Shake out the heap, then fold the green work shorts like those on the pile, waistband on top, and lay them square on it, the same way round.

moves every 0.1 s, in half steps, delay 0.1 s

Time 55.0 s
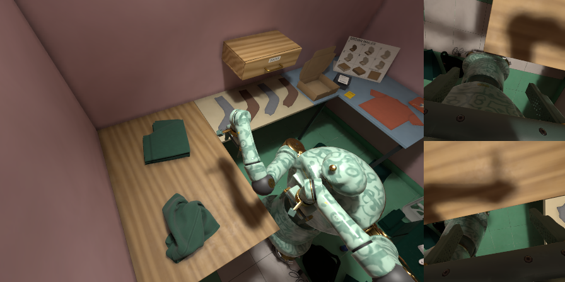C553 R542712394501600500452500588110e567691336 L601716318500600500452500588110e632654253

hold
R496496508
R487490517
R473484532499502503500 L503498501
R461478547e467470547 L503498501
R452472558499502503500e467458558
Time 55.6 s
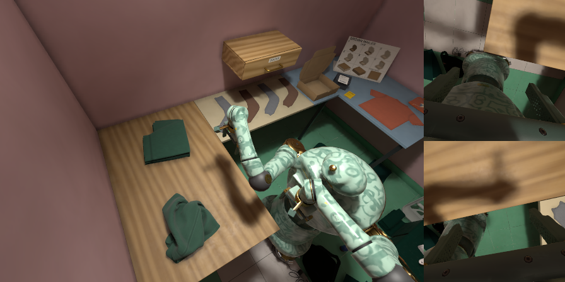C553 R538710399500600499453501588110e564689339 L601716318500600500452500588110e632654252

R449470562499504503500e474452560
R448468564499504504500e476452565
R446468565499504504500e477456569 Le500500500
R444468565499504504500e481458574
R443468564e484462577
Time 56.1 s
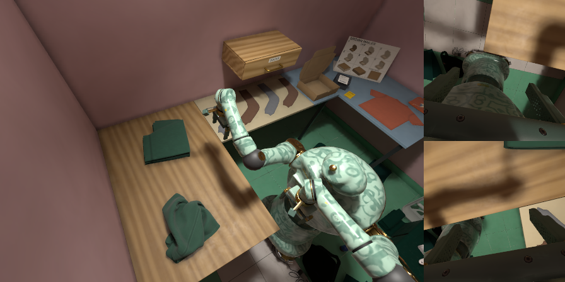C553 R523702415499600498455501589110e557676357 L601716318500600500452500588110e632654252

R446468565499502504500
R446470565500504506500e483478588
R445470563e489478592
R449470560499502504500
R460474550499502504500
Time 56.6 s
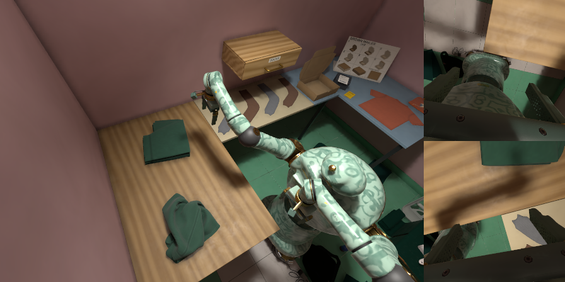C553 R507693433496600497457501590110e553667386 L601716318500600500452500588110e632654252

R472484537499502504500
R482490521
hold
hold
hold
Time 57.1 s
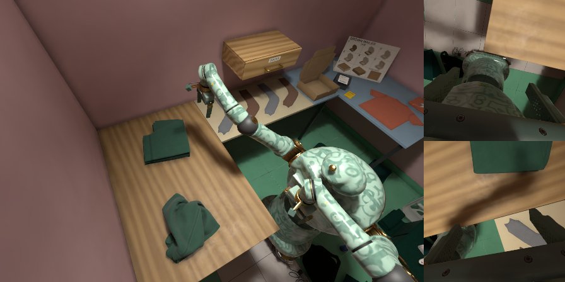C553 R502691438494600497458500591110e552667395 L601716318500600500452500588110e632654252

hold
hold
R503496501
hold
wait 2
B501496500
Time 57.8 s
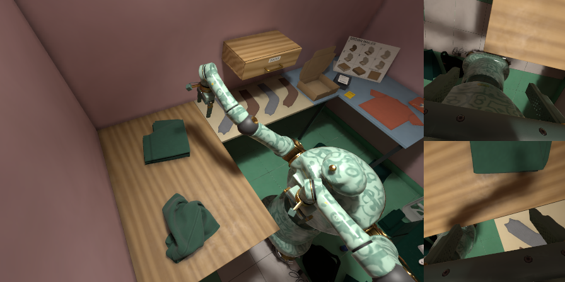C553 R503690438494600497458500591110e552667395 L601716318500600500452500588110e632654253

B503487500
B506474500
B508461500
B511450499
B512444499
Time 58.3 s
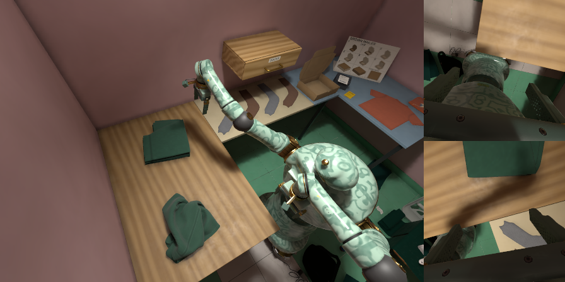C553 R496690446493600497458500591110e546667403 L595716325500600501452499588110e625654260

B513439500
B514439500
B513441500
B511447499
B510455500
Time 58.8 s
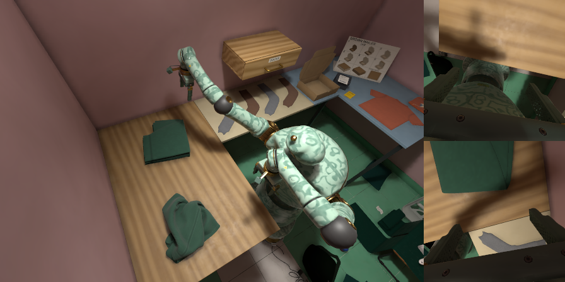C553 R474691471494600497458500591110e525667428 L573716350500600500452500588110e603654285

B508465500
B505478500
B502490500
hold
hold
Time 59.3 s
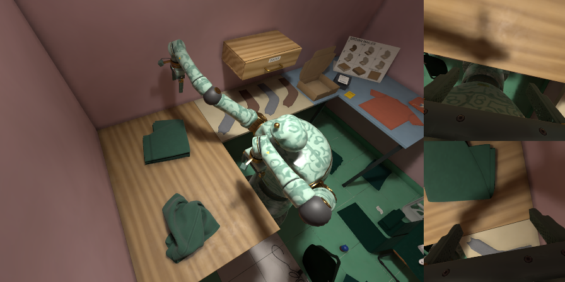C553 R464691484494600497458500591110e514667440 L562716363500600500452500588110e592654298

hold
hold
hold
hold
L492498488e494512489
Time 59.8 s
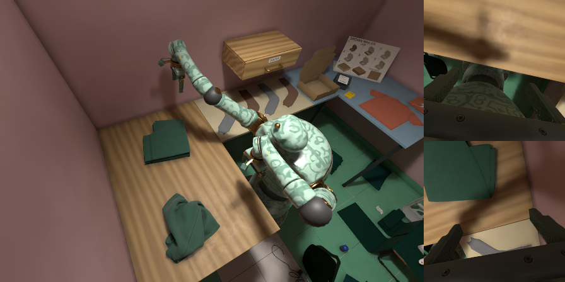C553 R464690484494600497458500591110e514667440 L562716363500600500452500588110e593654298

L479498475499498503496e486526477
L466498461498496507500e484538465
L455498450496496508497e488536466
L445498436494496508500e499528466
L437496426495494510496e505524466
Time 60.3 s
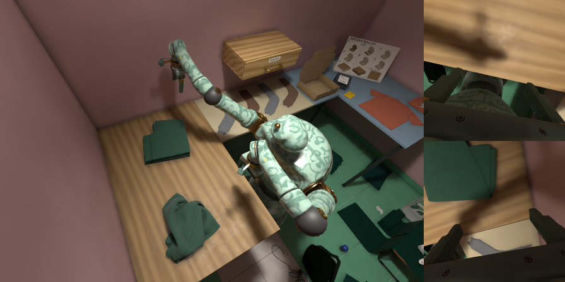C553 R464690484494600497458500591110e514667440 L555716355497600499450499587103e590661291

L433496421496494512500
L431498420494494513496
L429498421494494513500
L431498422493496511497
L432498424493496511500
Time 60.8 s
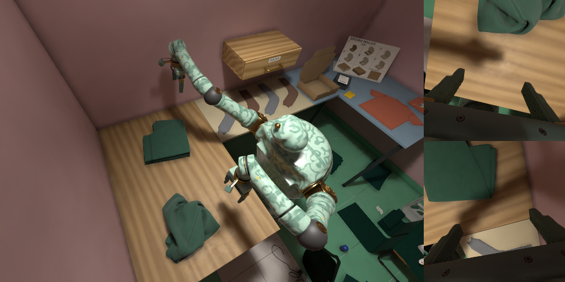C553 R464690484494600497458500591110e514667440 L535715332487599494445498584092e591669282

L431498422494494513496
L432502424496494512500e487536486
L430510425495496510496
L431518426497496510500
L431522426495496510497
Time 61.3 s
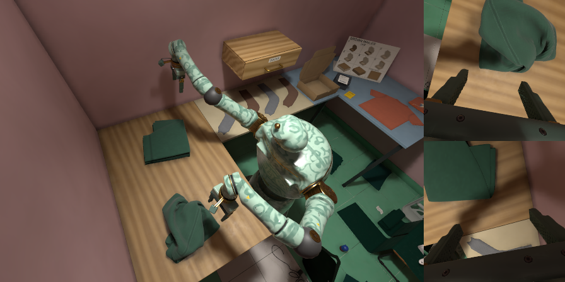C553 R464690484494600497458500591110e514667440 L519717313479597489442497582084e588676279

L433528428495496510500
L434532430497496510497
L439532438497496510500
L451526449497498510500
L462520462496498508500
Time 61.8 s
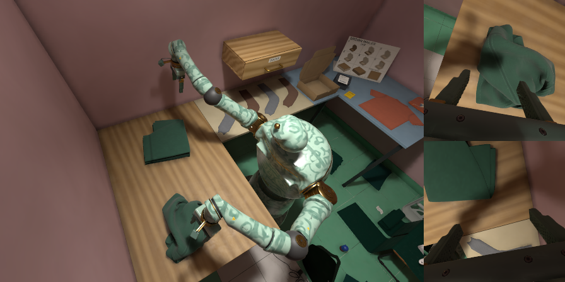C553 R464690484494600497458500591110e514667440 L501725294473595485439495579078e583687279

L473512476
L485506488499500504500
hold
hold
hold
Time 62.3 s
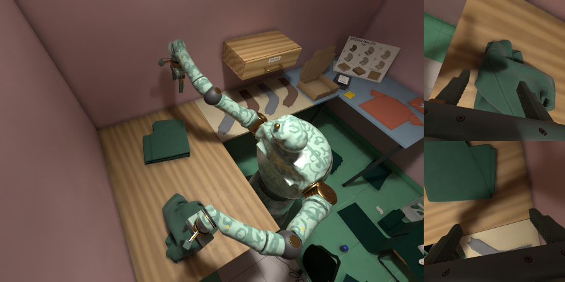C553 R464690484494600497458500591110e514667440 L495728287470594484439494579078e581691280

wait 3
L503496501
hold
hold
L500498500
hold
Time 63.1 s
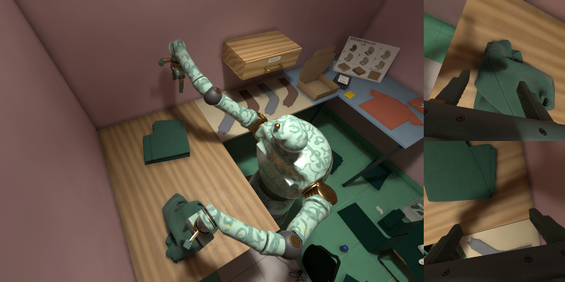C553 R464690484494600497458500591110e514667440 L495728288470594484439494579078e581691280

L497506499
L494522496
L489540493
L482554491
L479560488
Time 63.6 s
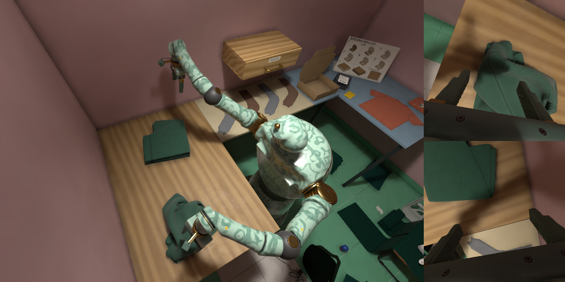C553 R464690484494600497458500591110e514667440 L494733287470594484439494579078e580694280

L478564486
L478566486
L479564488
L482556489
L484544491
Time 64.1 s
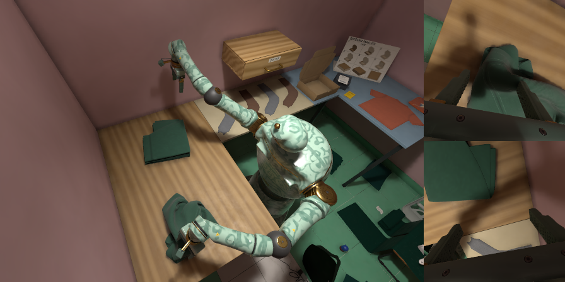C553 R464690484494600497458500591110e514667440 L488750283470594484439494579078e575704282

L490528495
hold
hold
hold
L502500499500500500483
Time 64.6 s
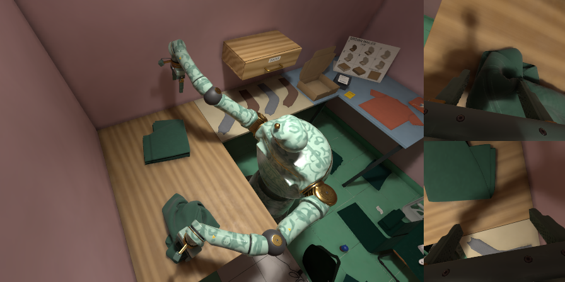C553 R464690484494600497458500591110e514667440 L485757282470594484439494579078e574708284

hold
hold
hold
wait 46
L500498500500500500490
L500498500500500500490
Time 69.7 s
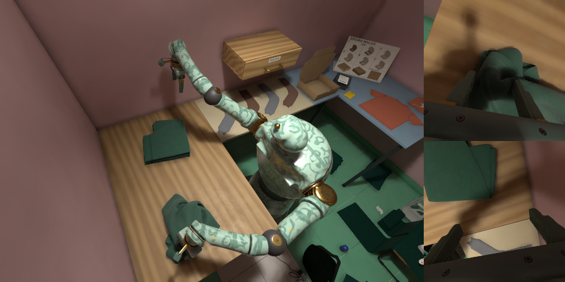C553 R464690484494600497458500591110e514667440 L485757282470594484439494579061e574708284

L503498501500500500490
L503498501498500501491
hold
L500500500
hold
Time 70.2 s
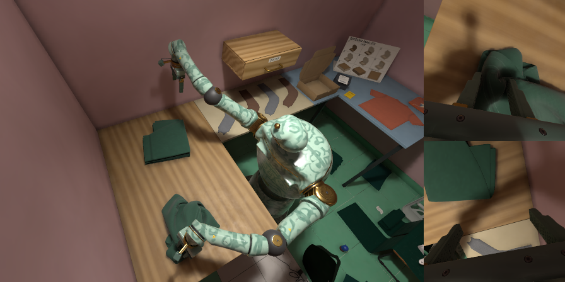C553 R464690484494600497458500591110e514667440 L485757282469594484439494579042e574708284

L502500499500500500490
L502498499500500500490
L502498499500500500494
hold
hold
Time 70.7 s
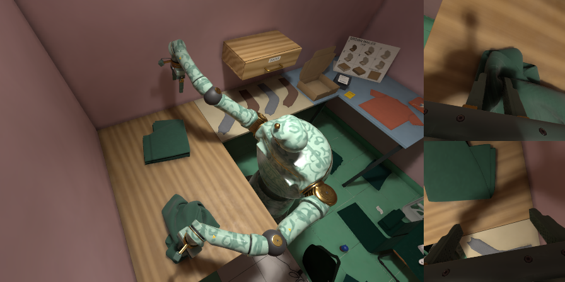C553 R464690484494600497458500591110e514667440 L485757282470594484439494579027e574708284

hold
L500500500500500500490
L500500500500500500490
L501498502500500500493
hold
hold
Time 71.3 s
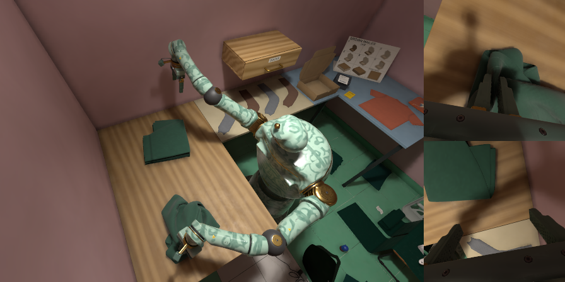C553 R464690484494600497458500591110e514667440 L485757282470594484439494579010e574708284

hold
L502500499500500500495
L502500499500500500495
hold
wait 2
L500498500500500500490
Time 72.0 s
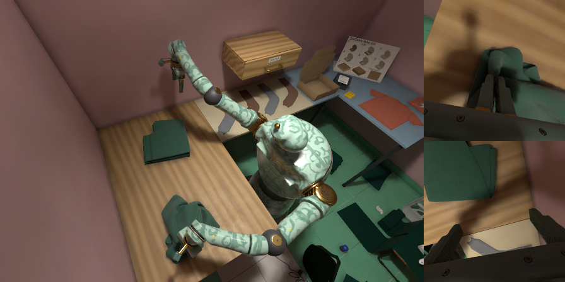C553 R464690484494600497458500591110e514667440 L485757282470594484439494579006e574708284

hold
hold
hold
L503488501
L505476502499502503500
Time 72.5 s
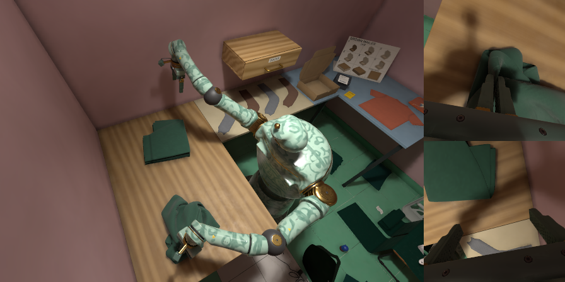C553 R464690484494600497458500591110e514667440 L485757282470594484439494579005e574708284

L506464506
L507452508499504503500
L508440510498506505500
L508430512498506505500
L511422515498506505500
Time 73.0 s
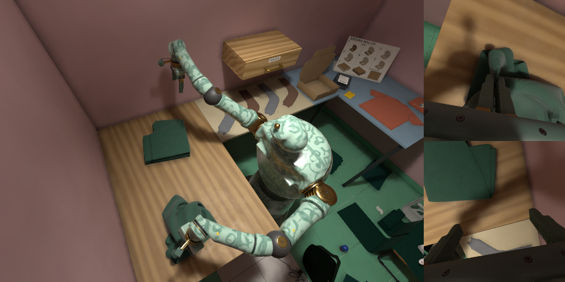C553 R464690484494600497458500591110e514667440 L487743284466592483442493581005e576702282

L513414519498508505500e515454495
L515410520496508508500e517450494
L516408522495510510500e517452494
L515410525495512510500
L515410525495512510500
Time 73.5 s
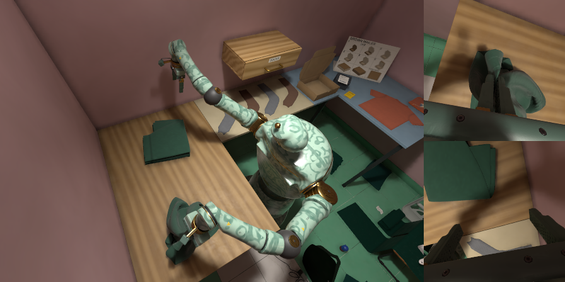C553 R464690484494600497458500591110e514667440 L490722289458589483448492585005e580692280

L516408528493512511500
L517410530493512511500
L517412532494512513500
L517412532494512513500
L519410532495512510500
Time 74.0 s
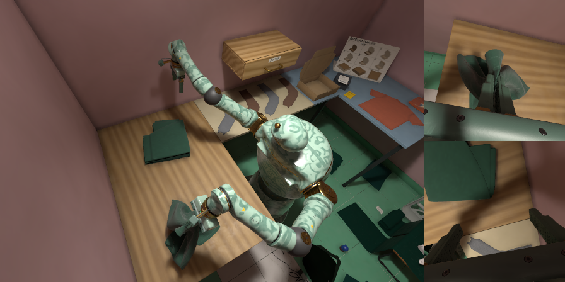C553 R464690484494600497458500591110e514667440 L494699297447583483459493591005e584681281

L520412533495514510500
L517410532494514513500
L517410532494512513500
L517408530493512515500
L519410530493512515500
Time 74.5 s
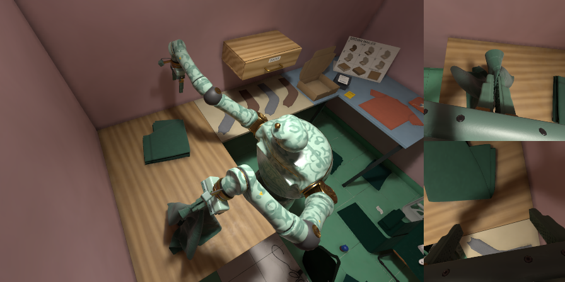C553 R464690484494600497458500591110e514667440 L498675305437576485470494595005e587671284

L519410530493510517500
L519410530494510519500
L517408530494510519500
L518410528493510517500
L517418526493510515500
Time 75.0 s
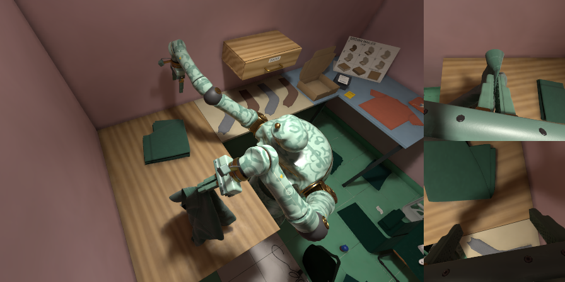C553 R464690484494600497458500591110e514667440 L502651313424564487480496598005e591662289

L514426523494510515500
L513438521496508514500
L512450517496506512500
L508460512496504508500
L507470508498504505500
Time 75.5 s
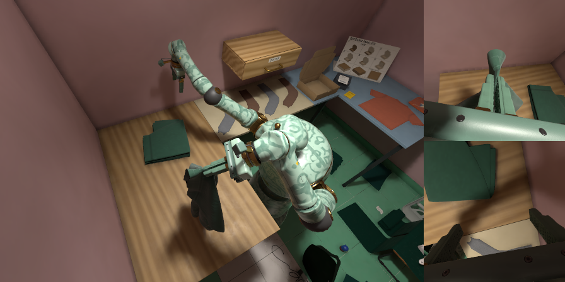C553 R464690484494600497458500591110e514667440 L506634318417554490488499599005e593655295

L506484504
L503494501
hold
hold
hold
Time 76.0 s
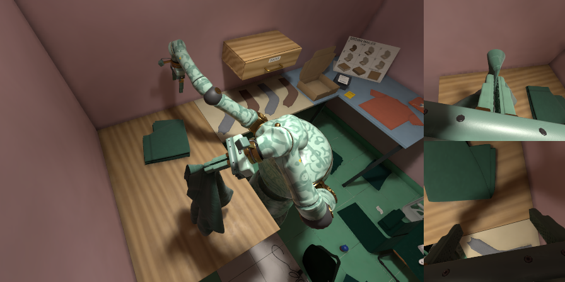C553 R464690484494600497458500591110e514667440 L506632319416553490489500599005e593655296

hold
L504498501
hold
hold
hold
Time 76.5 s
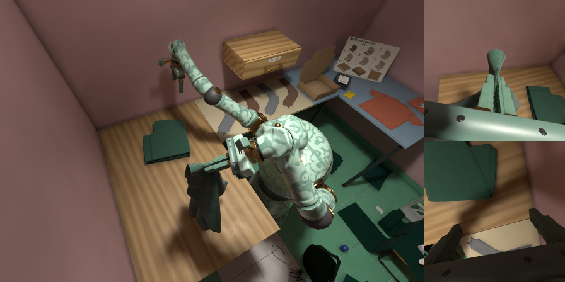C553 R464690484494600497458500591110e514667440 L506632319416553490489500599005e593655296

hold
hold
hold
hold
hold
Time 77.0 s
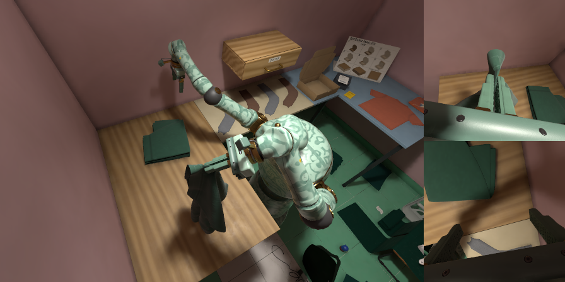C553 R464690484494600497458500591110e514667440 L506632319416553490488500599005e593655296

hold
hold
hold
hold
hold
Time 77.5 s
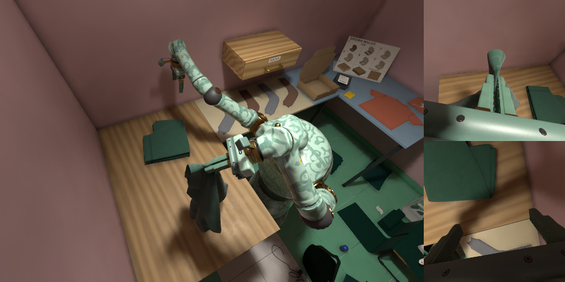C553 R464690484494600497458500591110e514667440 L506632319416553490489500599005e593655296

hold
hold
hold
hold
hold
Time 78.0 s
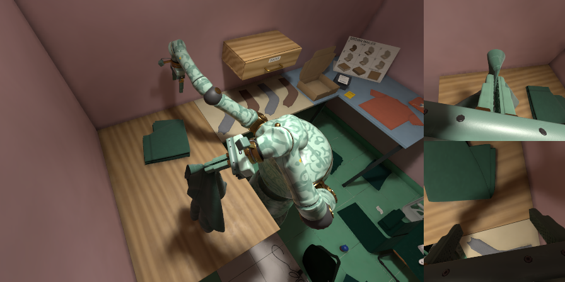C553 R464690484494600497458500591110e514667440 L506632319416553490488500599005e593655296

hold
hold
hold
hold
hold
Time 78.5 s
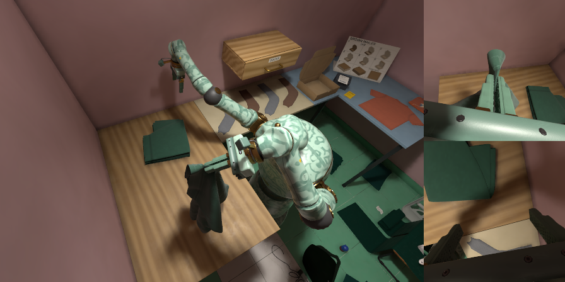C553 R464690484494600497458500591110e514667440 L506632319416553490488500599005e593655296

hold
hold
hold
hold
hold
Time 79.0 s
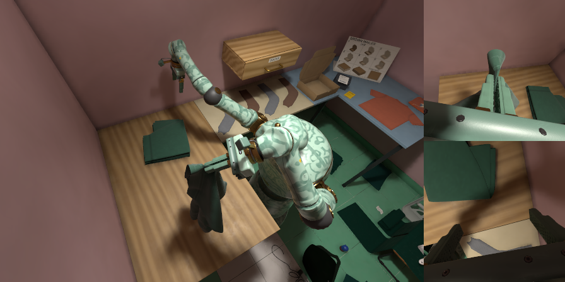C553 R464690484494600497458500591110e514667440 L506632319416553490488500599005e593655296

hold
hold
hold
hold
hold
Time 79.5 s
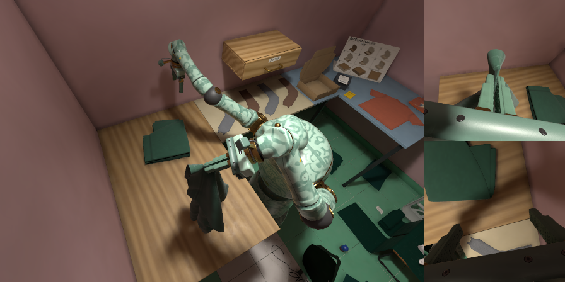C553 R464690484494600497458500591110e514667440 L506632319416553490488500599005e593655296

hold
hold
hold
hold
hold
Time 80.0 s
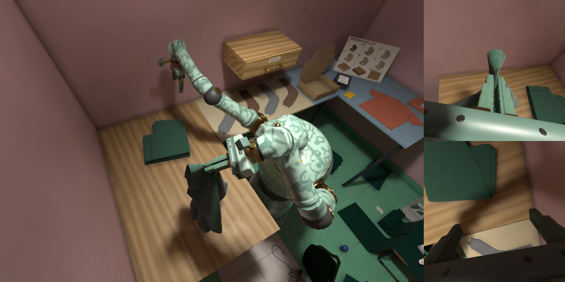C553 R464690484494600497458500591110e514667440 L506632319416553490489500599005e593655296

hold
hold
hold
hold
hold
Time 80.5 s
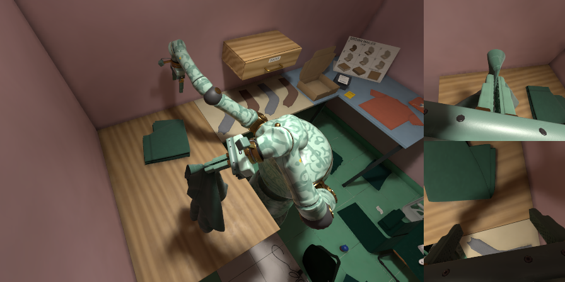C553 R464690484494600497458500591110e514667440 L506632319416553490488500599005e593655296

hold
hold
hold
hold
hold
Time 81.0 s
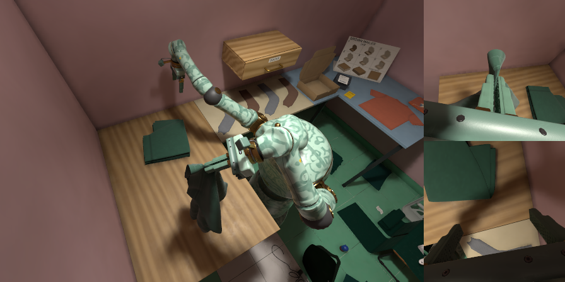C553 R464690484494600497458500591110e514667440 L506632319416553490489500599005e593655296

hold
hold
hold
hold
R511496502512502492500
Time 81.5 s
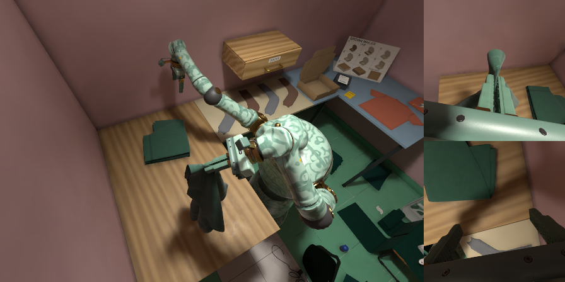C553 R464690484494600497458500591110e514667440 L506632319416553490488500599005e593655296

R521494506526504483495
R523494505532506481500
R521492506532506481500
R523490505531506479500
R522486503531508479496
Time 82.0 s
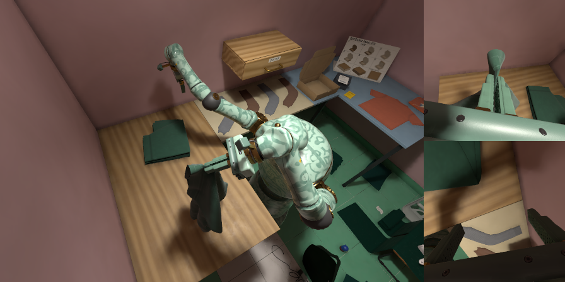C553 R468689485509597520461484591105e512670434 L506632319416554490488500599005e593655296

R521484499531508479500
R523482499532506481500
R522480497532506481500
R521478495530508481495
R521476493530508481500
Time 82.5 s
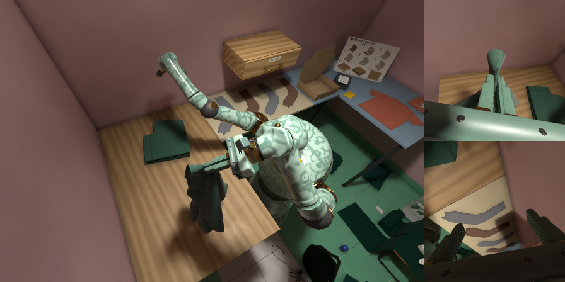C553 R474685484528584546463465586096e510675425 L506632319416553490488500599005e593655296

R522474490532510483500
R520472485532510483500
R520472483532510483496
R519470481532510483500
R519470476532510483497
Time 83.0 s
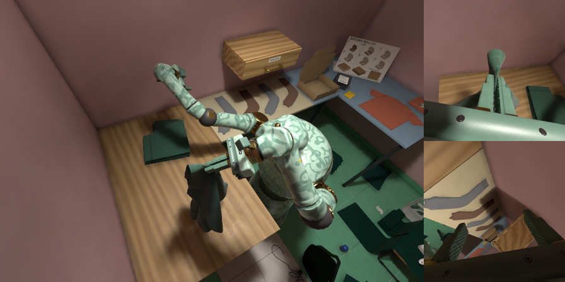C553 R479678481544562565463447576092e509682418 L506632319416553490488500599005e593655296

R520470472531510485500
R519468470531510485500
R518468466533510485500
R519468462533510487496
R517470456532512487500
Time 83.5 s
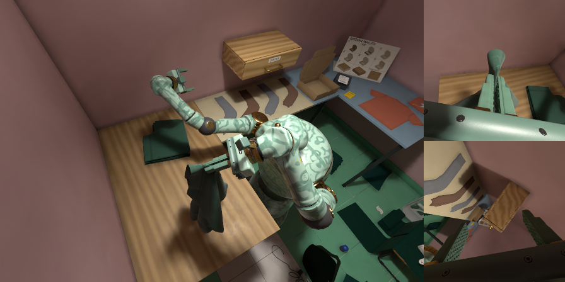C553 R483670472557533575460431561085e508691411 L506632319416553490488500599005e593655296

R517470452534512488500e504530473
R519472449534512488500
R519472443534512488495 L503498501499500503500
R517474439533510491500
R519476437533510493500
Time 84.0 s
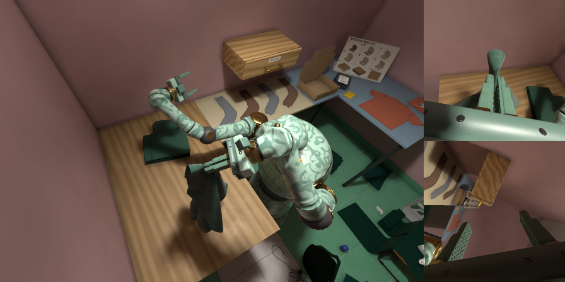C553 R488662458567503574458419541080e509700404 L506632319416553490488500599005e593655296

R521480432535512492500 L503496501500502500500
R522484427536512494496
R524486422535512497500e513538477 L503498501
R527488417535510497497e516538473
R531492411535510499500e519544475
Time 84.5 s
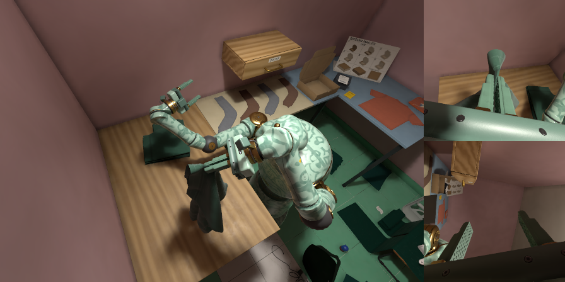C553 R493658438573476564456412517073e512711398 L506632319416553491489500599005e593655296

R535496410537510502500e520544478
R540500406537508504500e522544478
R545502409534506505496
R553506408532504508500e520550489
R558508410531504511500e512554504
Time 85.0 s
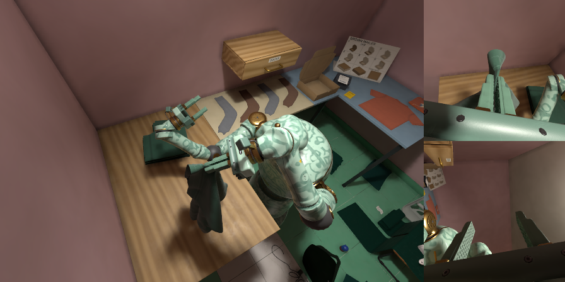C553 R503658414577460549459409490069e517723391 L506632319416553491489500599005e593655296

R560508421531506511500e509550508
R560508429533510510495e511542502
R555508439533514510500e512538504
R548510448533516510500e508534510
R538512455534518507500e505534515
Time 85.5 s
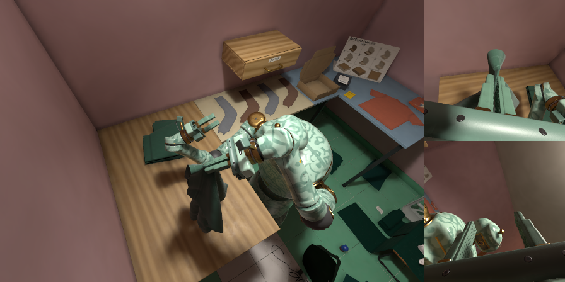C553 R519661393585455528465413464064e522737392 L506632319416553491489500599005e593655296

R531512462533520504496
R527514468530522502500
R521516470530520502497
R516516471532520500500
R512516473531520498500
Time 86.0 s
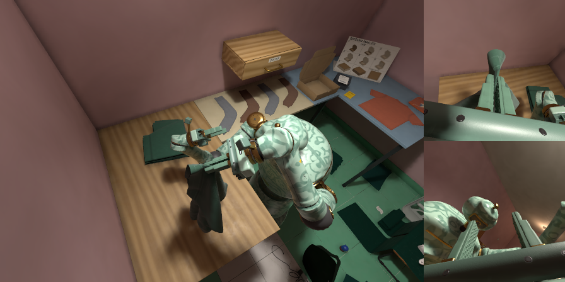C553 R525664384588452501460425448057e522744396 L506632319416553491489500599005e593655296

R509518476530522496500
R506518479528520497500
R502512489518512498500
R501504497506504498497
R503498501500500500497
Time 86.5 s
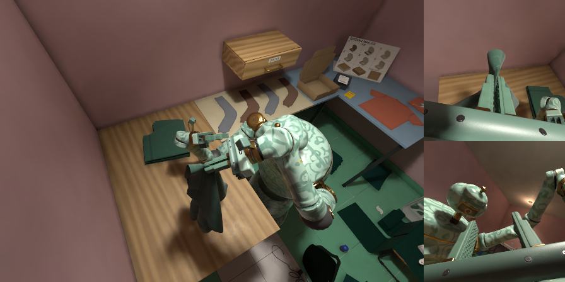C553 R527669379585452477449439439055e523752403 L506632319416553491489500599005e593655296

hold
hold
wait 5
R504498501
R510494503499500504500
R518490504499500509500e483492518
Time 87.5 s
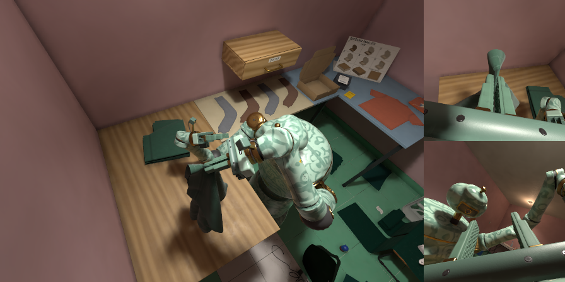C553 R527668379585453477450439439054e523752403 L506632319416553491489500599005e593655296

R529486505500500513500e471488537
R536484507501500516500e464482550
R542486505502498518500e459474560
R545490502505498515500e457470574
R544494498510498511500e456464587
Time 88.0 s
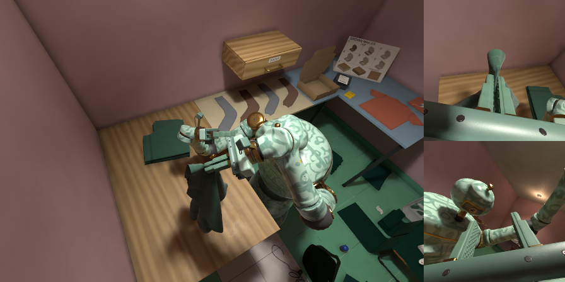C553 R536665380591465478459433438054e515747413 L506632319416553491489500599005e593655296

R540498495515498507500e459456596
R533504491520502502500e466450605
R518512485524506496500e477448611
R502520482526512489500e487446616
R485524480528520482500e500446618
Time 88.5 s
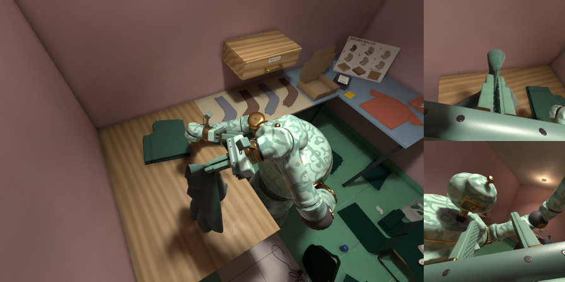C553 R544666377591472471460443428054e505735439 L506632319416553491489500599005e593655296

R468530479530526475500e510448617
R452534483529532473500e520450609
R439538487528536471500e528456602
R433538495524536471500e535460591
R433538502523536473500e537466578
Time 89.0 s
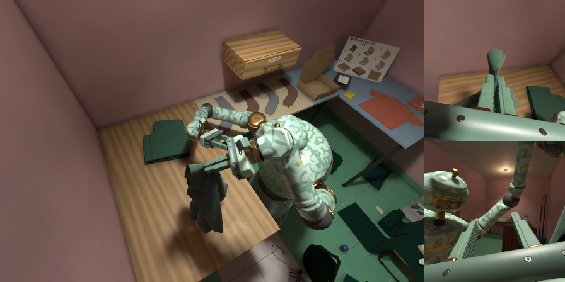C553 R530676372568463437428479434054e511720473 L506632319416553491489500599005e593655296

R437538507519534476500e537472566
R446534510514528480500e532480550
R459526510510522486500e525486536
R475516506508514491500e516492522
R491506503
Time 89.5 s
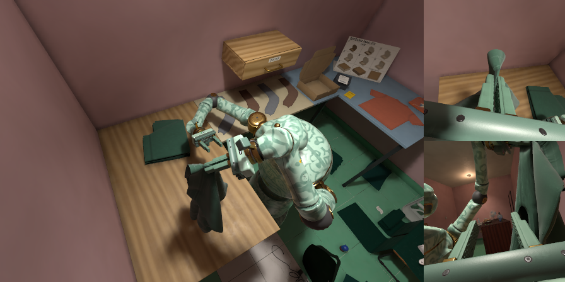C553 R517684374546462420413499451054e518716485 L506632319416553491489500599005e593655296

R499500503
R503498501500500500500
hold
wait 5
L505498502500502500500
L506498504500506500500
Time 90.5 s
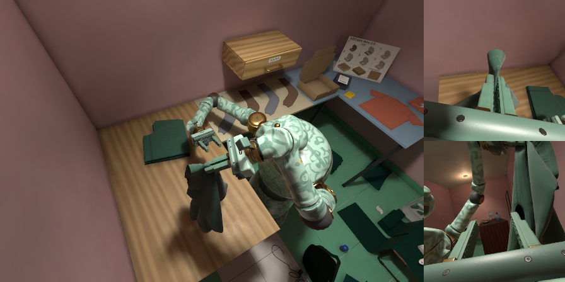C553 R516685374545463419412500452054e519715486 L506632319416553491489500599005e593655296

L506498504500510500500
L508500506500514500500
L509500508500516500500
L511500509501518502500
L512500511501520502500
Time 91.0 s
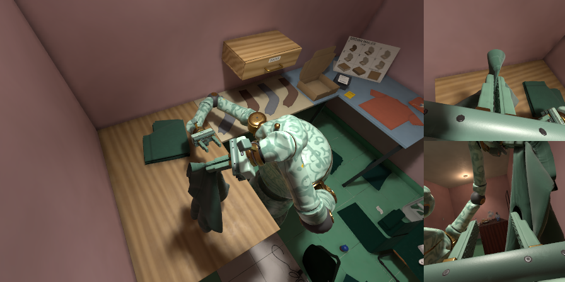C553 R516685374545463419412500452054e519715486 L508632320415553500500500600005e593658292

L515502512500524500500
L515502514500526500500
L515504514500528500500
L518504515500530500500
L518504515500532500500
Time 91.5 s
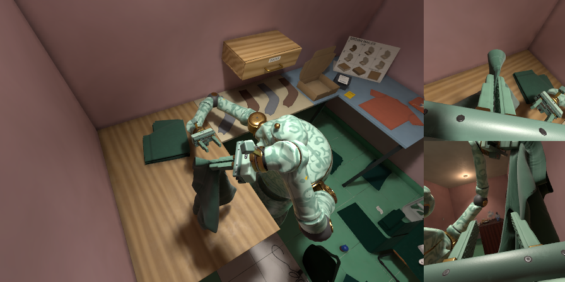C553 R516685374545463419412500452054e519715486 L510633323417553517520500598005e593661288

L520502514500532500500
L519504513500530500500
L520504514500530500500
L520504514500532500500
L520502514500530500500
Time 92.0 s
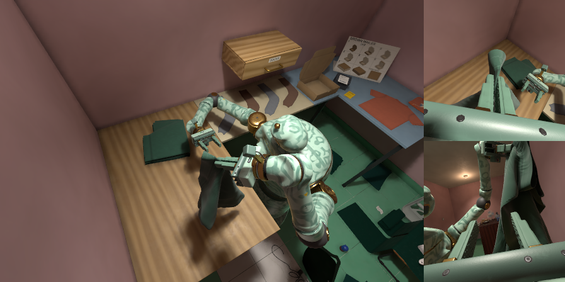C553 R516685374545463419412500452054e519715486 L515635327425553540547500588005e591666285

L520504514500530500500
L520504514500530500500
L519504513500530500500
L519502513500528500500
L518502511500524500500
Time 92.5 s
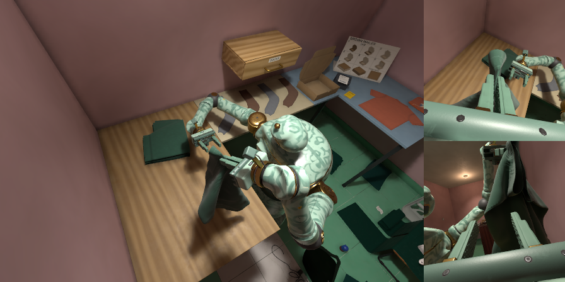C553 R516685374545463419412500452054e519715486 L520637330439553559569500572005e589669284

L516502509500522500500
L515502507502520499500
L513500508500516500500
L511500507500514500500
L510498505500512500500
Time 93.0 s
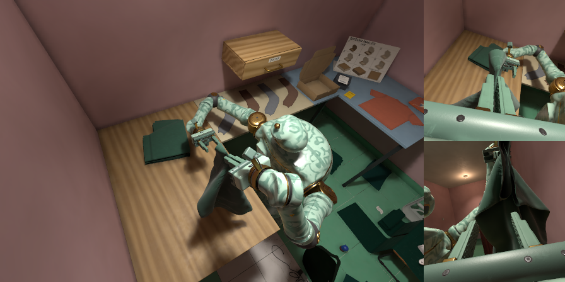C553 R516685374545463419412500452054e519715486 L523638332451553569582500557005e587670285

L508500504500508500500
hold
hold
hold
hold
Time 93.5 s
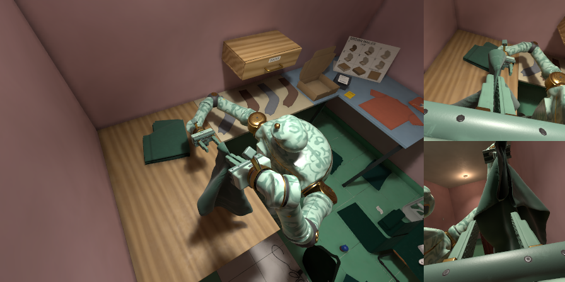C553 R516685374545463419412500452054e519715486 L524638333455553572585500553005e586670286

hold
hold
hold
hold
hold
hold
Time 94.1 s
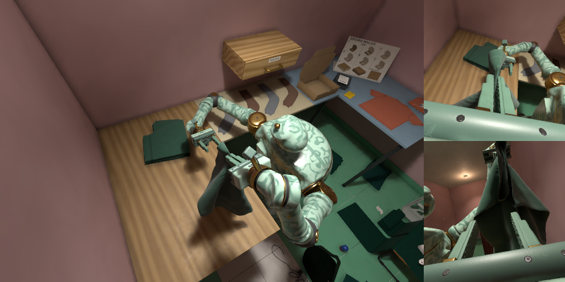C553 R516685374545463419412500452054e519715486 L524638333455553572585500553005e586670286

hold
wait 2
R501500496497504499500
R502500489495508498496
R504500480491514499500
R502500474487518498496
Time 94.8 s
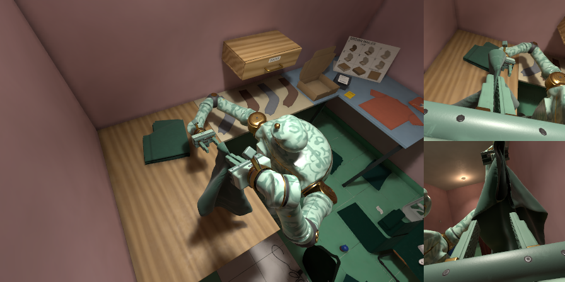C553 R516685372541460418410500456050e519716486 L524638333455553572585500553005e586670286

R502498470484518497500
R504500467484520497497
R504500467484522497500
R504500469484520497496
R504500469484520497500
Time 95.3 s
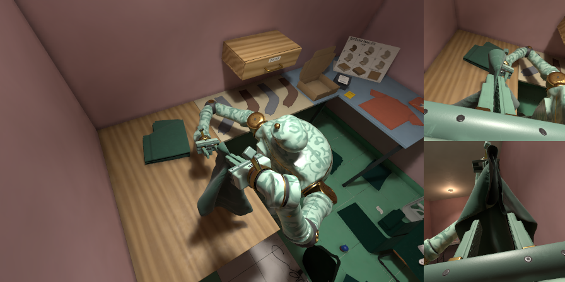C553 R517685364524447419404497473039e516725480 L524638333455553572585500553005e586670286

R506500468486520496496
R506500468484522497500
R506500468484522497497
R503500472484520497500
R504500475486518496500
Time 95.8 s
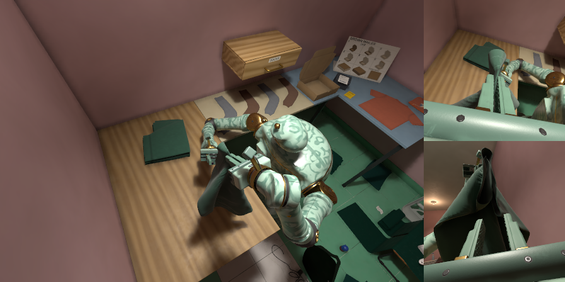C553 R517685355507435424400498493032e518749464 L524638333455553572585500553005e586670286

R498504501502500499500
R497500503
hold
R501500502500500500500
hold
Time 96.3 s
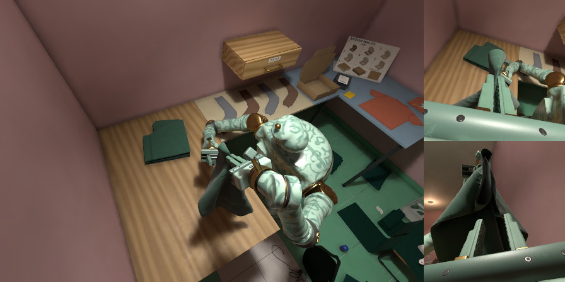C553 R518684355506435424400497494032e519752462 L525638333455553572585500553005e586670286

R499500503
Re498494505
hold
Re494484508
hold
hold
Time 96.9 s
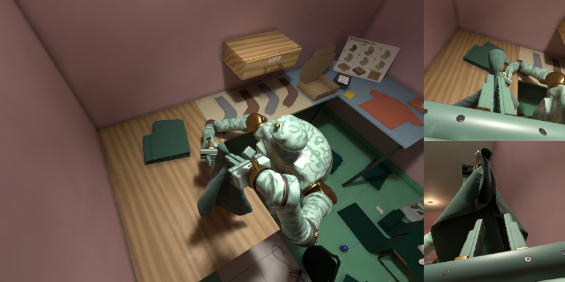C553 R517685355506435424400497494032e518751463 L524638333455553572585500553005e586670286

hold
hold
hold
Re495490504
Re487470513
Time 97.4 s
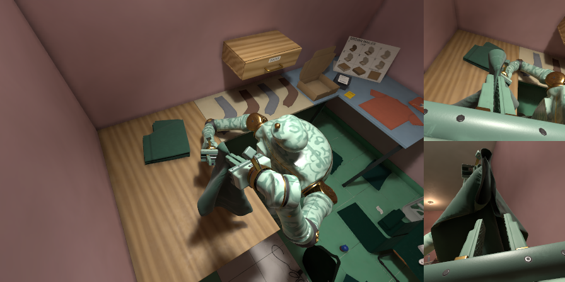C553 R517685355506435424400497494032e518750463 L524638333455553572585500553005e586670286

Re481452519
Re480442522
Re479436520
R501498502e480434517
Re481434513
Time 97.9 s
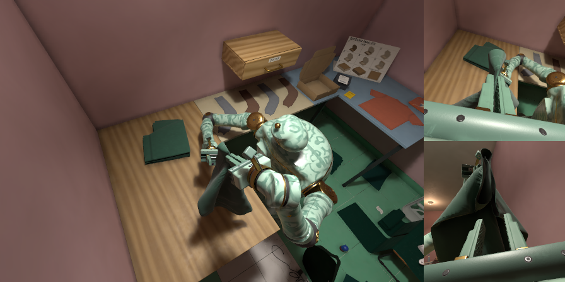C553 R517685355507435424400497494032e513738468 L524638333455553572585500553005e586670286

R501498502e484436510
Re487438506
R501498502e491438503
R501500502500502500500e491438499
R500500500e492440496
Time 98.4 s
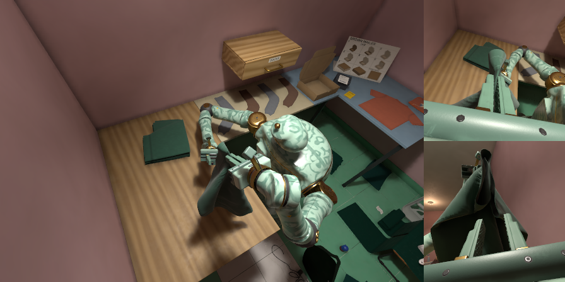C553 R517684355507435424400497493032e509717470 L524638333455553572585500553005e586670286

Re494440494
Re496458495
hold
hold
hold
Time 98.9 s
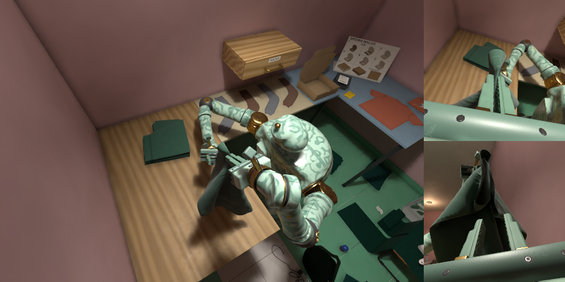C553 R517685355506435424400497494032e508709469 L524638333455553572585500553005e586670286

R503498501
hold
hold
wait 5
R501498496497502499500
R501496491497504499500
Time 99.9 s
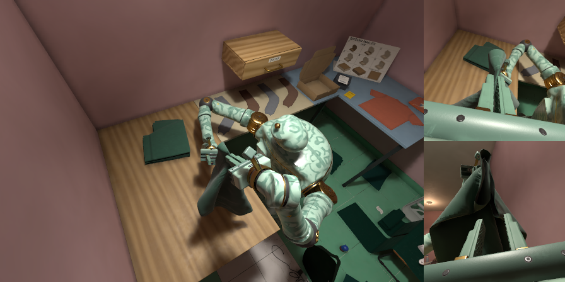C553 R517684355506435424400497495032e508709468 L524638333455553572585500553005e586670286

R501494485497506497500
R502492480495508498500
R500490477495508498500
R500488475495508498500
R500486475497506499500
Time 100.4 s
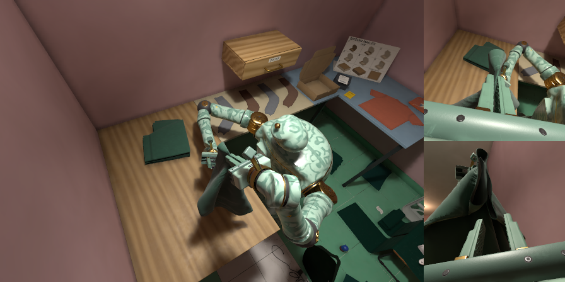C553 R517682349499432427400500501032e505711461 L524638333455553572585500553005e586670286

R502484476
R503478478
R500476477
R500476477e494480477
R501474478e495478479
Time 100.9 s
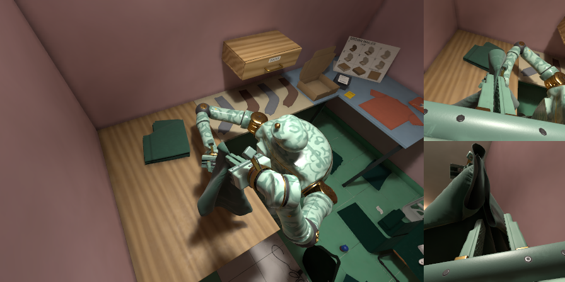C553 R517678343498432427400500502032e503709455 L524638333455553572585500553005e586670286

R501478483
R501484489
hold
R502496499
hold
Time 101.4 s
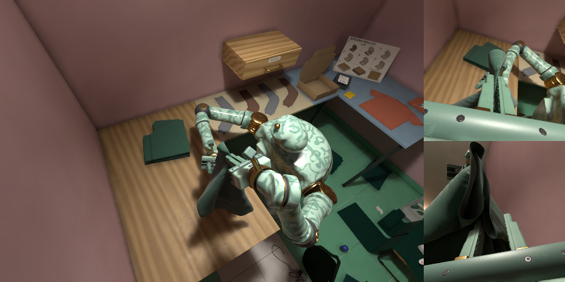C553 R517674340498432427400500502032e503706451 L524638333455553572585500553005e586670286

hold
hold
R503498501500500500468
hold
hold
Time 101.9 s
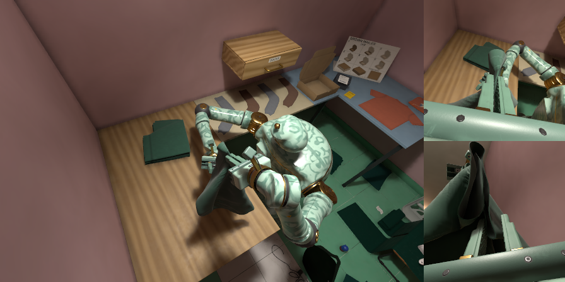C553 R517674340498432427400500502008e502705451 L524638333455553572585500553005e586670286

R501498502
hold
hold
hold
hold
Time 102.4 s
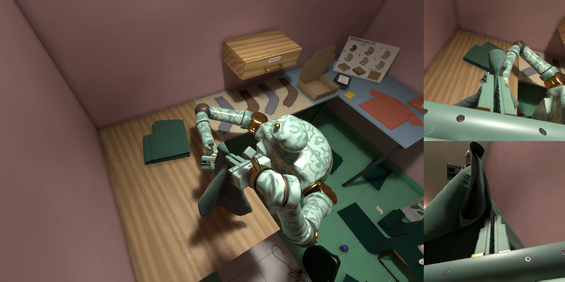C553 R517674340498432427400500502003e503705451 L524638333455553572585500553005e586670286

hold
hold
hold
hold
hold
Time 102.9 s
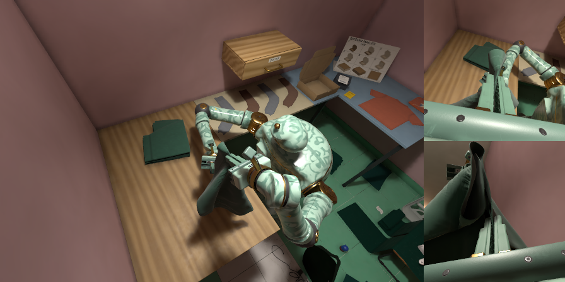C553 R517674340498432427400500502003e503705451 L524638333455553572585500553005e586670286

hold
hold
hold
hold
hold
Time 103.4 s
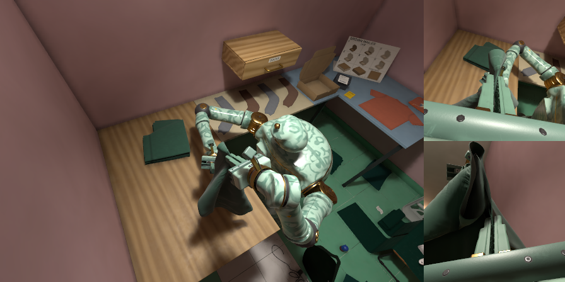C553 R517674340498432427400500502003e503705451 L524638333455553572585500553005e586670286

hold
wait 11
R501496504502498499500 L503498503
R501494508504494501500 L503502503
R499490511505490502500 L503504503
R496490514507488502500 L504506505
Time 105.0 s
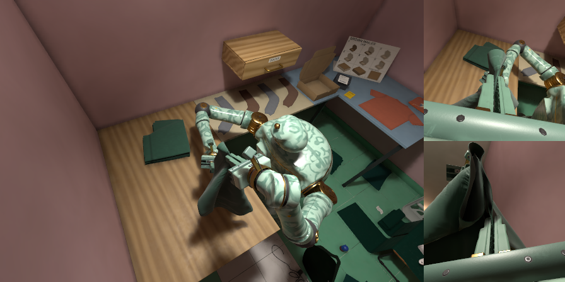C553 R516673341500433426400500500003e503705453 L524638334455553572585500553005e586671286

R495488516509486501500 L504508505
R496484518510482503500 L504510505
R495478523510478503500 L504510505
R494476525512476504500 L504510507500500500500
R494474527514476504500 L503512508500498500500
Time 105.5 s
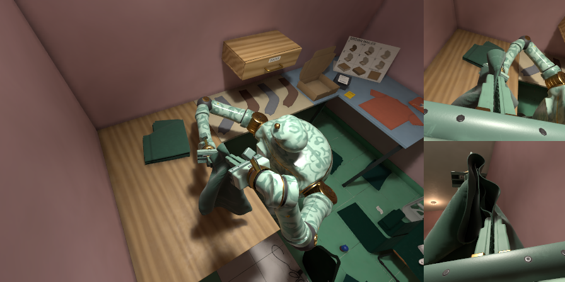C553 R515670345512439422401499485003e506700461 L525641335455553572585500553005e586673284

R496474527516474503500e519460530 L503512508501494502500
R496472527516474503500e518458523 L504512505503494501500
R496472527514474504500e517460513 L504510505503494501500
R496472527513472502500e515458507 L502512506501494502500
R500470525516474503500e514462504 L503510508501496502500
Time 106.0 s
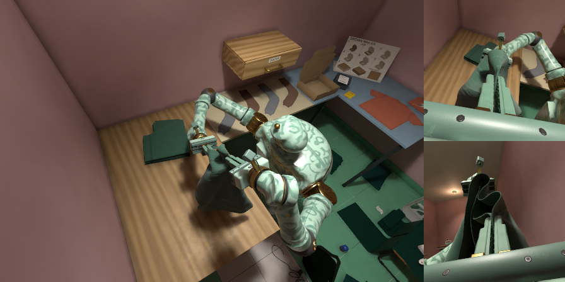C553 R513663352533451419407498463003e510690468 L525645336451552570582500557005e586677280

R500470523520482508500e518462509 L502512506500496500500
R498472524523490513500e523456511 L501512504500494500500
R501470527524494515500e523460513 L504510505501494502500
R503468528526494514500e521468512 L506510506503494501500
R501468527526494514500e517474507 L501512504502494499500
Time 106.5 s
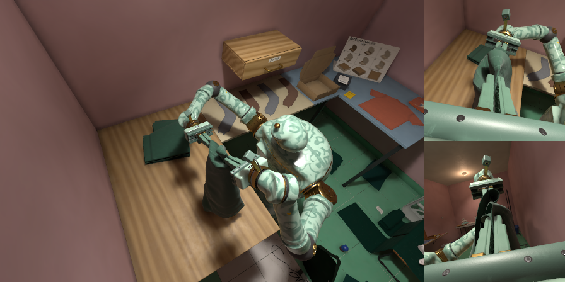C553 R512656359548471417413499450003e515680471 L525648338447551568579501561005e587681278

R503466527524494515500e516474503 L499510504500494500500
R506468525524496515500e514472497 L502508506501494502500
R508468525527496516500e512472492 L503508503501494502500
R509470520527494516500e509472484 L503510503503494501500
R508472516524496515500e508472480 L501510502501494502500
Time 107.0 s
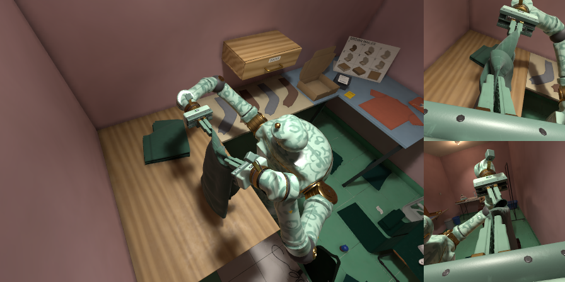C553 R513648366553499415415500447003e520672471 L525652339443550565575500566005e588683276

R508472510522502514500e511472483 L501508502501494502500
R509472508520508516500e513474487 L501508502500494500500
R506472506518512517500e514476491 L503510501500492500500
R506472506517514518500e515478493 L502510499500492500500
R506474504516514516500e516476490 L502510499500492500500
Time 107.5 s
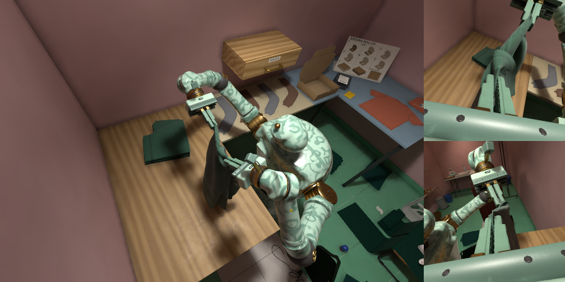C553 R514641368546527416413498452003e524663466 L525655340438548563571500570005e588686274

R506474504516514516500e515476489 L499508498
R506476504513514514500e513478487 L499508498498494501500
R505478502511512513500e511482488 L501508496497492499500
R505480502508510510500e509486489 L501508496499492498500
R505482502507508508500e507488489 L501506496
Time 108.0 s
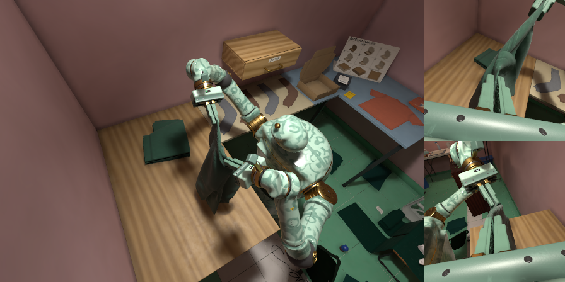C553 R515637367532544416408493462003e526658463 L525656341435546561568500573005e589687273

R504484505504504507500e506492492 L498508494497496499500
R504486505502502506500e502494495 L498508494497494499540
R504488505 L500506494497494497540
L504500499497498499526
R503500501500500500500
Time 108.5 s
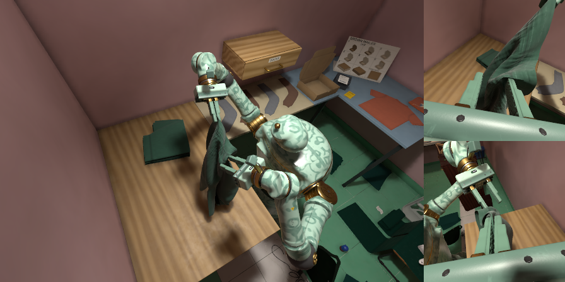C553 R516634367525550417407490466003e528656460 L524658340433546559566500575045e589688272

L500500500
R502498499
L506500498
L521502482501494502500
L540506463504488505500
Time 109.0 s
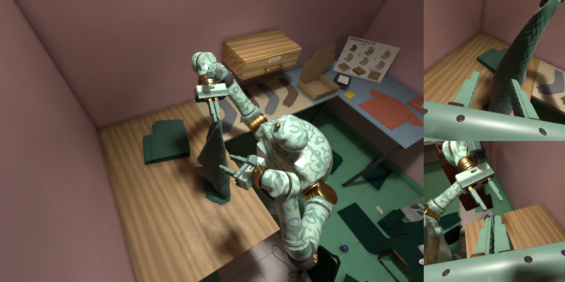C553 R516634367525550417407490466003e528656460 L524658340433547558566500575049e590688272

L560510446504484507500
L569512436507482508500
L574514431507480508500
L574512431505480509500
L564510440504482507500
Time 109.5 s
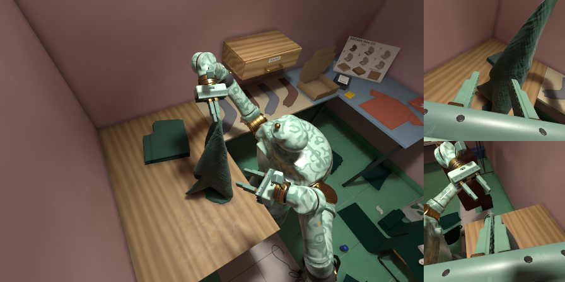C553 R516634367525550417407490465003e528656460 L539661325422539549554500584049e608694260

L550510455504486505500
L530506475
L510500492500498500500
hold
hold
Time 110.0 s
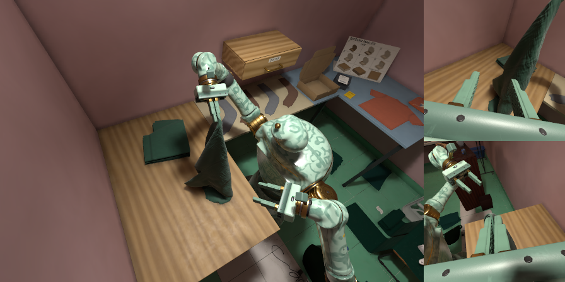C553 R516634367525550417407490466003e528656460 L550663315416534542544500590049e623699254

hold
hold
hold
hold
hold
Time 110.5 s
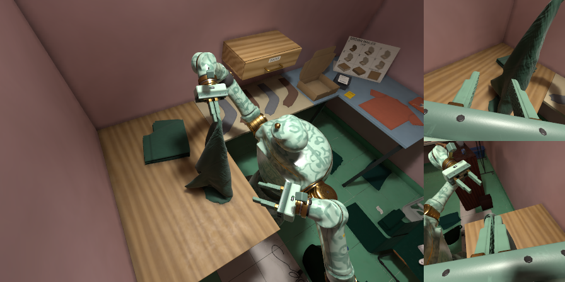C553 R516634367525550417407490466003e528656460 L550663315416535541544500590049e623699254

hold
hold
hold
hold
hold
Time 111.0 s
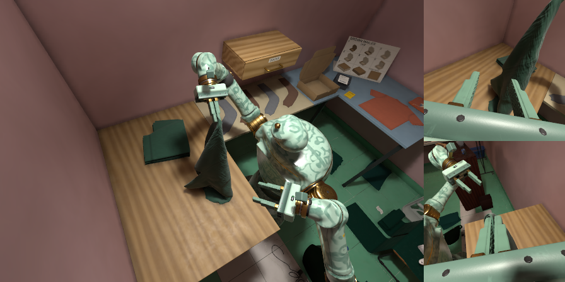C553 R516634367525550417407490466003e528656460 L550663315416535542544500590049e623699254

hold
hold
hold
hold
hold
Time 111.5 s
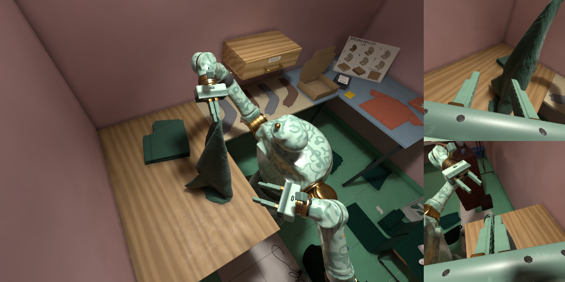C553 R516634367525550417407490466003e528656460 L550663315416535542544500590049e623699254

hold
hold
hold
hold
hold
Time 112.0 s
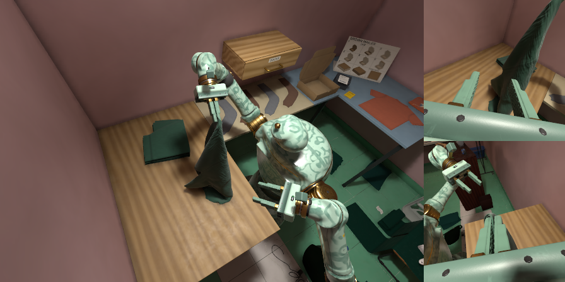C553 R516634367525550417407490466003e528656460 L550663315416535542544500590049e623699254

hold
hold
hold
hold
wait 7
R503490503 L504492501
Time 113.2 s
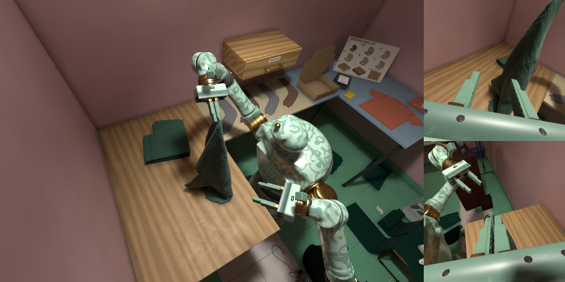C553 R516634367525550417407490466003e528656460 L550663315416535542544500590049e623699254

R506480504e497490499 L505480502501500502500e510482503
R508466504499500503500e497480499 L506468504e519468506
R508456504e502468499 L508460504e522458507
R506450504e507460496 L505454502e518452511
R503444501e511454490 L503446501e515446512
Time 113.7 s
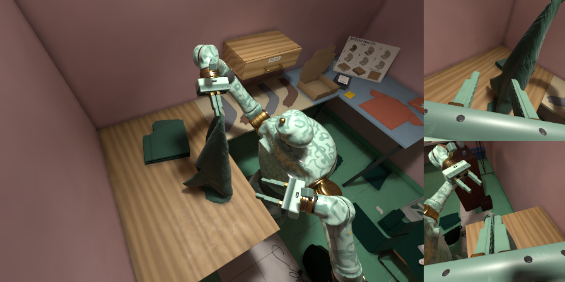C553 R517626368525550417407489465003e528651460 L551655316416534542544501590049e626692256

R503438501498502501500e512450485 L503440501498500501500e513442513
R503446501e511456490 L503448501e512450511
R501458502e508462493 L503458501e511460509
R500462500e509464495 L500464500e509464508
R500462500e508464493 L500462500e509464508
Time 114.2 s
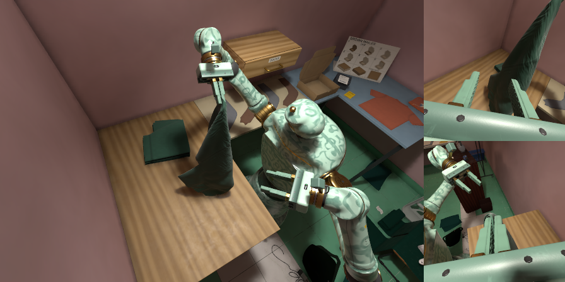C553 R517613368524550417407489466003e531639457 L551642316416534541544501590049e629679259

R503464501e507464496 L503464501e511466507
R503462501e508462493 L503462501e509464508
R501462502e509464495 L500464500e509466508
R500464500e506466494 L500466500e509466508
R500464500e506464494 L500466500e509466508
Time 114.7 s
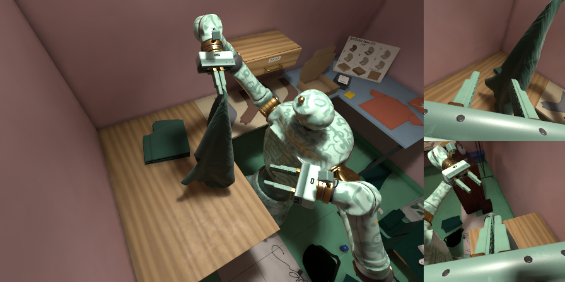C553 R517603368524550417407489466003e533630455 L551632316416534541544501590049e632669261

R500460500e509462490 L503462501e507464508
R501462502e508464493 L503464501e507464508
R500462500e508464493 L500464500e507464508
R500464500e508464493 L500464500502500499500e506464506
R500466500e508464491 L500464500e506466506
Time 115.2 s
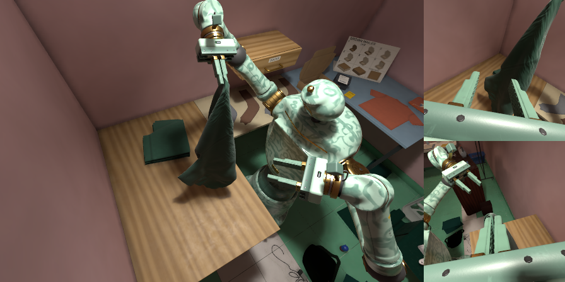C553 R517594368524550417407489466003e535620453 L551623316416534541544501590049e634659263

R500468500e506468492 L500468500e506468506
R500470500e504470492 L500472500e506470506
R498468501e505468490 L499472498e504470505
R497470499499500498500e504470492 L499472498e504472505
R497478499e498474501 L500478500e508474504
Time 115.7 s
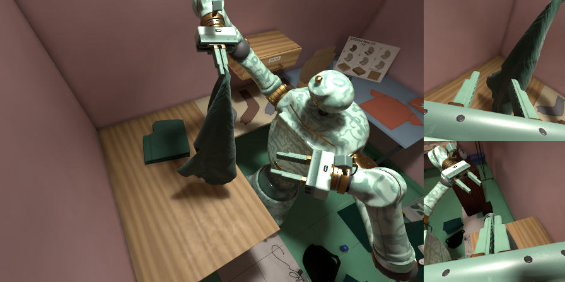C553 R516585368525550417407489466003e538610450 L550614315416534542545500590049e635649265

Re493488504 L498490501
R498498501
R498500501
L502498499
L504496501500500500500
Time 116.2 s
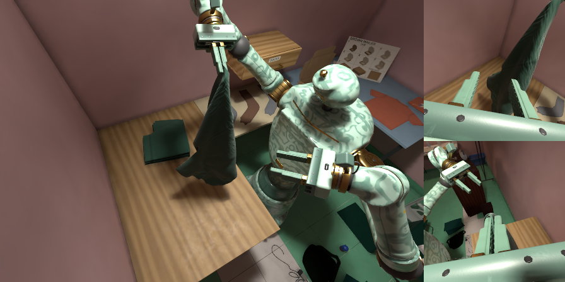C553 R515585367525550417407490466003e537609451 L550613315416534542544500590049e636648265

hold
hold
hold
hold
hold
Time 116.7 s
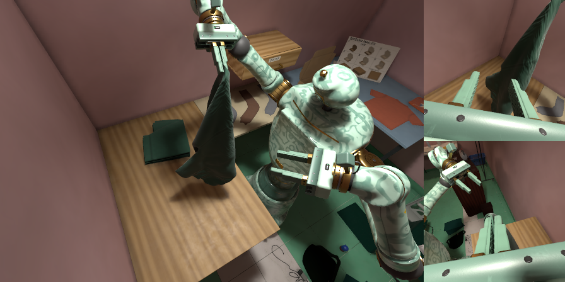C553 R516584367525549417407490466003e537609451 L550613315416534542544500590049e636648265

hold
hold
hold
hold
hold
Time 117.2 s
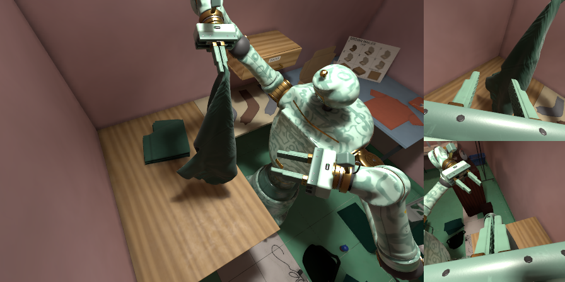C553 R516584367525549417407490466003e537609451 L550613315416534542544500590049e636648265

hold
hold
hold
hold
hold
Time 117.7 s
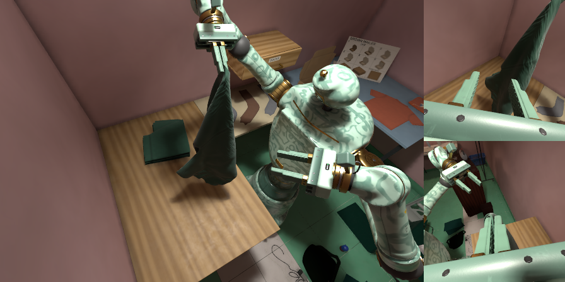C553 R516584367525549417407490466003e537609451 L550613315416534542544500590049e636648265

hold
hold
hold
hold
hold
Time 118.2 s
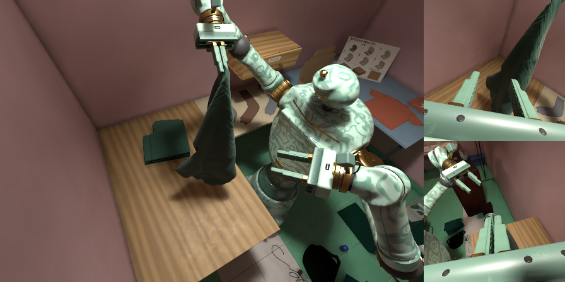C553 R516584367525549417407490466003e537609451 L550613315416534542544500590049e636648265

hold
hold
hold
hold
hold
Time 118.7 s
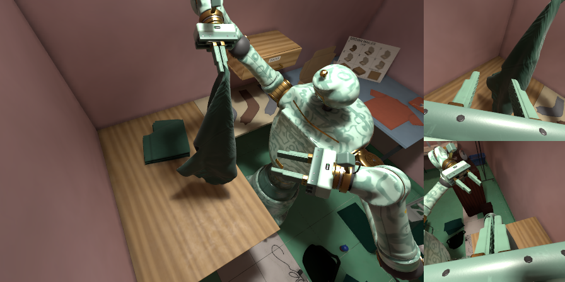C553 R516584367525549417407490466003e537609451 L550613315416534542544500590049e636647265

hold
hold
hold
hold
hold
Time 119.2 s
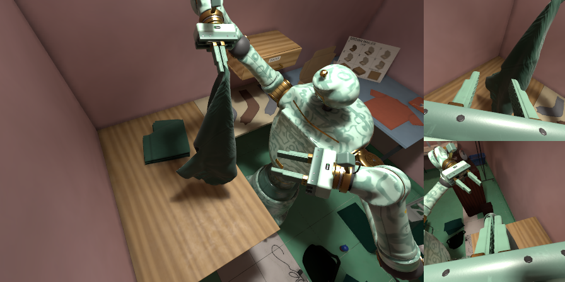C553 R516584367525549417407490466003e537609451 L550613315416534542544500590049e636647265

hold
hold
hold
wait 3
R499498498500502500500 L498504501
R499500496500504500500 L496510501501498502500
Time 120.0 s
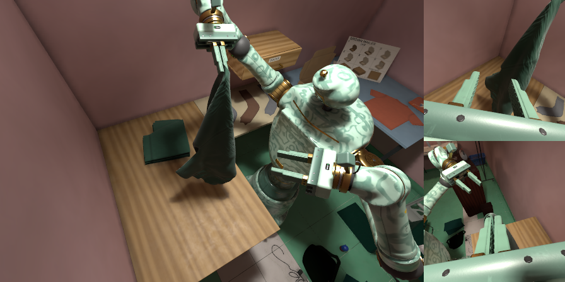C553 R516584367525549417407490466003e537609451 L550613315416534542544500590049e636647265

R497502492500508500500 L494516500501498504500
R497502491500510500500 L492520501501496504500
R496502489500512500500 L488526502501496504500
R495504487498512501500 L486532503502496506500
R493506485500514500500 L486536503503496508500
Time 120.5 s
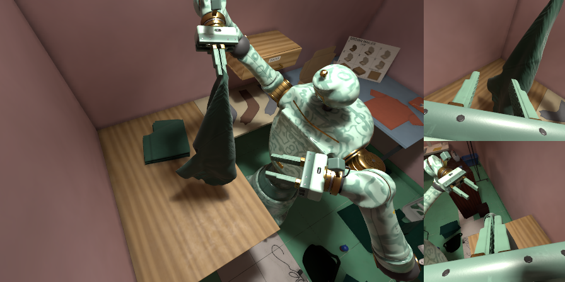C553 R515585365518550415404490474003e537609452 L547619315413531540542501591049e637651264

R492508484500516500500 L484538503504494507500
R492508482500520500500 L482542504505494509500
R489508480500522500500 L483544506503494509500
R488508479500522500500 L484546508503494509500
R490510476500524500500 L484544510503494509500
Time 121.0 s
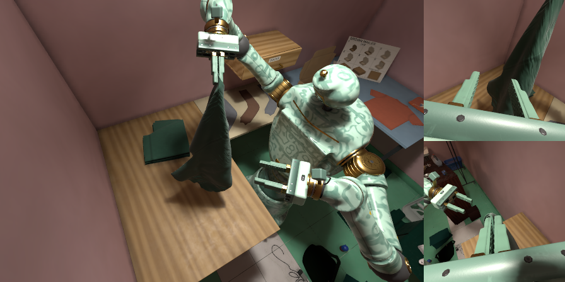C553 R511588359502551414401490492003e537609454 L542631317409522535536501593049e639663264

R487510475500524500500 L487542511503494509500
R487510475499526498500 L487544513505494509500
R488512477499526498500 L490542514505494509500
R488510477500526500500 L490542514503494508500
R488510477500524500500 L491540516503494508500
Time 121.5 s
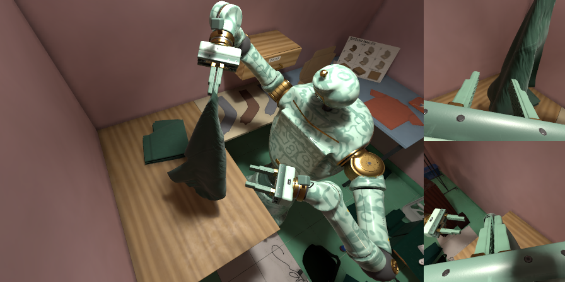C553 R508592352484551416401491513003e538608453 L538642319406514531531500595049e639671264

R490510476500526500500 L489542517503492509500
R488512477500526500500 L491540518504492511500
R488510479500524500500 L492538520503494509500
R490510478500522500500e517480482 L494538521501492510500
R496514476502520499500e543458483 L494538521501492510500
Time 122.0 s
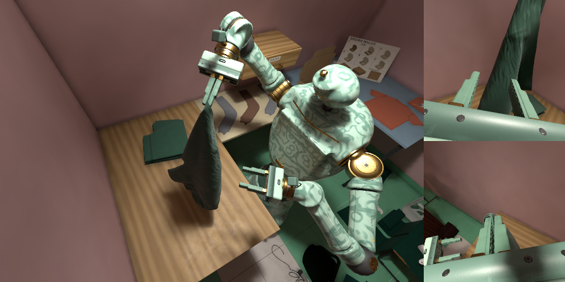C553 R504595346466552422407491535003e540605449 L535653324403505525525500597049e636685269

R507520470506514498500e580430475 L497536522501492510500
R497508484502516499500e608420470 L500536523502492512500
R483492499497520503500e590442474 L503534527502494512500
R484490503496520501500e549474477 L501536529501494510500
R490500497498514501500e530486475 L498536532501492510500
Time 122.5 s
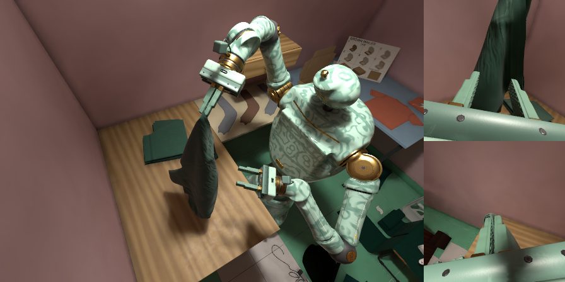C553 R502598341453553429414491550003e561589442 L535664331402494518518501598049e635705280

R495504491498510501500e530488475 L501536534503492509500
R499502492500508500500e528488476 L505534534501492510500
R501498496501508502500e521492480 L508534535501492510500
Re511496490 L508532535501492510500
L505530534501494510500
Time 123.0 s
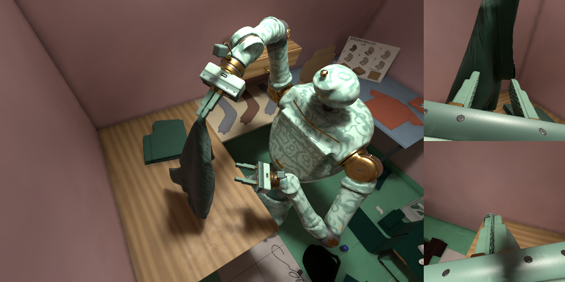C553 R501599339448553433418490556003e566587437 L536673340402485512512501599049e636719293

L505526532501494510500
L508524529503494508500
L508520525502496506500
L505516521502498506500
L504512518501498504500
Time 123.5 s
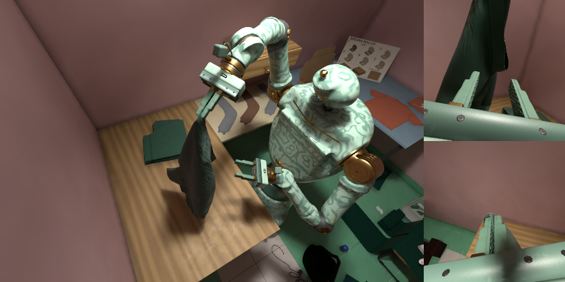C553 R501599339448553433418490556003e567587436 L537680347403478507507500600049e641729309

L505508513501498502500
L504504507499498503500
hold
hold
L500498500
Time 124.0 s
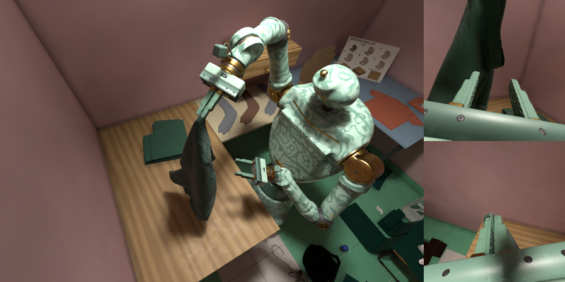C553 R501599339448553433418490556003e566587436 L538682350403476506506500600049e644732314

hold
hold
hold
hold
hold
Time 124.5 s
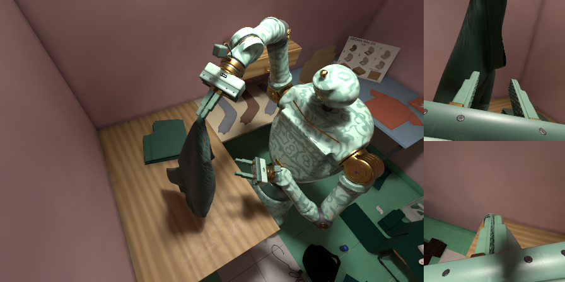C553 R501599339448553433418490556003e566587436 L537682350403476506506500600049e643732314

hold
hold
hold
hold
hold
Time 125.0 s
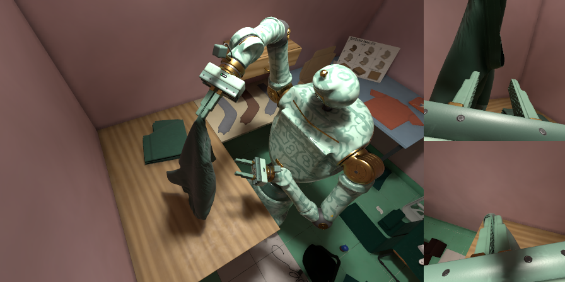C553 R501599339448553433418490556003e566587436 L537682350403476506506500600049e643732314

hold
hold
hold
hold
hold
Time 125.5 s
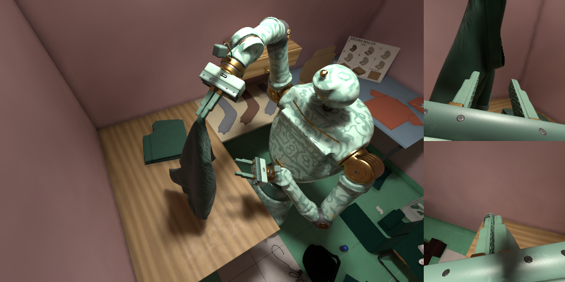C553 R501599339448553433418490556003e566587436 L537682350403476506506500600049e643732314

hold
hold
hold
hold
hold
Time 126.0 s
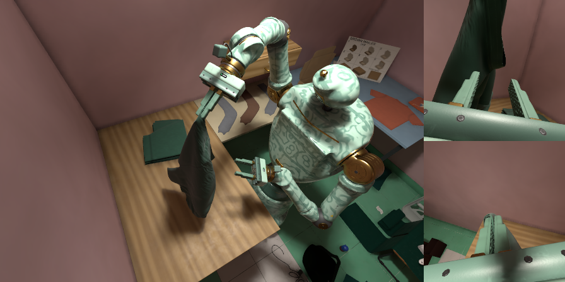C553 R501599339448553433418490556003e566587436 L537682350403476506506500600049e643732314

hold
hold
hold
hold
hold
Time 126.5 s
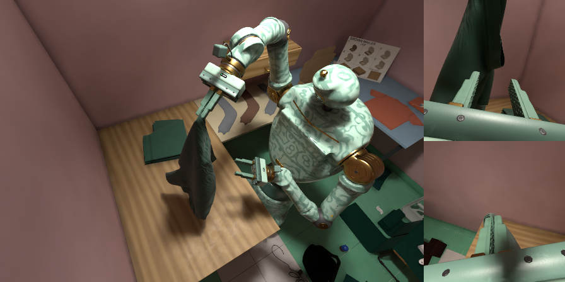C553 R501599339448553433418490556003e566587436 L537682350403476506506500600049e643732314

hold
hold
hold
hold
hold
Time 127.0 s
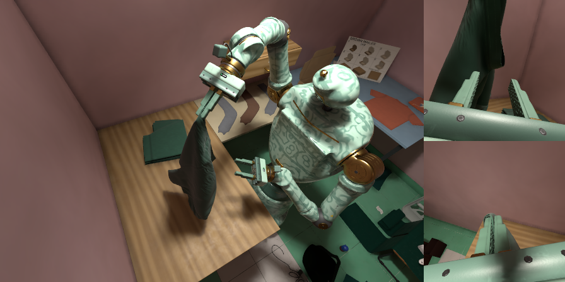C553 R501599339448553433418490556003e566587436 L537682350403476506506500600049e643732314

hold
hold
hold
hold
hold
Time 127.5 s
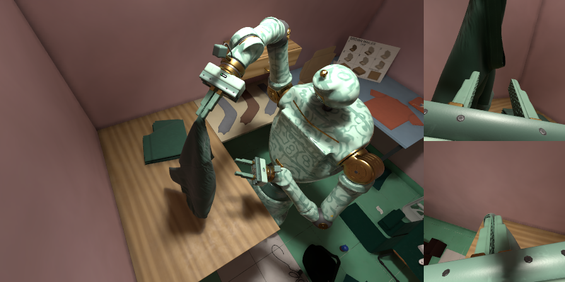C553 R501599339448553433418490556003e566587436 L537682350403476506506500600049e643732314

hold
hold
hold
hold
hold
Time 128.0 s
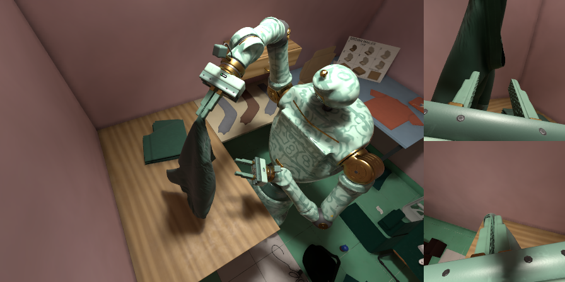C553 R501599339448553433418490556003e566587436 L537682350403476506506500600049e643732314

hold
hold
hold
hold
hold
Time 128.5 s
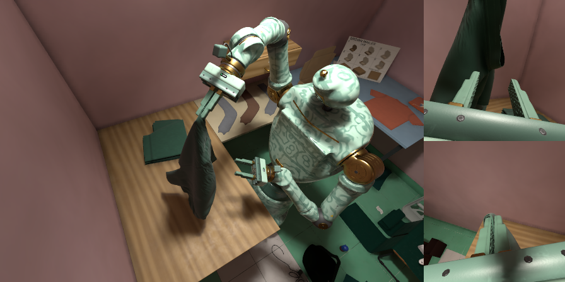C553 R501599339448553433418490556003e566587436 L537682350403476506506500600049e643732314

hold
hold
hold
hold
hold
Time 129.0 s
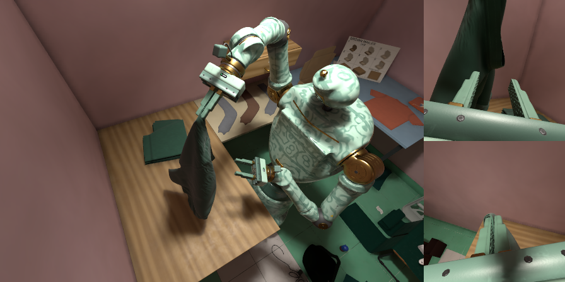C553 R501599339448553433418490556003e566587436 L537682350403476506506500600049e643732314

hold
hold
hold
hold
hold
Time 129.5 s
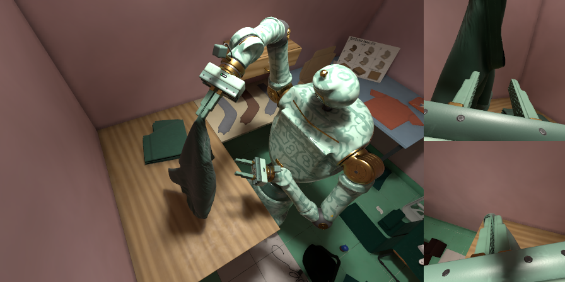C553 R501599339448553433418490556003e566587436 L537682350403476506506500600049e643732314

hold
hold
hold
hold
hold
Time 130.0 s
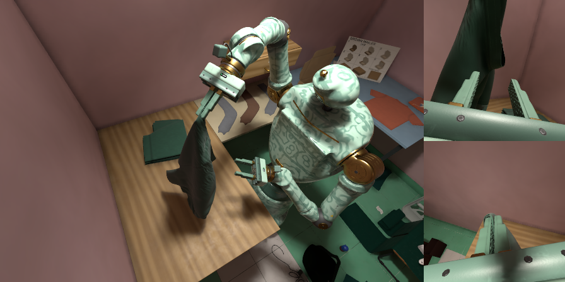C553 R501599339448553433418490556003e566587436 L537682350403476506506500600049e643732314

hold
hold
L498498505500498500508
L493498511501494502500
L485498518501490504500
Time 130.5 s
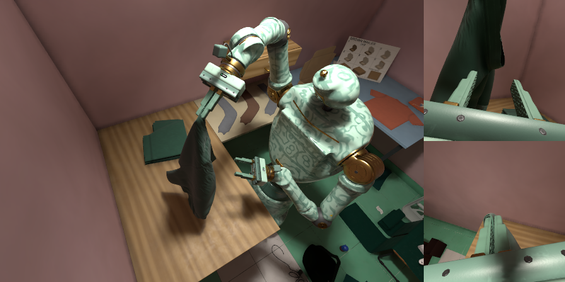C553 R501599339448553433418490556003e566587436 L537681350403476505505500600057e643732314

L480496522499488504500
L476496523499486504500
L473494520499484504500
L470492517499482504500e471500558
L468492513499482504500e470496555
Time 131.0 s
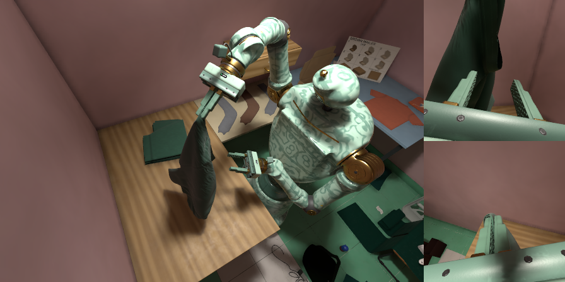C553 R501599339448553433418490556003e567587436 L530681355404472492492500600057e638735330

L469490508499484504500
L470490504499484504500
L468488500499486504500e465490527
L468488498501488504500e460486505
L464486493501492502500e458484500
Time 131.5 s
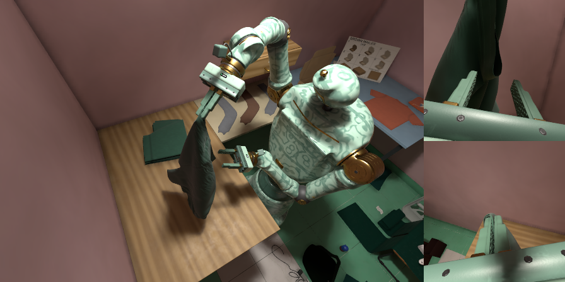C553 R501599339448553433418490556003e566587436 L521678357408468479477500597057e629733342

L461484490501494502500e461484503
L460484488498496501500
L461484486498496501500
L470486487
L482490489500498500500
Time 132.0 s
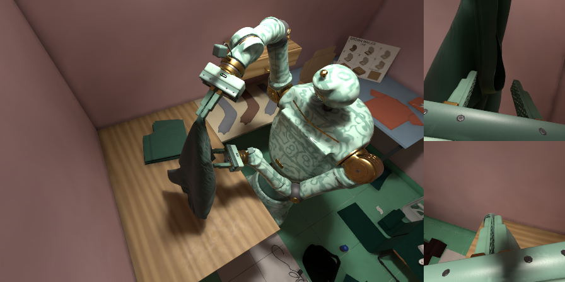C553 R501599339448553433418490556003e567587437 L510674354410466474472500596057e619728342

L492494496
L498496501
hold
hold
L497498499500500500487
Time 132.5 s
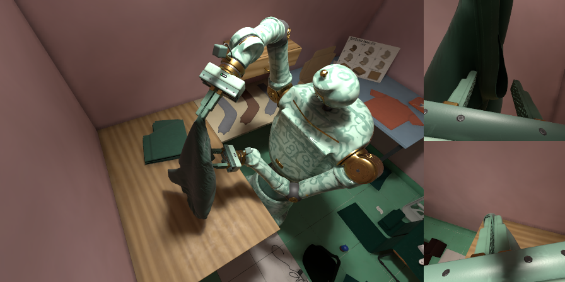C553 R501599339448553433418490556003e567587436 L509673353410466473472500596057e616727343

L492496496500500500460
L493496498500500500460
L498498501500500500491
L501498502500500500495
hold
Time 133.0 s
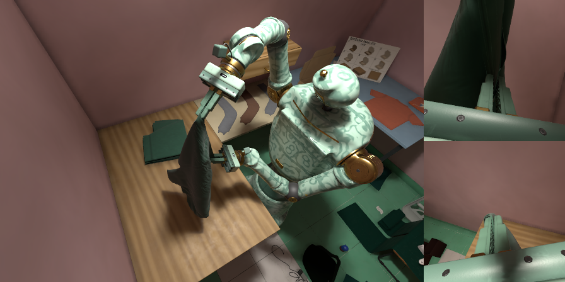C553 R501599339448553433418490556003e566587437 L507673352410466473471500596005e615726342

L502500499
hold
hold
hold
hold
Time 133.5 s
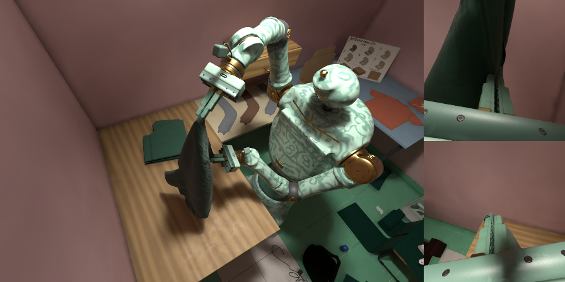C553 R501599339448553433418490556003e566587436 L507673352410466473471500596003e615726342

hold
hold
hold
hold
hold
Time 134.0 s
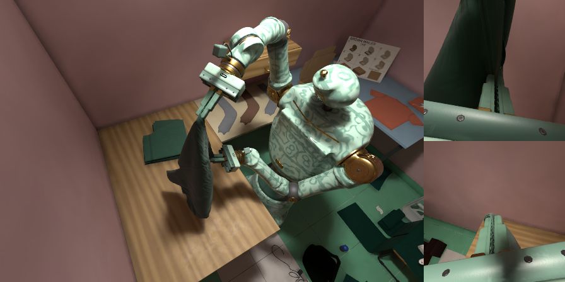C553 R501599339448553433418490556003e566587436 L507673352410466473471500596003e615726342

hold
hold
hold
hold
hold
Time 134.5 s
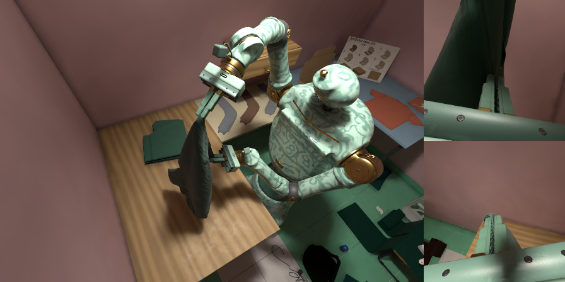C553 R501599339448553433418490556003e567587436 L507673352410466473471500596003e615726342

hold
hold
hold
hold
hold
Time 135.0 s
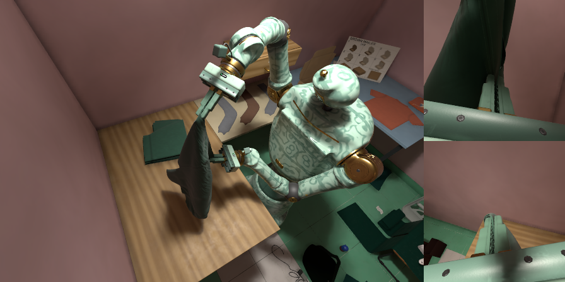C553 R501599339448553433418490556003e567587436 L507673352410466473471500596003e615726342

hold
hold
hold
hold
hold
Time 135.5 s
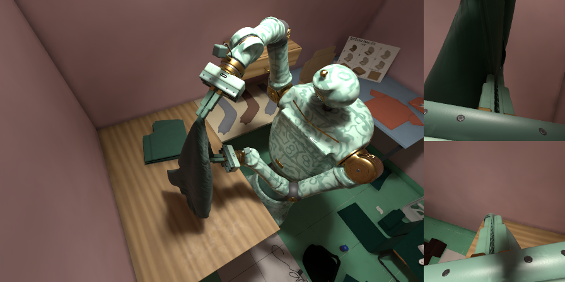C553 R501599339448553433418490556003e567587436 L507673352410466473471500596003e615726342

hold
hold
hold
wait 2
R501498504 L505498496
R503498508500498500500 L508498493501502497500
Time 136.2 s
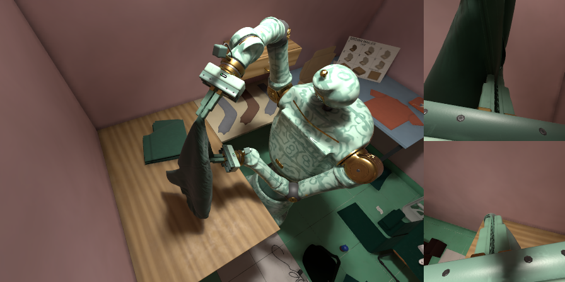C553 R501599339448553433418490556003e567587436 L507673352410466473471500596003e615726342

R503498509500496500500 L511500490501504496500
R504498511500496500500 L514500487500506494500
R505500515501496502500e489502523 L517500482501508491500
R506500517501494502500 L518498479501508491500
R505500520503492501500 L520496478501510491500
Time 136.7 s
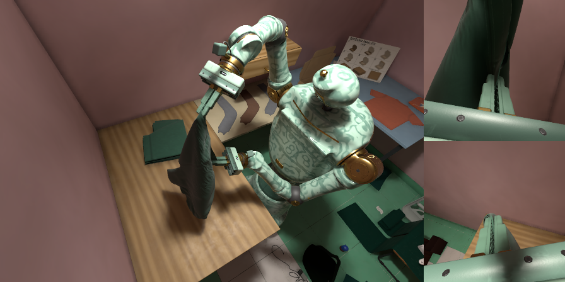C553 R501599342450553432416490554003e565587440 L510673349407471477476501597003e617728338

R504500524503492501500e484506529 L523494475501510489500
R506500523503492501500e482508534 L526492472500512487500
R506502525503492501500e482510534 L528492471501514485500
R505504528503490501500 L528490471501514485500
R505504528503490501500 L526488472501514485500
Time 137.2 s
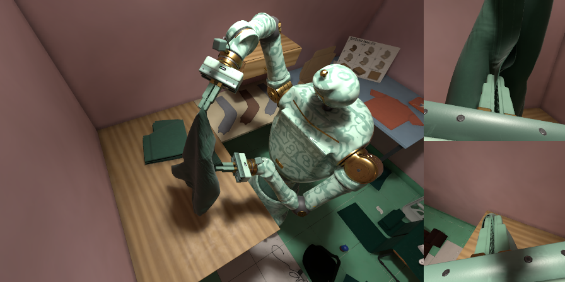C553 R502600348454554429413488547003e561589448 L516672342403482487486502599003e620727325

R505502528503490501500e482512534 L525488475501514485500
R508502525503490501500e479514532 L527486474501514485500
R506504525503488501500e481516530 L525484475503516484500
R506504523503488501500e484516529 L524484477503516484500
R506504523503490501500e484516527 L525484479501514485500
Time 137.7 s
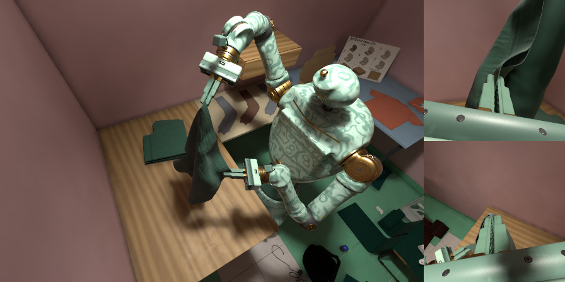C553 R503601355461555427409486538003e556592457 L523668334400496499499502600003e622722309

R506502523503490503500e484516527 L523482480501514485500
R508504523503490503500e486516526 L521482482499514484500
R506506523501490504500e486516526 L521482482495514485500
R505506521501490504500e487518523 L521478482493512485500
R505504521503490503500e486518522 L520474483491512486500e501442441
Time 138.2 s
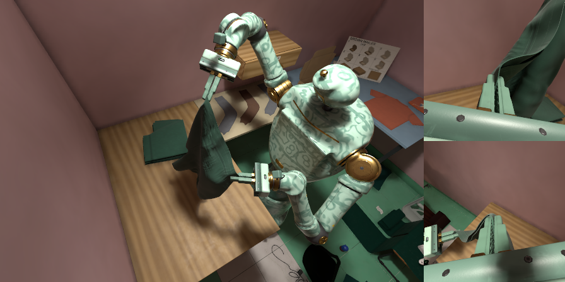C553 R504603361466556425406483529003e552597464 L529664328401511512512502599003e622712294

R505504521503490503500e486518522 L520470483489512487500e502436442
R506506523503490503500e487518523 L521468482489512485500e502436449
R508508523503490503500e488518521 L520466485489512485500
R507506521501490504500e488518521 L518462485487512487500
R505508520501490504500e487520519 L518458485487512487500
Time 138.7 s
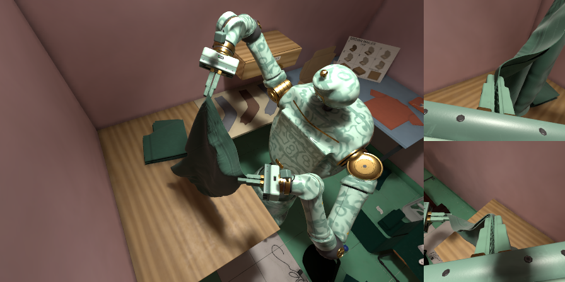C553 R506605367471558423404479520003e549601470 L535656324405525520523509597003e622696280

R505508521503490503500e487520519 L518456485489512487500
R505508521503490503500e489520517 L516456486489512485500
R506508519503490503500e491518516 L515456489489512487500
R506510519503490503500e489520517 L514454491489512487500
R505510520504490505500e489520517 L514452491489512487500
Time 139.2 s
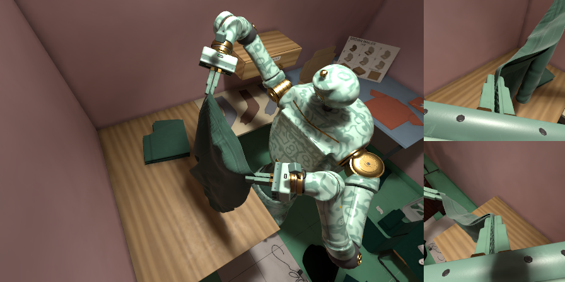C553 R507608372477559423404476511003e546607475 L539645319412539526535515593003e621678272

R506510519503490503500e491520516 L515452493487512487500
R505510520501490504500e493520515 L513452494486512490500
R506510519503490503500e492520513 L511450494485512493500
R506510517503490503500e491518511 L511448494485512494500
R505508515503490503500e493516511 L509448497485510494500
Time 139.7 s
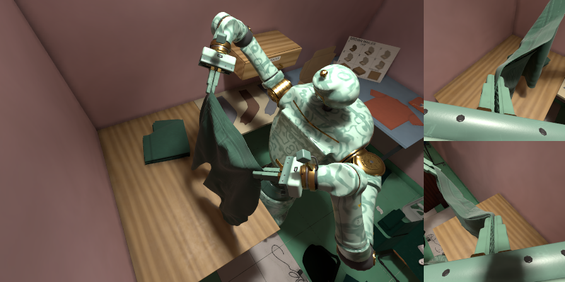C553 R507611377481560422404472502003e543612479 L542632317420551530547522586003e618661271

R505508515501492504500e492516509 L509454497488510496500
R505508513501494504500 L508458497490510495500
R503506509503494501500 L506462498490508497500
R504506507503494501500 L506466500490506497500
R504506507501496502500 L506470500493504498500
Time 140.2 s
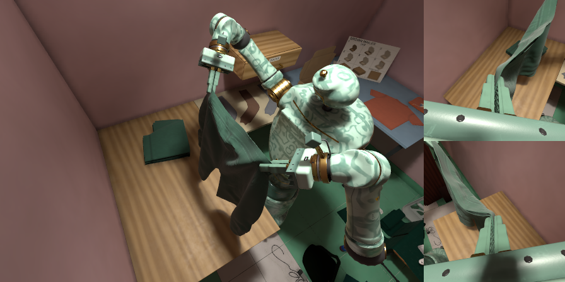C553 R508613381485561422405470494003e542616482 L544620316425559531555528578003e616647273

R504504507501496502500 L504476501495504498500
R502502506 L502482499496504499500
hold
L502496499
L503498501500500500500
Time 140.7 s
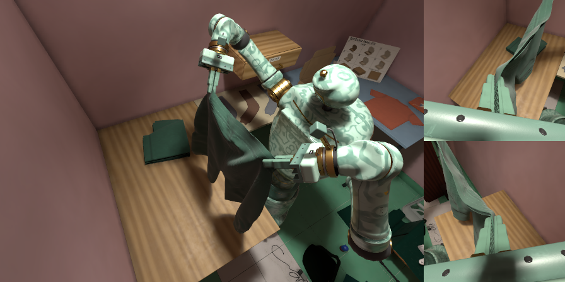C553 R508615382487562422405469492003e542617483 L544615316428562531558531575003e615641274

R503498501
hold
hold
R500498506 L504498494
R498498511 L507498489
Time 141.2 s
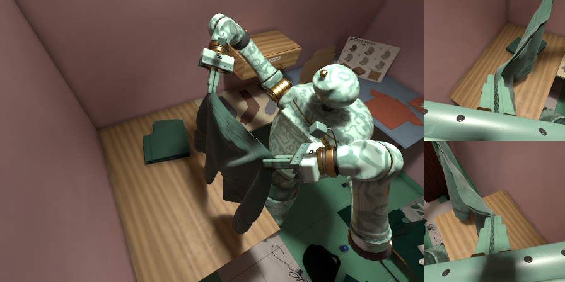C553 R509615382487562422405469492003e542617483 L544615316428562531558531575003e615641275

R494498515 L510498486
R493498515 L510498486
R493500515 L510498486
R494500515 L509498489
L506498492
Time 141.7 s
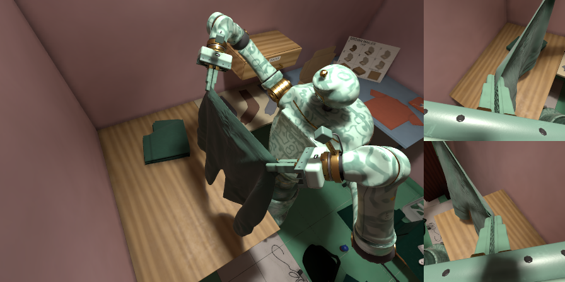C553 R507615385487562422405469491003e542618484 L546615313428562531559531575003e618642273

hold
hold
hold
hold
hold
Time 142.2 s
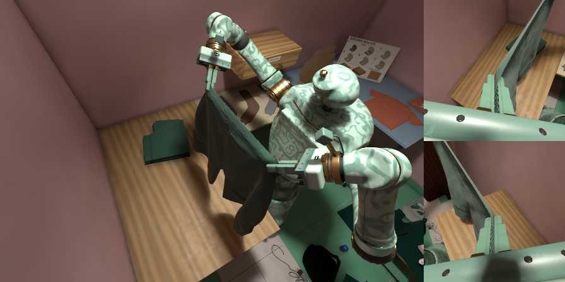C553 R507615385488561422405469491003e542618484 L546615312428561532559531575003e618642273

hold
hold
hold
hold
hold
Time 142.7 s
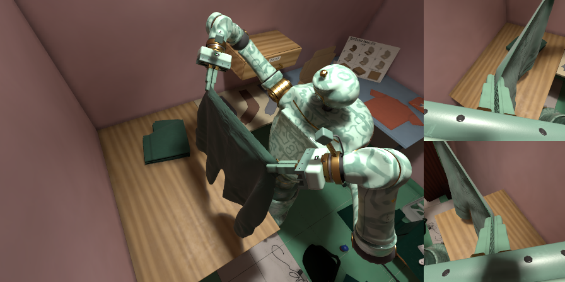C553 R507615385488561422405469491003e542618484 L546615312428561532559531575003e618642273

hold
hold
hold
hold
hold
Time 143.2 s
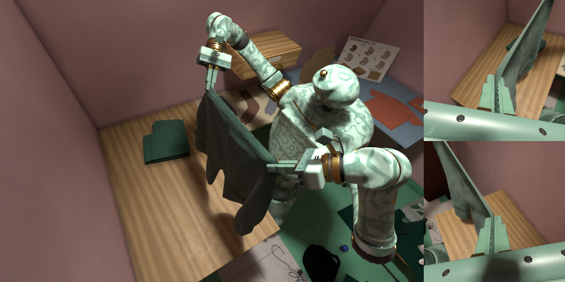C553 R507615385488561422405469491003e542618484 L546615312428561532559531575003e618642273

hold
hold
hold
hold
hold
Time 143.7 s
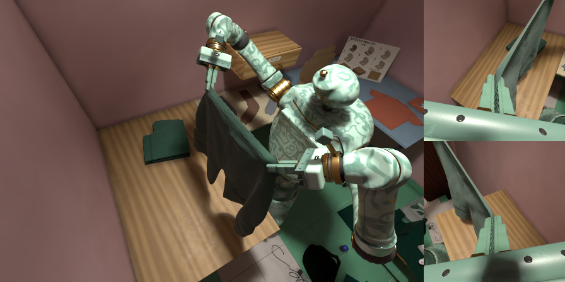C553 R507615385488561422405469491003e542618484 L546615312428561532559531575003e618642273

hold
hold
hold
hold
hold
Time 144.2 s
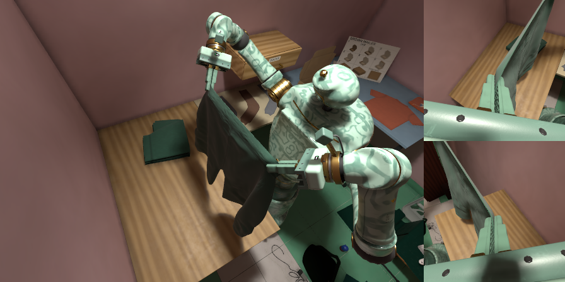C553 R507615385488561422405469491003e542618484 L546615312428561532559531575003e618642273

hold
hold
R500496500 L502496499
R502488493 L498488505
R490440489 L487440498
R483408489501500502500 L481408494
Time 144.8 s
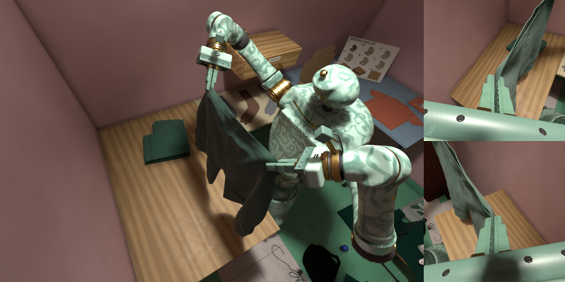C553 R507613384487562422405469491003e542617484 L545613313428562531559531575003e617641273

R503492501 L503492501
R528608514 L528606514
R523590511 L521590512e518580466
R492458496 L490460497
R475380489 L477380487
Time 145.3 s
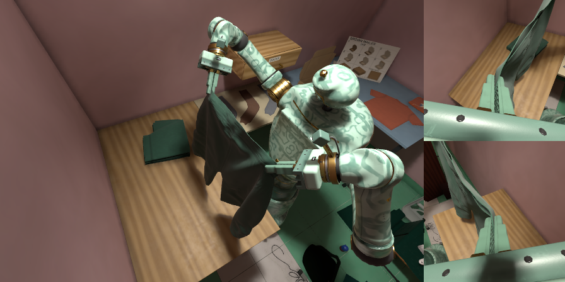C553 R507616385487562422405469491003e541620486 L546617314427561531558531575003e618644272

R499472498e506480485 L499470496e491476511
R525602512e502552563 L525600512e523588461
R519590513 L521590512
R490460497 L490460497
R477380487 L477380487
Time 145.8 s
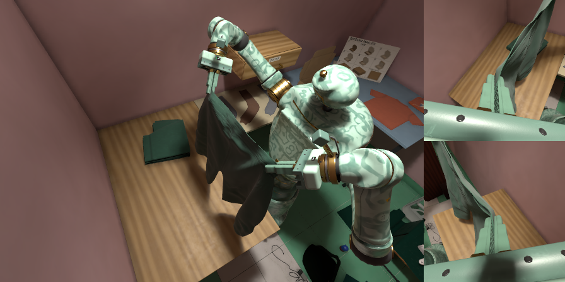C553 R507616385487562422405469491003e542620486 L546617314427561531558531575003e618645272

R499470498 L499470498
R524600515 L528600514
R522604516 L523606513e524592460
R501514504 L503516501e494514500
R493466498 L494468496
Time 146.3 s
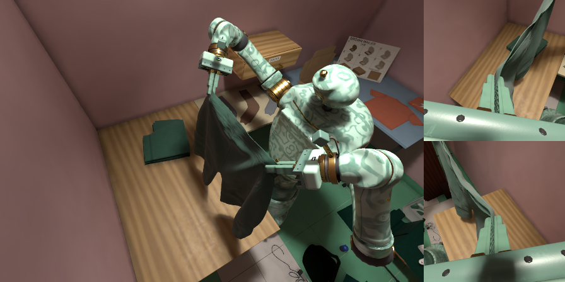C553 R508617385487562422405469491003e541619486 L546618314428561531558531575003e618644273

hold
R500496500 L500496500
hold
hold
hold
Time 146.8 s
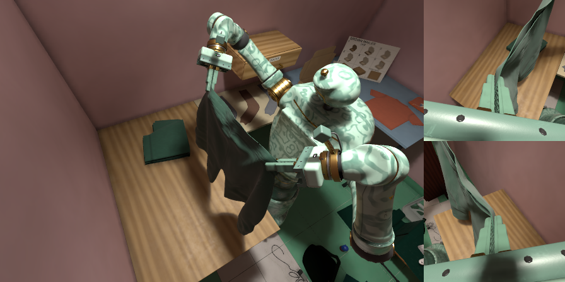C553 R507615384487562423405469491003e541617484 L546615313428562531558531575003e617642274

hold
hold
hold
hold
hold
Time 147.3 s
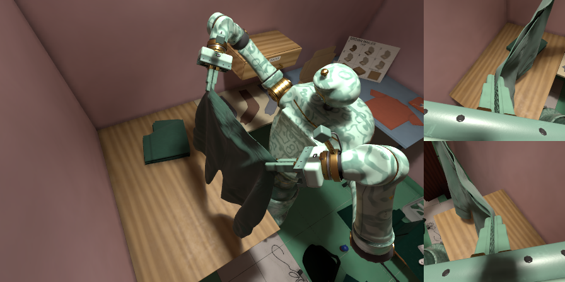C553 R507615384487562422405469491003e541617484 L546615314428562531558531575003e617642274

hold
hold
hold
hold
hold
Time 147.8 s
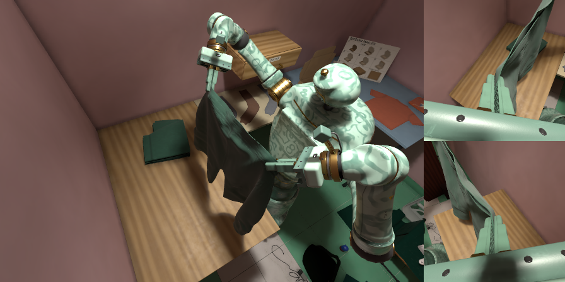C553 R507615384487562422405469491003e541617484 L546615314428562531558531575003e617642274

hold
hold
hold
hold
hold
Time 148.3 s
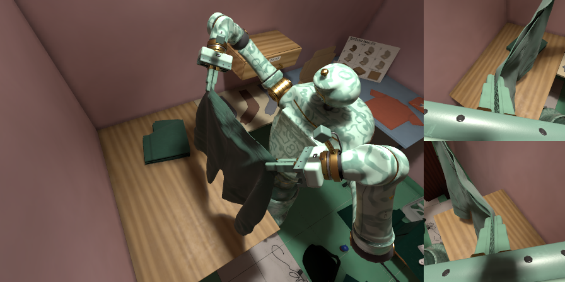C553 R507615384487562422405469491003e541617484 L546615314428562531558531575003e617642274

hold
hold
hold
hold
hold
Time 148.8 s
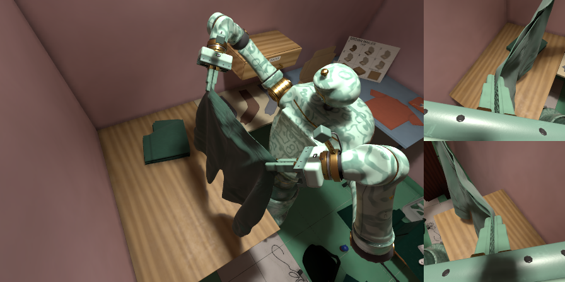C553 R507615384487562422405469491003e541617484 L546615314428562531558531575003e617642274

hold
hold
hold
hold
hold
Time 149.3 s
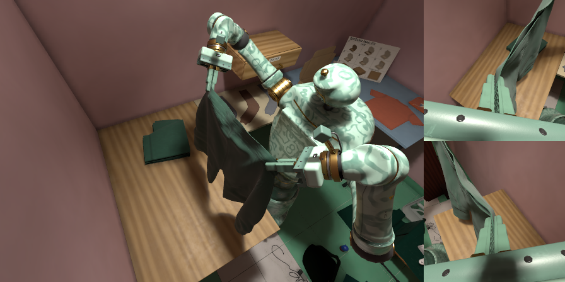C553 R507615384487562422405469491003e541617484 L546615314428562531558531575003e617642274

hold
hold
hold
hold
hold
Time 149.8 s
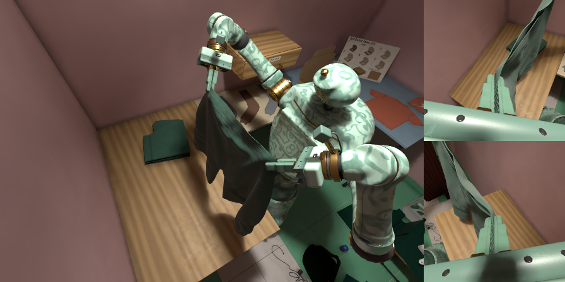C553 R507615384487562422405469491003e541617484 L546615314428562531558531575003e617642274

hold
hold
hold
hold
hold
hold
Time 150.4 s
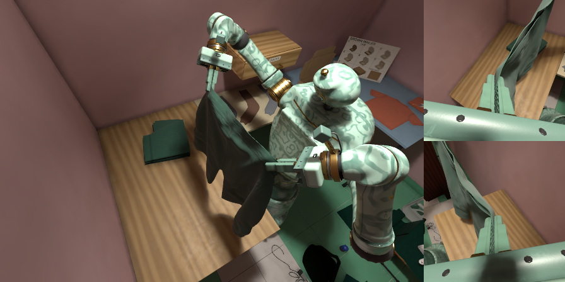C553 R507615384487562422405469491003e541617484 L546615314428562531558531575003e617642274

hold
hold
hold
hold
hold
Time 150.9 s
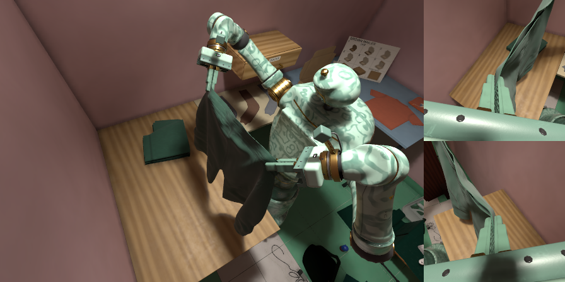C553 R507615384487562422405469491003e541617484 L546615314428562531558531575003e617642274

hold
hold
hold
hold
hold
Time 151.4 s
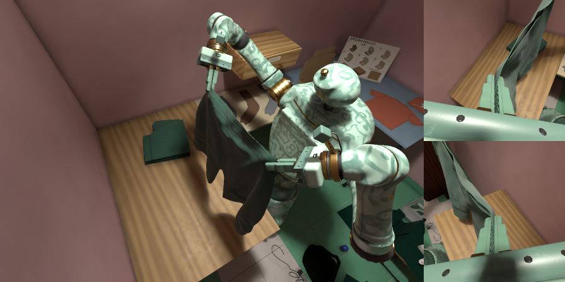C553 R507615384487562422405469491003e541617484 L546615314428562531558531575003e617642274

hold
hold
hold
hold
hold
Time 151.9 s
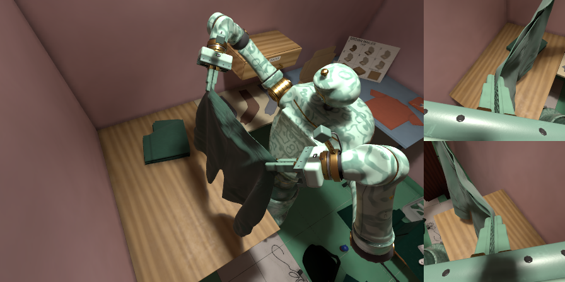C553 R507615384487562422405469491003e541617484 L546615314428562531558531575003e617642274

hold
R505504502499498498500 L507506502502502499500
R510512505499496498500 L510514505504504499500
R515522507501494496500 L515522507503506497500
R520530510500492494500 L520528510505508496500
R526538514499490492500 L526536514507512496500
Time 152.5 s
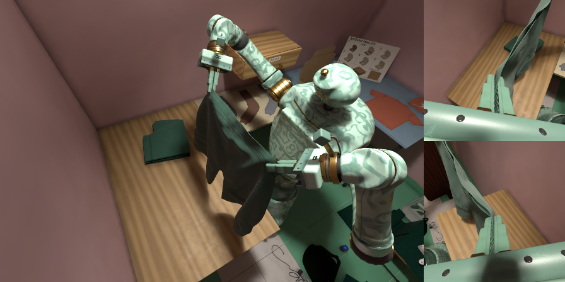C553 R509618385491562422405471488003e541621487 L548619315430562535561528574003e619646272

R530544515501488489500 L529544516507514496500
R530546515501486489500 L529546518509514495500
R530546515501486489500 L529546516509512495500
R526542514501488491500 L526540514509512495500
R523534511500490494500 L523534511507510496500
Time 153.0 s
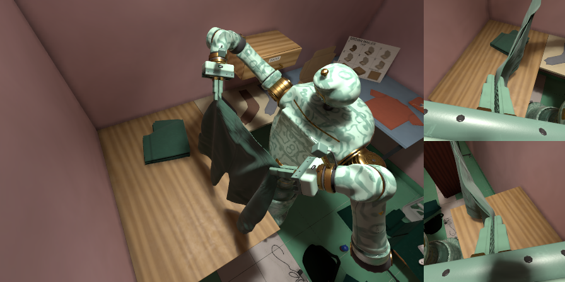C553 R516629389503562422405479479003e541628492 L554630318436562545569521569003e623654269

R518524509501492496500 L518526509505508496500
R513516506501494496500 L513516506503506497500
R508508504 L508508504
R503502503
hold
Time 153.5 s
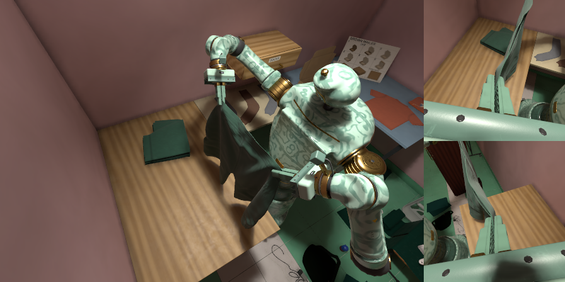C553 R520636391511562422405483473003e541632494 L558636321441562552574516565003e626660267

hold
hold
hold
hold
L500498500
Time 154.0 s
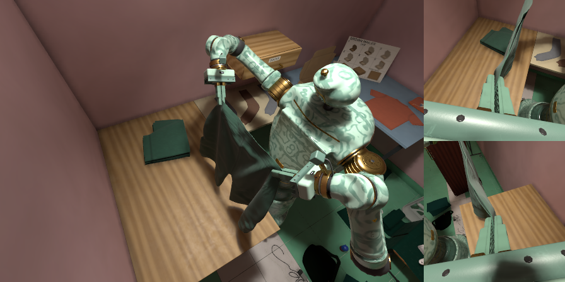C553 R520636391511562422405483473003e541632494 L558636321441562552574516565003e626660267

hold
hold
hold
B497500500
B487500500
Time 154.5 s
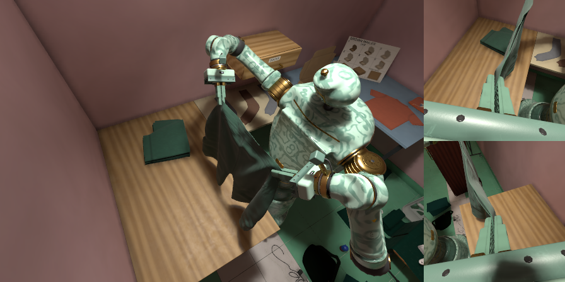C553 R520636391511562422405483473003e541632494 L558636320441562552574516565003e626660267

B472500500
B458500500
B448500500
B441500500
B439500500
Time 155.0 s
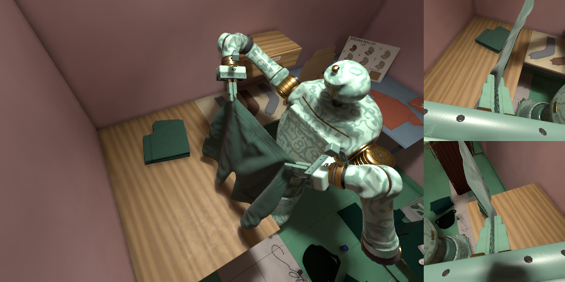C553 R534636399511562422405483473003e555632502 L572636328441562552574516565003e641660275

B442500500
B446500500
B455500499
B467500499
B481500500
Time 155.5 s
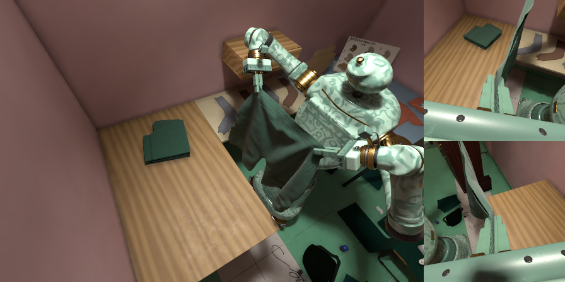C553 R561635413511562422405483473003e582632516 L599636343440562552574517565003e667660289

hold
hold
hold
hold
hold
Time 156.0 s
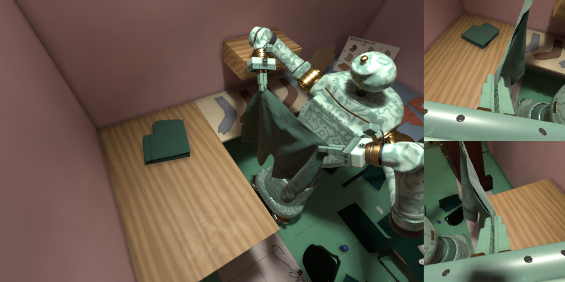C553 R564636415511562422405483473003e586632519 L602636345441562552574516565003e671660292

hold
hold
hold
hold
hold
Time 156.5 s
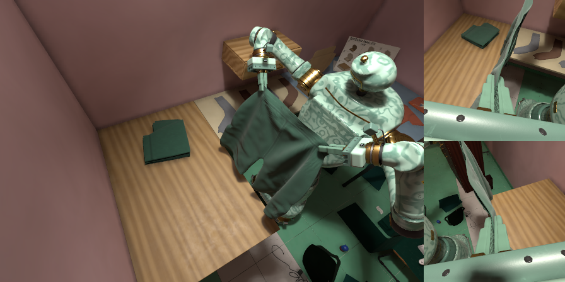C553 R565636415511562422405483473003e586632519 L603636345441562552574516565003e671660292

hold
hold
hold
hold
hold
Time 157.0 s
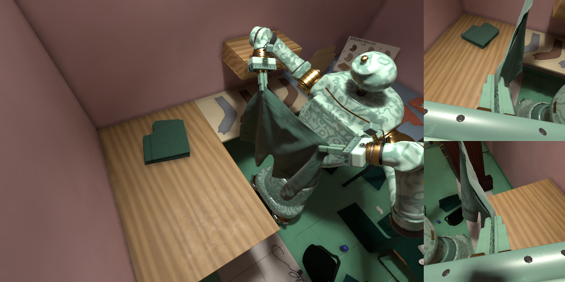C553 R565636415511562422405483473003e586632519 L603636345441562552574516565003e671660292

hold
hold
hold
hold
hold
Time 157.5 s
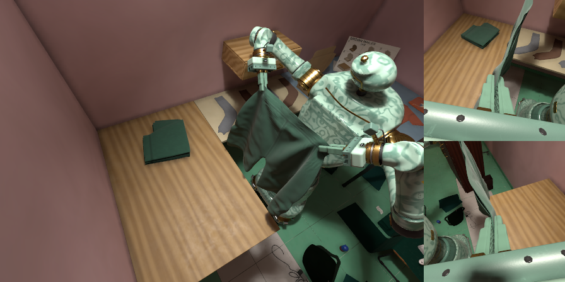C553 R565636415511562422405483473003e586632519 L603636345441562552574516565003e671660292

hold
hold
hold
hold
hold
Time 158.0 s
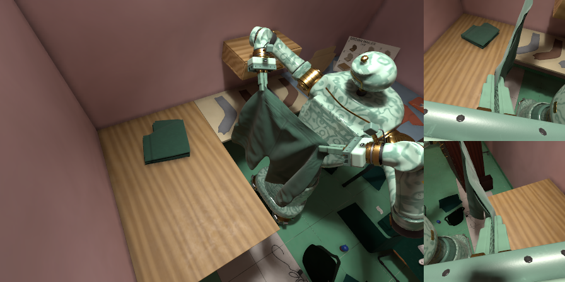C553 R565636415511562422405483473003e586632519 L603636345441562552574516565003e671660292

hold
hold
hold
hold
hold
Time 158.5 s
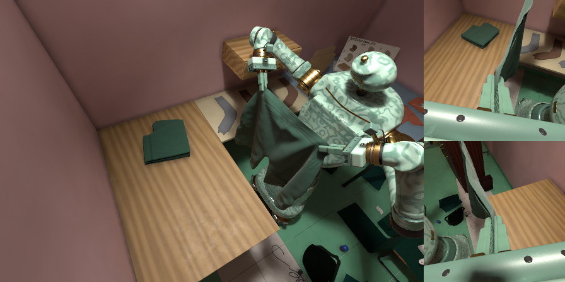C553 R565636415511562422405483473003e586632519 L603636345441562552574516565003e671660292

hold
hold
hold
hold
hold
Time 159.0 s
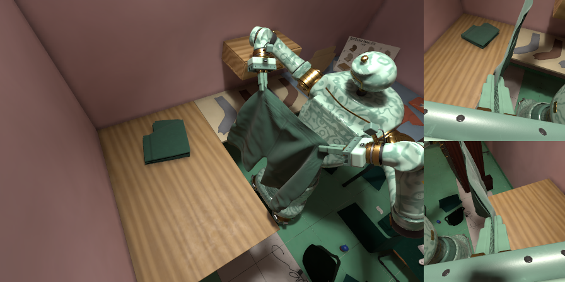C553 R565636415511562422405483473003e586632519 L603636345441562552574516565003e671660292

hold
hold
hold
hold
hold
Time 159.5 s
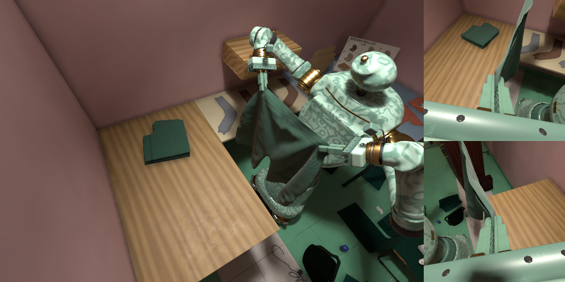C553 R565636415511562422405483473003e586632519 L603636345441562552574516565003e671660292

hold
hold
hold
hold
hold
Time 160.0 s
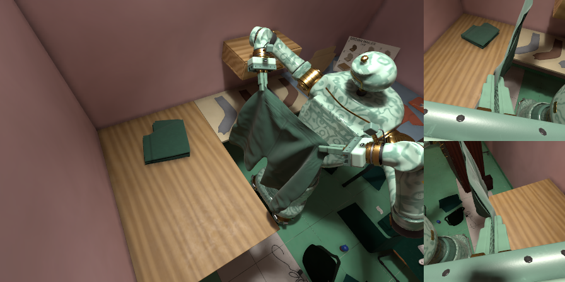C553 R565636415511562422405483473003e586632519 L603636345441562552574516565003e671660292

hold
hold
hold
hold
hold
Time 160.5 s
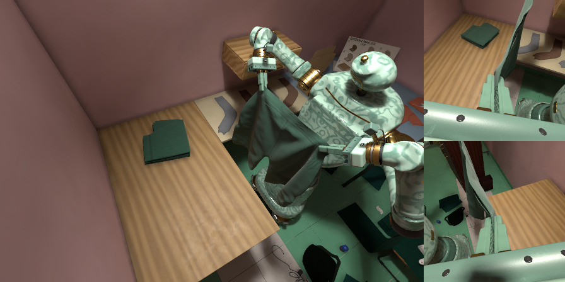C553 R565636415511562422405483473003e586632519 L603636345441562552574516565003e671660292

hold
hold
hold
hold
hold
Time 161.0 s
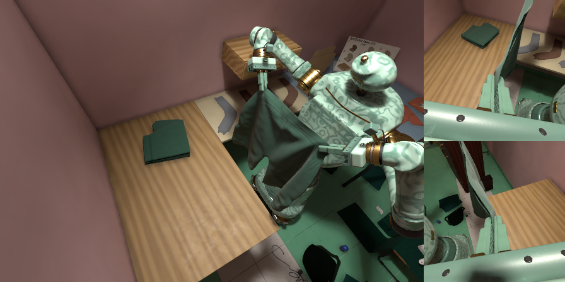C553 R565636415511562422405483473003e586632519 L603636345441562552574516565003e671660292

hold
hold
hold
hold
hold
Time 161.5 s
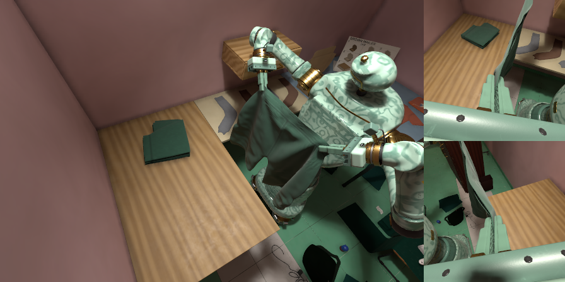C553 R565636415511562422405483473003e586632519 L603636345441562552574516565003e671660292

hold
hold
hold
hold
hold
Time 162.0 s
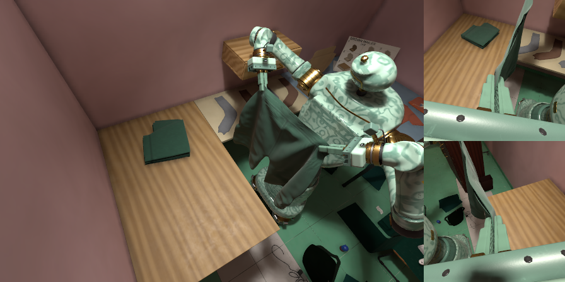C553 R565636415511562422405483473003e586632519 L603636345441562552574516565003e671660292

hold
hold
hold
hold
hold
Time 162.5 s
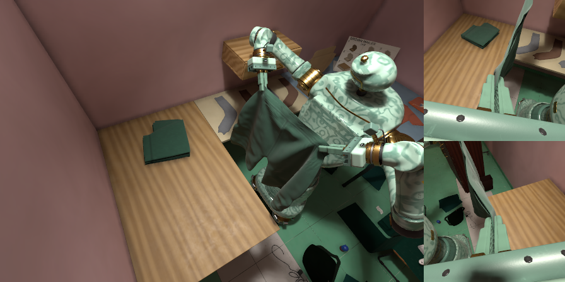C553 R565636415511562422405483473003e586632519 L603636345441562552574516565003e671660292

hold
hold
hold
hold
hold
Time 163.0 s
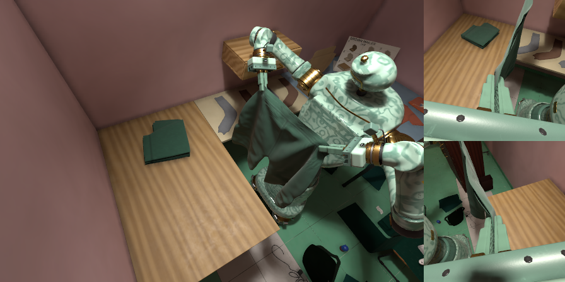C553 R565636415511562422405483473003e586632519 L603636345441562552574516565003e671660292

hold
hold
hold
hold
hold
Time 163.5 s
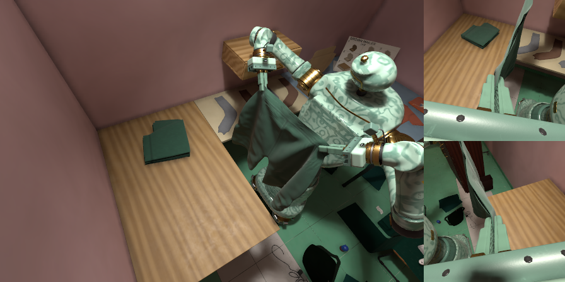C553 R565636415511562422405483473003e586632519 L603636345441562552574516565003e671660292

hold
hold
hold
hold
hold
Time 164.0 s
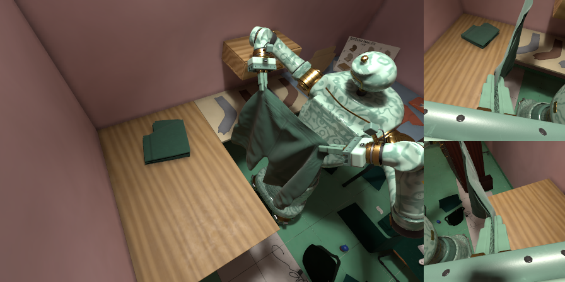C553 R565636415511562422405483473003e586632519 L603636345441562552574516565003e671660292

hold
hold
hold
hold
hold
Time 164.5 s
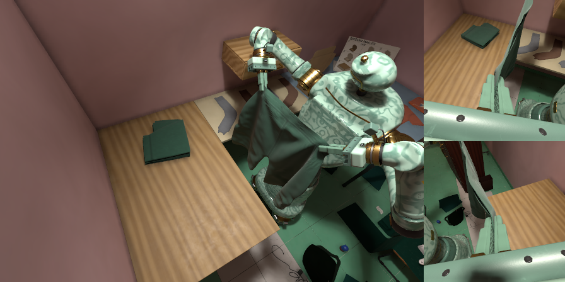C553 R565636415511562422405483473003e586632519 L603636345441562552574516565003e671660292

Re509484501
Re518472504
Re520468504
Re520470504
Re522468501
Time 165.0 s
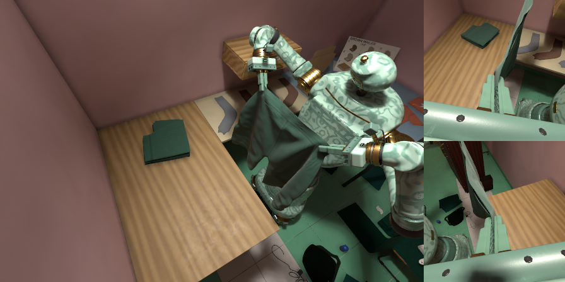C553 R565636415511562422405483473003e589627519 L603636345441562552574516565003e671660292

R502498499e523464499
Re523466499
hold
hold
hold
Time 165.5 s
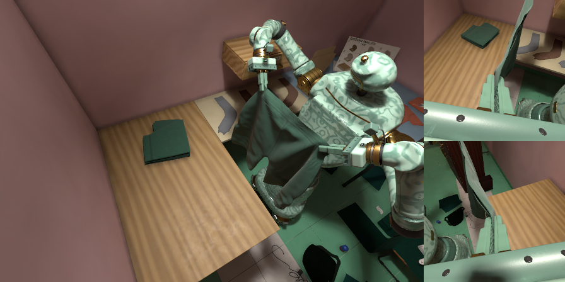C553 R565636415511562422405483473003e594620519 L603636345441562552574516565003e671660292

hold
hold
hold
hold
R501510502 L501510502
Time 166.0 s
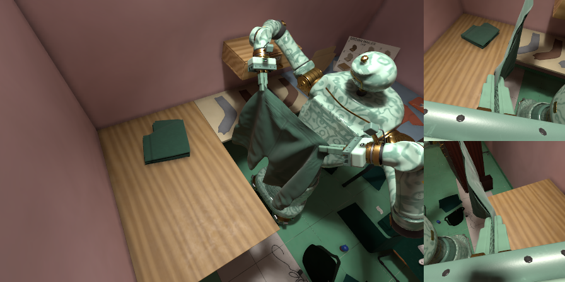C553 R565636415511562422405483473003e594620519 L603636345441562552574516565003e671660292

R503522501502500499500 L503522501497500499500
R503534501506500500500e491516503 L502534499496500495500
R503544501508498499500e486522503 L502544499497502492500
R501558502508498499500e482530504 L503558501496502493500
R501570502510498499500e480536503 L503570501495502491500
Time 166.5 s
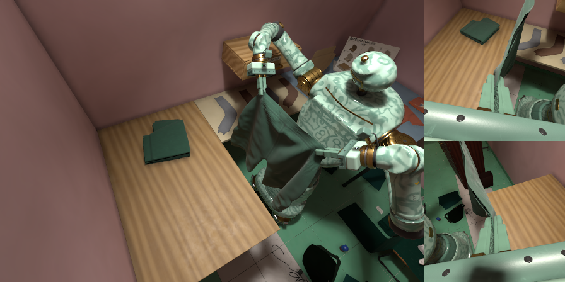C553 R565644415511565425405484472003e591625520 L603645345443565551575515565003e673665291

R503578503512498498500e480538503 L504578501495500491500
R505586502513498500500e479540501 L504584499494500489500
R503586503513500500500e481538500 L504584499492502490500
R503584503513500500500e482534498 L504584501492502490500
R503586503513498500500 L504586501492502488500
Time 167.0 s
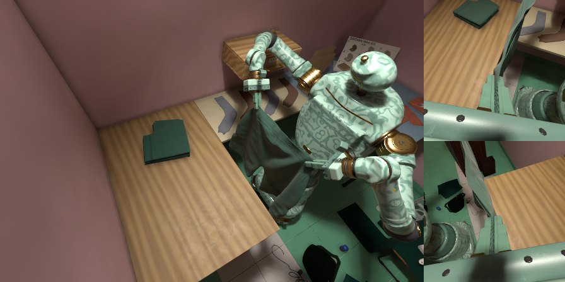C553 R565664416513572432405488470003e586633520 L603665345449572548576513563003e677674292

R503584503513498500500 L504584499494502487500
R501580502513500500500 L504580499494500489500
R503572503511500501500e485520488 L504574501493500492500e510538509
R503562503510498499500e486518490 L503562501494502494500
R501552504508500499500 L503550501496502493500
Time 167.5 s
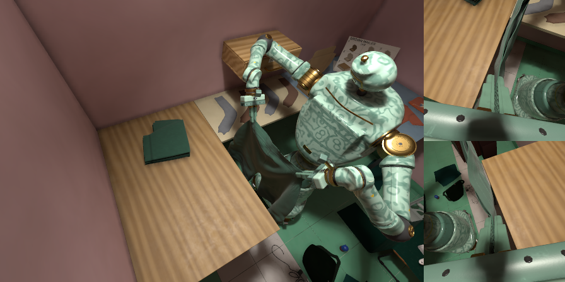C553 R566687416513579440406491468003e582639518 L604687345457579543578509562003e680685293

R501538502506500500500 L502536499
R503526501 L504526499499500496500
R503512501 L503512501
L500502500
hold
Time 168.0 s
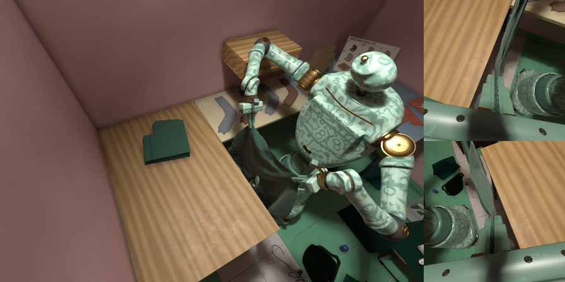C553 R566697416514581444406493467003e580641516 L604697345460582542579507561003e682689295

L502498499
hold
hold
hold
hold
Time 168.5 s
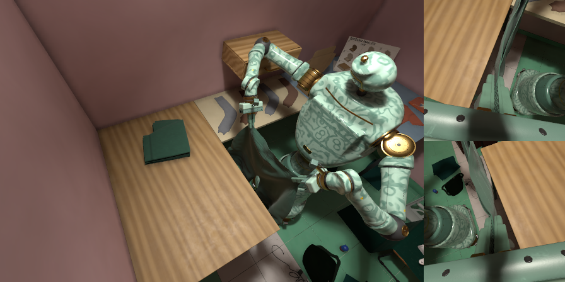C553 R566697416514581444406493467003e580641516 L604697345460582542579507561003e682689295

hold
hold
hold
hold
hold
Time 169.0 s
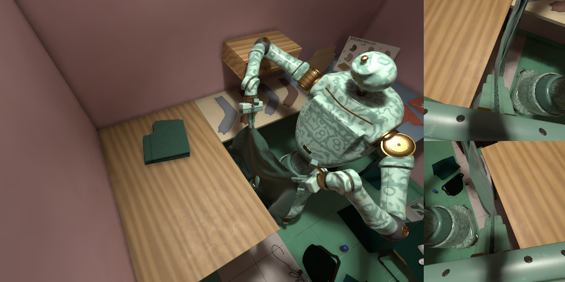C553 R566697416514581444406493467003e580641516 L604697345460582542579507561003e682689295

hold
hold
hold
hold
hold
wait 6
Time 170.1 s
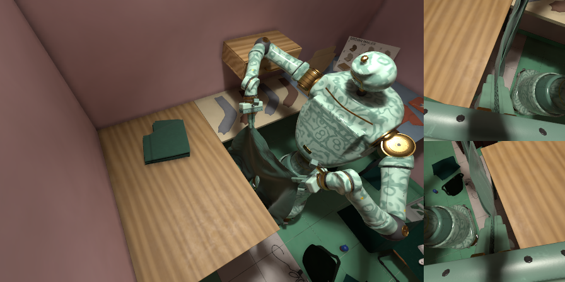C553 R566697416514581444406493467003e580641516 L604697345460582542579507561003e682689295

hold
hold
B502500500
B505500500
R500500500502500499500 B508500500
R498500501 B511500500
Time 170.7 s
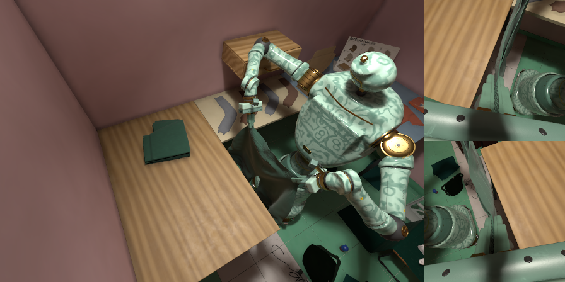C553 R565696416514581444406493467003e580641515 L603697344460582542579507561003e681689295

B514500500
B517500501
B519500501
B522500501
B524500500
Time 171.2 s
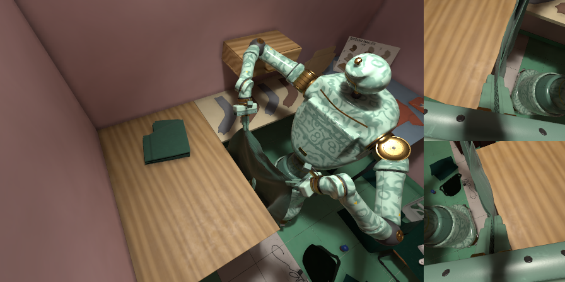C553 R557697411514582444406493467003e572641511 L595697340460582542579507561003e674689291

B526500500
B527500500
B527500501
B528500501
B528500501
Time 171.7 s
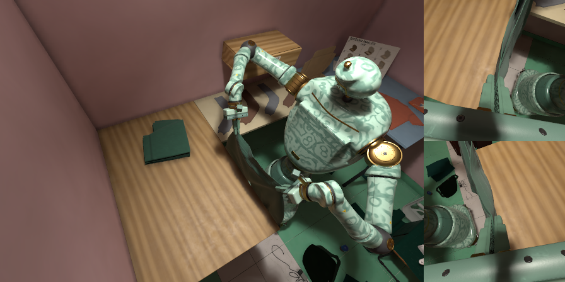C553 R543697404514582444406493467003e557641503 L582697332460582542579507561003e659689283

B528500501
B528500501
B527500500
B525500500
B523500500
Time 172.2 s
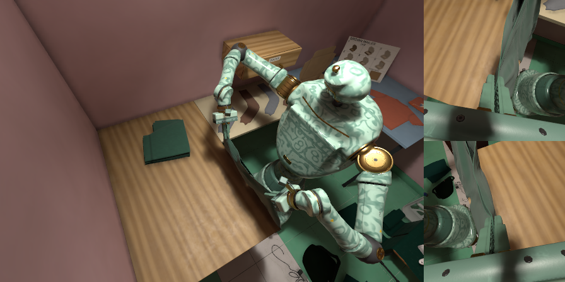C553 R531697397514582444406494467003e546641497 L570697326460582542579507562003e649689277

B521500501
B519500501
B516500500
B513500500
B510500500
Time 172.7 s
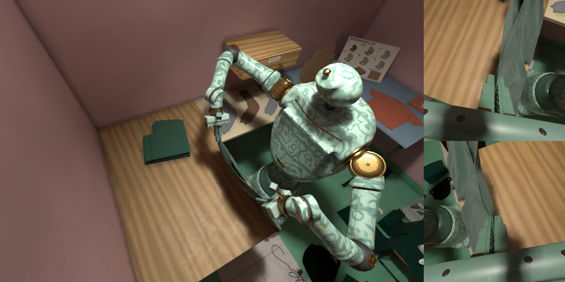C553 R522697392514582444406494466003e537641492 L561697321460582542578507562003e640689272

B507500500
hold
hold
hold
hold
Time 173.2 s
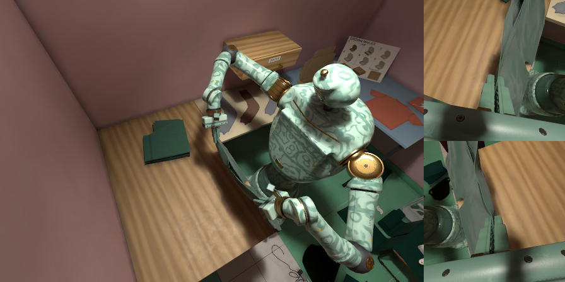C553 R520697391514582444406494466003e534641490 L559697320460582542578507562003e637689270

hold
hold
hold
hold
hold
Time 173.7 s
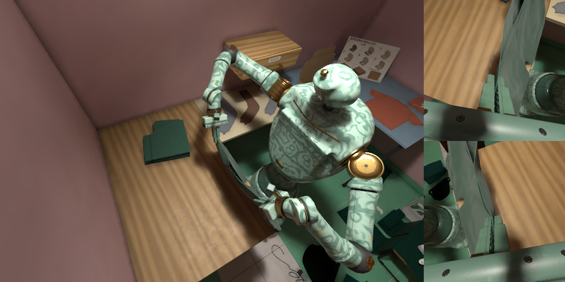C553 R520697391514582444406494466003e534641490 L559697320460582542578507562003e637689270

hold
hold
hold
hold
hold
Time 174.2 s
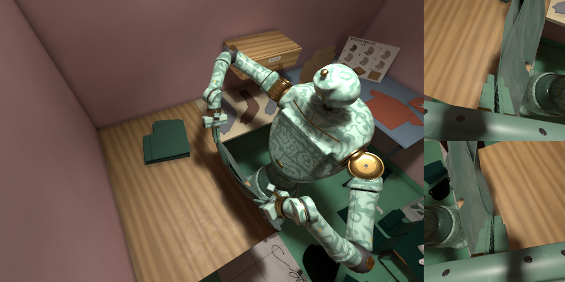C553 R520697391514582444406494466003e534641490 L559697320460582542578507562003e637689270

hold
hold
hold
hold
hold
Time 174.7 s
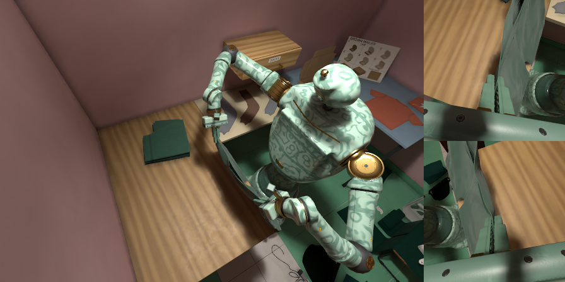C553 R520697391514582444406494466003e534641490 L559697320460582542578507562003e637689270

hold
hold
hold
hold
hold
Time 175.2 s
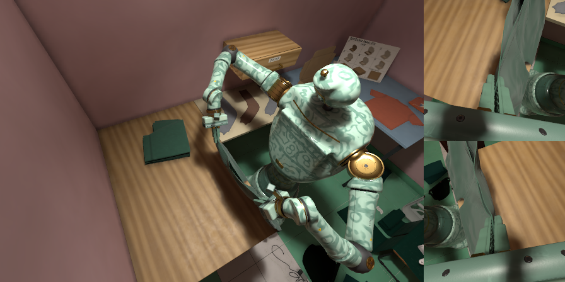C553 R520697391514582444406494466003e534641490 L559697320460582542578507562003e637689270

hold
hold
hold
hold
hold
hold
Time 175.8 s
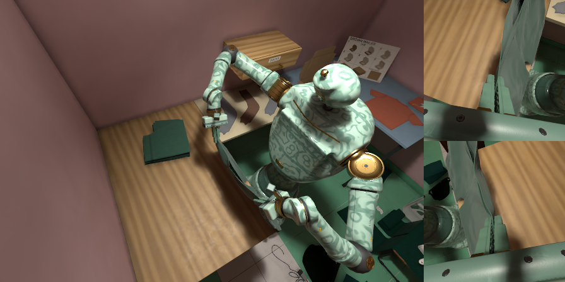C553 R520697391514582444406494466003e534641490 L559697320460582542578507562003e637689270

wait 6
R493504498 L494504496
R485510493 L485510493499500503500
R475516488499500503500 L475516488
R468520486498502505500 L469520483499498503500
R460528482 L461528479499498504500
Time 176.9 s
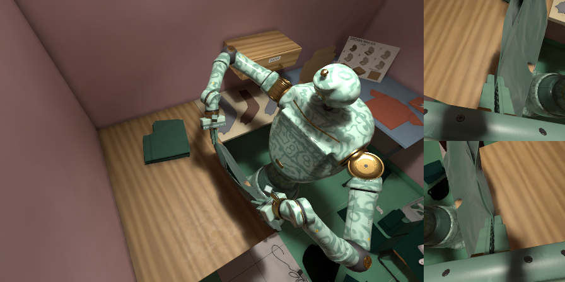C553 R517699389514582444406493466003e533641488 L556699318459581541578508561003e636691271

R452532478498502505500 L454532476498498505500
R445536474498502505500 L446536472498498505500
R443538475498502505500 L444538473498498505500
R443538475496504506500 L446538472496498506500e472528529
R445538474496504508500 L446536472496498506500
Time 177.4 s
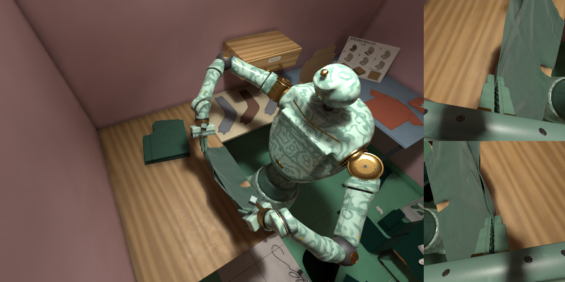C553 R504708383511581442406489468003e527644479 L543708311456580540577511562003e630697276

R445536476498502507500 L446536472498498505500
R448534478498502505500 L448534471498498505500
R455530479498502505500 L456530477498498505500
R463524483498502505500 L464524481498498505500
R473516488498502505500 L476516485498498505500
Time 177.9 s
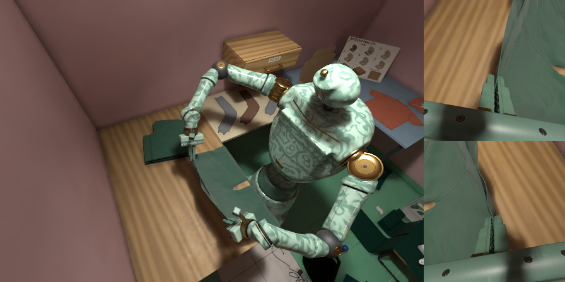C553 R490718376506579440406485470003e522651469 L529718304452579538576516563003e622701283

R481510494 L483510489
R490504497 L492504494
R496500499
L502498499498500501500
hold
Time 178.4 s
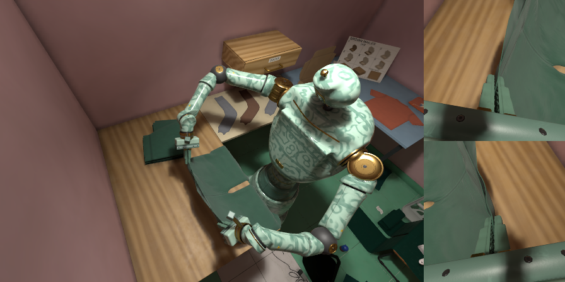C553 R486721373504579439406482471003e521654465 L525721302450579537575518563003e620702285

L502498499
Le505482484
L500496500e511462465
Le511450458
L502498499e512448462
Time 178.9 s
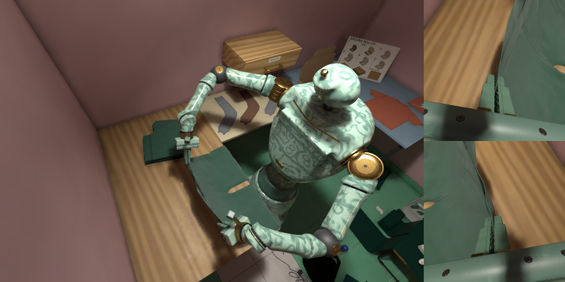C553 R486721374504579439406482471003e521654465 L525721302450579536575518563003e621698282

Le510446467
Le507446470
Le504446473
R501498502 Le502446476
L503498501e500446481
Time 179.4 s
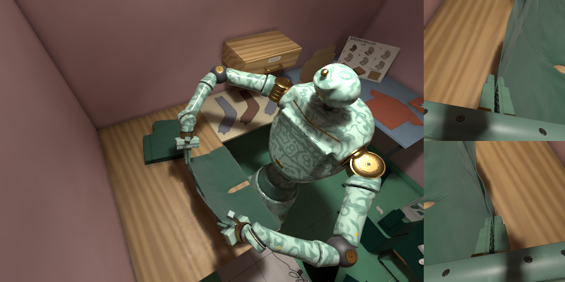C553 R486721374504579439406482471003e521654465 L525721302450579536575518563003e623684273

Le501464489
hold
hold
L501498497
hold
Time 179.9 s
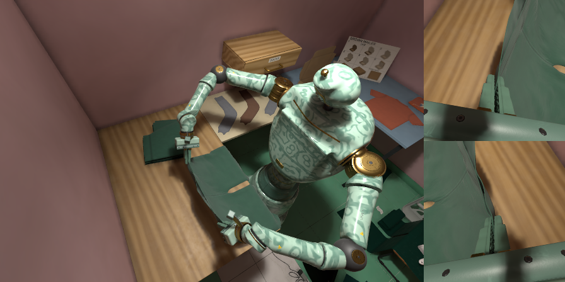C553 R486721374504579439406482471003e521653466 L525721302450579537575518563003e623677271

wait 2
Re499496503 Le499502496
R501496502 L502496499
Re498504505 Le500508494
Re498508507 Le497510492
Re496512508 Le497514491
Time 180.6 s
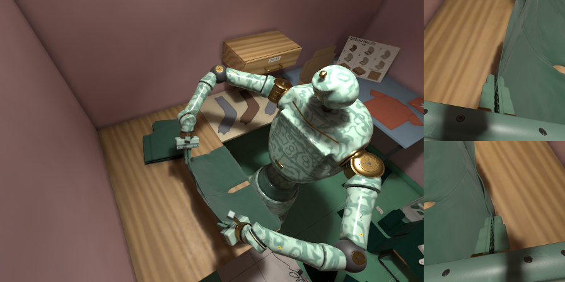C553 R486721374504579439406482471003e521653466 L525721302450579537575518563003e623678270

R500496500e497512510 Le497514491
Re497514510 Le496516489
Re497516510 Le496518489
Re497518510 L502496499e495520487
Re497520510 Le495520487
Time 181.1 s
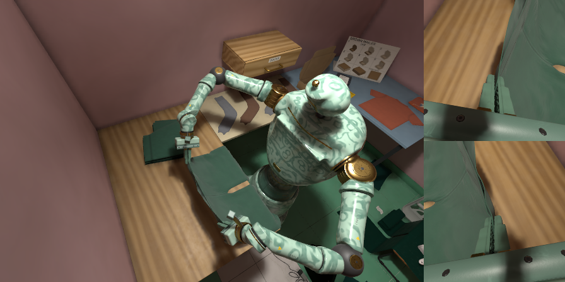C553 R486721374504579439406482471003e520658468 L525721302450579537575518563003e623682267

Re497520510 Le494520487
Re497520510 Le494520487
R502496499e497522510 Le494522487
Re496524508 Le492522488
Re496526508 Le492522488
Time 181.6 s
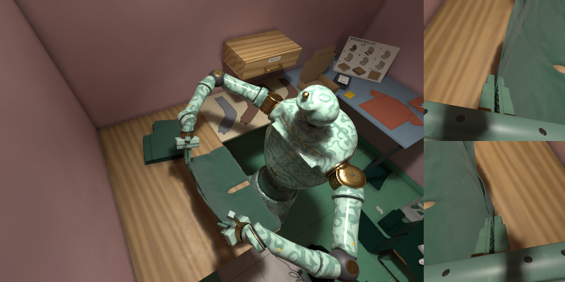C553 R486720374504579439406482471003e518665471 L525721302450579537575518563003e621689263

Re496526508 Le492522488
Re496526508 Le492522488
Re496526508 Le490522489
Re496528506 Le490522489
R500500500e496528506 Le490522489
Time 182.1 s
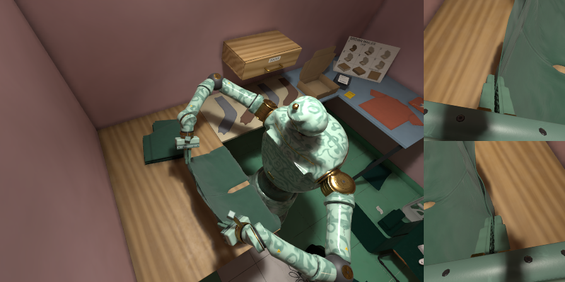C553 R486720374504579439406482471003e517672472 L525721302450579537575518563003e618696260

Re495528504 L502498499e490522489
Re495530504 Le488522489
R503500501e495532504 L503500501e488522489
Re495530504 Le489520491
Re494524502 L502498499e489518493
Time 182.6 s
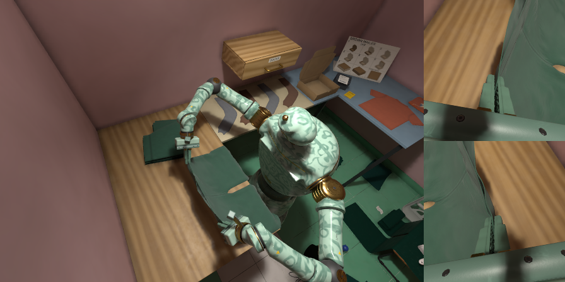C553 R486721374504579439406482471003e516680473 L525721302450579537575518564003e615702257

Re496518501 L502498499e492514494
R500500500e498514501 Le492510496
Re498510501
L502500499
hold
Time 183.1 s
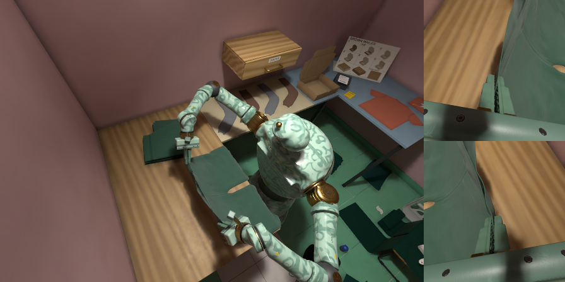C553 R486721374504579439406482471003e515683473 L525721302450579537575518563003e614704256

hold
hold
hold
hold
R496506499 L497506497
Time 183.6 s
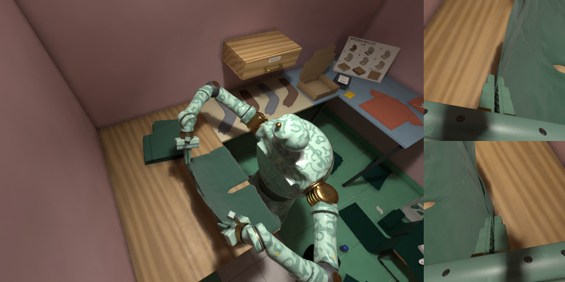C553 R486721374504579439406482471003e515683473 L525721302450578537575518563003e614704256

R490514497 L490514495498500501500
R485524493 L485524493
R480530490501500502500 L482528489498500501500
R473536488501502504500 L475536483
R468544486501502504500 L468542481496500501500
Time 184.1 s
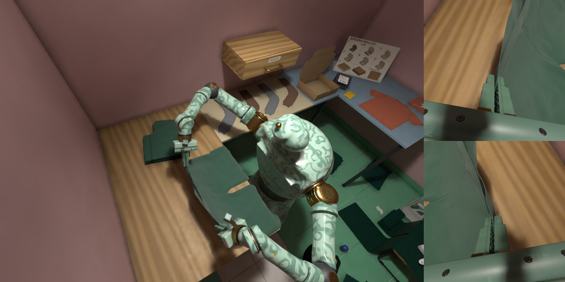C553 R482727372504579439406482471003e512685470 L521727300450579536575519563003e611708257

R460550482499502504500 L463550479494498502500
R455554479500502506500 L458554476
R455554479 L457554474496498501500
R452554478502502506500 L455554473496498501500
R451554479 L455554473494498502500
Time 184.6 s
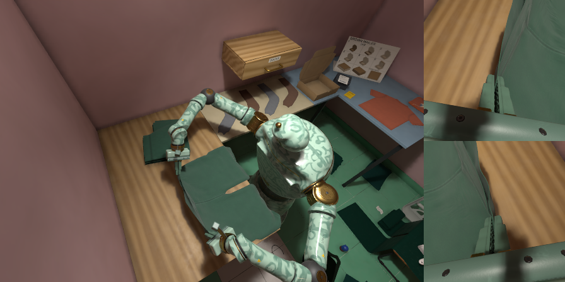C553 R472739366501579439406480472003e508690463 L511739295450580534575520563003e606714259

R450554477502502506500 L454552471494498502500
R450552477502502506500 L454552469494498502500
R450550477503504508500 L452550470494498502500
R451544481503504508500 L455544473492498503500
R456538481 L462538475492496501500
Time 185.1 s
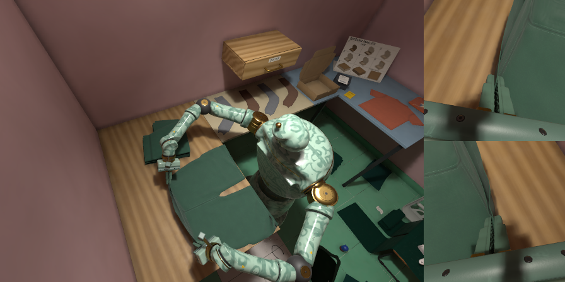C553 R459754359498580440407477473003e503697451 L498754288449580531574523563003e597721264

R463532485502502506500 L467532477
R468528488 L472526480496498501500
R474520492501502504500 L480520484496498501500
R482512496501502504500 L485514486
R489506499
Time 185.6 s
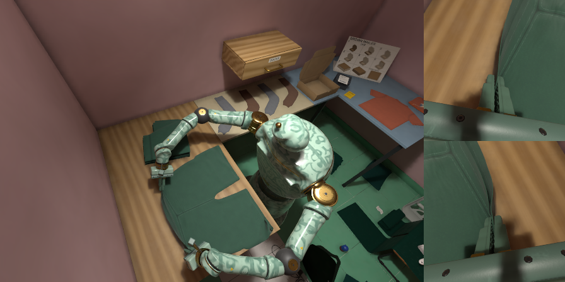C553 R450762355495581441407475473003e501704440 L490763283448581527573526563003e590724270

hold
hold
L501500496498500501500
hold
hold
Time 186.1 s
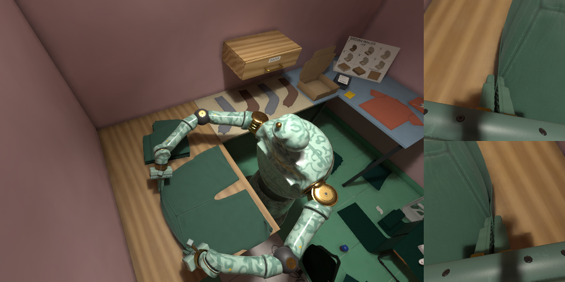C553 R449763354494581441407474474003e501704439 L488764282448581527573526563003e589725271

R490498501501500502516 L497492491497500499517
R483492499501500502534 L491488486497500499534
R478490499 L487484486
R482484498501502502504 L488482489
R489474504 L495474487
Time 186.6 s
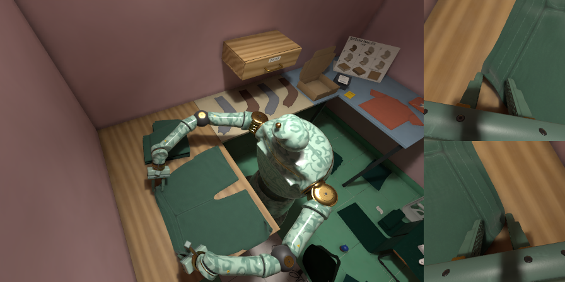C553 R446762354494581441407473474040e501705436 L486762279448582526573526563037e587723273

R492464513500500500504 L506464487500498500507
R496450525 L518450485
R500440530500500500504 L526440483501500502504
R503436535 L530438481
R508440535500500500505 L533438485500500500505e526468472
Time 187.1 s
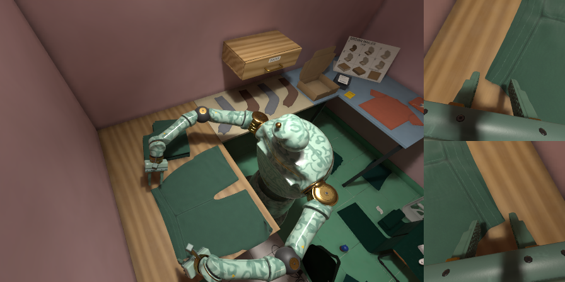C553 R444750359493581441407473474048e502700439 L490750275448581526573527563048e588718270

R515442537 L538440493
R521444537e513460544 L543442496
R522450533e513466538 L540450499
R519464525 L532464502
R511484513 L516484503
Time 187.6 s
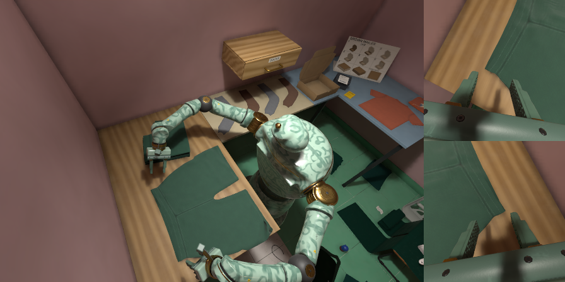C553 R448736368492581441407472474053e504691450 L500736273447581526573527563053e597711263

R506494504501500497503 L504494501500502500503
R502498499
L502498499500500500500
hold
hold
hold
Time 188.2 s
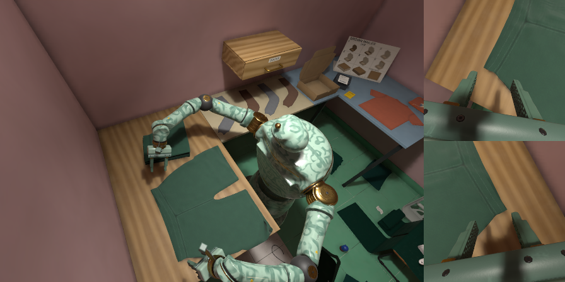C553 R449735369493581442407474474056e505690452 L501734273448581526573527563056e598711262

B500500505
B500500519
B500500537
B500500549
B500500550
L501498502 B500500539
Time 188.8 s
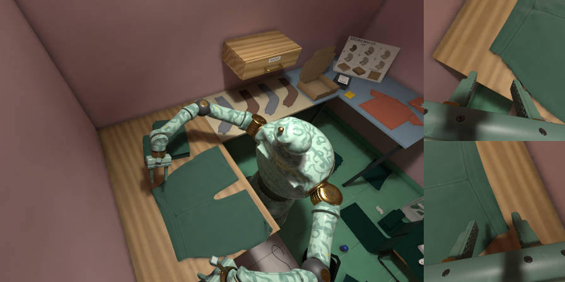C553 R453735351499581441410474465056e501690439 L513735261446581521567527570056e612711259

B500500521
R499498504498500501500
hold
hold
hold
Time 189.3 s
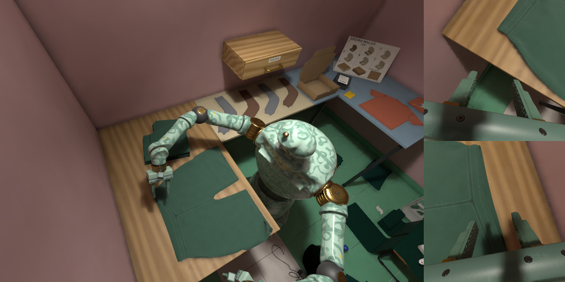C553 R457735337503581441413473459056e498690429 L524734252444581517561527574056e622711257

hold
hold
R504498499501498504500 L506498504501498497500
R505498496500494506500 L511500509502496495500
R508498493501492510500 L518500515502494493500
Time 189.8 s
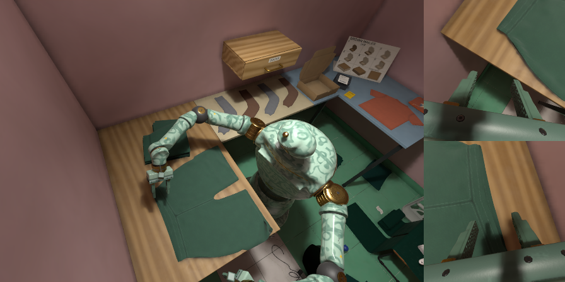C553 R457734337503581441414472458056e498689429 L525735252445582517561525575056e622710257

R510500492502490512500 L523500518503492490500
R513498489503486516500 L528500520506490487500
R514500487504484518500 L532500525507488485500
R517500482503482522500 L536502530507486483500
R519502481504480524500 L539502533508486480500
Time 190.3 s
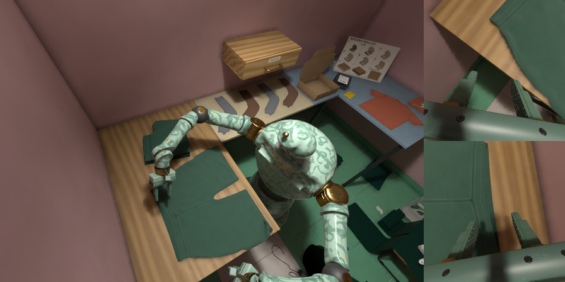C553 R460735334498583444424462447056e499688428 L532735258453587516556515582056e626708256

R520502478505478526500 L542504536509484478500
R521502476505476528500 L544504536509484478500
R523502473505476528500 L545504538509484478500
R523502473505476528500 L545504538509484478500
R520504472505478526500 L542506536509482478500
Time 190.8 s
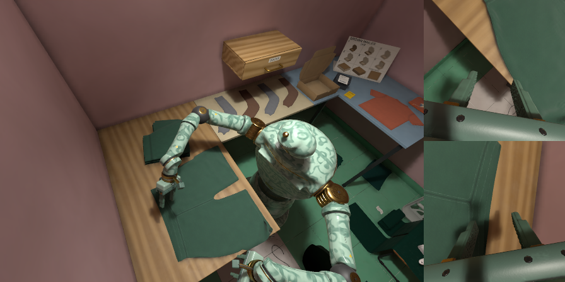C553 R465736327489583446449449431056e499686425 L543736267468593517544499590056e630704255

R520504472505478526500 L543504538509482478500
R521504470505476528500 L543504538509484478500
R521504470503476528500 L543504538509484478500
R521504470503478528500 L540504537509484478500
R521504468505478528500 L540506537509482478500
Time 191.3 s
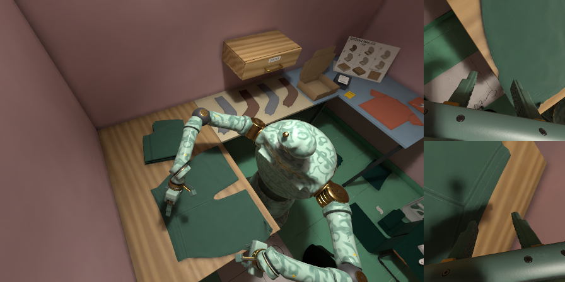C553 R471737319480582446479443421056e500683419 L554738277484596521526484595056e632699255

R522504465505478526500 L539506533506480479500
R522506465505476526500 L539506533499480479500
R520508466509478527500 L537506534495480480500
R520508466515478525500e517482450 L537508534496478482500
R522510465516478522500 L538510531496478482500
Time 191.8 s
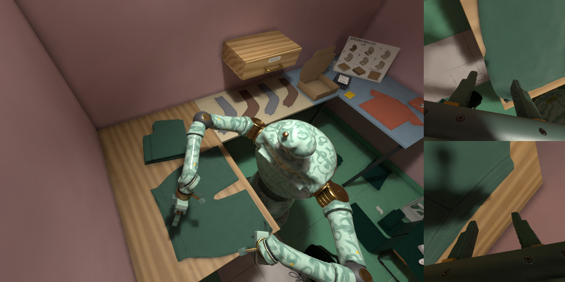C553 R476740309471579446511447416056e502681411 L564740287498598520504480598056e634694256

R521510463516478522500 L536508532494478483500
R521514463518480523500 L534508533494478483500
R523516463518480523500 L536510532494478483500
R524518460518478523500 L536512532494476483500
R524518458517478524500 L534512533494478483500
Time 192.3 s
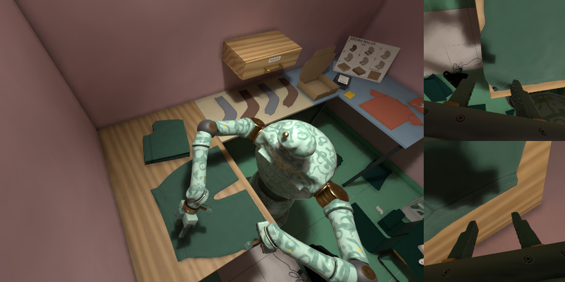C553 R483744298464581454540469414056e510679393 L574744296511598516478487597056e634688257

R522520459516480522500 L532514533496478482500
R523520461515480520500 L532512531496480482500
R521518463515482520500 L529510528495482485500
R518514466513484519500 L525510523495484487500
R516512471511486515500 L522508520496486489500
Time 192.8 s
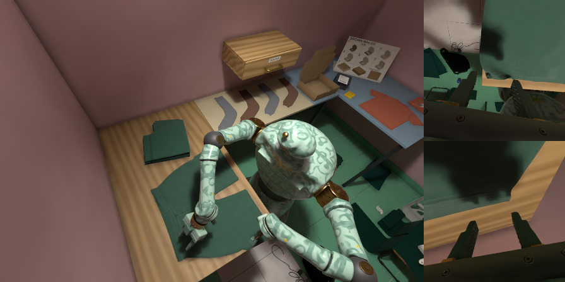C553 R488749288457580458558489419056e516681381 L581747303521597514461495592056e631685259

R513512477508488512500 L517506518497488491500
R509508482505492509500e510516480 L513504514498490494500
R506504487504494507500e504516488 L510504511501494496500
R504502494
L501500502499498498500
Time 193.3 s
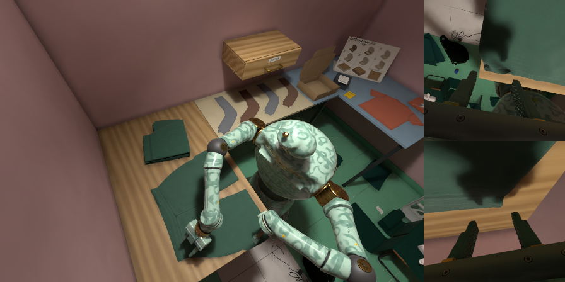C553 R491752283453579460565500424056e520685374 L585749307527595515453500588056e629683260

hold
hold
R499504498 L504504501501502502504
R496510493 L504514501
R490518489 L506524500500500500500
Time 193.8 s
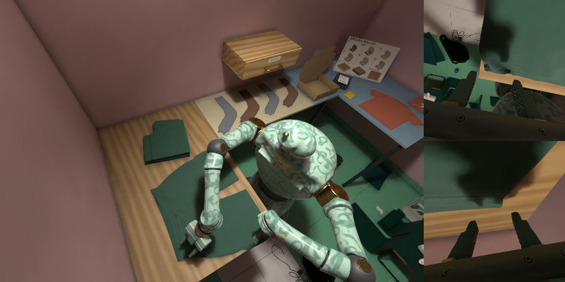C553 R490753282453579460565500424056e520686374 L585749307527595515453500588060e629683260

R487522486 L509532501
R486528484 L511538501
R483530482 L513542502
R483530482 L513540500
R486526484 L511534501
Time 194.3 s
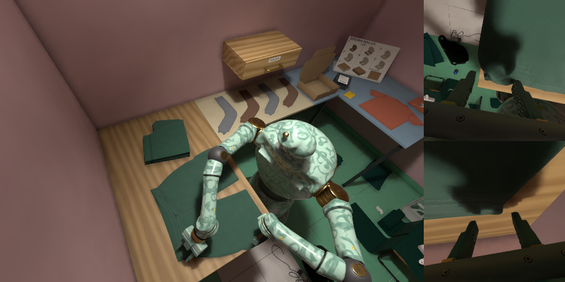C553 R486760278453579460565500424056e521694370 L588759307527595515452500588060e629689258

R490520489 L509526501
R494512494 L504518501
R497504497 L503508501
hold
hold
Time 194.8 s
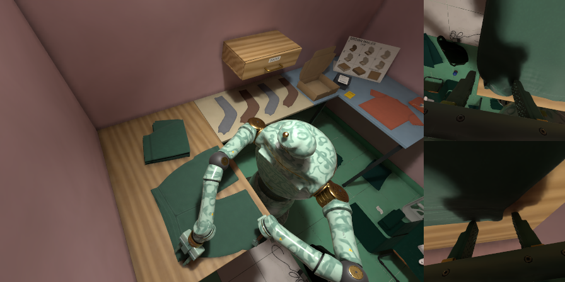C553 R484765276453579460565500424056e523701366 L589765307527595515452500588060e629693257

hold
R500500500 L500500500
R498500501 L503502501
R498502501 L503504501
R497502499 L503502501
R499502498500500500493 L501502502500500500493
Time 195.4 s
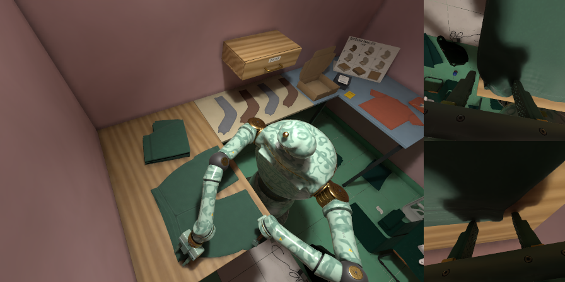C553 R484765276453579460565500424056e523701366 L589765307527595515452500588060e629693257

hold
hold
L503500501
R500500500 L503502501
R500502500
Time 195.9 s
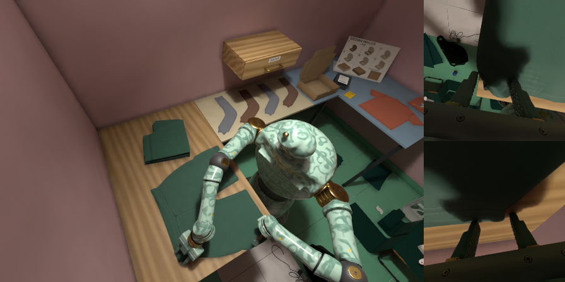C553 R483765275453579460565500424049e524702366 L590766307527595515452500588053e629694257

L503502501
R500502500 L503504501
L503504501
L501504502
R499502498
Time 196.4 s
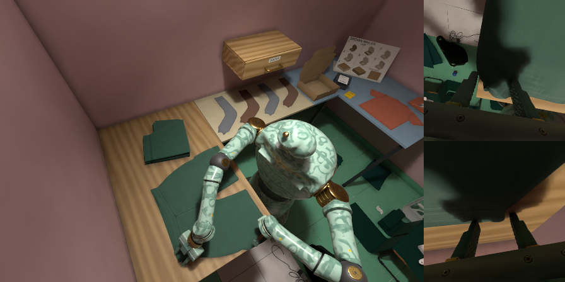C553 R483765275453579460565500424049e524702366 L590767307527595515452500588053e630694256

L503504501
hold
R500504500
L503502501
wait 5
L501504502
hold
hold
hold
R499504498500500500493 L502502499500500500490
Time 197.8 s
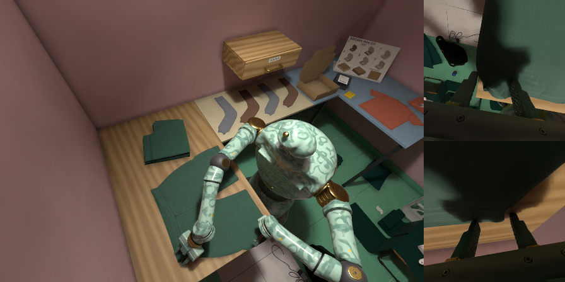C553 R483766275453579460565500424049e524703365 L590767307527595515452500588053e630695256

L502502499500500500490
hold
R500504500 L503504501
R500504500499500498491 L503504501499500498493
hold
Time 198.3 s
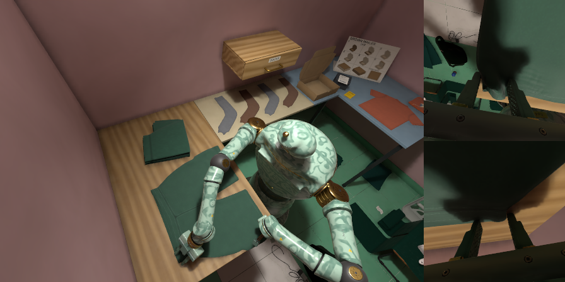C553 R483766275452578460565501424033e525703365 L590767307526595515452499588036e630695256

hold
hold
R500506500499498498494 L502504499499500498492
hold
hold
hold
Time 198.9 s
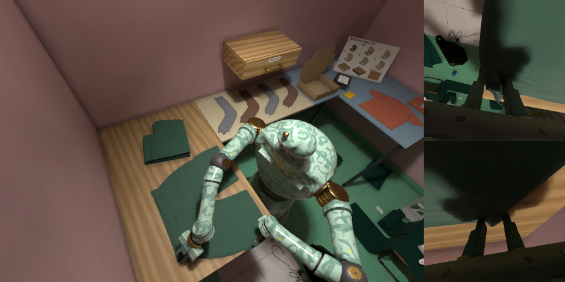C553 R483766275453579460565500424028e524703365 L590767307527595515452499588029e630695256

R502506499500500500492 L502504499498500501492
hold
hold
hold
R501506497499500498493 L502502499499500498492
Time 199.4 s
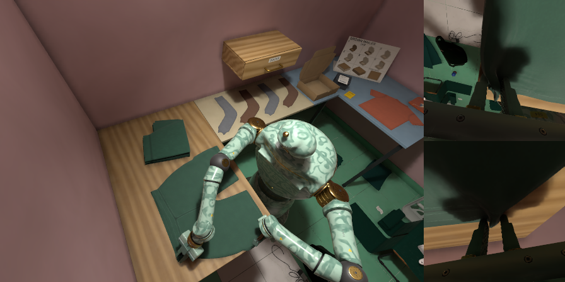C553 R483766275452578460565501424020e524703365 L590767307526595515452500588021e630695256

L502504499
R502504499
hold
R500506500502500499493 L500504500500500500493
R500506500502500499493 L500504500500500500493
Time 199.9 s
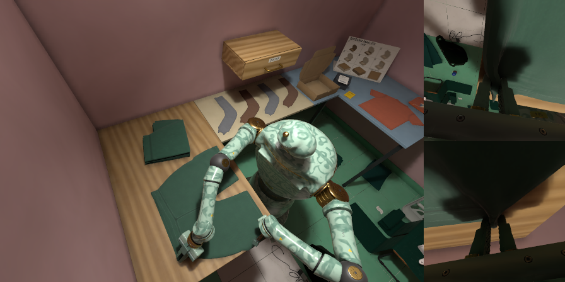C553 R483766275453578460565501424005e524703365 L590767307527595515452500588005e630694256

R500506500499500498500 L502504499
hold
hold
hold
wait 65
R500496500 L499490498498502501500
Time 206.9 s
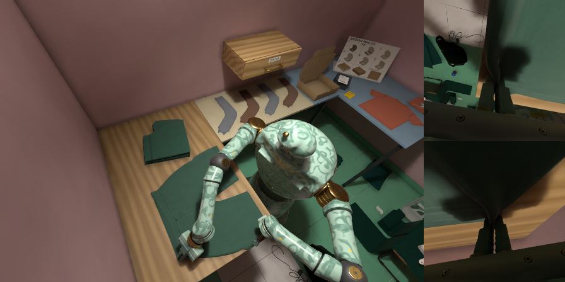C553 R483766275453578460565500424005e524703365 L590767307527595515452500588005e630694256

R500488500 L497478499
R500484500 L498474501497502503500
R501482502 L498474501498500505500
R499478503497500499500 L497470503496500506500
R497474503496500499500 L493462504496500508500
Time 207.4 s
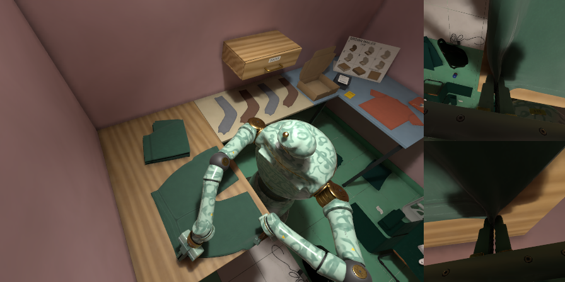C553 R483762275453579460565500424005e524701366 L589761307524596513452500588004e631691257

R496468508 L489452510495500510500
R495464510496500499500 L487444513493500511500
R494462513496500499500 L483440518493500511500
R491462516496500499500 L479440524496500512500
R491462518496500499500 L476442529499500515500
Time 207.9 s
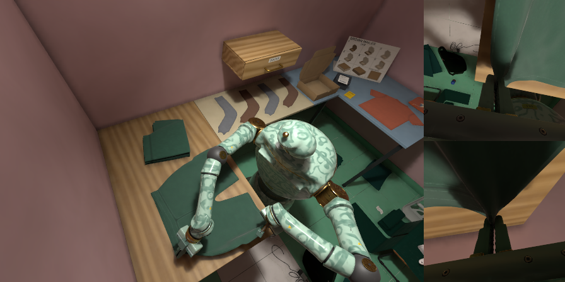C553 R481754277454577457565497424005e521695370 L585747310514599507453500588004e631681260

R490462520496502499500 L474444534500500519500
R488466525496502499500 L472446541503498520500
R486466526496500499500 L471448544503498520500
R484468529496500499500 L467452547502500518500
R485472530496500499500 L465454552502500518500
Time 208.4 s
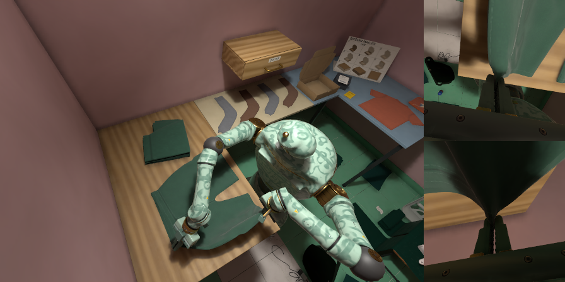C553 R478744283454576454564493424005e516687378 L577732320497600508453492588004e630672265

R482472534496500499500 L464456557503500516500
R483474536496500499500 L467460558504500511500
R481476536496500499500 L466466560506500506500
R481480538496500499500 L465468565509500501500
R479482539496500499500 L464472567510500499500
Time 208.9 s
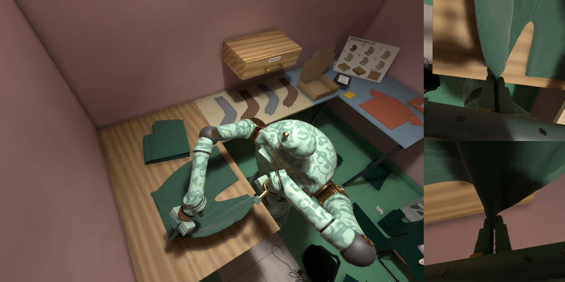C553 R473737292454574451564489424005e511681389 L567722336487598511454484587004e622664273

R478484541 L464476569510500499500
R478486541496500499500 L463480572510502499500
R479488543496500499500 L464484574510502499500
R477492544496500499500e488490544 L464490574510500499500e445508542
R477494544496500499500 L464494574508500499500e436524541
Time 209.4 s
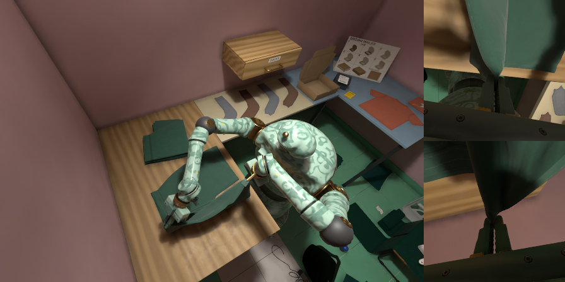C553 R467734303454572448564486425005e506679401 L557716355489597520454477586004e608661285

R479498543 L464496574508500499500e440526541
R480500541496502499500 L465500571510500499500e452516546
R481500536 L470504561508500499500
R485500530498500501500 L476506553506500500500
R491502522498500501500 L483504537504502501500
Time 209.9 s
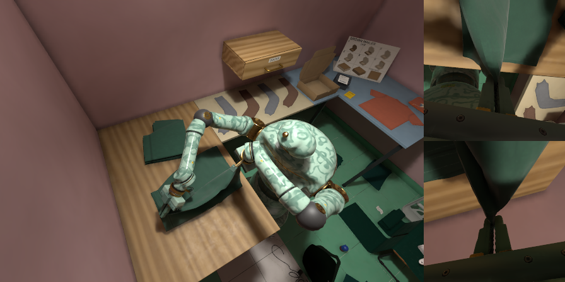C553 R461734314454570446564483425005e503678412 L548716373491596527454472584004e594665297

R493502515 L488504527504502501500
hold
L499498504
hold
hold
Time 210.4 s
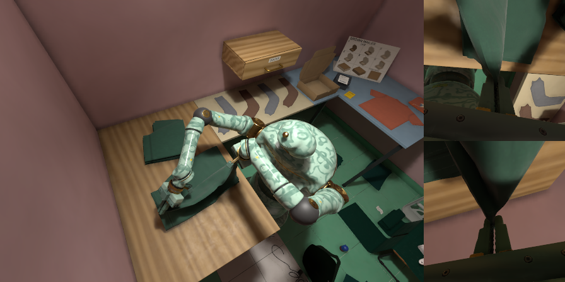C553 R459734316454570445564483425005e502679416 L545717378491595529454470584004e590667302

hold
L502500499
hold
hold
R501498502
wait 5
R502498499
R503498497500498500500 L502498499500498500500 B500500499
R506498492 L502498495 B500500497
R509498484498498501500 L504498492500498500500 B500500494
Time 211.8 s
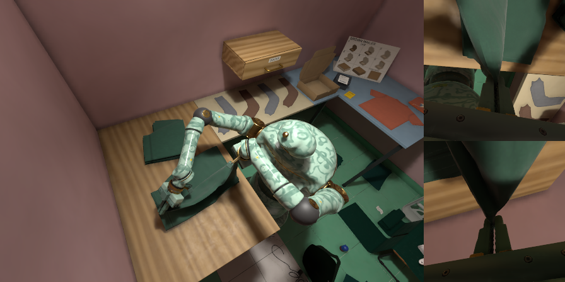C553 R459734316454570445564483425005e502679415 L545717377491595529454470583004e590666302

R511498477498496501500 L504498488500496500500 B500500491
R514498472500496500500 L506498485500496500500 B500500489
R518498466500494500500 L505500484500494500500 B500500487
R521498461500494500500 L506500481500494500500 B500500484
R521498457500492500500 L507498478500494500500 B500500482
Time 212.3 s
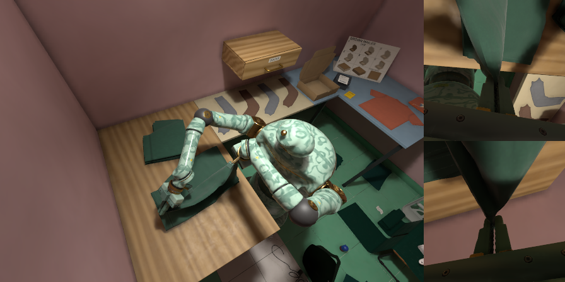C553 R459734316454570445564483425005e503680415 L545717377491595529453470583004e589666300

R524496452500492500500 L509498476500492500500 B500500481
R527498449500492500500 L509498471500490500500 B500500480
R528498446498492501500 L509498471500492500500 B500500478
R529498444498490501500 L509498471500492500500 B500500477
R529498442500490500500 L509500471500490500500 B500500477
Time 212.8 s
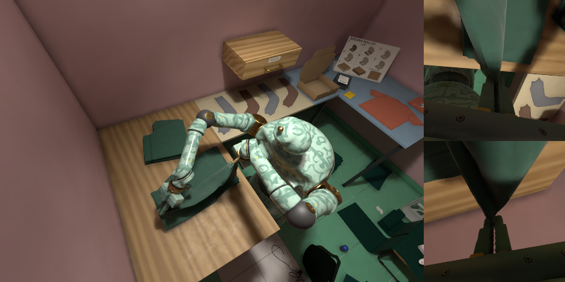C553 R459734316455570445564482425005e506682415 L545717377491595529454470583004e585665298

R530496439501490502500 L511500469500490500500 B500500477
R531498441499490503500e514502449 L511498469500490500500 B500500476
R527498444498492501500e514506453 L509498470500492500500 B500500477
R528496446500492500500 L509498471500492500500 B500500478
R528498446500492500500 L509498471500492500500 B500500479
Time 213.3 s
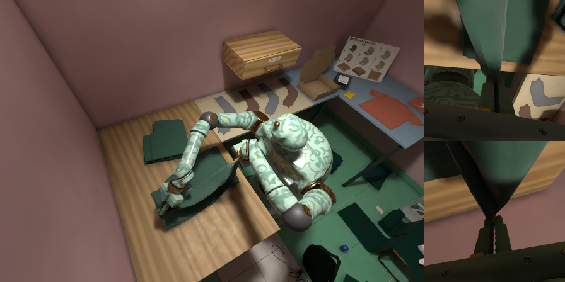C553 R459734316454570445564483425005e510684414 L545717377491595530454470583004e581664296

R527498449498492501500 L510498473498492501500 B500500479
R522498454498492501500 L509498476498492501500 B500500480
R520496459500492500500 L507500478499492498500 B500500483
R519498462500494500500 L506500481499494498500 B500500485
R517498464501494502500 L505498484500496500500 B500500487
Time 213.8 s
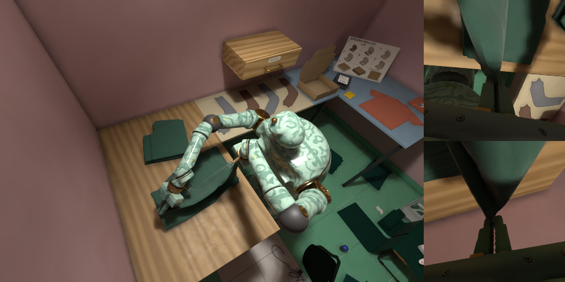C553 R459734316455570445564482425005e514688413 L546717377491595529453470583004e578663295

R514496472 L504498486501496502500 B500500489
R511498482498498501500 L505498490500496500500 B500500491
R508498487498498501500 L504498492 B500500494
R506498492500498500500 L503498497 B500500497
R503498497
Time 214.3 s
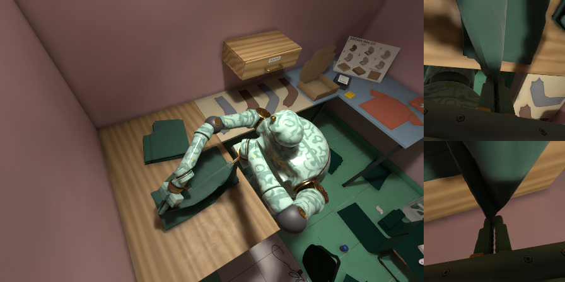C553 R459734316454569445564483425005e516689412 L545717377491595529454470584004e576663294

hold
hold
hold
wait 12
R499500504 L498502507
R497502510497498499500 L495506516503500501500
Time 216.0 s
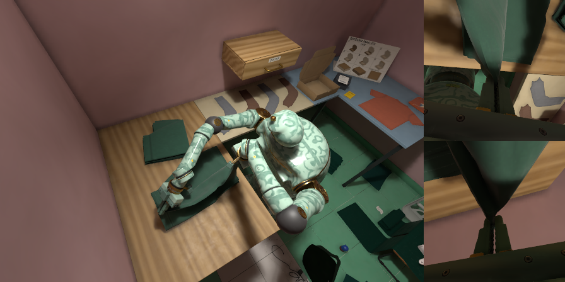C553 R459734316454570445564483425005e516689412 L545717377491595529454470584004e576663294

R493504515497498497500 L491510524505500502500
R492506520496498495500 L488514532507500502500
R491508522494498496500 L486518539507500502500
R486512528494496494500 L481524544508500504500
R485516530494496494500 L479528549510500503500
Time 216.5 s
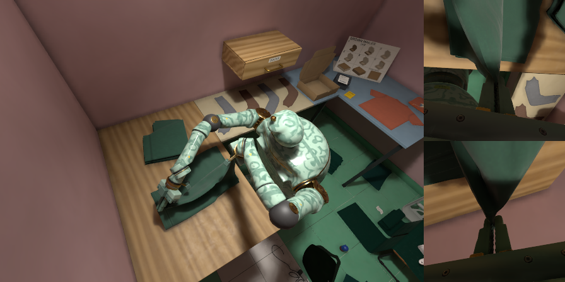C553 R457736321458569441565478427005e514691417 L542721385490594534454466582004e571665298

R484516529492496494500 L479532551511500502500
R485520530492496494500 L481534551512500504500
R485520530493496492500 L481536549510500505500
R486520528493496492500 L482538546510500503500
R486522528494496494500 L484540546508500504500
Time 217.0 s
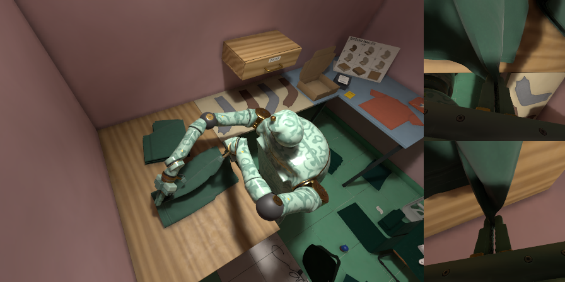C553 R452742329465568435566469432005e510697426 L536731399487590542456457579004e563672306

R486526528494496496500 L483544544508500504500
R486526526494496494500 L485546543507500502500
R485528524494496494500 L484548541507498502500
R486530526494496496500 L486550539507500502500
R489530523494498496500 L487552536507500502500
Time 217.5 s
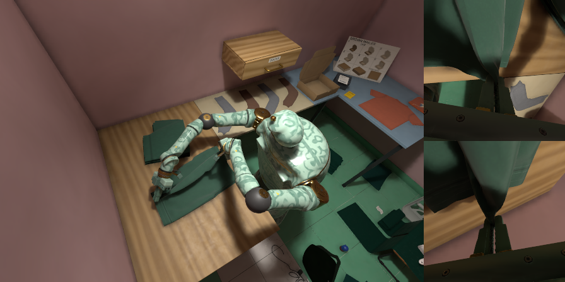C553 R448749336471566430566461436005e507705432 L531744410485587547456452576004e556680315

R490530520496498495500 L488550534505500502500
R491530516497498497500 L491550530503500503500
R492528513 L492548526
R494526513 L494542521
R495520510500500500500 L496534514
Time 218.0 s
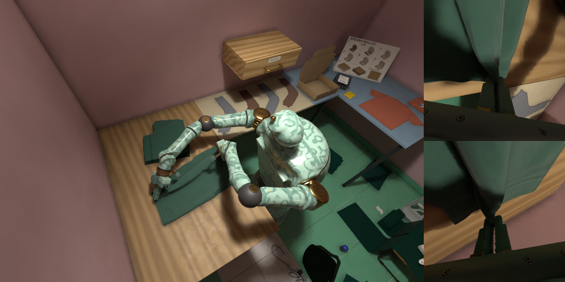C553 R445758341474564428566457438005e507713435 L528758418484585550457449574004e552690323

R498516505 L499524511502500499500
R499512503 L501518508
L501510504
hold
R500498500
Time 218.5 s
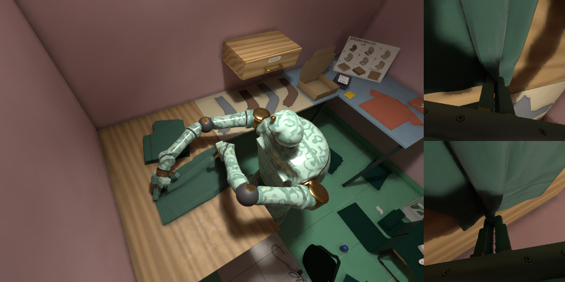C553 R445761342475565428566457438005e507716435 L527763420484585550457448574004e551694325

hold
R500498500500500500517 L503500501500500500518
R501494502 L503496503
R498486505500500500535 L503490503500500500532
R494482513 L501480504
R492480520500500500507 L500474506500500500508
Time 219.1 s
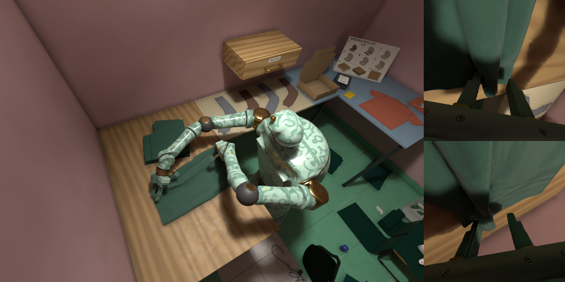C553 R444760343475565428566457438042e507715435 L527762420484585550456448574042e551694326

R491476522 L496472508
R489470523500500500506 L496468506500500500506
R492460526 L500458500
R497452528 L503452497
R500454525 L506452487497502499500
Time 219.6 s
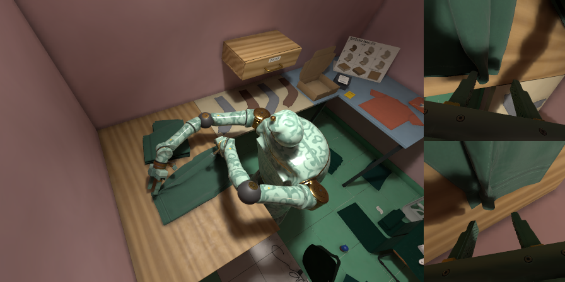C553 R441752349475565428566457438055e507711440 L526752421484585550456448574056e552690326

R503460520 L509454476494500500500
R508458525 L509452459491500499500
R516452535 L514448447490500497500
R519456542506502500500 L512458435488500496500
R521462548515504499500 L509470427485500494500
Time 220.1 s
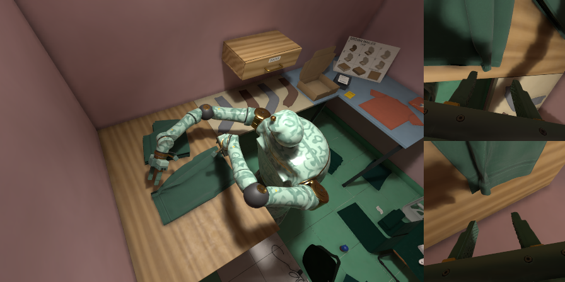C553 R444739358474566429566459437055e507702451 L529739410486589544456455577056e556679317

R526468552518506498500 L504478418485500494500
R529474554518506498500 L503482415485500494500
R527482548516504499500 L500490424486500496500
R523488537514504497500 L499496441490500497500
R513494521 L499500466495500498500
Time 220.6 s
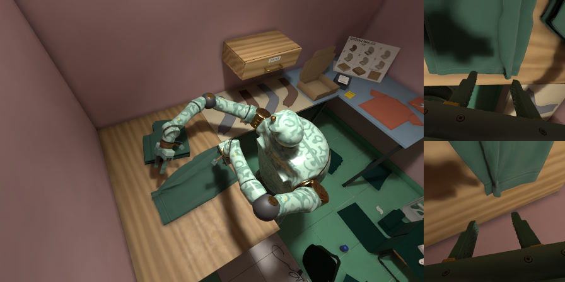C553 R449733370471575441562467429055e510693460 L530735391489593534454465582056e561675307

hold
hold
hold
R506498500502502499503 L504498492498504501505
R511500501503506497506 L507496485497508503500
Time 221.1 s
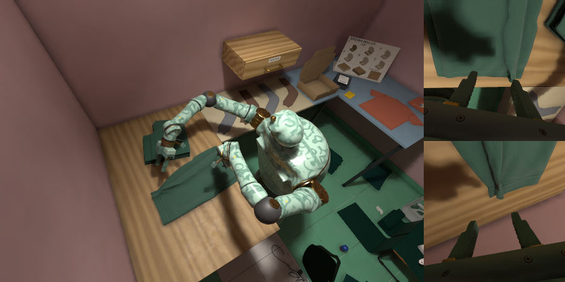C553 R450733372472577443561469428055e510692462 L530735388490594533454467582056e562675304

R515500501502510493500 L511496477497514503500
R518500502501512491505e505484502 L512494468497518503500
R520500504501516491500 L516494459496522506500
R526500502502518489507 L519494451494524506500
R530500502504520486500 L520494447494528506500
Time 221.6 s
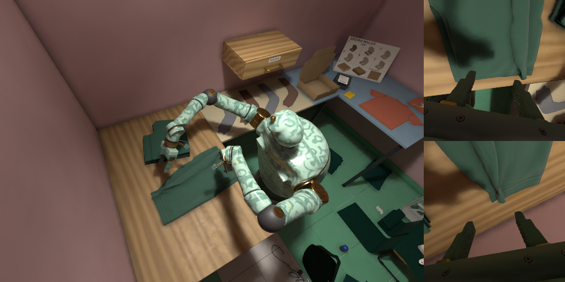C553 R455734372471580447550466421073e511688462 L533734380491595531469468590061e565676298

R533504504506522485509 L519494445494530508500
R535506505505526484500 L517496444492530509500
R539506504504528482509 L517494444492532507500
R541506503504530482500 L515496446492532507500
R541510503506532479510 L513498445492530507500
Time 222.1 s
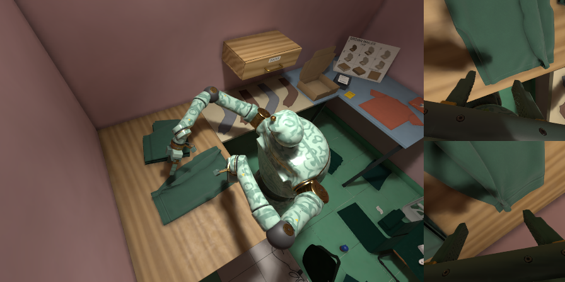C553 R464735373472586457525463410091e513684462 L537732365493596527498472596061e571680285

R541512503506530479500 L511498446494530506500
R543512502506530479509 L512498447494530508500
R543514502506530479500 L510498448492530509500
R542514500506530481500 L508498449492530507500
R540516501506530481500 L506500449494532506500
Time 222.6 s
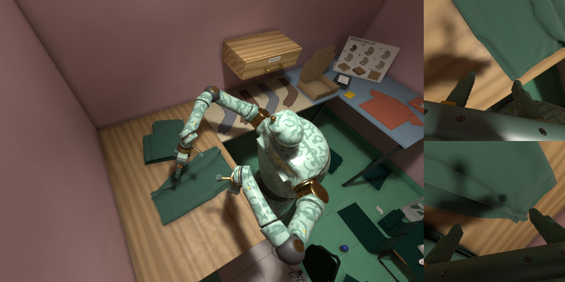C553 R476739374479593470488467406110e513680458 L540732349492597523531480593061e580685274

R540516501506530479500 L505500447494532506500
R540516501504530480500 L503500448494530508500
R542518500504530480500 L502500451494530508500
R542520498506532479500e501494483 L500500449494530506500
R542520498506530481500 L498500450494530506500
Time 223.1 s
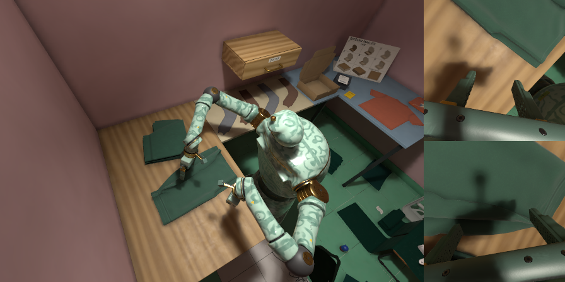C553 R486744374488597478459475412110e513679456 L541733336492597521555487582061e586690268

R542524500512530485500 L497502453494530506500
R542532500515528489500 L496502457494526506500
R540540499516526490500 L496502463496522506500
R536544500514524491500 L497502472496518506500
R528542501513522494500 L497502478498514505500
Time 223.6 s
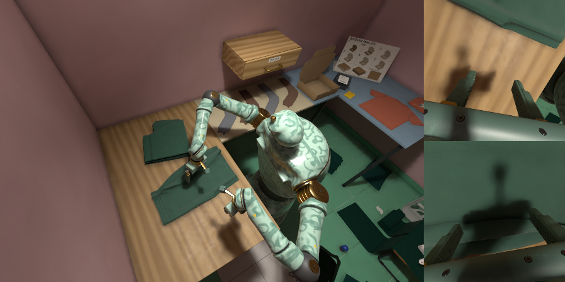C553 R497754374496600493433492426110e512679447 L540733324491598519575494565061e593695263

R521540499511518494500 L499500484499510503500
R513538500509514495500 L499500492498506501500
R507534502507510496500
R503530503 L501498502
R501524502500502500500
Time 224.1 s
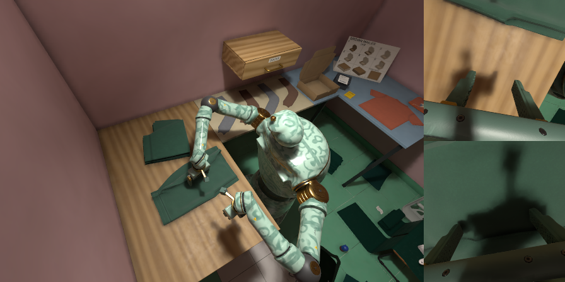C553 R500764374500600501424501435110e511684441 L539734322491598518579496561061e594696262

R502514499
hold
hold
hold
R499498504
R496496508
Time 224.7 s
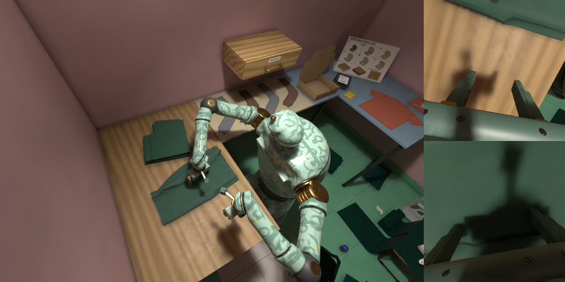C553 R500766374500600500424500435110e510685441 L539734322491598518579496562061e594696262

R493496515
R488498521
R486498526
R484498529
R484498533
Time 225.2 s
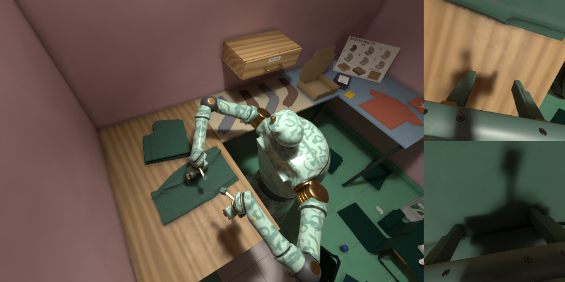C553 R497766379500600500424500435110e510685447 L539734322491598518579496562061e594696262

R484498533
R484498533
R484498533
R483498531
R483496531
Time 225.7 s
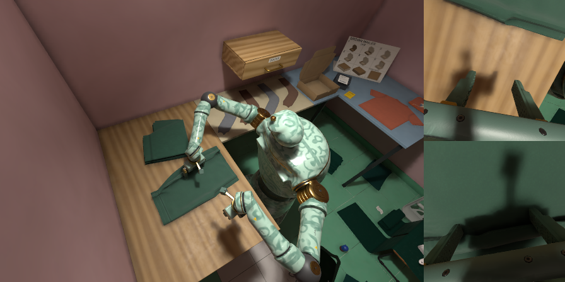C553 R493765387500600500424500435110e511685453 L539734322491598518579496562061e594696262

R483496531
R485496530
R484496529
R485494530
R484490529
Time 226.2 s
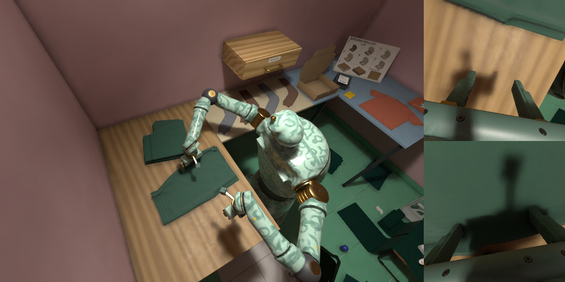C553 R488765395500600500424500435110e512685459 L539734322491598518579496562061e594696262

R488486525
R491474518
R494460513
R498450507e514468504
R499444503500500500478e513468502
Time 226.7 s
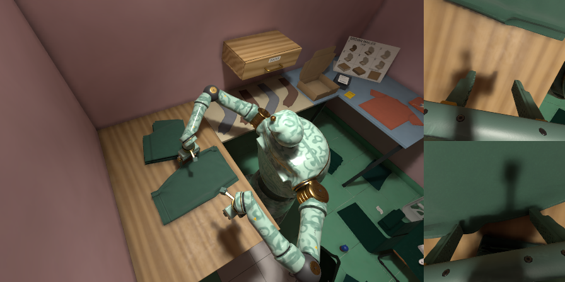C553 R485759401500600500424500435110e514683464 L539734322491598518579496562061e594696262

R503440503
R506446504
R506466504
hold
hold
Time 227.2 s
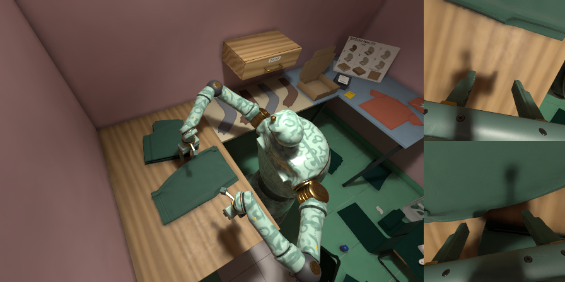C553 R486746402500600500424500435088e517676466 L539733322491598518579496562061e594696262

hold
R502496499500494500473 L494498508501496502500
R502494499500488500500 L487498517501490504500
R502492499500482500500 L476498529502482506500
R504490499500476500500 L466496537504478507500
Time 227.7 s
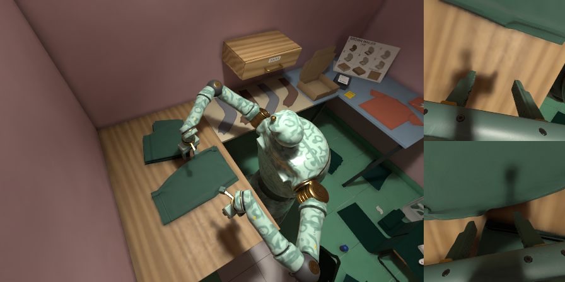C553 R486745402500600500427500432061e517676466 L538734323489598518577496564061e592696263

R506486498500468500500 L459496546505474509500
R508486497500466500500 L455496549504472511500
R508486497500464500500 L454496552505470513500
R508486497500464500500 L454494550506468511500
R505486496500468500500 L459494546506472511500
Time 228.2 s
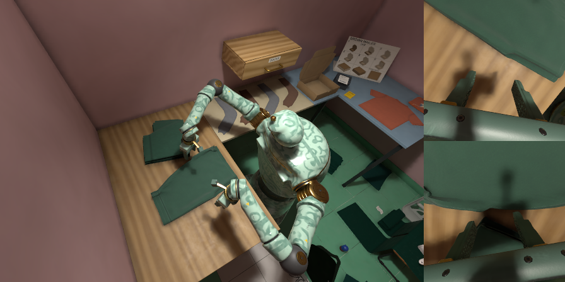C553 R487742401500600501449501414061e518674466 L526733335477596517559499581061e582693269

R505488496498472501500 L463496540505476509500
R504490499498478501500 L472498531504482507500
R504492501500486500500 L480498522502486506500
R502496499500494500500 L491496511
R502498499500498500500
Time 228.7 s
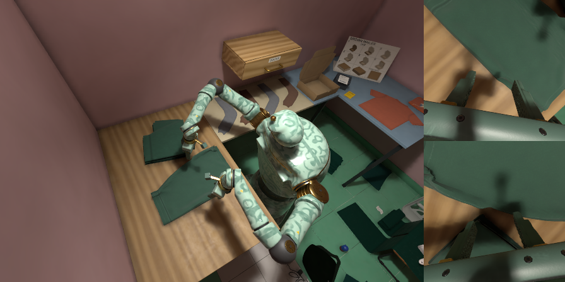C553 R488740400500600500471500404061e518673466 L517732345468593515541500591061e574690277

hold
hold
R507500502502504499495
R514500504502506499486
R522500507501510497500
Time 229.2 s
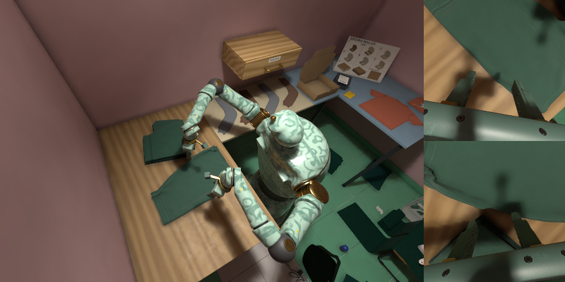C553 R489740400500600501470501405047e518673465 L517732345467593515540500591061e574690277

R529502509503514497487
R535504511504518494500
R542508513504522494483
R548512516506524494500
R554518517508526493483
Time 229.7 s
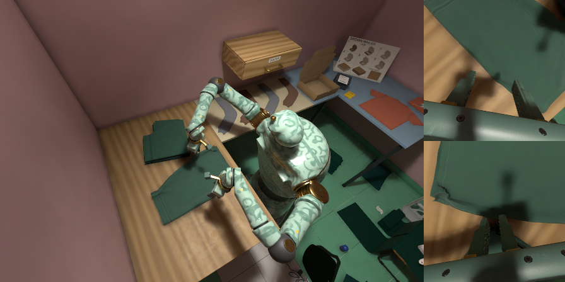C553 R497741403505600504455505411017e519673468 L517732345467593515540500591061e574690277

R560522520508528493500
R560524520506530492500
R562526521506530492500
R562528521508528491500
R569532523508526493500
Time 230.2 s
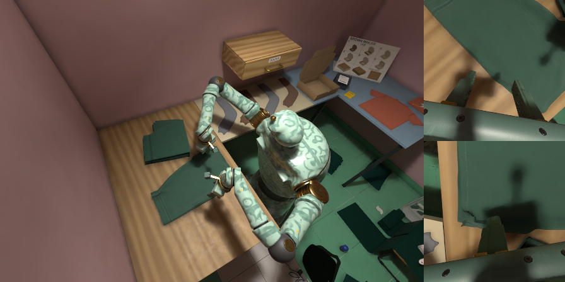C553 R513748409513599508434514426000e520675473 L517732345467593515540500591061e574690277

R572536524510524492500
R567538524509524490500
R558540521508520491500
R542538517506514494500
R525536512505510496500
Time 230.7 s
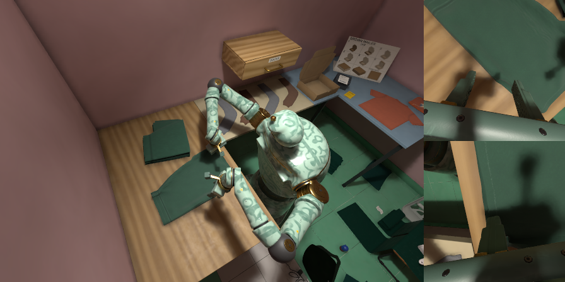C553 R530760415522597512421525444000e519682477 L517732345467593515540500591061e574690277

R512530511504506499500
R503524509
R496512514
R491502518
R489498523e508514531
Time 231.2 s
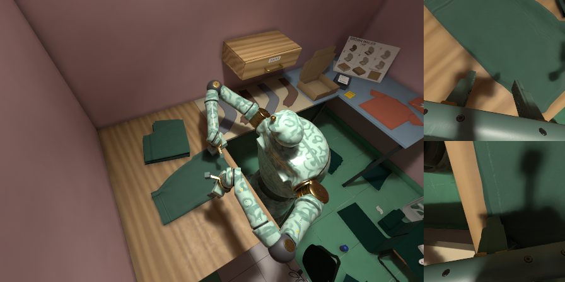C553 R531765419523597513420526446000e519685479 L517732345467593515540500591061e574690277

R486498528
R485500530e512518536
R485498530500500500500e518524534
R485498530e515516533
R485498530e520508527
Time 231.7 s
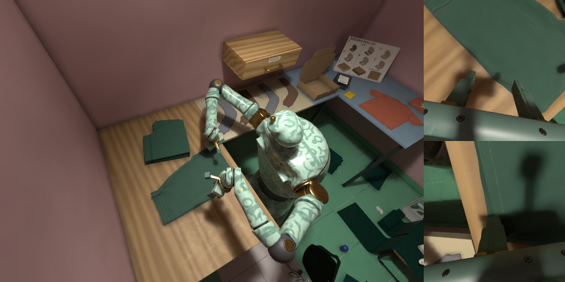C553 R527765425523596513420526446000e522690487 L517732345467593515540500591061e574690277

R484496529e517512526
R486496526e515516526
R487492523e513512521
R485482518
R480464505
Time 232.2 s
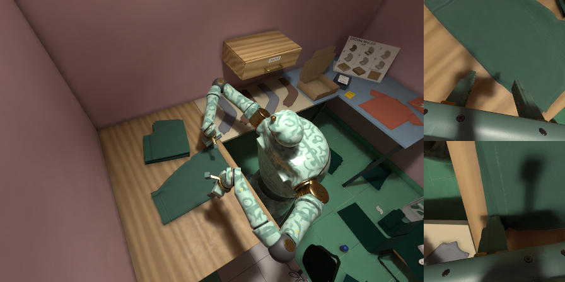C553 R523763433523596513420526446000e526693494 L517732345467593515540500591061e574690277

R476448491
R472436474
R474436460
R482448460
R489466468
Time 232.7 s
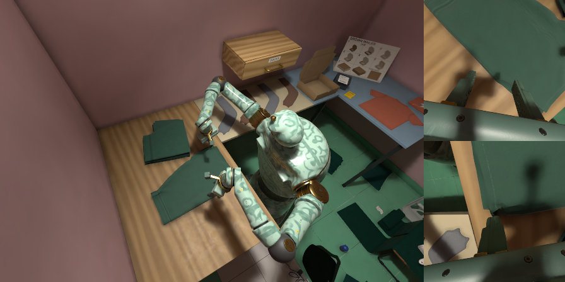C553 R516749427523596513420526446000e525687490 L517732345467593515540500591061e574690277

R496482482
hold
R500498500
hold
hold
R496498493499500503500
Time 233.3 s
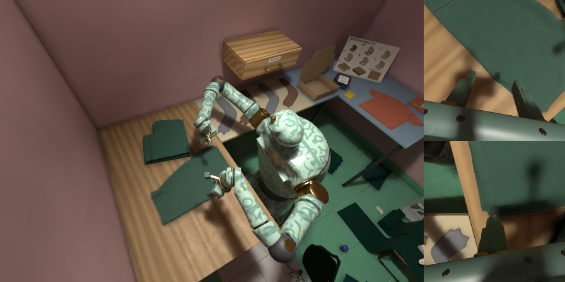C553 R515745423523596513420526447000e523684486 L517732345467593515540500591061e574690277

R489496485498500505500
R481496475496500508500
R475496469494500508500e491490480
R467494460493500511500e488488472
R460494452493500515500
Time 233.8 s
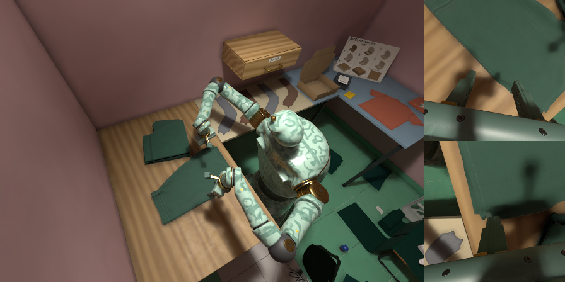C553 R511745418519598510419521446000e521683482 L517732345467593515540500591061e574690277

R453494444491500518500
R450494439489500518500
R446496434489500518500
R445496430490500520500
R445498430488500521500
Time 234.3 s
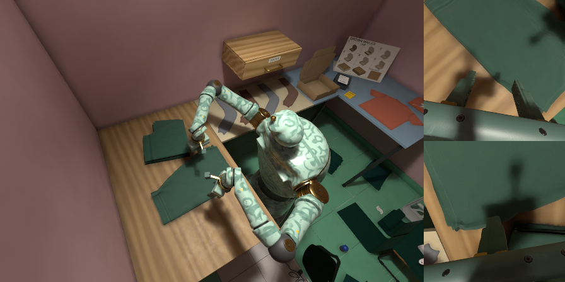C553 R498743403504600502417505445000e517681472 L517732345467593515540500591061e574690277

R442498429488500521500
R443500431488500521500
R442500429489500523500
R443502426489500523500e490502446
R445504426488500521500e489510443
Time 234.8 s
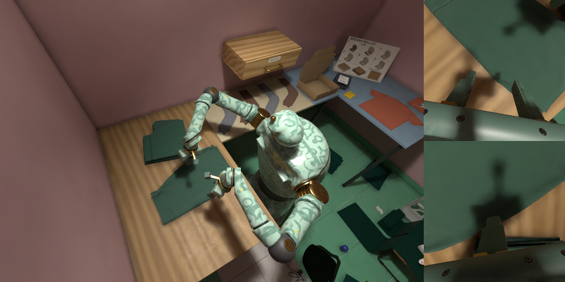C553 R483744384486599493418484445000e512683458 L517732345467593515540500591061e574690277

R443508424486500522500e490516444
R443512424487500523500e490524444
R445516426489500523500e492528446
R446518428489500523500e493532441
R445520432489500523500e497532446
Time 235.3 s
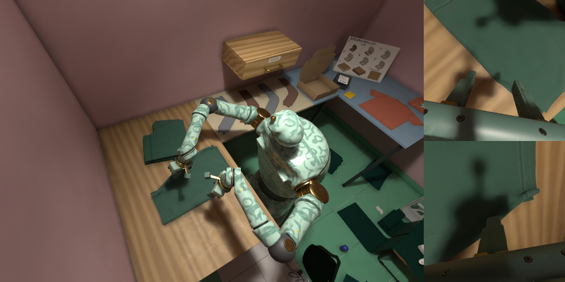C553 R468747363468593483423464448000e510687442 L517732345467593515540500591061e574690277

R446522436488500521500e499532448
R448524440488500521500
R452524447490500520500
R460528457494500513500
R468532467
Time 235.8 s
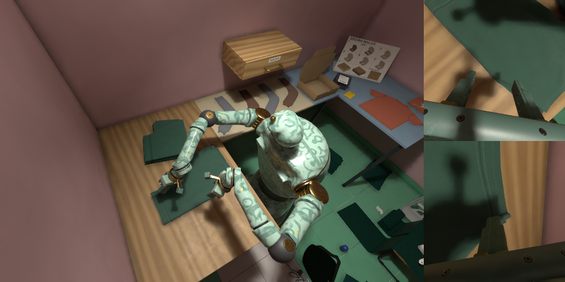C553 R454753346452584474431446452000e509696427 L517732345467593515540500591061e574690277

R473534476499500503500
R479532482
R485526486
R487518492
R489510504
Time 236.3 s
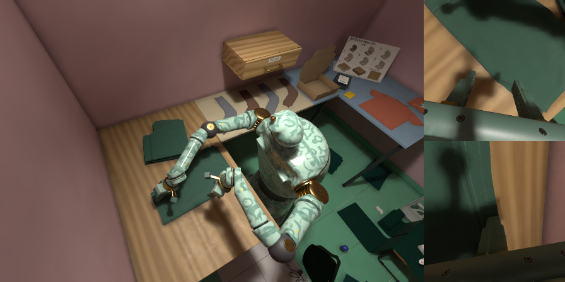C553 R447762339450582473432444453000e512707415 L517732345467593515540500591061e574690277

R491504516
R489500525
R486498528
R486498528
R488498527
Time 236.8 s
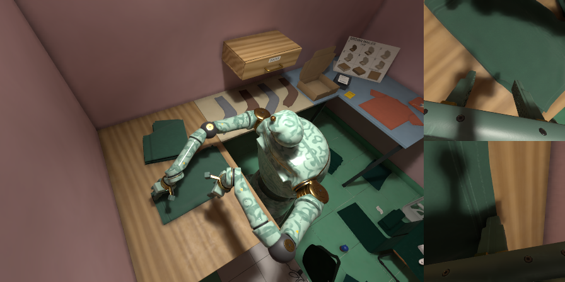C553 R444763343450582473432443453000e511707419 L517732345467593515540500591061e574690277

R488498525
R486498528
R486498528
R486496528
R488494525
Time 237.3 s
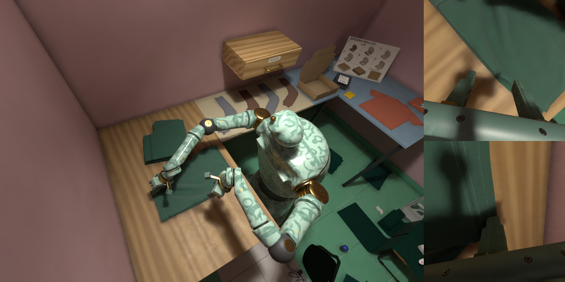C553 R440763350450582473432443453000e509707424 L517732345467593515540500591061e574690277

R488490525
R491478524
R498466524
R506454530
R511450532
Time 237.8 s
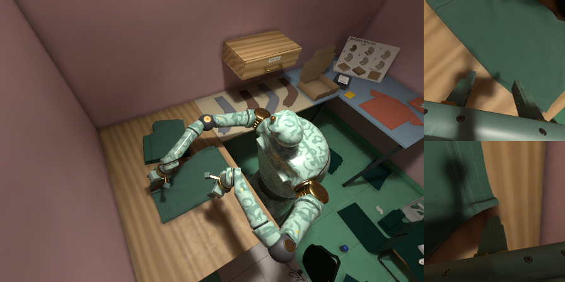C553 R438758358450582473432443453000e508702433 L517732345467593515540500591061e574690277

R510464522
hold
hold
hold
R509492508501500497510 L501500502499502498500
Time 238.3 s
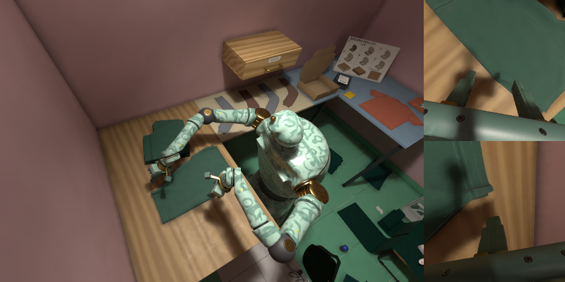C553 R439752361450582473432443453000e507699436 L517732345467593515540500591061e574690277

R518484517502500493521 L501502504497508497500
R531476528504502488500 L502506506494512496500
R541470535507502485518 L502508506494516494500
R550466542509502482500 L502508506492520490500
R556468546510502480510 L502510506490522489500
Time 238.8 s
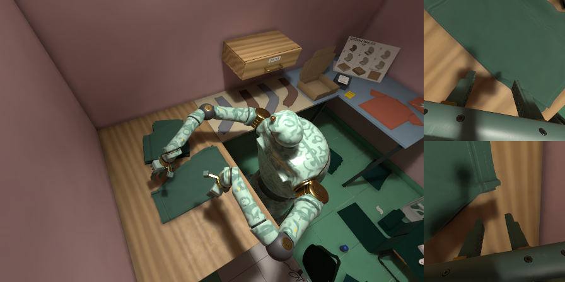C553 R445748367456586476428450452039e508695441 L517734346471595514548501588061e572691279

R558476548510502480500 L503510508490522491500
R563482548511502477507 L502510506490524491500
R564488550511502477500e511468532 L502510506490524491500
R564492550510502480504 L502510506490522489500
R565494550510502480500 L502510506490522489500
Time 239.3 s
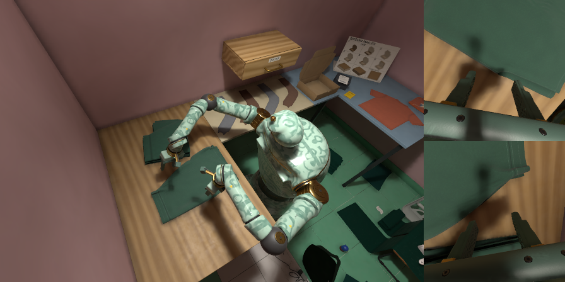C553 R461742381474595486419470449060e511685454 L517737347485598510567503574061e567691285

R565494550511502477500 L502510506490522491500
R567496549511502477500 L502510506490522491500
R567496549510502480500 L502508506490522491500
R562496546511502482500 L502508506492520490500
R557498542509502482500 L501508504493518492500
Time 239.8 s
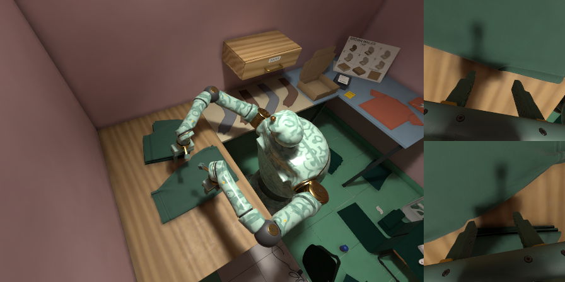C553 R477741393489599494415488449060e513682462 L517739349495600504580501560061e563691290

R546498531508500487500 L501506502494514494500
R533498523505500490500 L501502502494510496500
R517498511 L501500502
R506500504501500497500
hold
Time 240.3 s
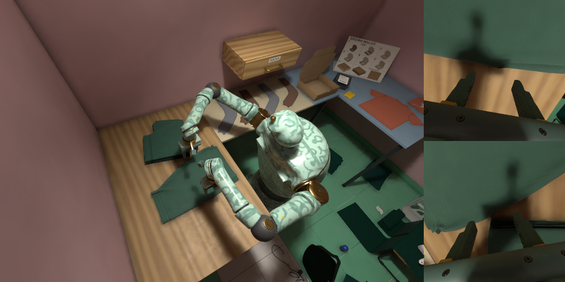C553 R487741400500600500414500449060e515681467 L517741349501600499587499550061e561692293

hold
R503500501 L502500499
R500510500e494518502 L502510499e499506496
R500528500e484546503 L500528500502500499500e494514494
R497546499501500497500e477566506 L497546499501500497500e489524491
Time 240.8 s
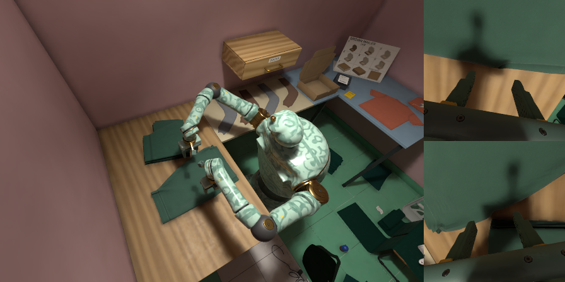C553 R487742400500600500414500449060e515682467 L517742349501600500587499550061e561692293

R497554499e475574506 L497554499e486532490
R500552500e477572508 L500550500e486532490
R503542501e479564507 L503540501e488530489
R504538501e481562506 L504538501e486530490
R503538501e481564506 L502538499e486528490
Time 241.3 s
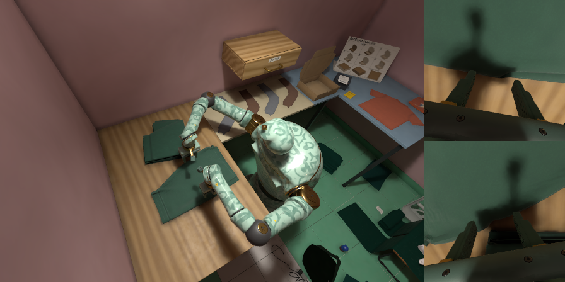C553 R486755400501600501414501449060e509701469 L517755349502600500587498550061e557700291

R503530501e481562506 L502532499e489524491
R504514501501500502500e487548505 L504514501499500503500e494508494
R504498501e494522502 L505498502e498496501
Le501496502
hold
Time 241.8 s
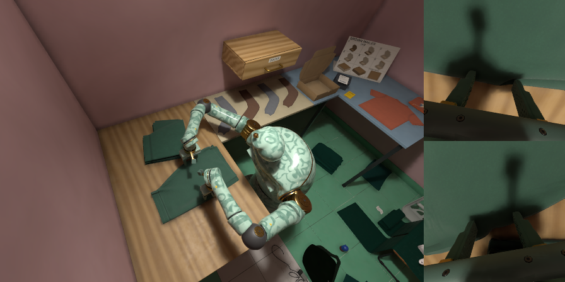C553 R487761400500600501414500449060e505714470 L517761349501600500586500550061e555704289

hold
hold
R502506499 L499504503
R504510499498500501500 L497510503
R502514499 L498514505
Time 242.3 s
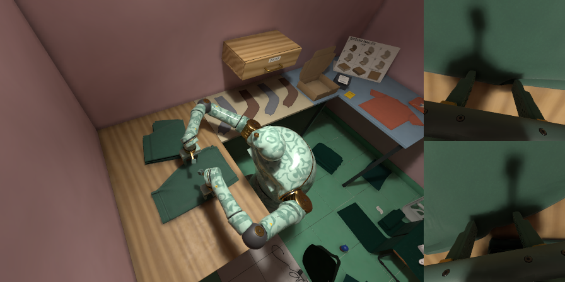C553 R487762400500600501414501449060e505714470 L517762350501600500586499550061e555704289

R502516499 L498516505
R502514499 L498514505
R502512499 L498512505
hold
hold
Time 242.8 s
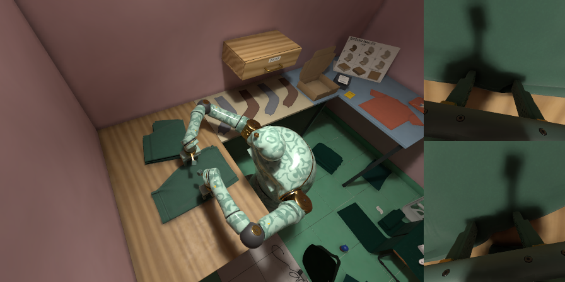C553 R487766400500600500414500449060e504716471 L516766351501600500586499550061e554707290

hold
R502500499
R502502499 L500502500
R502504499 L500504500
R501504502 L503504501
R501504502 L503504501
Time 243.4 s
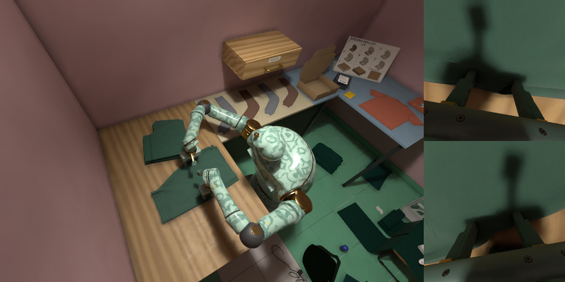C553 R487766400500600500414500449060e504717470 L516766351501600500587500550061e553707290

hold
R502504499502500499494 L502504499500500500493
R502506499 L502504499
L502504499
L500504500501500497500
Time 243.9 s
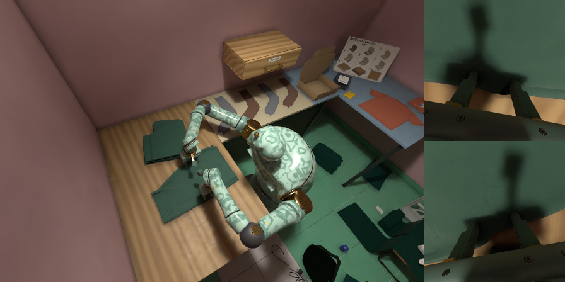C553 R487766400500600501414500449054e504717470 L516766351500600499587500550054e553707290

R501504502500500500494 L500504500501500497494
L502506499
R500506500
hold
R500506500499500498493 L503504501500500500494
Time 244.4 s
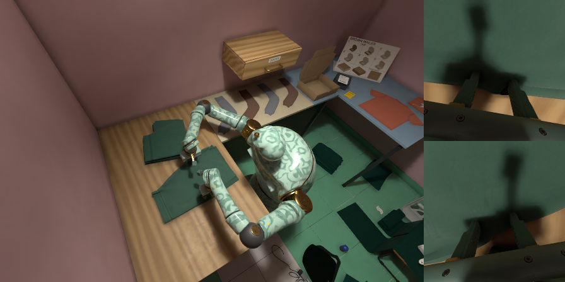C553 R487766400500600500414500449048e504717470 L516767351500600500587500550048e553708290

hold
R501504502500500500500 L503506501501500497500
hold
R500506500500500500495 L502504499501500497494
hold
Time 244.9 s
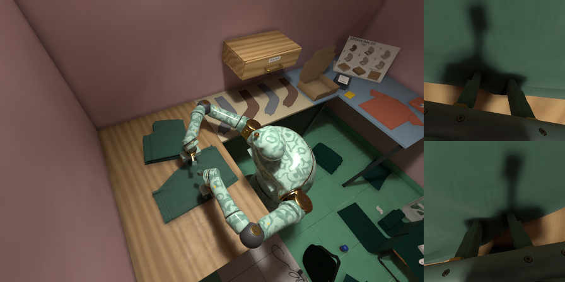C553 R487766400500600500414500449037e504717471 L516767351500600499587500550037e553708290

hold
L501506502
R501504502502500499493 L501506502500500500494
hold
R500506500
L503504501
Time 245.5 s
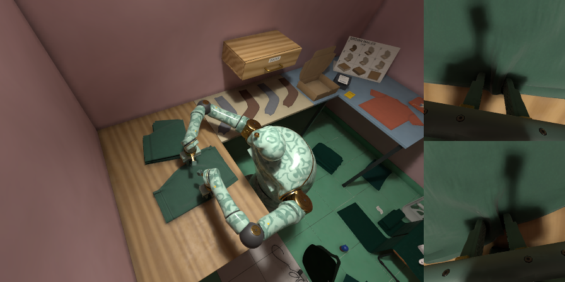C553 R487766400500600500414501449031e504717470 L516767351500600499587500550031e553708290

R500506500500500500494 L503504501501500497494
L502506499
hold
hold
R501506502500500500493 L503506501500500500493
hold
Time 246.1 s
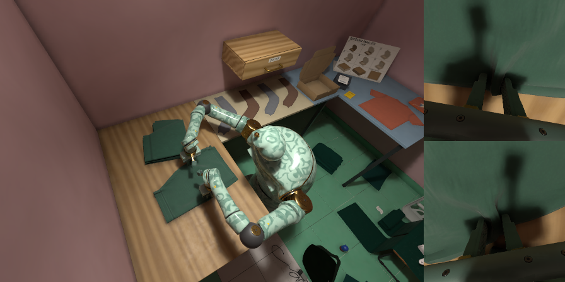C553 R488766400500600500414500450019e504717470 L516766351500600500587500550020e553708290

R500506500500500500494 L502506499499500498494
hold
hold
hold
hold
R498504501500500500492 L501506502502500499493
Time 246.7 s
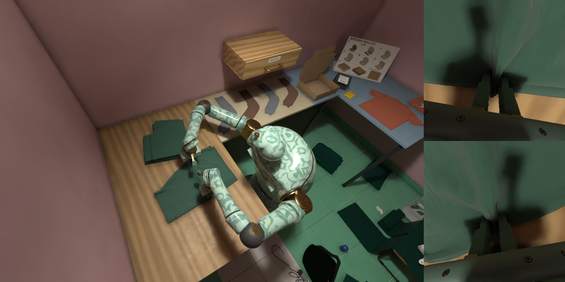C553 R488766400500600500414500450015e504717470 L516766351500600499587500550015e553708290

R498506501500500500492 L501506502502500499493
R500506500 L502506499499500498495
L502506499499500498495
hold
hold
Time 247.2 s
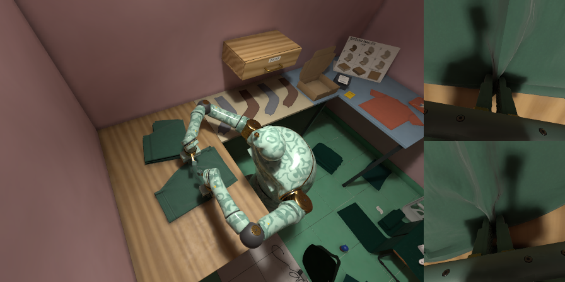C553 R487766400500600500414500450008e504717470 L516766351500600500587500550008e553708290

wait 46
R500500500501500502500 L500498500500498500500
R500492500499500503500 L500490500499498503500
R498480501498500505500 L500480500
R498468501496500506500 L500470500498500505500
R499466498496500508500 L499468498496500508500
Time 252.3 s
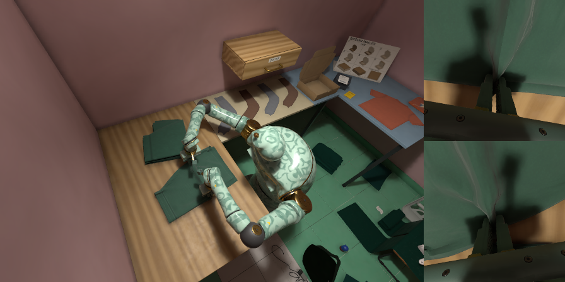C553 R487763400498600499414498450008e504716471 L515763351499600499586501550008e554706290

R499468498496500508500 L499470498496500508500
R497470497494500508500 L497468497496500508500
R495470498495500510500 L495468498494500508500
R495470498495500510500 L495470498493498511500
R494472496495500510500 L495474498495498510500
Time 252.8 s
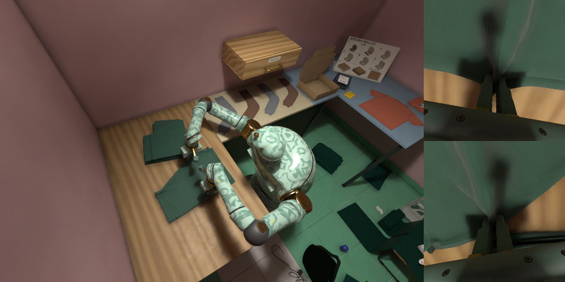C553 R486755399490599495414489450008e506713472 L514755350491599495586510550008e556700291

R494478496494500508500 L497478497496500508500
R497486497496500506500 L497484497496500506500
R500492500
hold
hold
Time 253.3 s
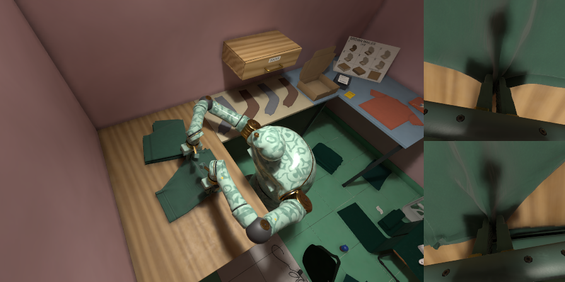C553 R485751398485598491415482450008e507711473 L513751350486599491585517550008e557696292

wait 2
R499492498499500503500 L502490499499500503500
R499484498498500505500 L501484497498500505500
R501474496496500508500 L501476496496500508500
R500470494496500508500 L498470494496500508500
R499464492495500510500 L497464492494500508500
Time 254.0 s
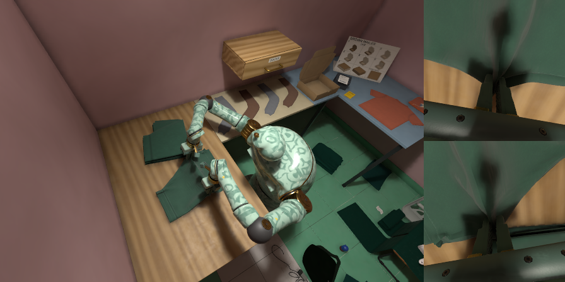C553 R485747397481598489416478451008e507709473 L513747349482598490584521549008e559693292

R497458491493500511500 L497458491493500511500
R497450491492498513500 L496452489493500515500
R494446489491500516500 L496448489491500516500
R494444487489500518500 L494446487489500517500
R492442488489500518500 L492442488489500518500
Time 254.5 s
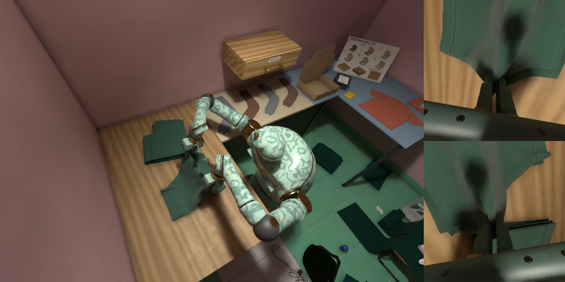C553 R483737395472594483418467452008e508706474 L512737346472595484582532548007e563687293

R492444488489500518500 L492444488489500518500e513484502
R489444487488500521500 L491446486487498519500e506494500
R489446487488500521500 L489446487487498519500e507492502
R489446487488500521500 L490446489488500521500e507490502
R487446487490500520500 L488448489488500521500e504494501
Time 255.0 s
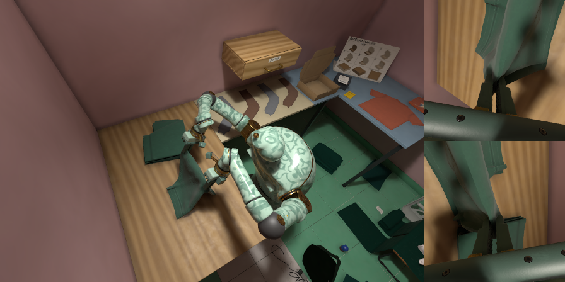C553 R481722392455586474426448457008e510702474 L509723343457587475575550544007e566682294

R483448487489500518500 L485450486489500518500e504494501
R481450487487500519500 L483450487489500518500e506492504
R479448488487500519500 L481448487487500519500
R472444486489498518500 L474446486487500519500
R462440481490498520500 L465442484488500521500
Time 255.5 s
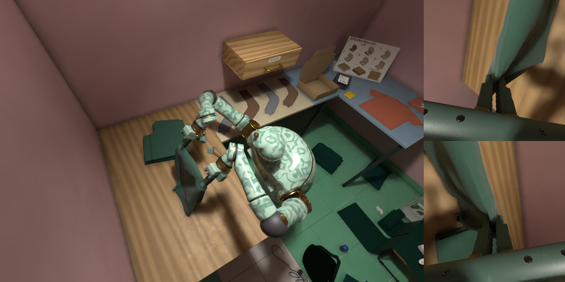C553 R476709388442574466436432463007e511699473 L505709339443575466565566538007e568680295

R457442479490498520500e499488485 L460444482490500520500
R452446478489498518500 L456446481489500518500
R449454479487498519500 L451452481489500518500
R447466480487498519500 L449460481487500519500
R449476481491500516500 L449474481491500518500
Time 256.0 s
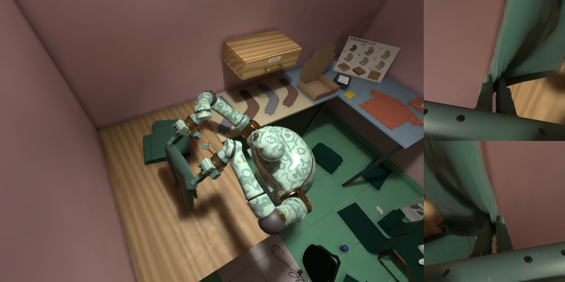C553 R464694382431559458450419469007e510697469 L493695334432561460553579531007e566681297

R450484483493500511500 L452484484493502515500
R449486486495498510500 L451488485494502513500
R446488489495498510500 L448488490495502510500
R444490491493500511500 L445488493495502510500
R442490492493500511500 L443490494495502510500
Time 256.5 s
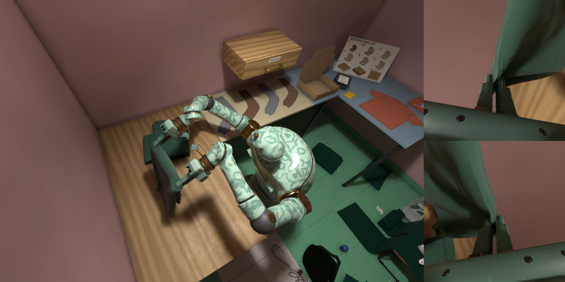C553 R449690378426549454459413473007e506701464 L479691330425550457544586525007e559687299

R441490493494498508500 L439492495495502510500
R439490495494498508500 L438490498493502511500
R440490497495500510500 L441492499493502511500
R442492498495500510500 L443494500495502510500
R449492498494500508500 L449494500497502510500
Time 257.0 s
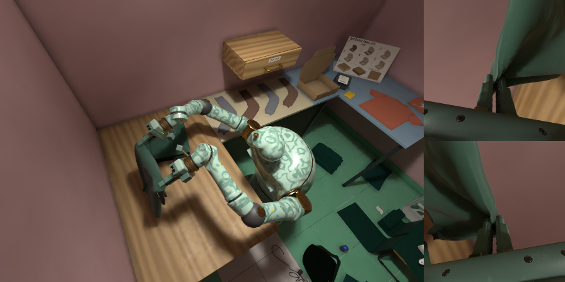C553 R432689376423541451465409477007e503704458 L462689329421542455537591520007e553693306

R456494500494500506500 L454494503497502510500
R462494500496500506500 L461494503496502508500
R468494500498500505500 L467496503498502505500
R475494502498500505500 L476496504498502505500
R482496502 L484494503
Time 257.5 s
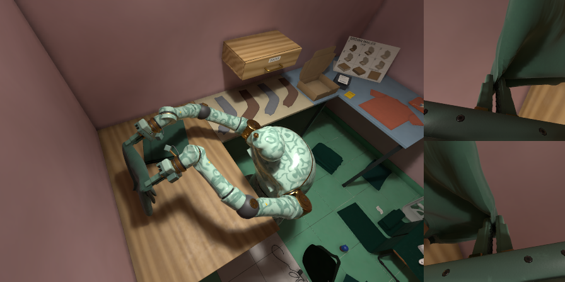C553 R419688376422536449470407481007e501707452 L450689328419537455533593518007e549696314

R492498501499500503500 L492494503499500504500
R500496500
hold
hold
hold
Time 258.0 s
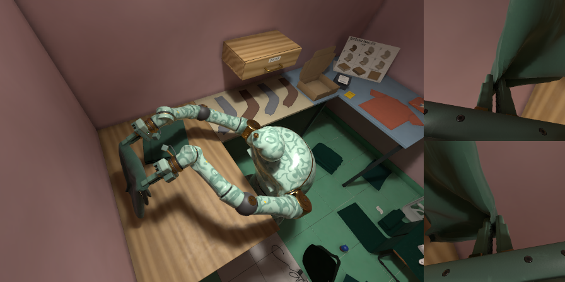C553 R417688376421534449471406481007e501707450 L447688329418535455531594517007e548696317

hold
R503496501
hold
hold
R504496501
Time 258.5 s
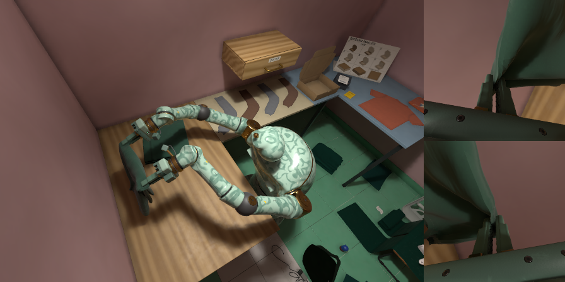C553 R417688376421534449471406481007e501707450 L447688329418535455531594517007e548696317

hold
R503496501
hold
hold
hold
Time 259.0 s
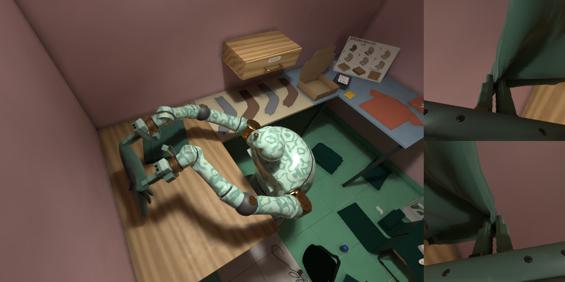C553 R417688376421534449471406481007e501707450 L447688329418535455531594517007e548696317

hold
hold
hold
hold
hold
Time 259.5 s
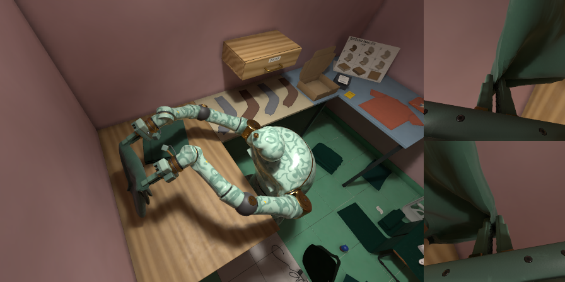C553 R417688376421534449471406481007e501707450 L447688329418535455531594517007e548696317

hold
hold
hold
hold
hold
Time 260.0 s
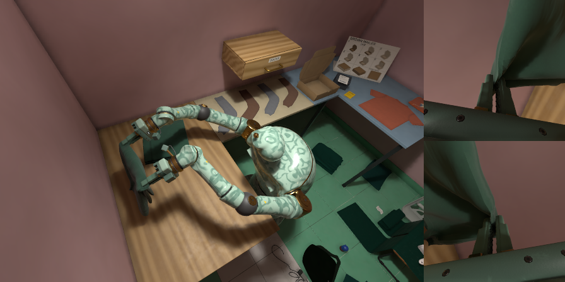C553 R417688376421534449471406481007e501707450 L447688329418535455531594517007e548696317

hold
hold
hold
hold
hold
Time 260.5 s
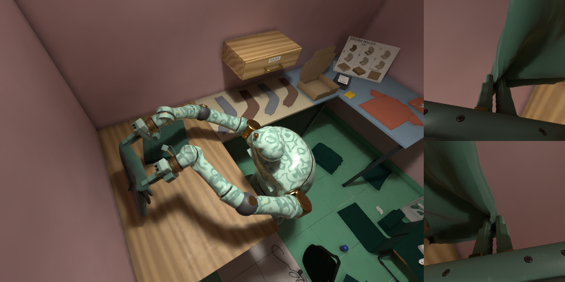C553 R417688376421534449471406481007e501707450 L447688329418535455531594517007e548696317

hold
hold
B501498495
B502494483
B504487465
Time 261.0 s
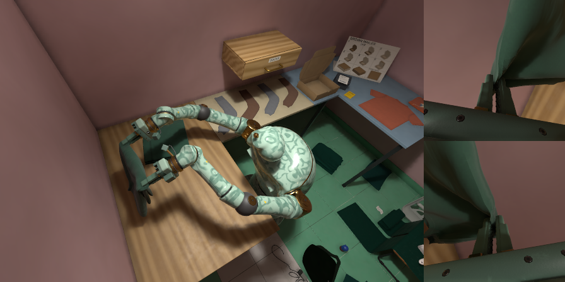C553 R417687376421534449471406481007e501707451 L447688329417535456531594517007e548696317

B505481449
B507477440
B507477437
B506478440
B505481449
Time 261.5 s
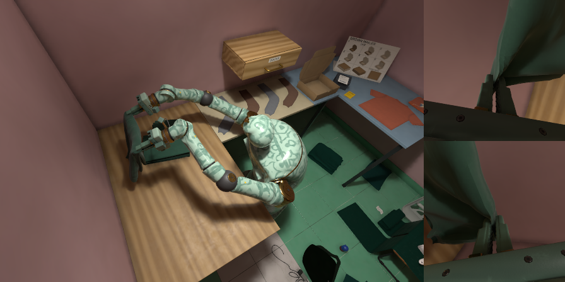C553 R410688433412534466468406488007e509707492 L429688381410535474534594510007e524696351

B504487465
B502493482
hold
hold
hold
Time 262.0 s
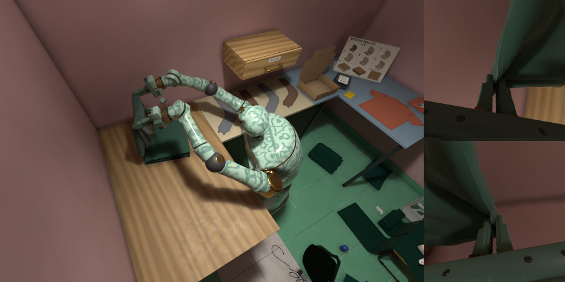C553 R411688457410534474467406490007e513707504 L426688403408535481534594507007e519696362

hold
hold
hold
hold
hold
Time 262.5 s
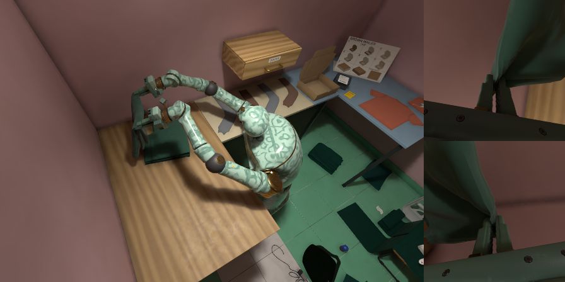C553 R411688457410534474467406490007e513707504 L426688403408535482534594507007e519696362

hold
hold
hold
hold
hold
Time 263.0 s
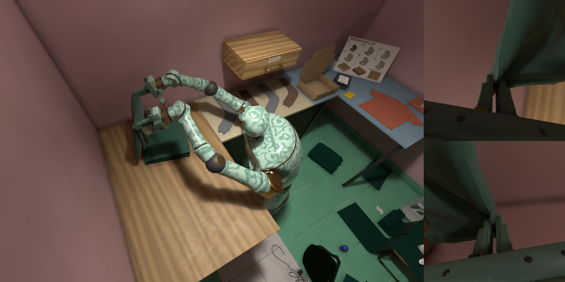C553 R411688457410534474467406490007e513707504 L426688403408535482534594507007e519696362

hold
hold
hold
hold
hold
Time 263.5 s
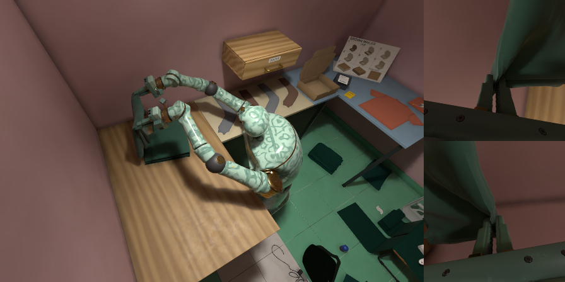C553 R411688457410534474467406491007e513707504 L426688403408535482534594507007e519696362

hold
hold
hold
hold
hold
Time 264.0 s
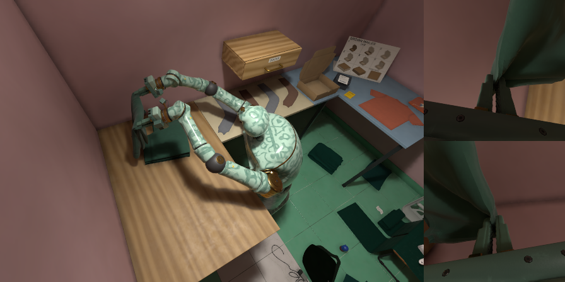C553 R411688457410534474467406490007e513707504 L426688403408535482534594507007e519696362

hold
hold
hold
hold
hold
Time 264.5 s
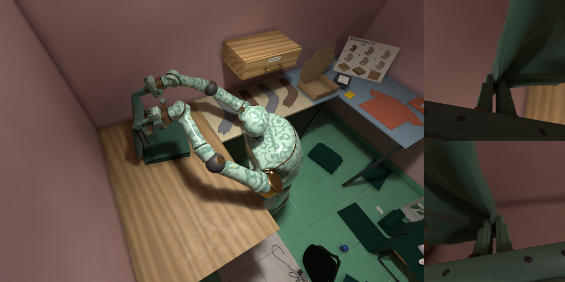C553 R411688457410534474467406491007e513707504 L426688403408535482534594507007e519696362

hold
hold
hold
hold
hold
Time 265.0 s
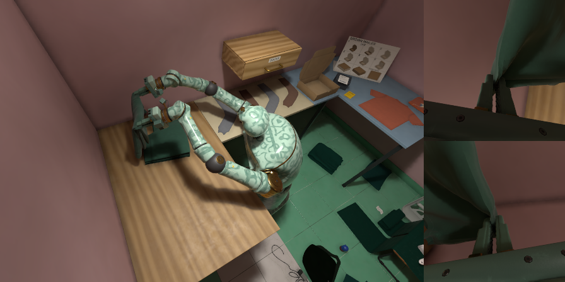C553 R411688457410534474467406490007e513707504 L426688403408535482534594507007e519696362

hold
hold
hold
hold
hold
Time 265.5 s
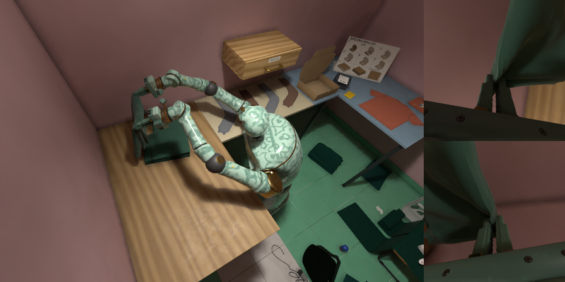C553 R411688457410534474467406490007e513707504 L426688403408535482534594507007e519696362

hold
hold
hold
R497498497 L497498497
R492498494 L492498494
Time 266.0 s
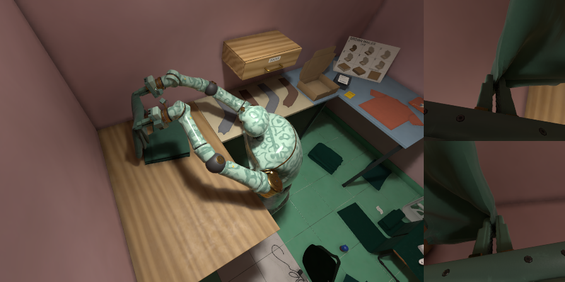C553 R411688457410534474467406490007e513707504 L426688403408535482534594507007e519696362

R487500492 L487500492499500503500
R484502491499500503500 L484500491
R484506491 L482504491499502504500
R484510491499500504500 L482508491498502505500
R487518492 L485518493
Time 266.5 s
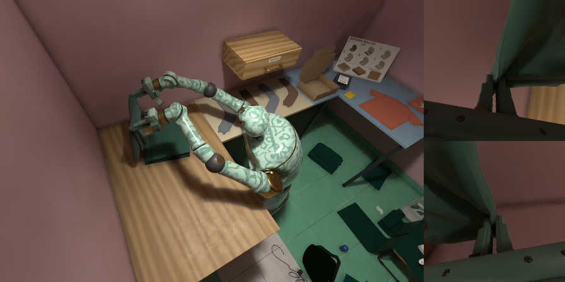C553 R406689455409533474468406491007e511708499 L421690401407533482532594507007e518698362

R490528497 L490526495
R498532501 L497530499
R507534502499500498500 L506532500502500499500
R516532505 L516530503
R525530506501500497500 L525530506499500498500
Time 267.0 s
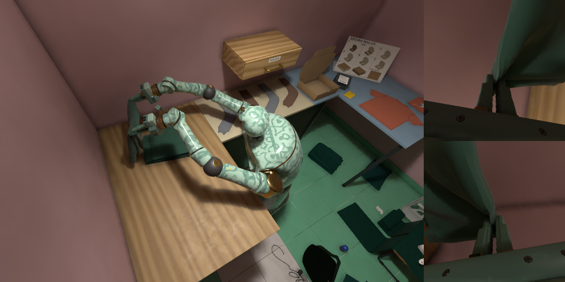C553 R405697454409533474468406491007e511713501 L419697400407533482532594506007e516702360

R528528507 L528528507499500498500
R528526507501500497500 L528526507499498498500
R528526507 L527526506501498497500e498500488
R530526507501500497500 L530526507501498497500e498502488
R530524507 L530522507
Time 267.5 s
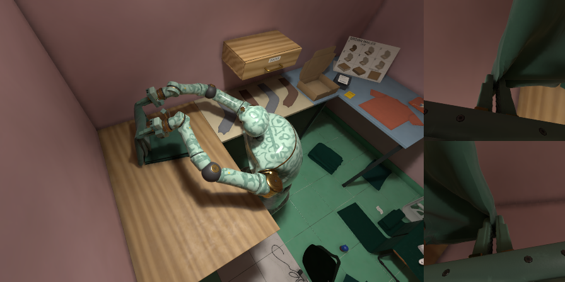C553 R411705456410535474467406490007e514718510 L425705402408535482534594507007e515704354

R530526507499500496500 L530524507499498498500
R530526507499500496500 L530524507499498496500
R530524507501500497500 L530524507501498496500
R530524509501500497500 L530526507501498497500
R528526507501500496500 L530526507501498497500
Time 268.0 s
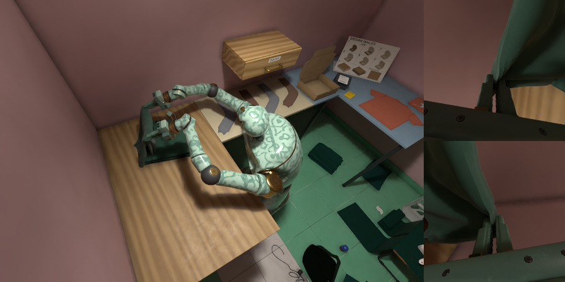C553 R419713459411537475464407490007e518722518 L434713404410538480537593508007e514707351

R528526507501500496500 L528526507499498496500
R530526507 L528524507501498496500
R530526509501500497500 L530524507501498497500
R528524507502500495500 L530526507501498497500
R528524507 L527526506501498496500e500500500
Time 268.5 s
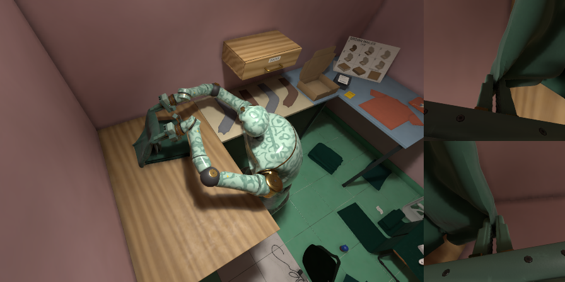C553 R426720461412540475462408489007e522725523 L441720406411540479539592510007e514709351

R528526507501500496500 L528526507501498496500
R530526507501500496500e520502521 L530524507501498496500
R530526507501500496500 L530526507501498496500
R528524507501500496500 L530526507501498496500
R529526509502500493500 L528526507501498496500
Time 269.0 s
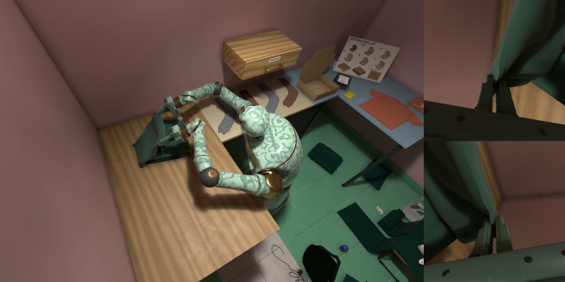C553 R433727462413543476458410488007e527726528 L448727408413544478542590511007e513709351

R528526507 L528526507500498494500
R530526507501498496500 L530526507500498494500
R527524506501500496500 L528524507501498496500
R523520507502500495500 L523520505501498496500
R519516506502500495500 L520516504501498496500
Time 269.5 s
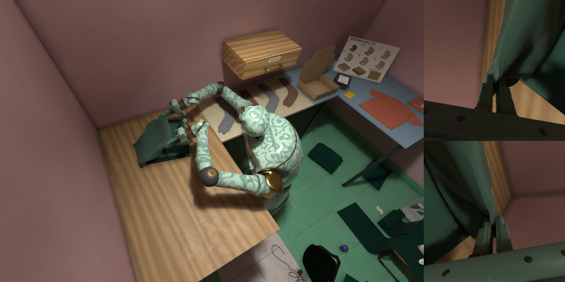C553 R441735465415547476454412487007e531729533 L455735410415548477546588513007e513710352

R516514505 L516514505501498496500
R513510502499500498500 L514510504
R511506501499500498500 L511508502501500497500
R507502502501500497500
hold
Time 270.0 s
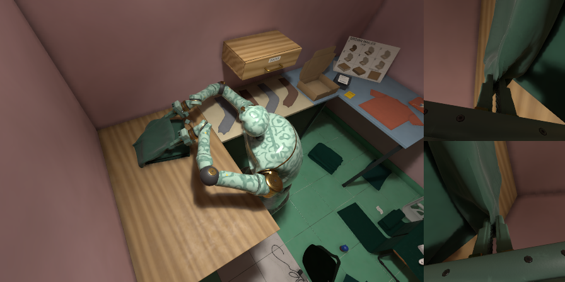C553 R444739466417550476452414486007e533730535 L459739411417551477549586514007e513710353

R500498500
hold
hold
R504500501 L504500501
R507502502 L507502502
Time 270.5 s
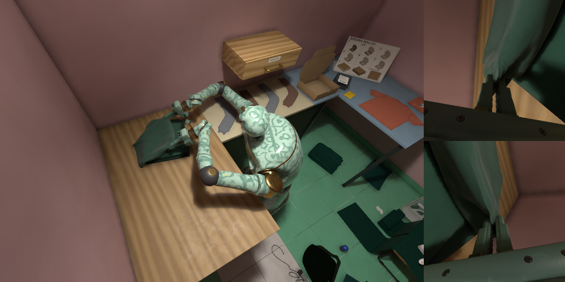C553 R444739466417551477451414486007e533729534 L459739411417551477549586514007e513710353

R510506503499500498500 L510504503499500498500
R514508504 L512508504
R516510505501500497500 L516510505501500497500
R519512506 L518512504501500497500
R521514506501500497500 L521514506501500497500
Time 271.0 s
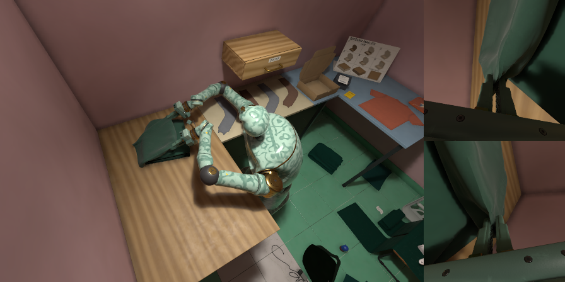C553 R448742467418552477450415485007e536730536 L462742413418552477550585515007e513710354

R521514506 L523516505
R522514507501500496500 L523514505501500496500
R523514507 L523514507
R523514505501500496500 L522514507501500496500
R523514505 L523514507501500496500
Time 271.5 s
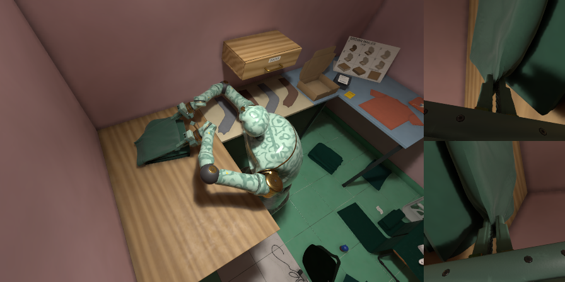C553 R453746468419555477448416485007e539731539 L467746414419554477552584515007e513710355

R521514506501500497500 L523514505501500496500
R523514505501500497500 L523514505
R523514507501500496500 L523514507501500497500
R523512507501500496500 L523512507501500496500
R523510505 L523512505
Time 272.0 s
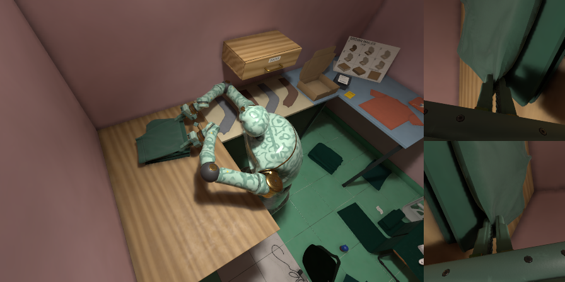C553 R459751470421557477445418484007e544732541 L473750416421557477555582516007e514709357

R521510506501500497500 L521512506501500497500
R518510504 L519510506
R516508505 L518506504
R514506504 L513504502499500498500
R511504501 L509504501
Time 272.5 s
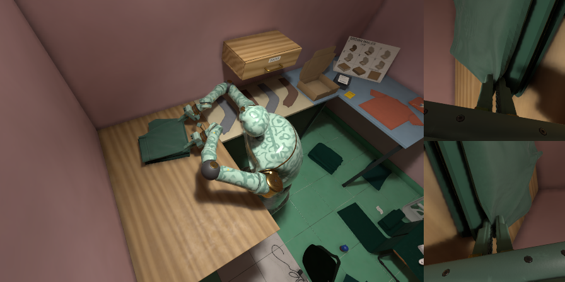C553 R463753472422558478444419484007e547732543 L477753417422558478556582516007e514708359

R506502500501500497500 L507504502
hold
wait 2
R504500501 L504500501
R505498502 L505498502
R508496504 L508498504
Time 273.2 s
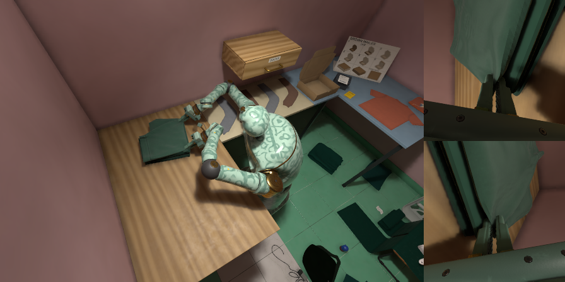C553 R464753472422559478444419484007e547732543 L478753417422558477556582516007e514707359

R510496505 L508498506
R511496507 L508498506
R510498505 L508498504
R510498503 L508500504
R508500504 L508500504
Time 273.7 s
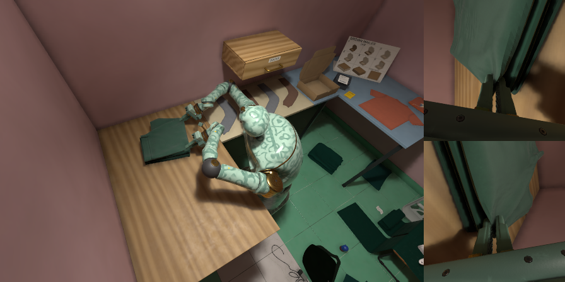C553 R466753473422559478444419484007e549732544 L480752418422558478556581516007e515706360

R505500502
hold
hold
R503496501 L502496499
R503494501500500500504 L502494499502500499504
R502492499 L502494499
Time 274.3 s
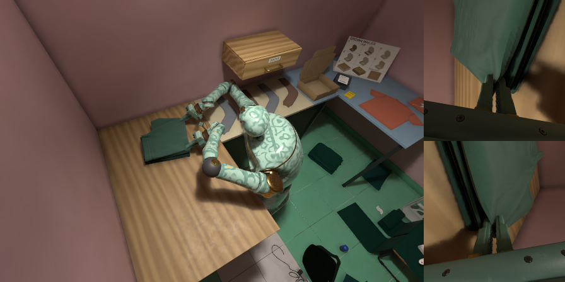C553 R466752473422559478443419484007e550732545 L480752419422558478556581516007e515705361

R502492499500500500507 L502494499500500500507
R503492501 L503492501
R505494502500500500506 L505492502500500500506
R509494501 L509494501
R513496502 L513496502
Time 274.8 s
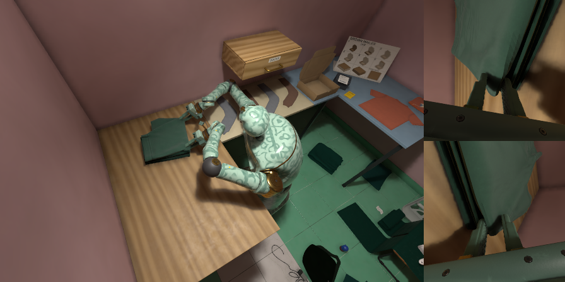C553 R467751474422559478443419484024e551731545 L481751419422559478556581516025e515704361

R518496504 L518496504
R523496505500500500504 L523496505500500500504
R525494506 L525496506e506488513
R523494505e522490509 L523494507500500500505e505488513
R516490505 L516490505499500498500e504492507
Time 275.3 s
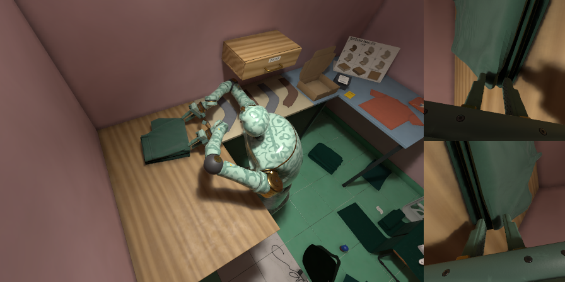C553 R472750475422559478443419484028e554731546 L486750420422559478556581516029e517701363

R510486503 L511486501501500497505e504490501
R507484502 L509482497501500496500e504488492
R504478501501500497503 L508478497502500493507
R503470501 L509470497502500493500
R497468499499500498506 L508468497503500490507
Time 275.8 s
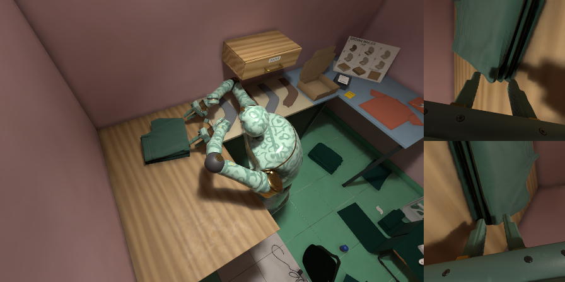C553 R474746476423559478443420484031e556728547 L489746420424561479559579517046e518698363

R491466499 L503464497502500489500
R484464497500500500518 L501464496502500489515
R480464496 L496464493504500488500
R478466497500500500518 L491464492504500488517
R478468497 L489464491502500489500
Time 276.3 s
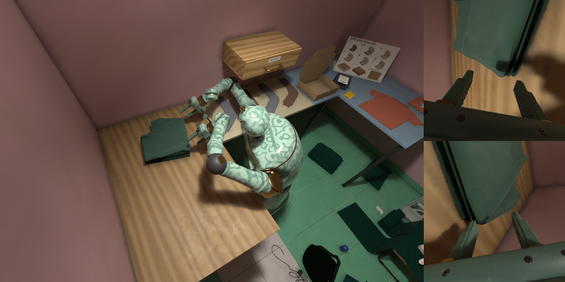C553 R471737475423560478442420484069e550726545 L489736419432570481568571519082e520694357

R480468498500500500514 L489466491502500489517
R480468496 L488466489504500488500e499500485
R480470496502500499512 L485466488504500488508e497504486
R477470495 L483466489502500489500
R478470497501500497511 L486464490502500489500
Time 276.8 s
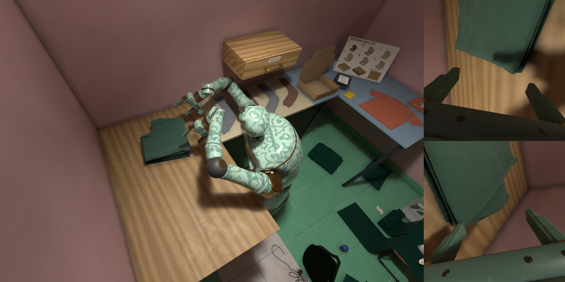C553 R465730474424561478441421483099e545724542 L485728417439578483575563521110e520693354

R478472497 L486466490502500489500
R477472495 L484466491502498489500
R477470495500500500500 L487466492504498488500
R478470497 L487468494504500488500
R478470497501500497500 L485466493503500490500
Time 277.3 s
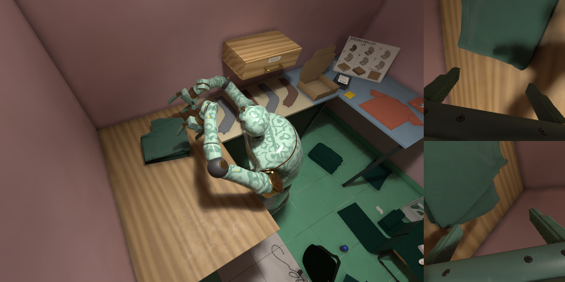C553 R459722473425563478440422483110e539720538 L481719414449585485581553524110e521691354

R478470497 L485466493503500490500
R478470499501500497500 L485468493502500489500
R480470498501500496500 L485468493502500489500
R480470496501502496500 L483468493503500490500
R480470498501502496500 L483468493503500490500
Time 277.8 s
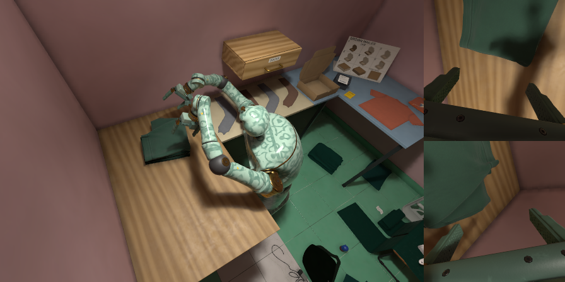C553 R453714473427565479437424482110e533716532 L477711412459590488587543525110e523688356

R485474499501500497500 L485474494503500490500
R487480498501500497500 L488478496502500493500
R489484499 L490484497502500495500
R493488498502500499500 L495488498
R498492501
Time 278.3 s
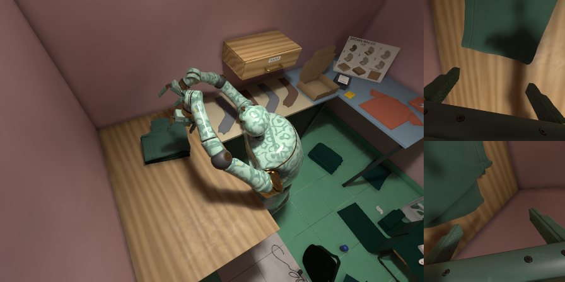C553 R448709472429568480435427482110e529711528 L473704411467594491590535526110e524686362

L502496499500500500500
hold
R502498499
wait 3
R502500499
hold
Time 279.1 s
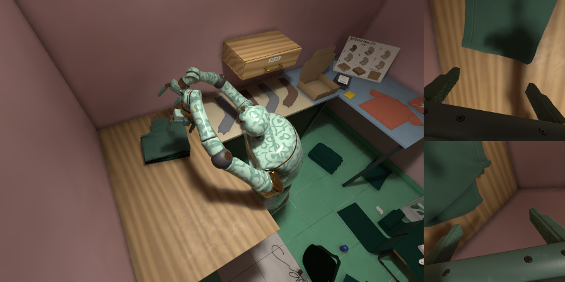C553 R448708472430568480435427481110e529710527 L472704411467594491590534526110e525686362

hold
hold
hold
hold
hold
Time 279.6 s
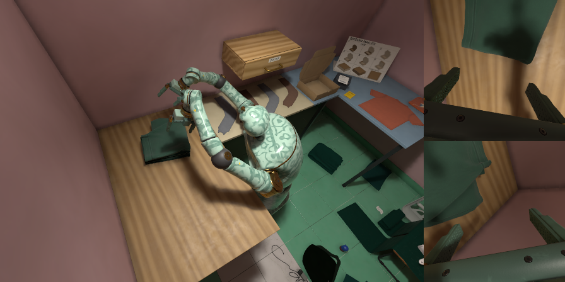C553 R448708472430568480435427481110e529711527 L472704411467594491590534526110e525686362

hold
hold
hold
hold
hold
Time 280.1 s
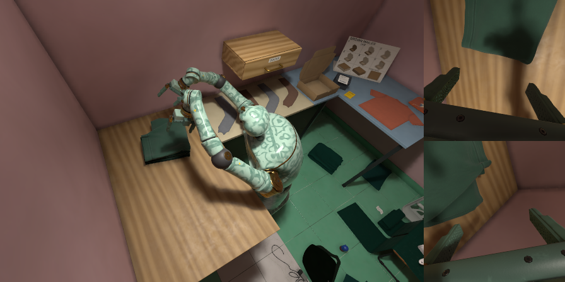C553 R448708472430568480435427481110e529711527 L472704411467594491590534526110e525686362

done
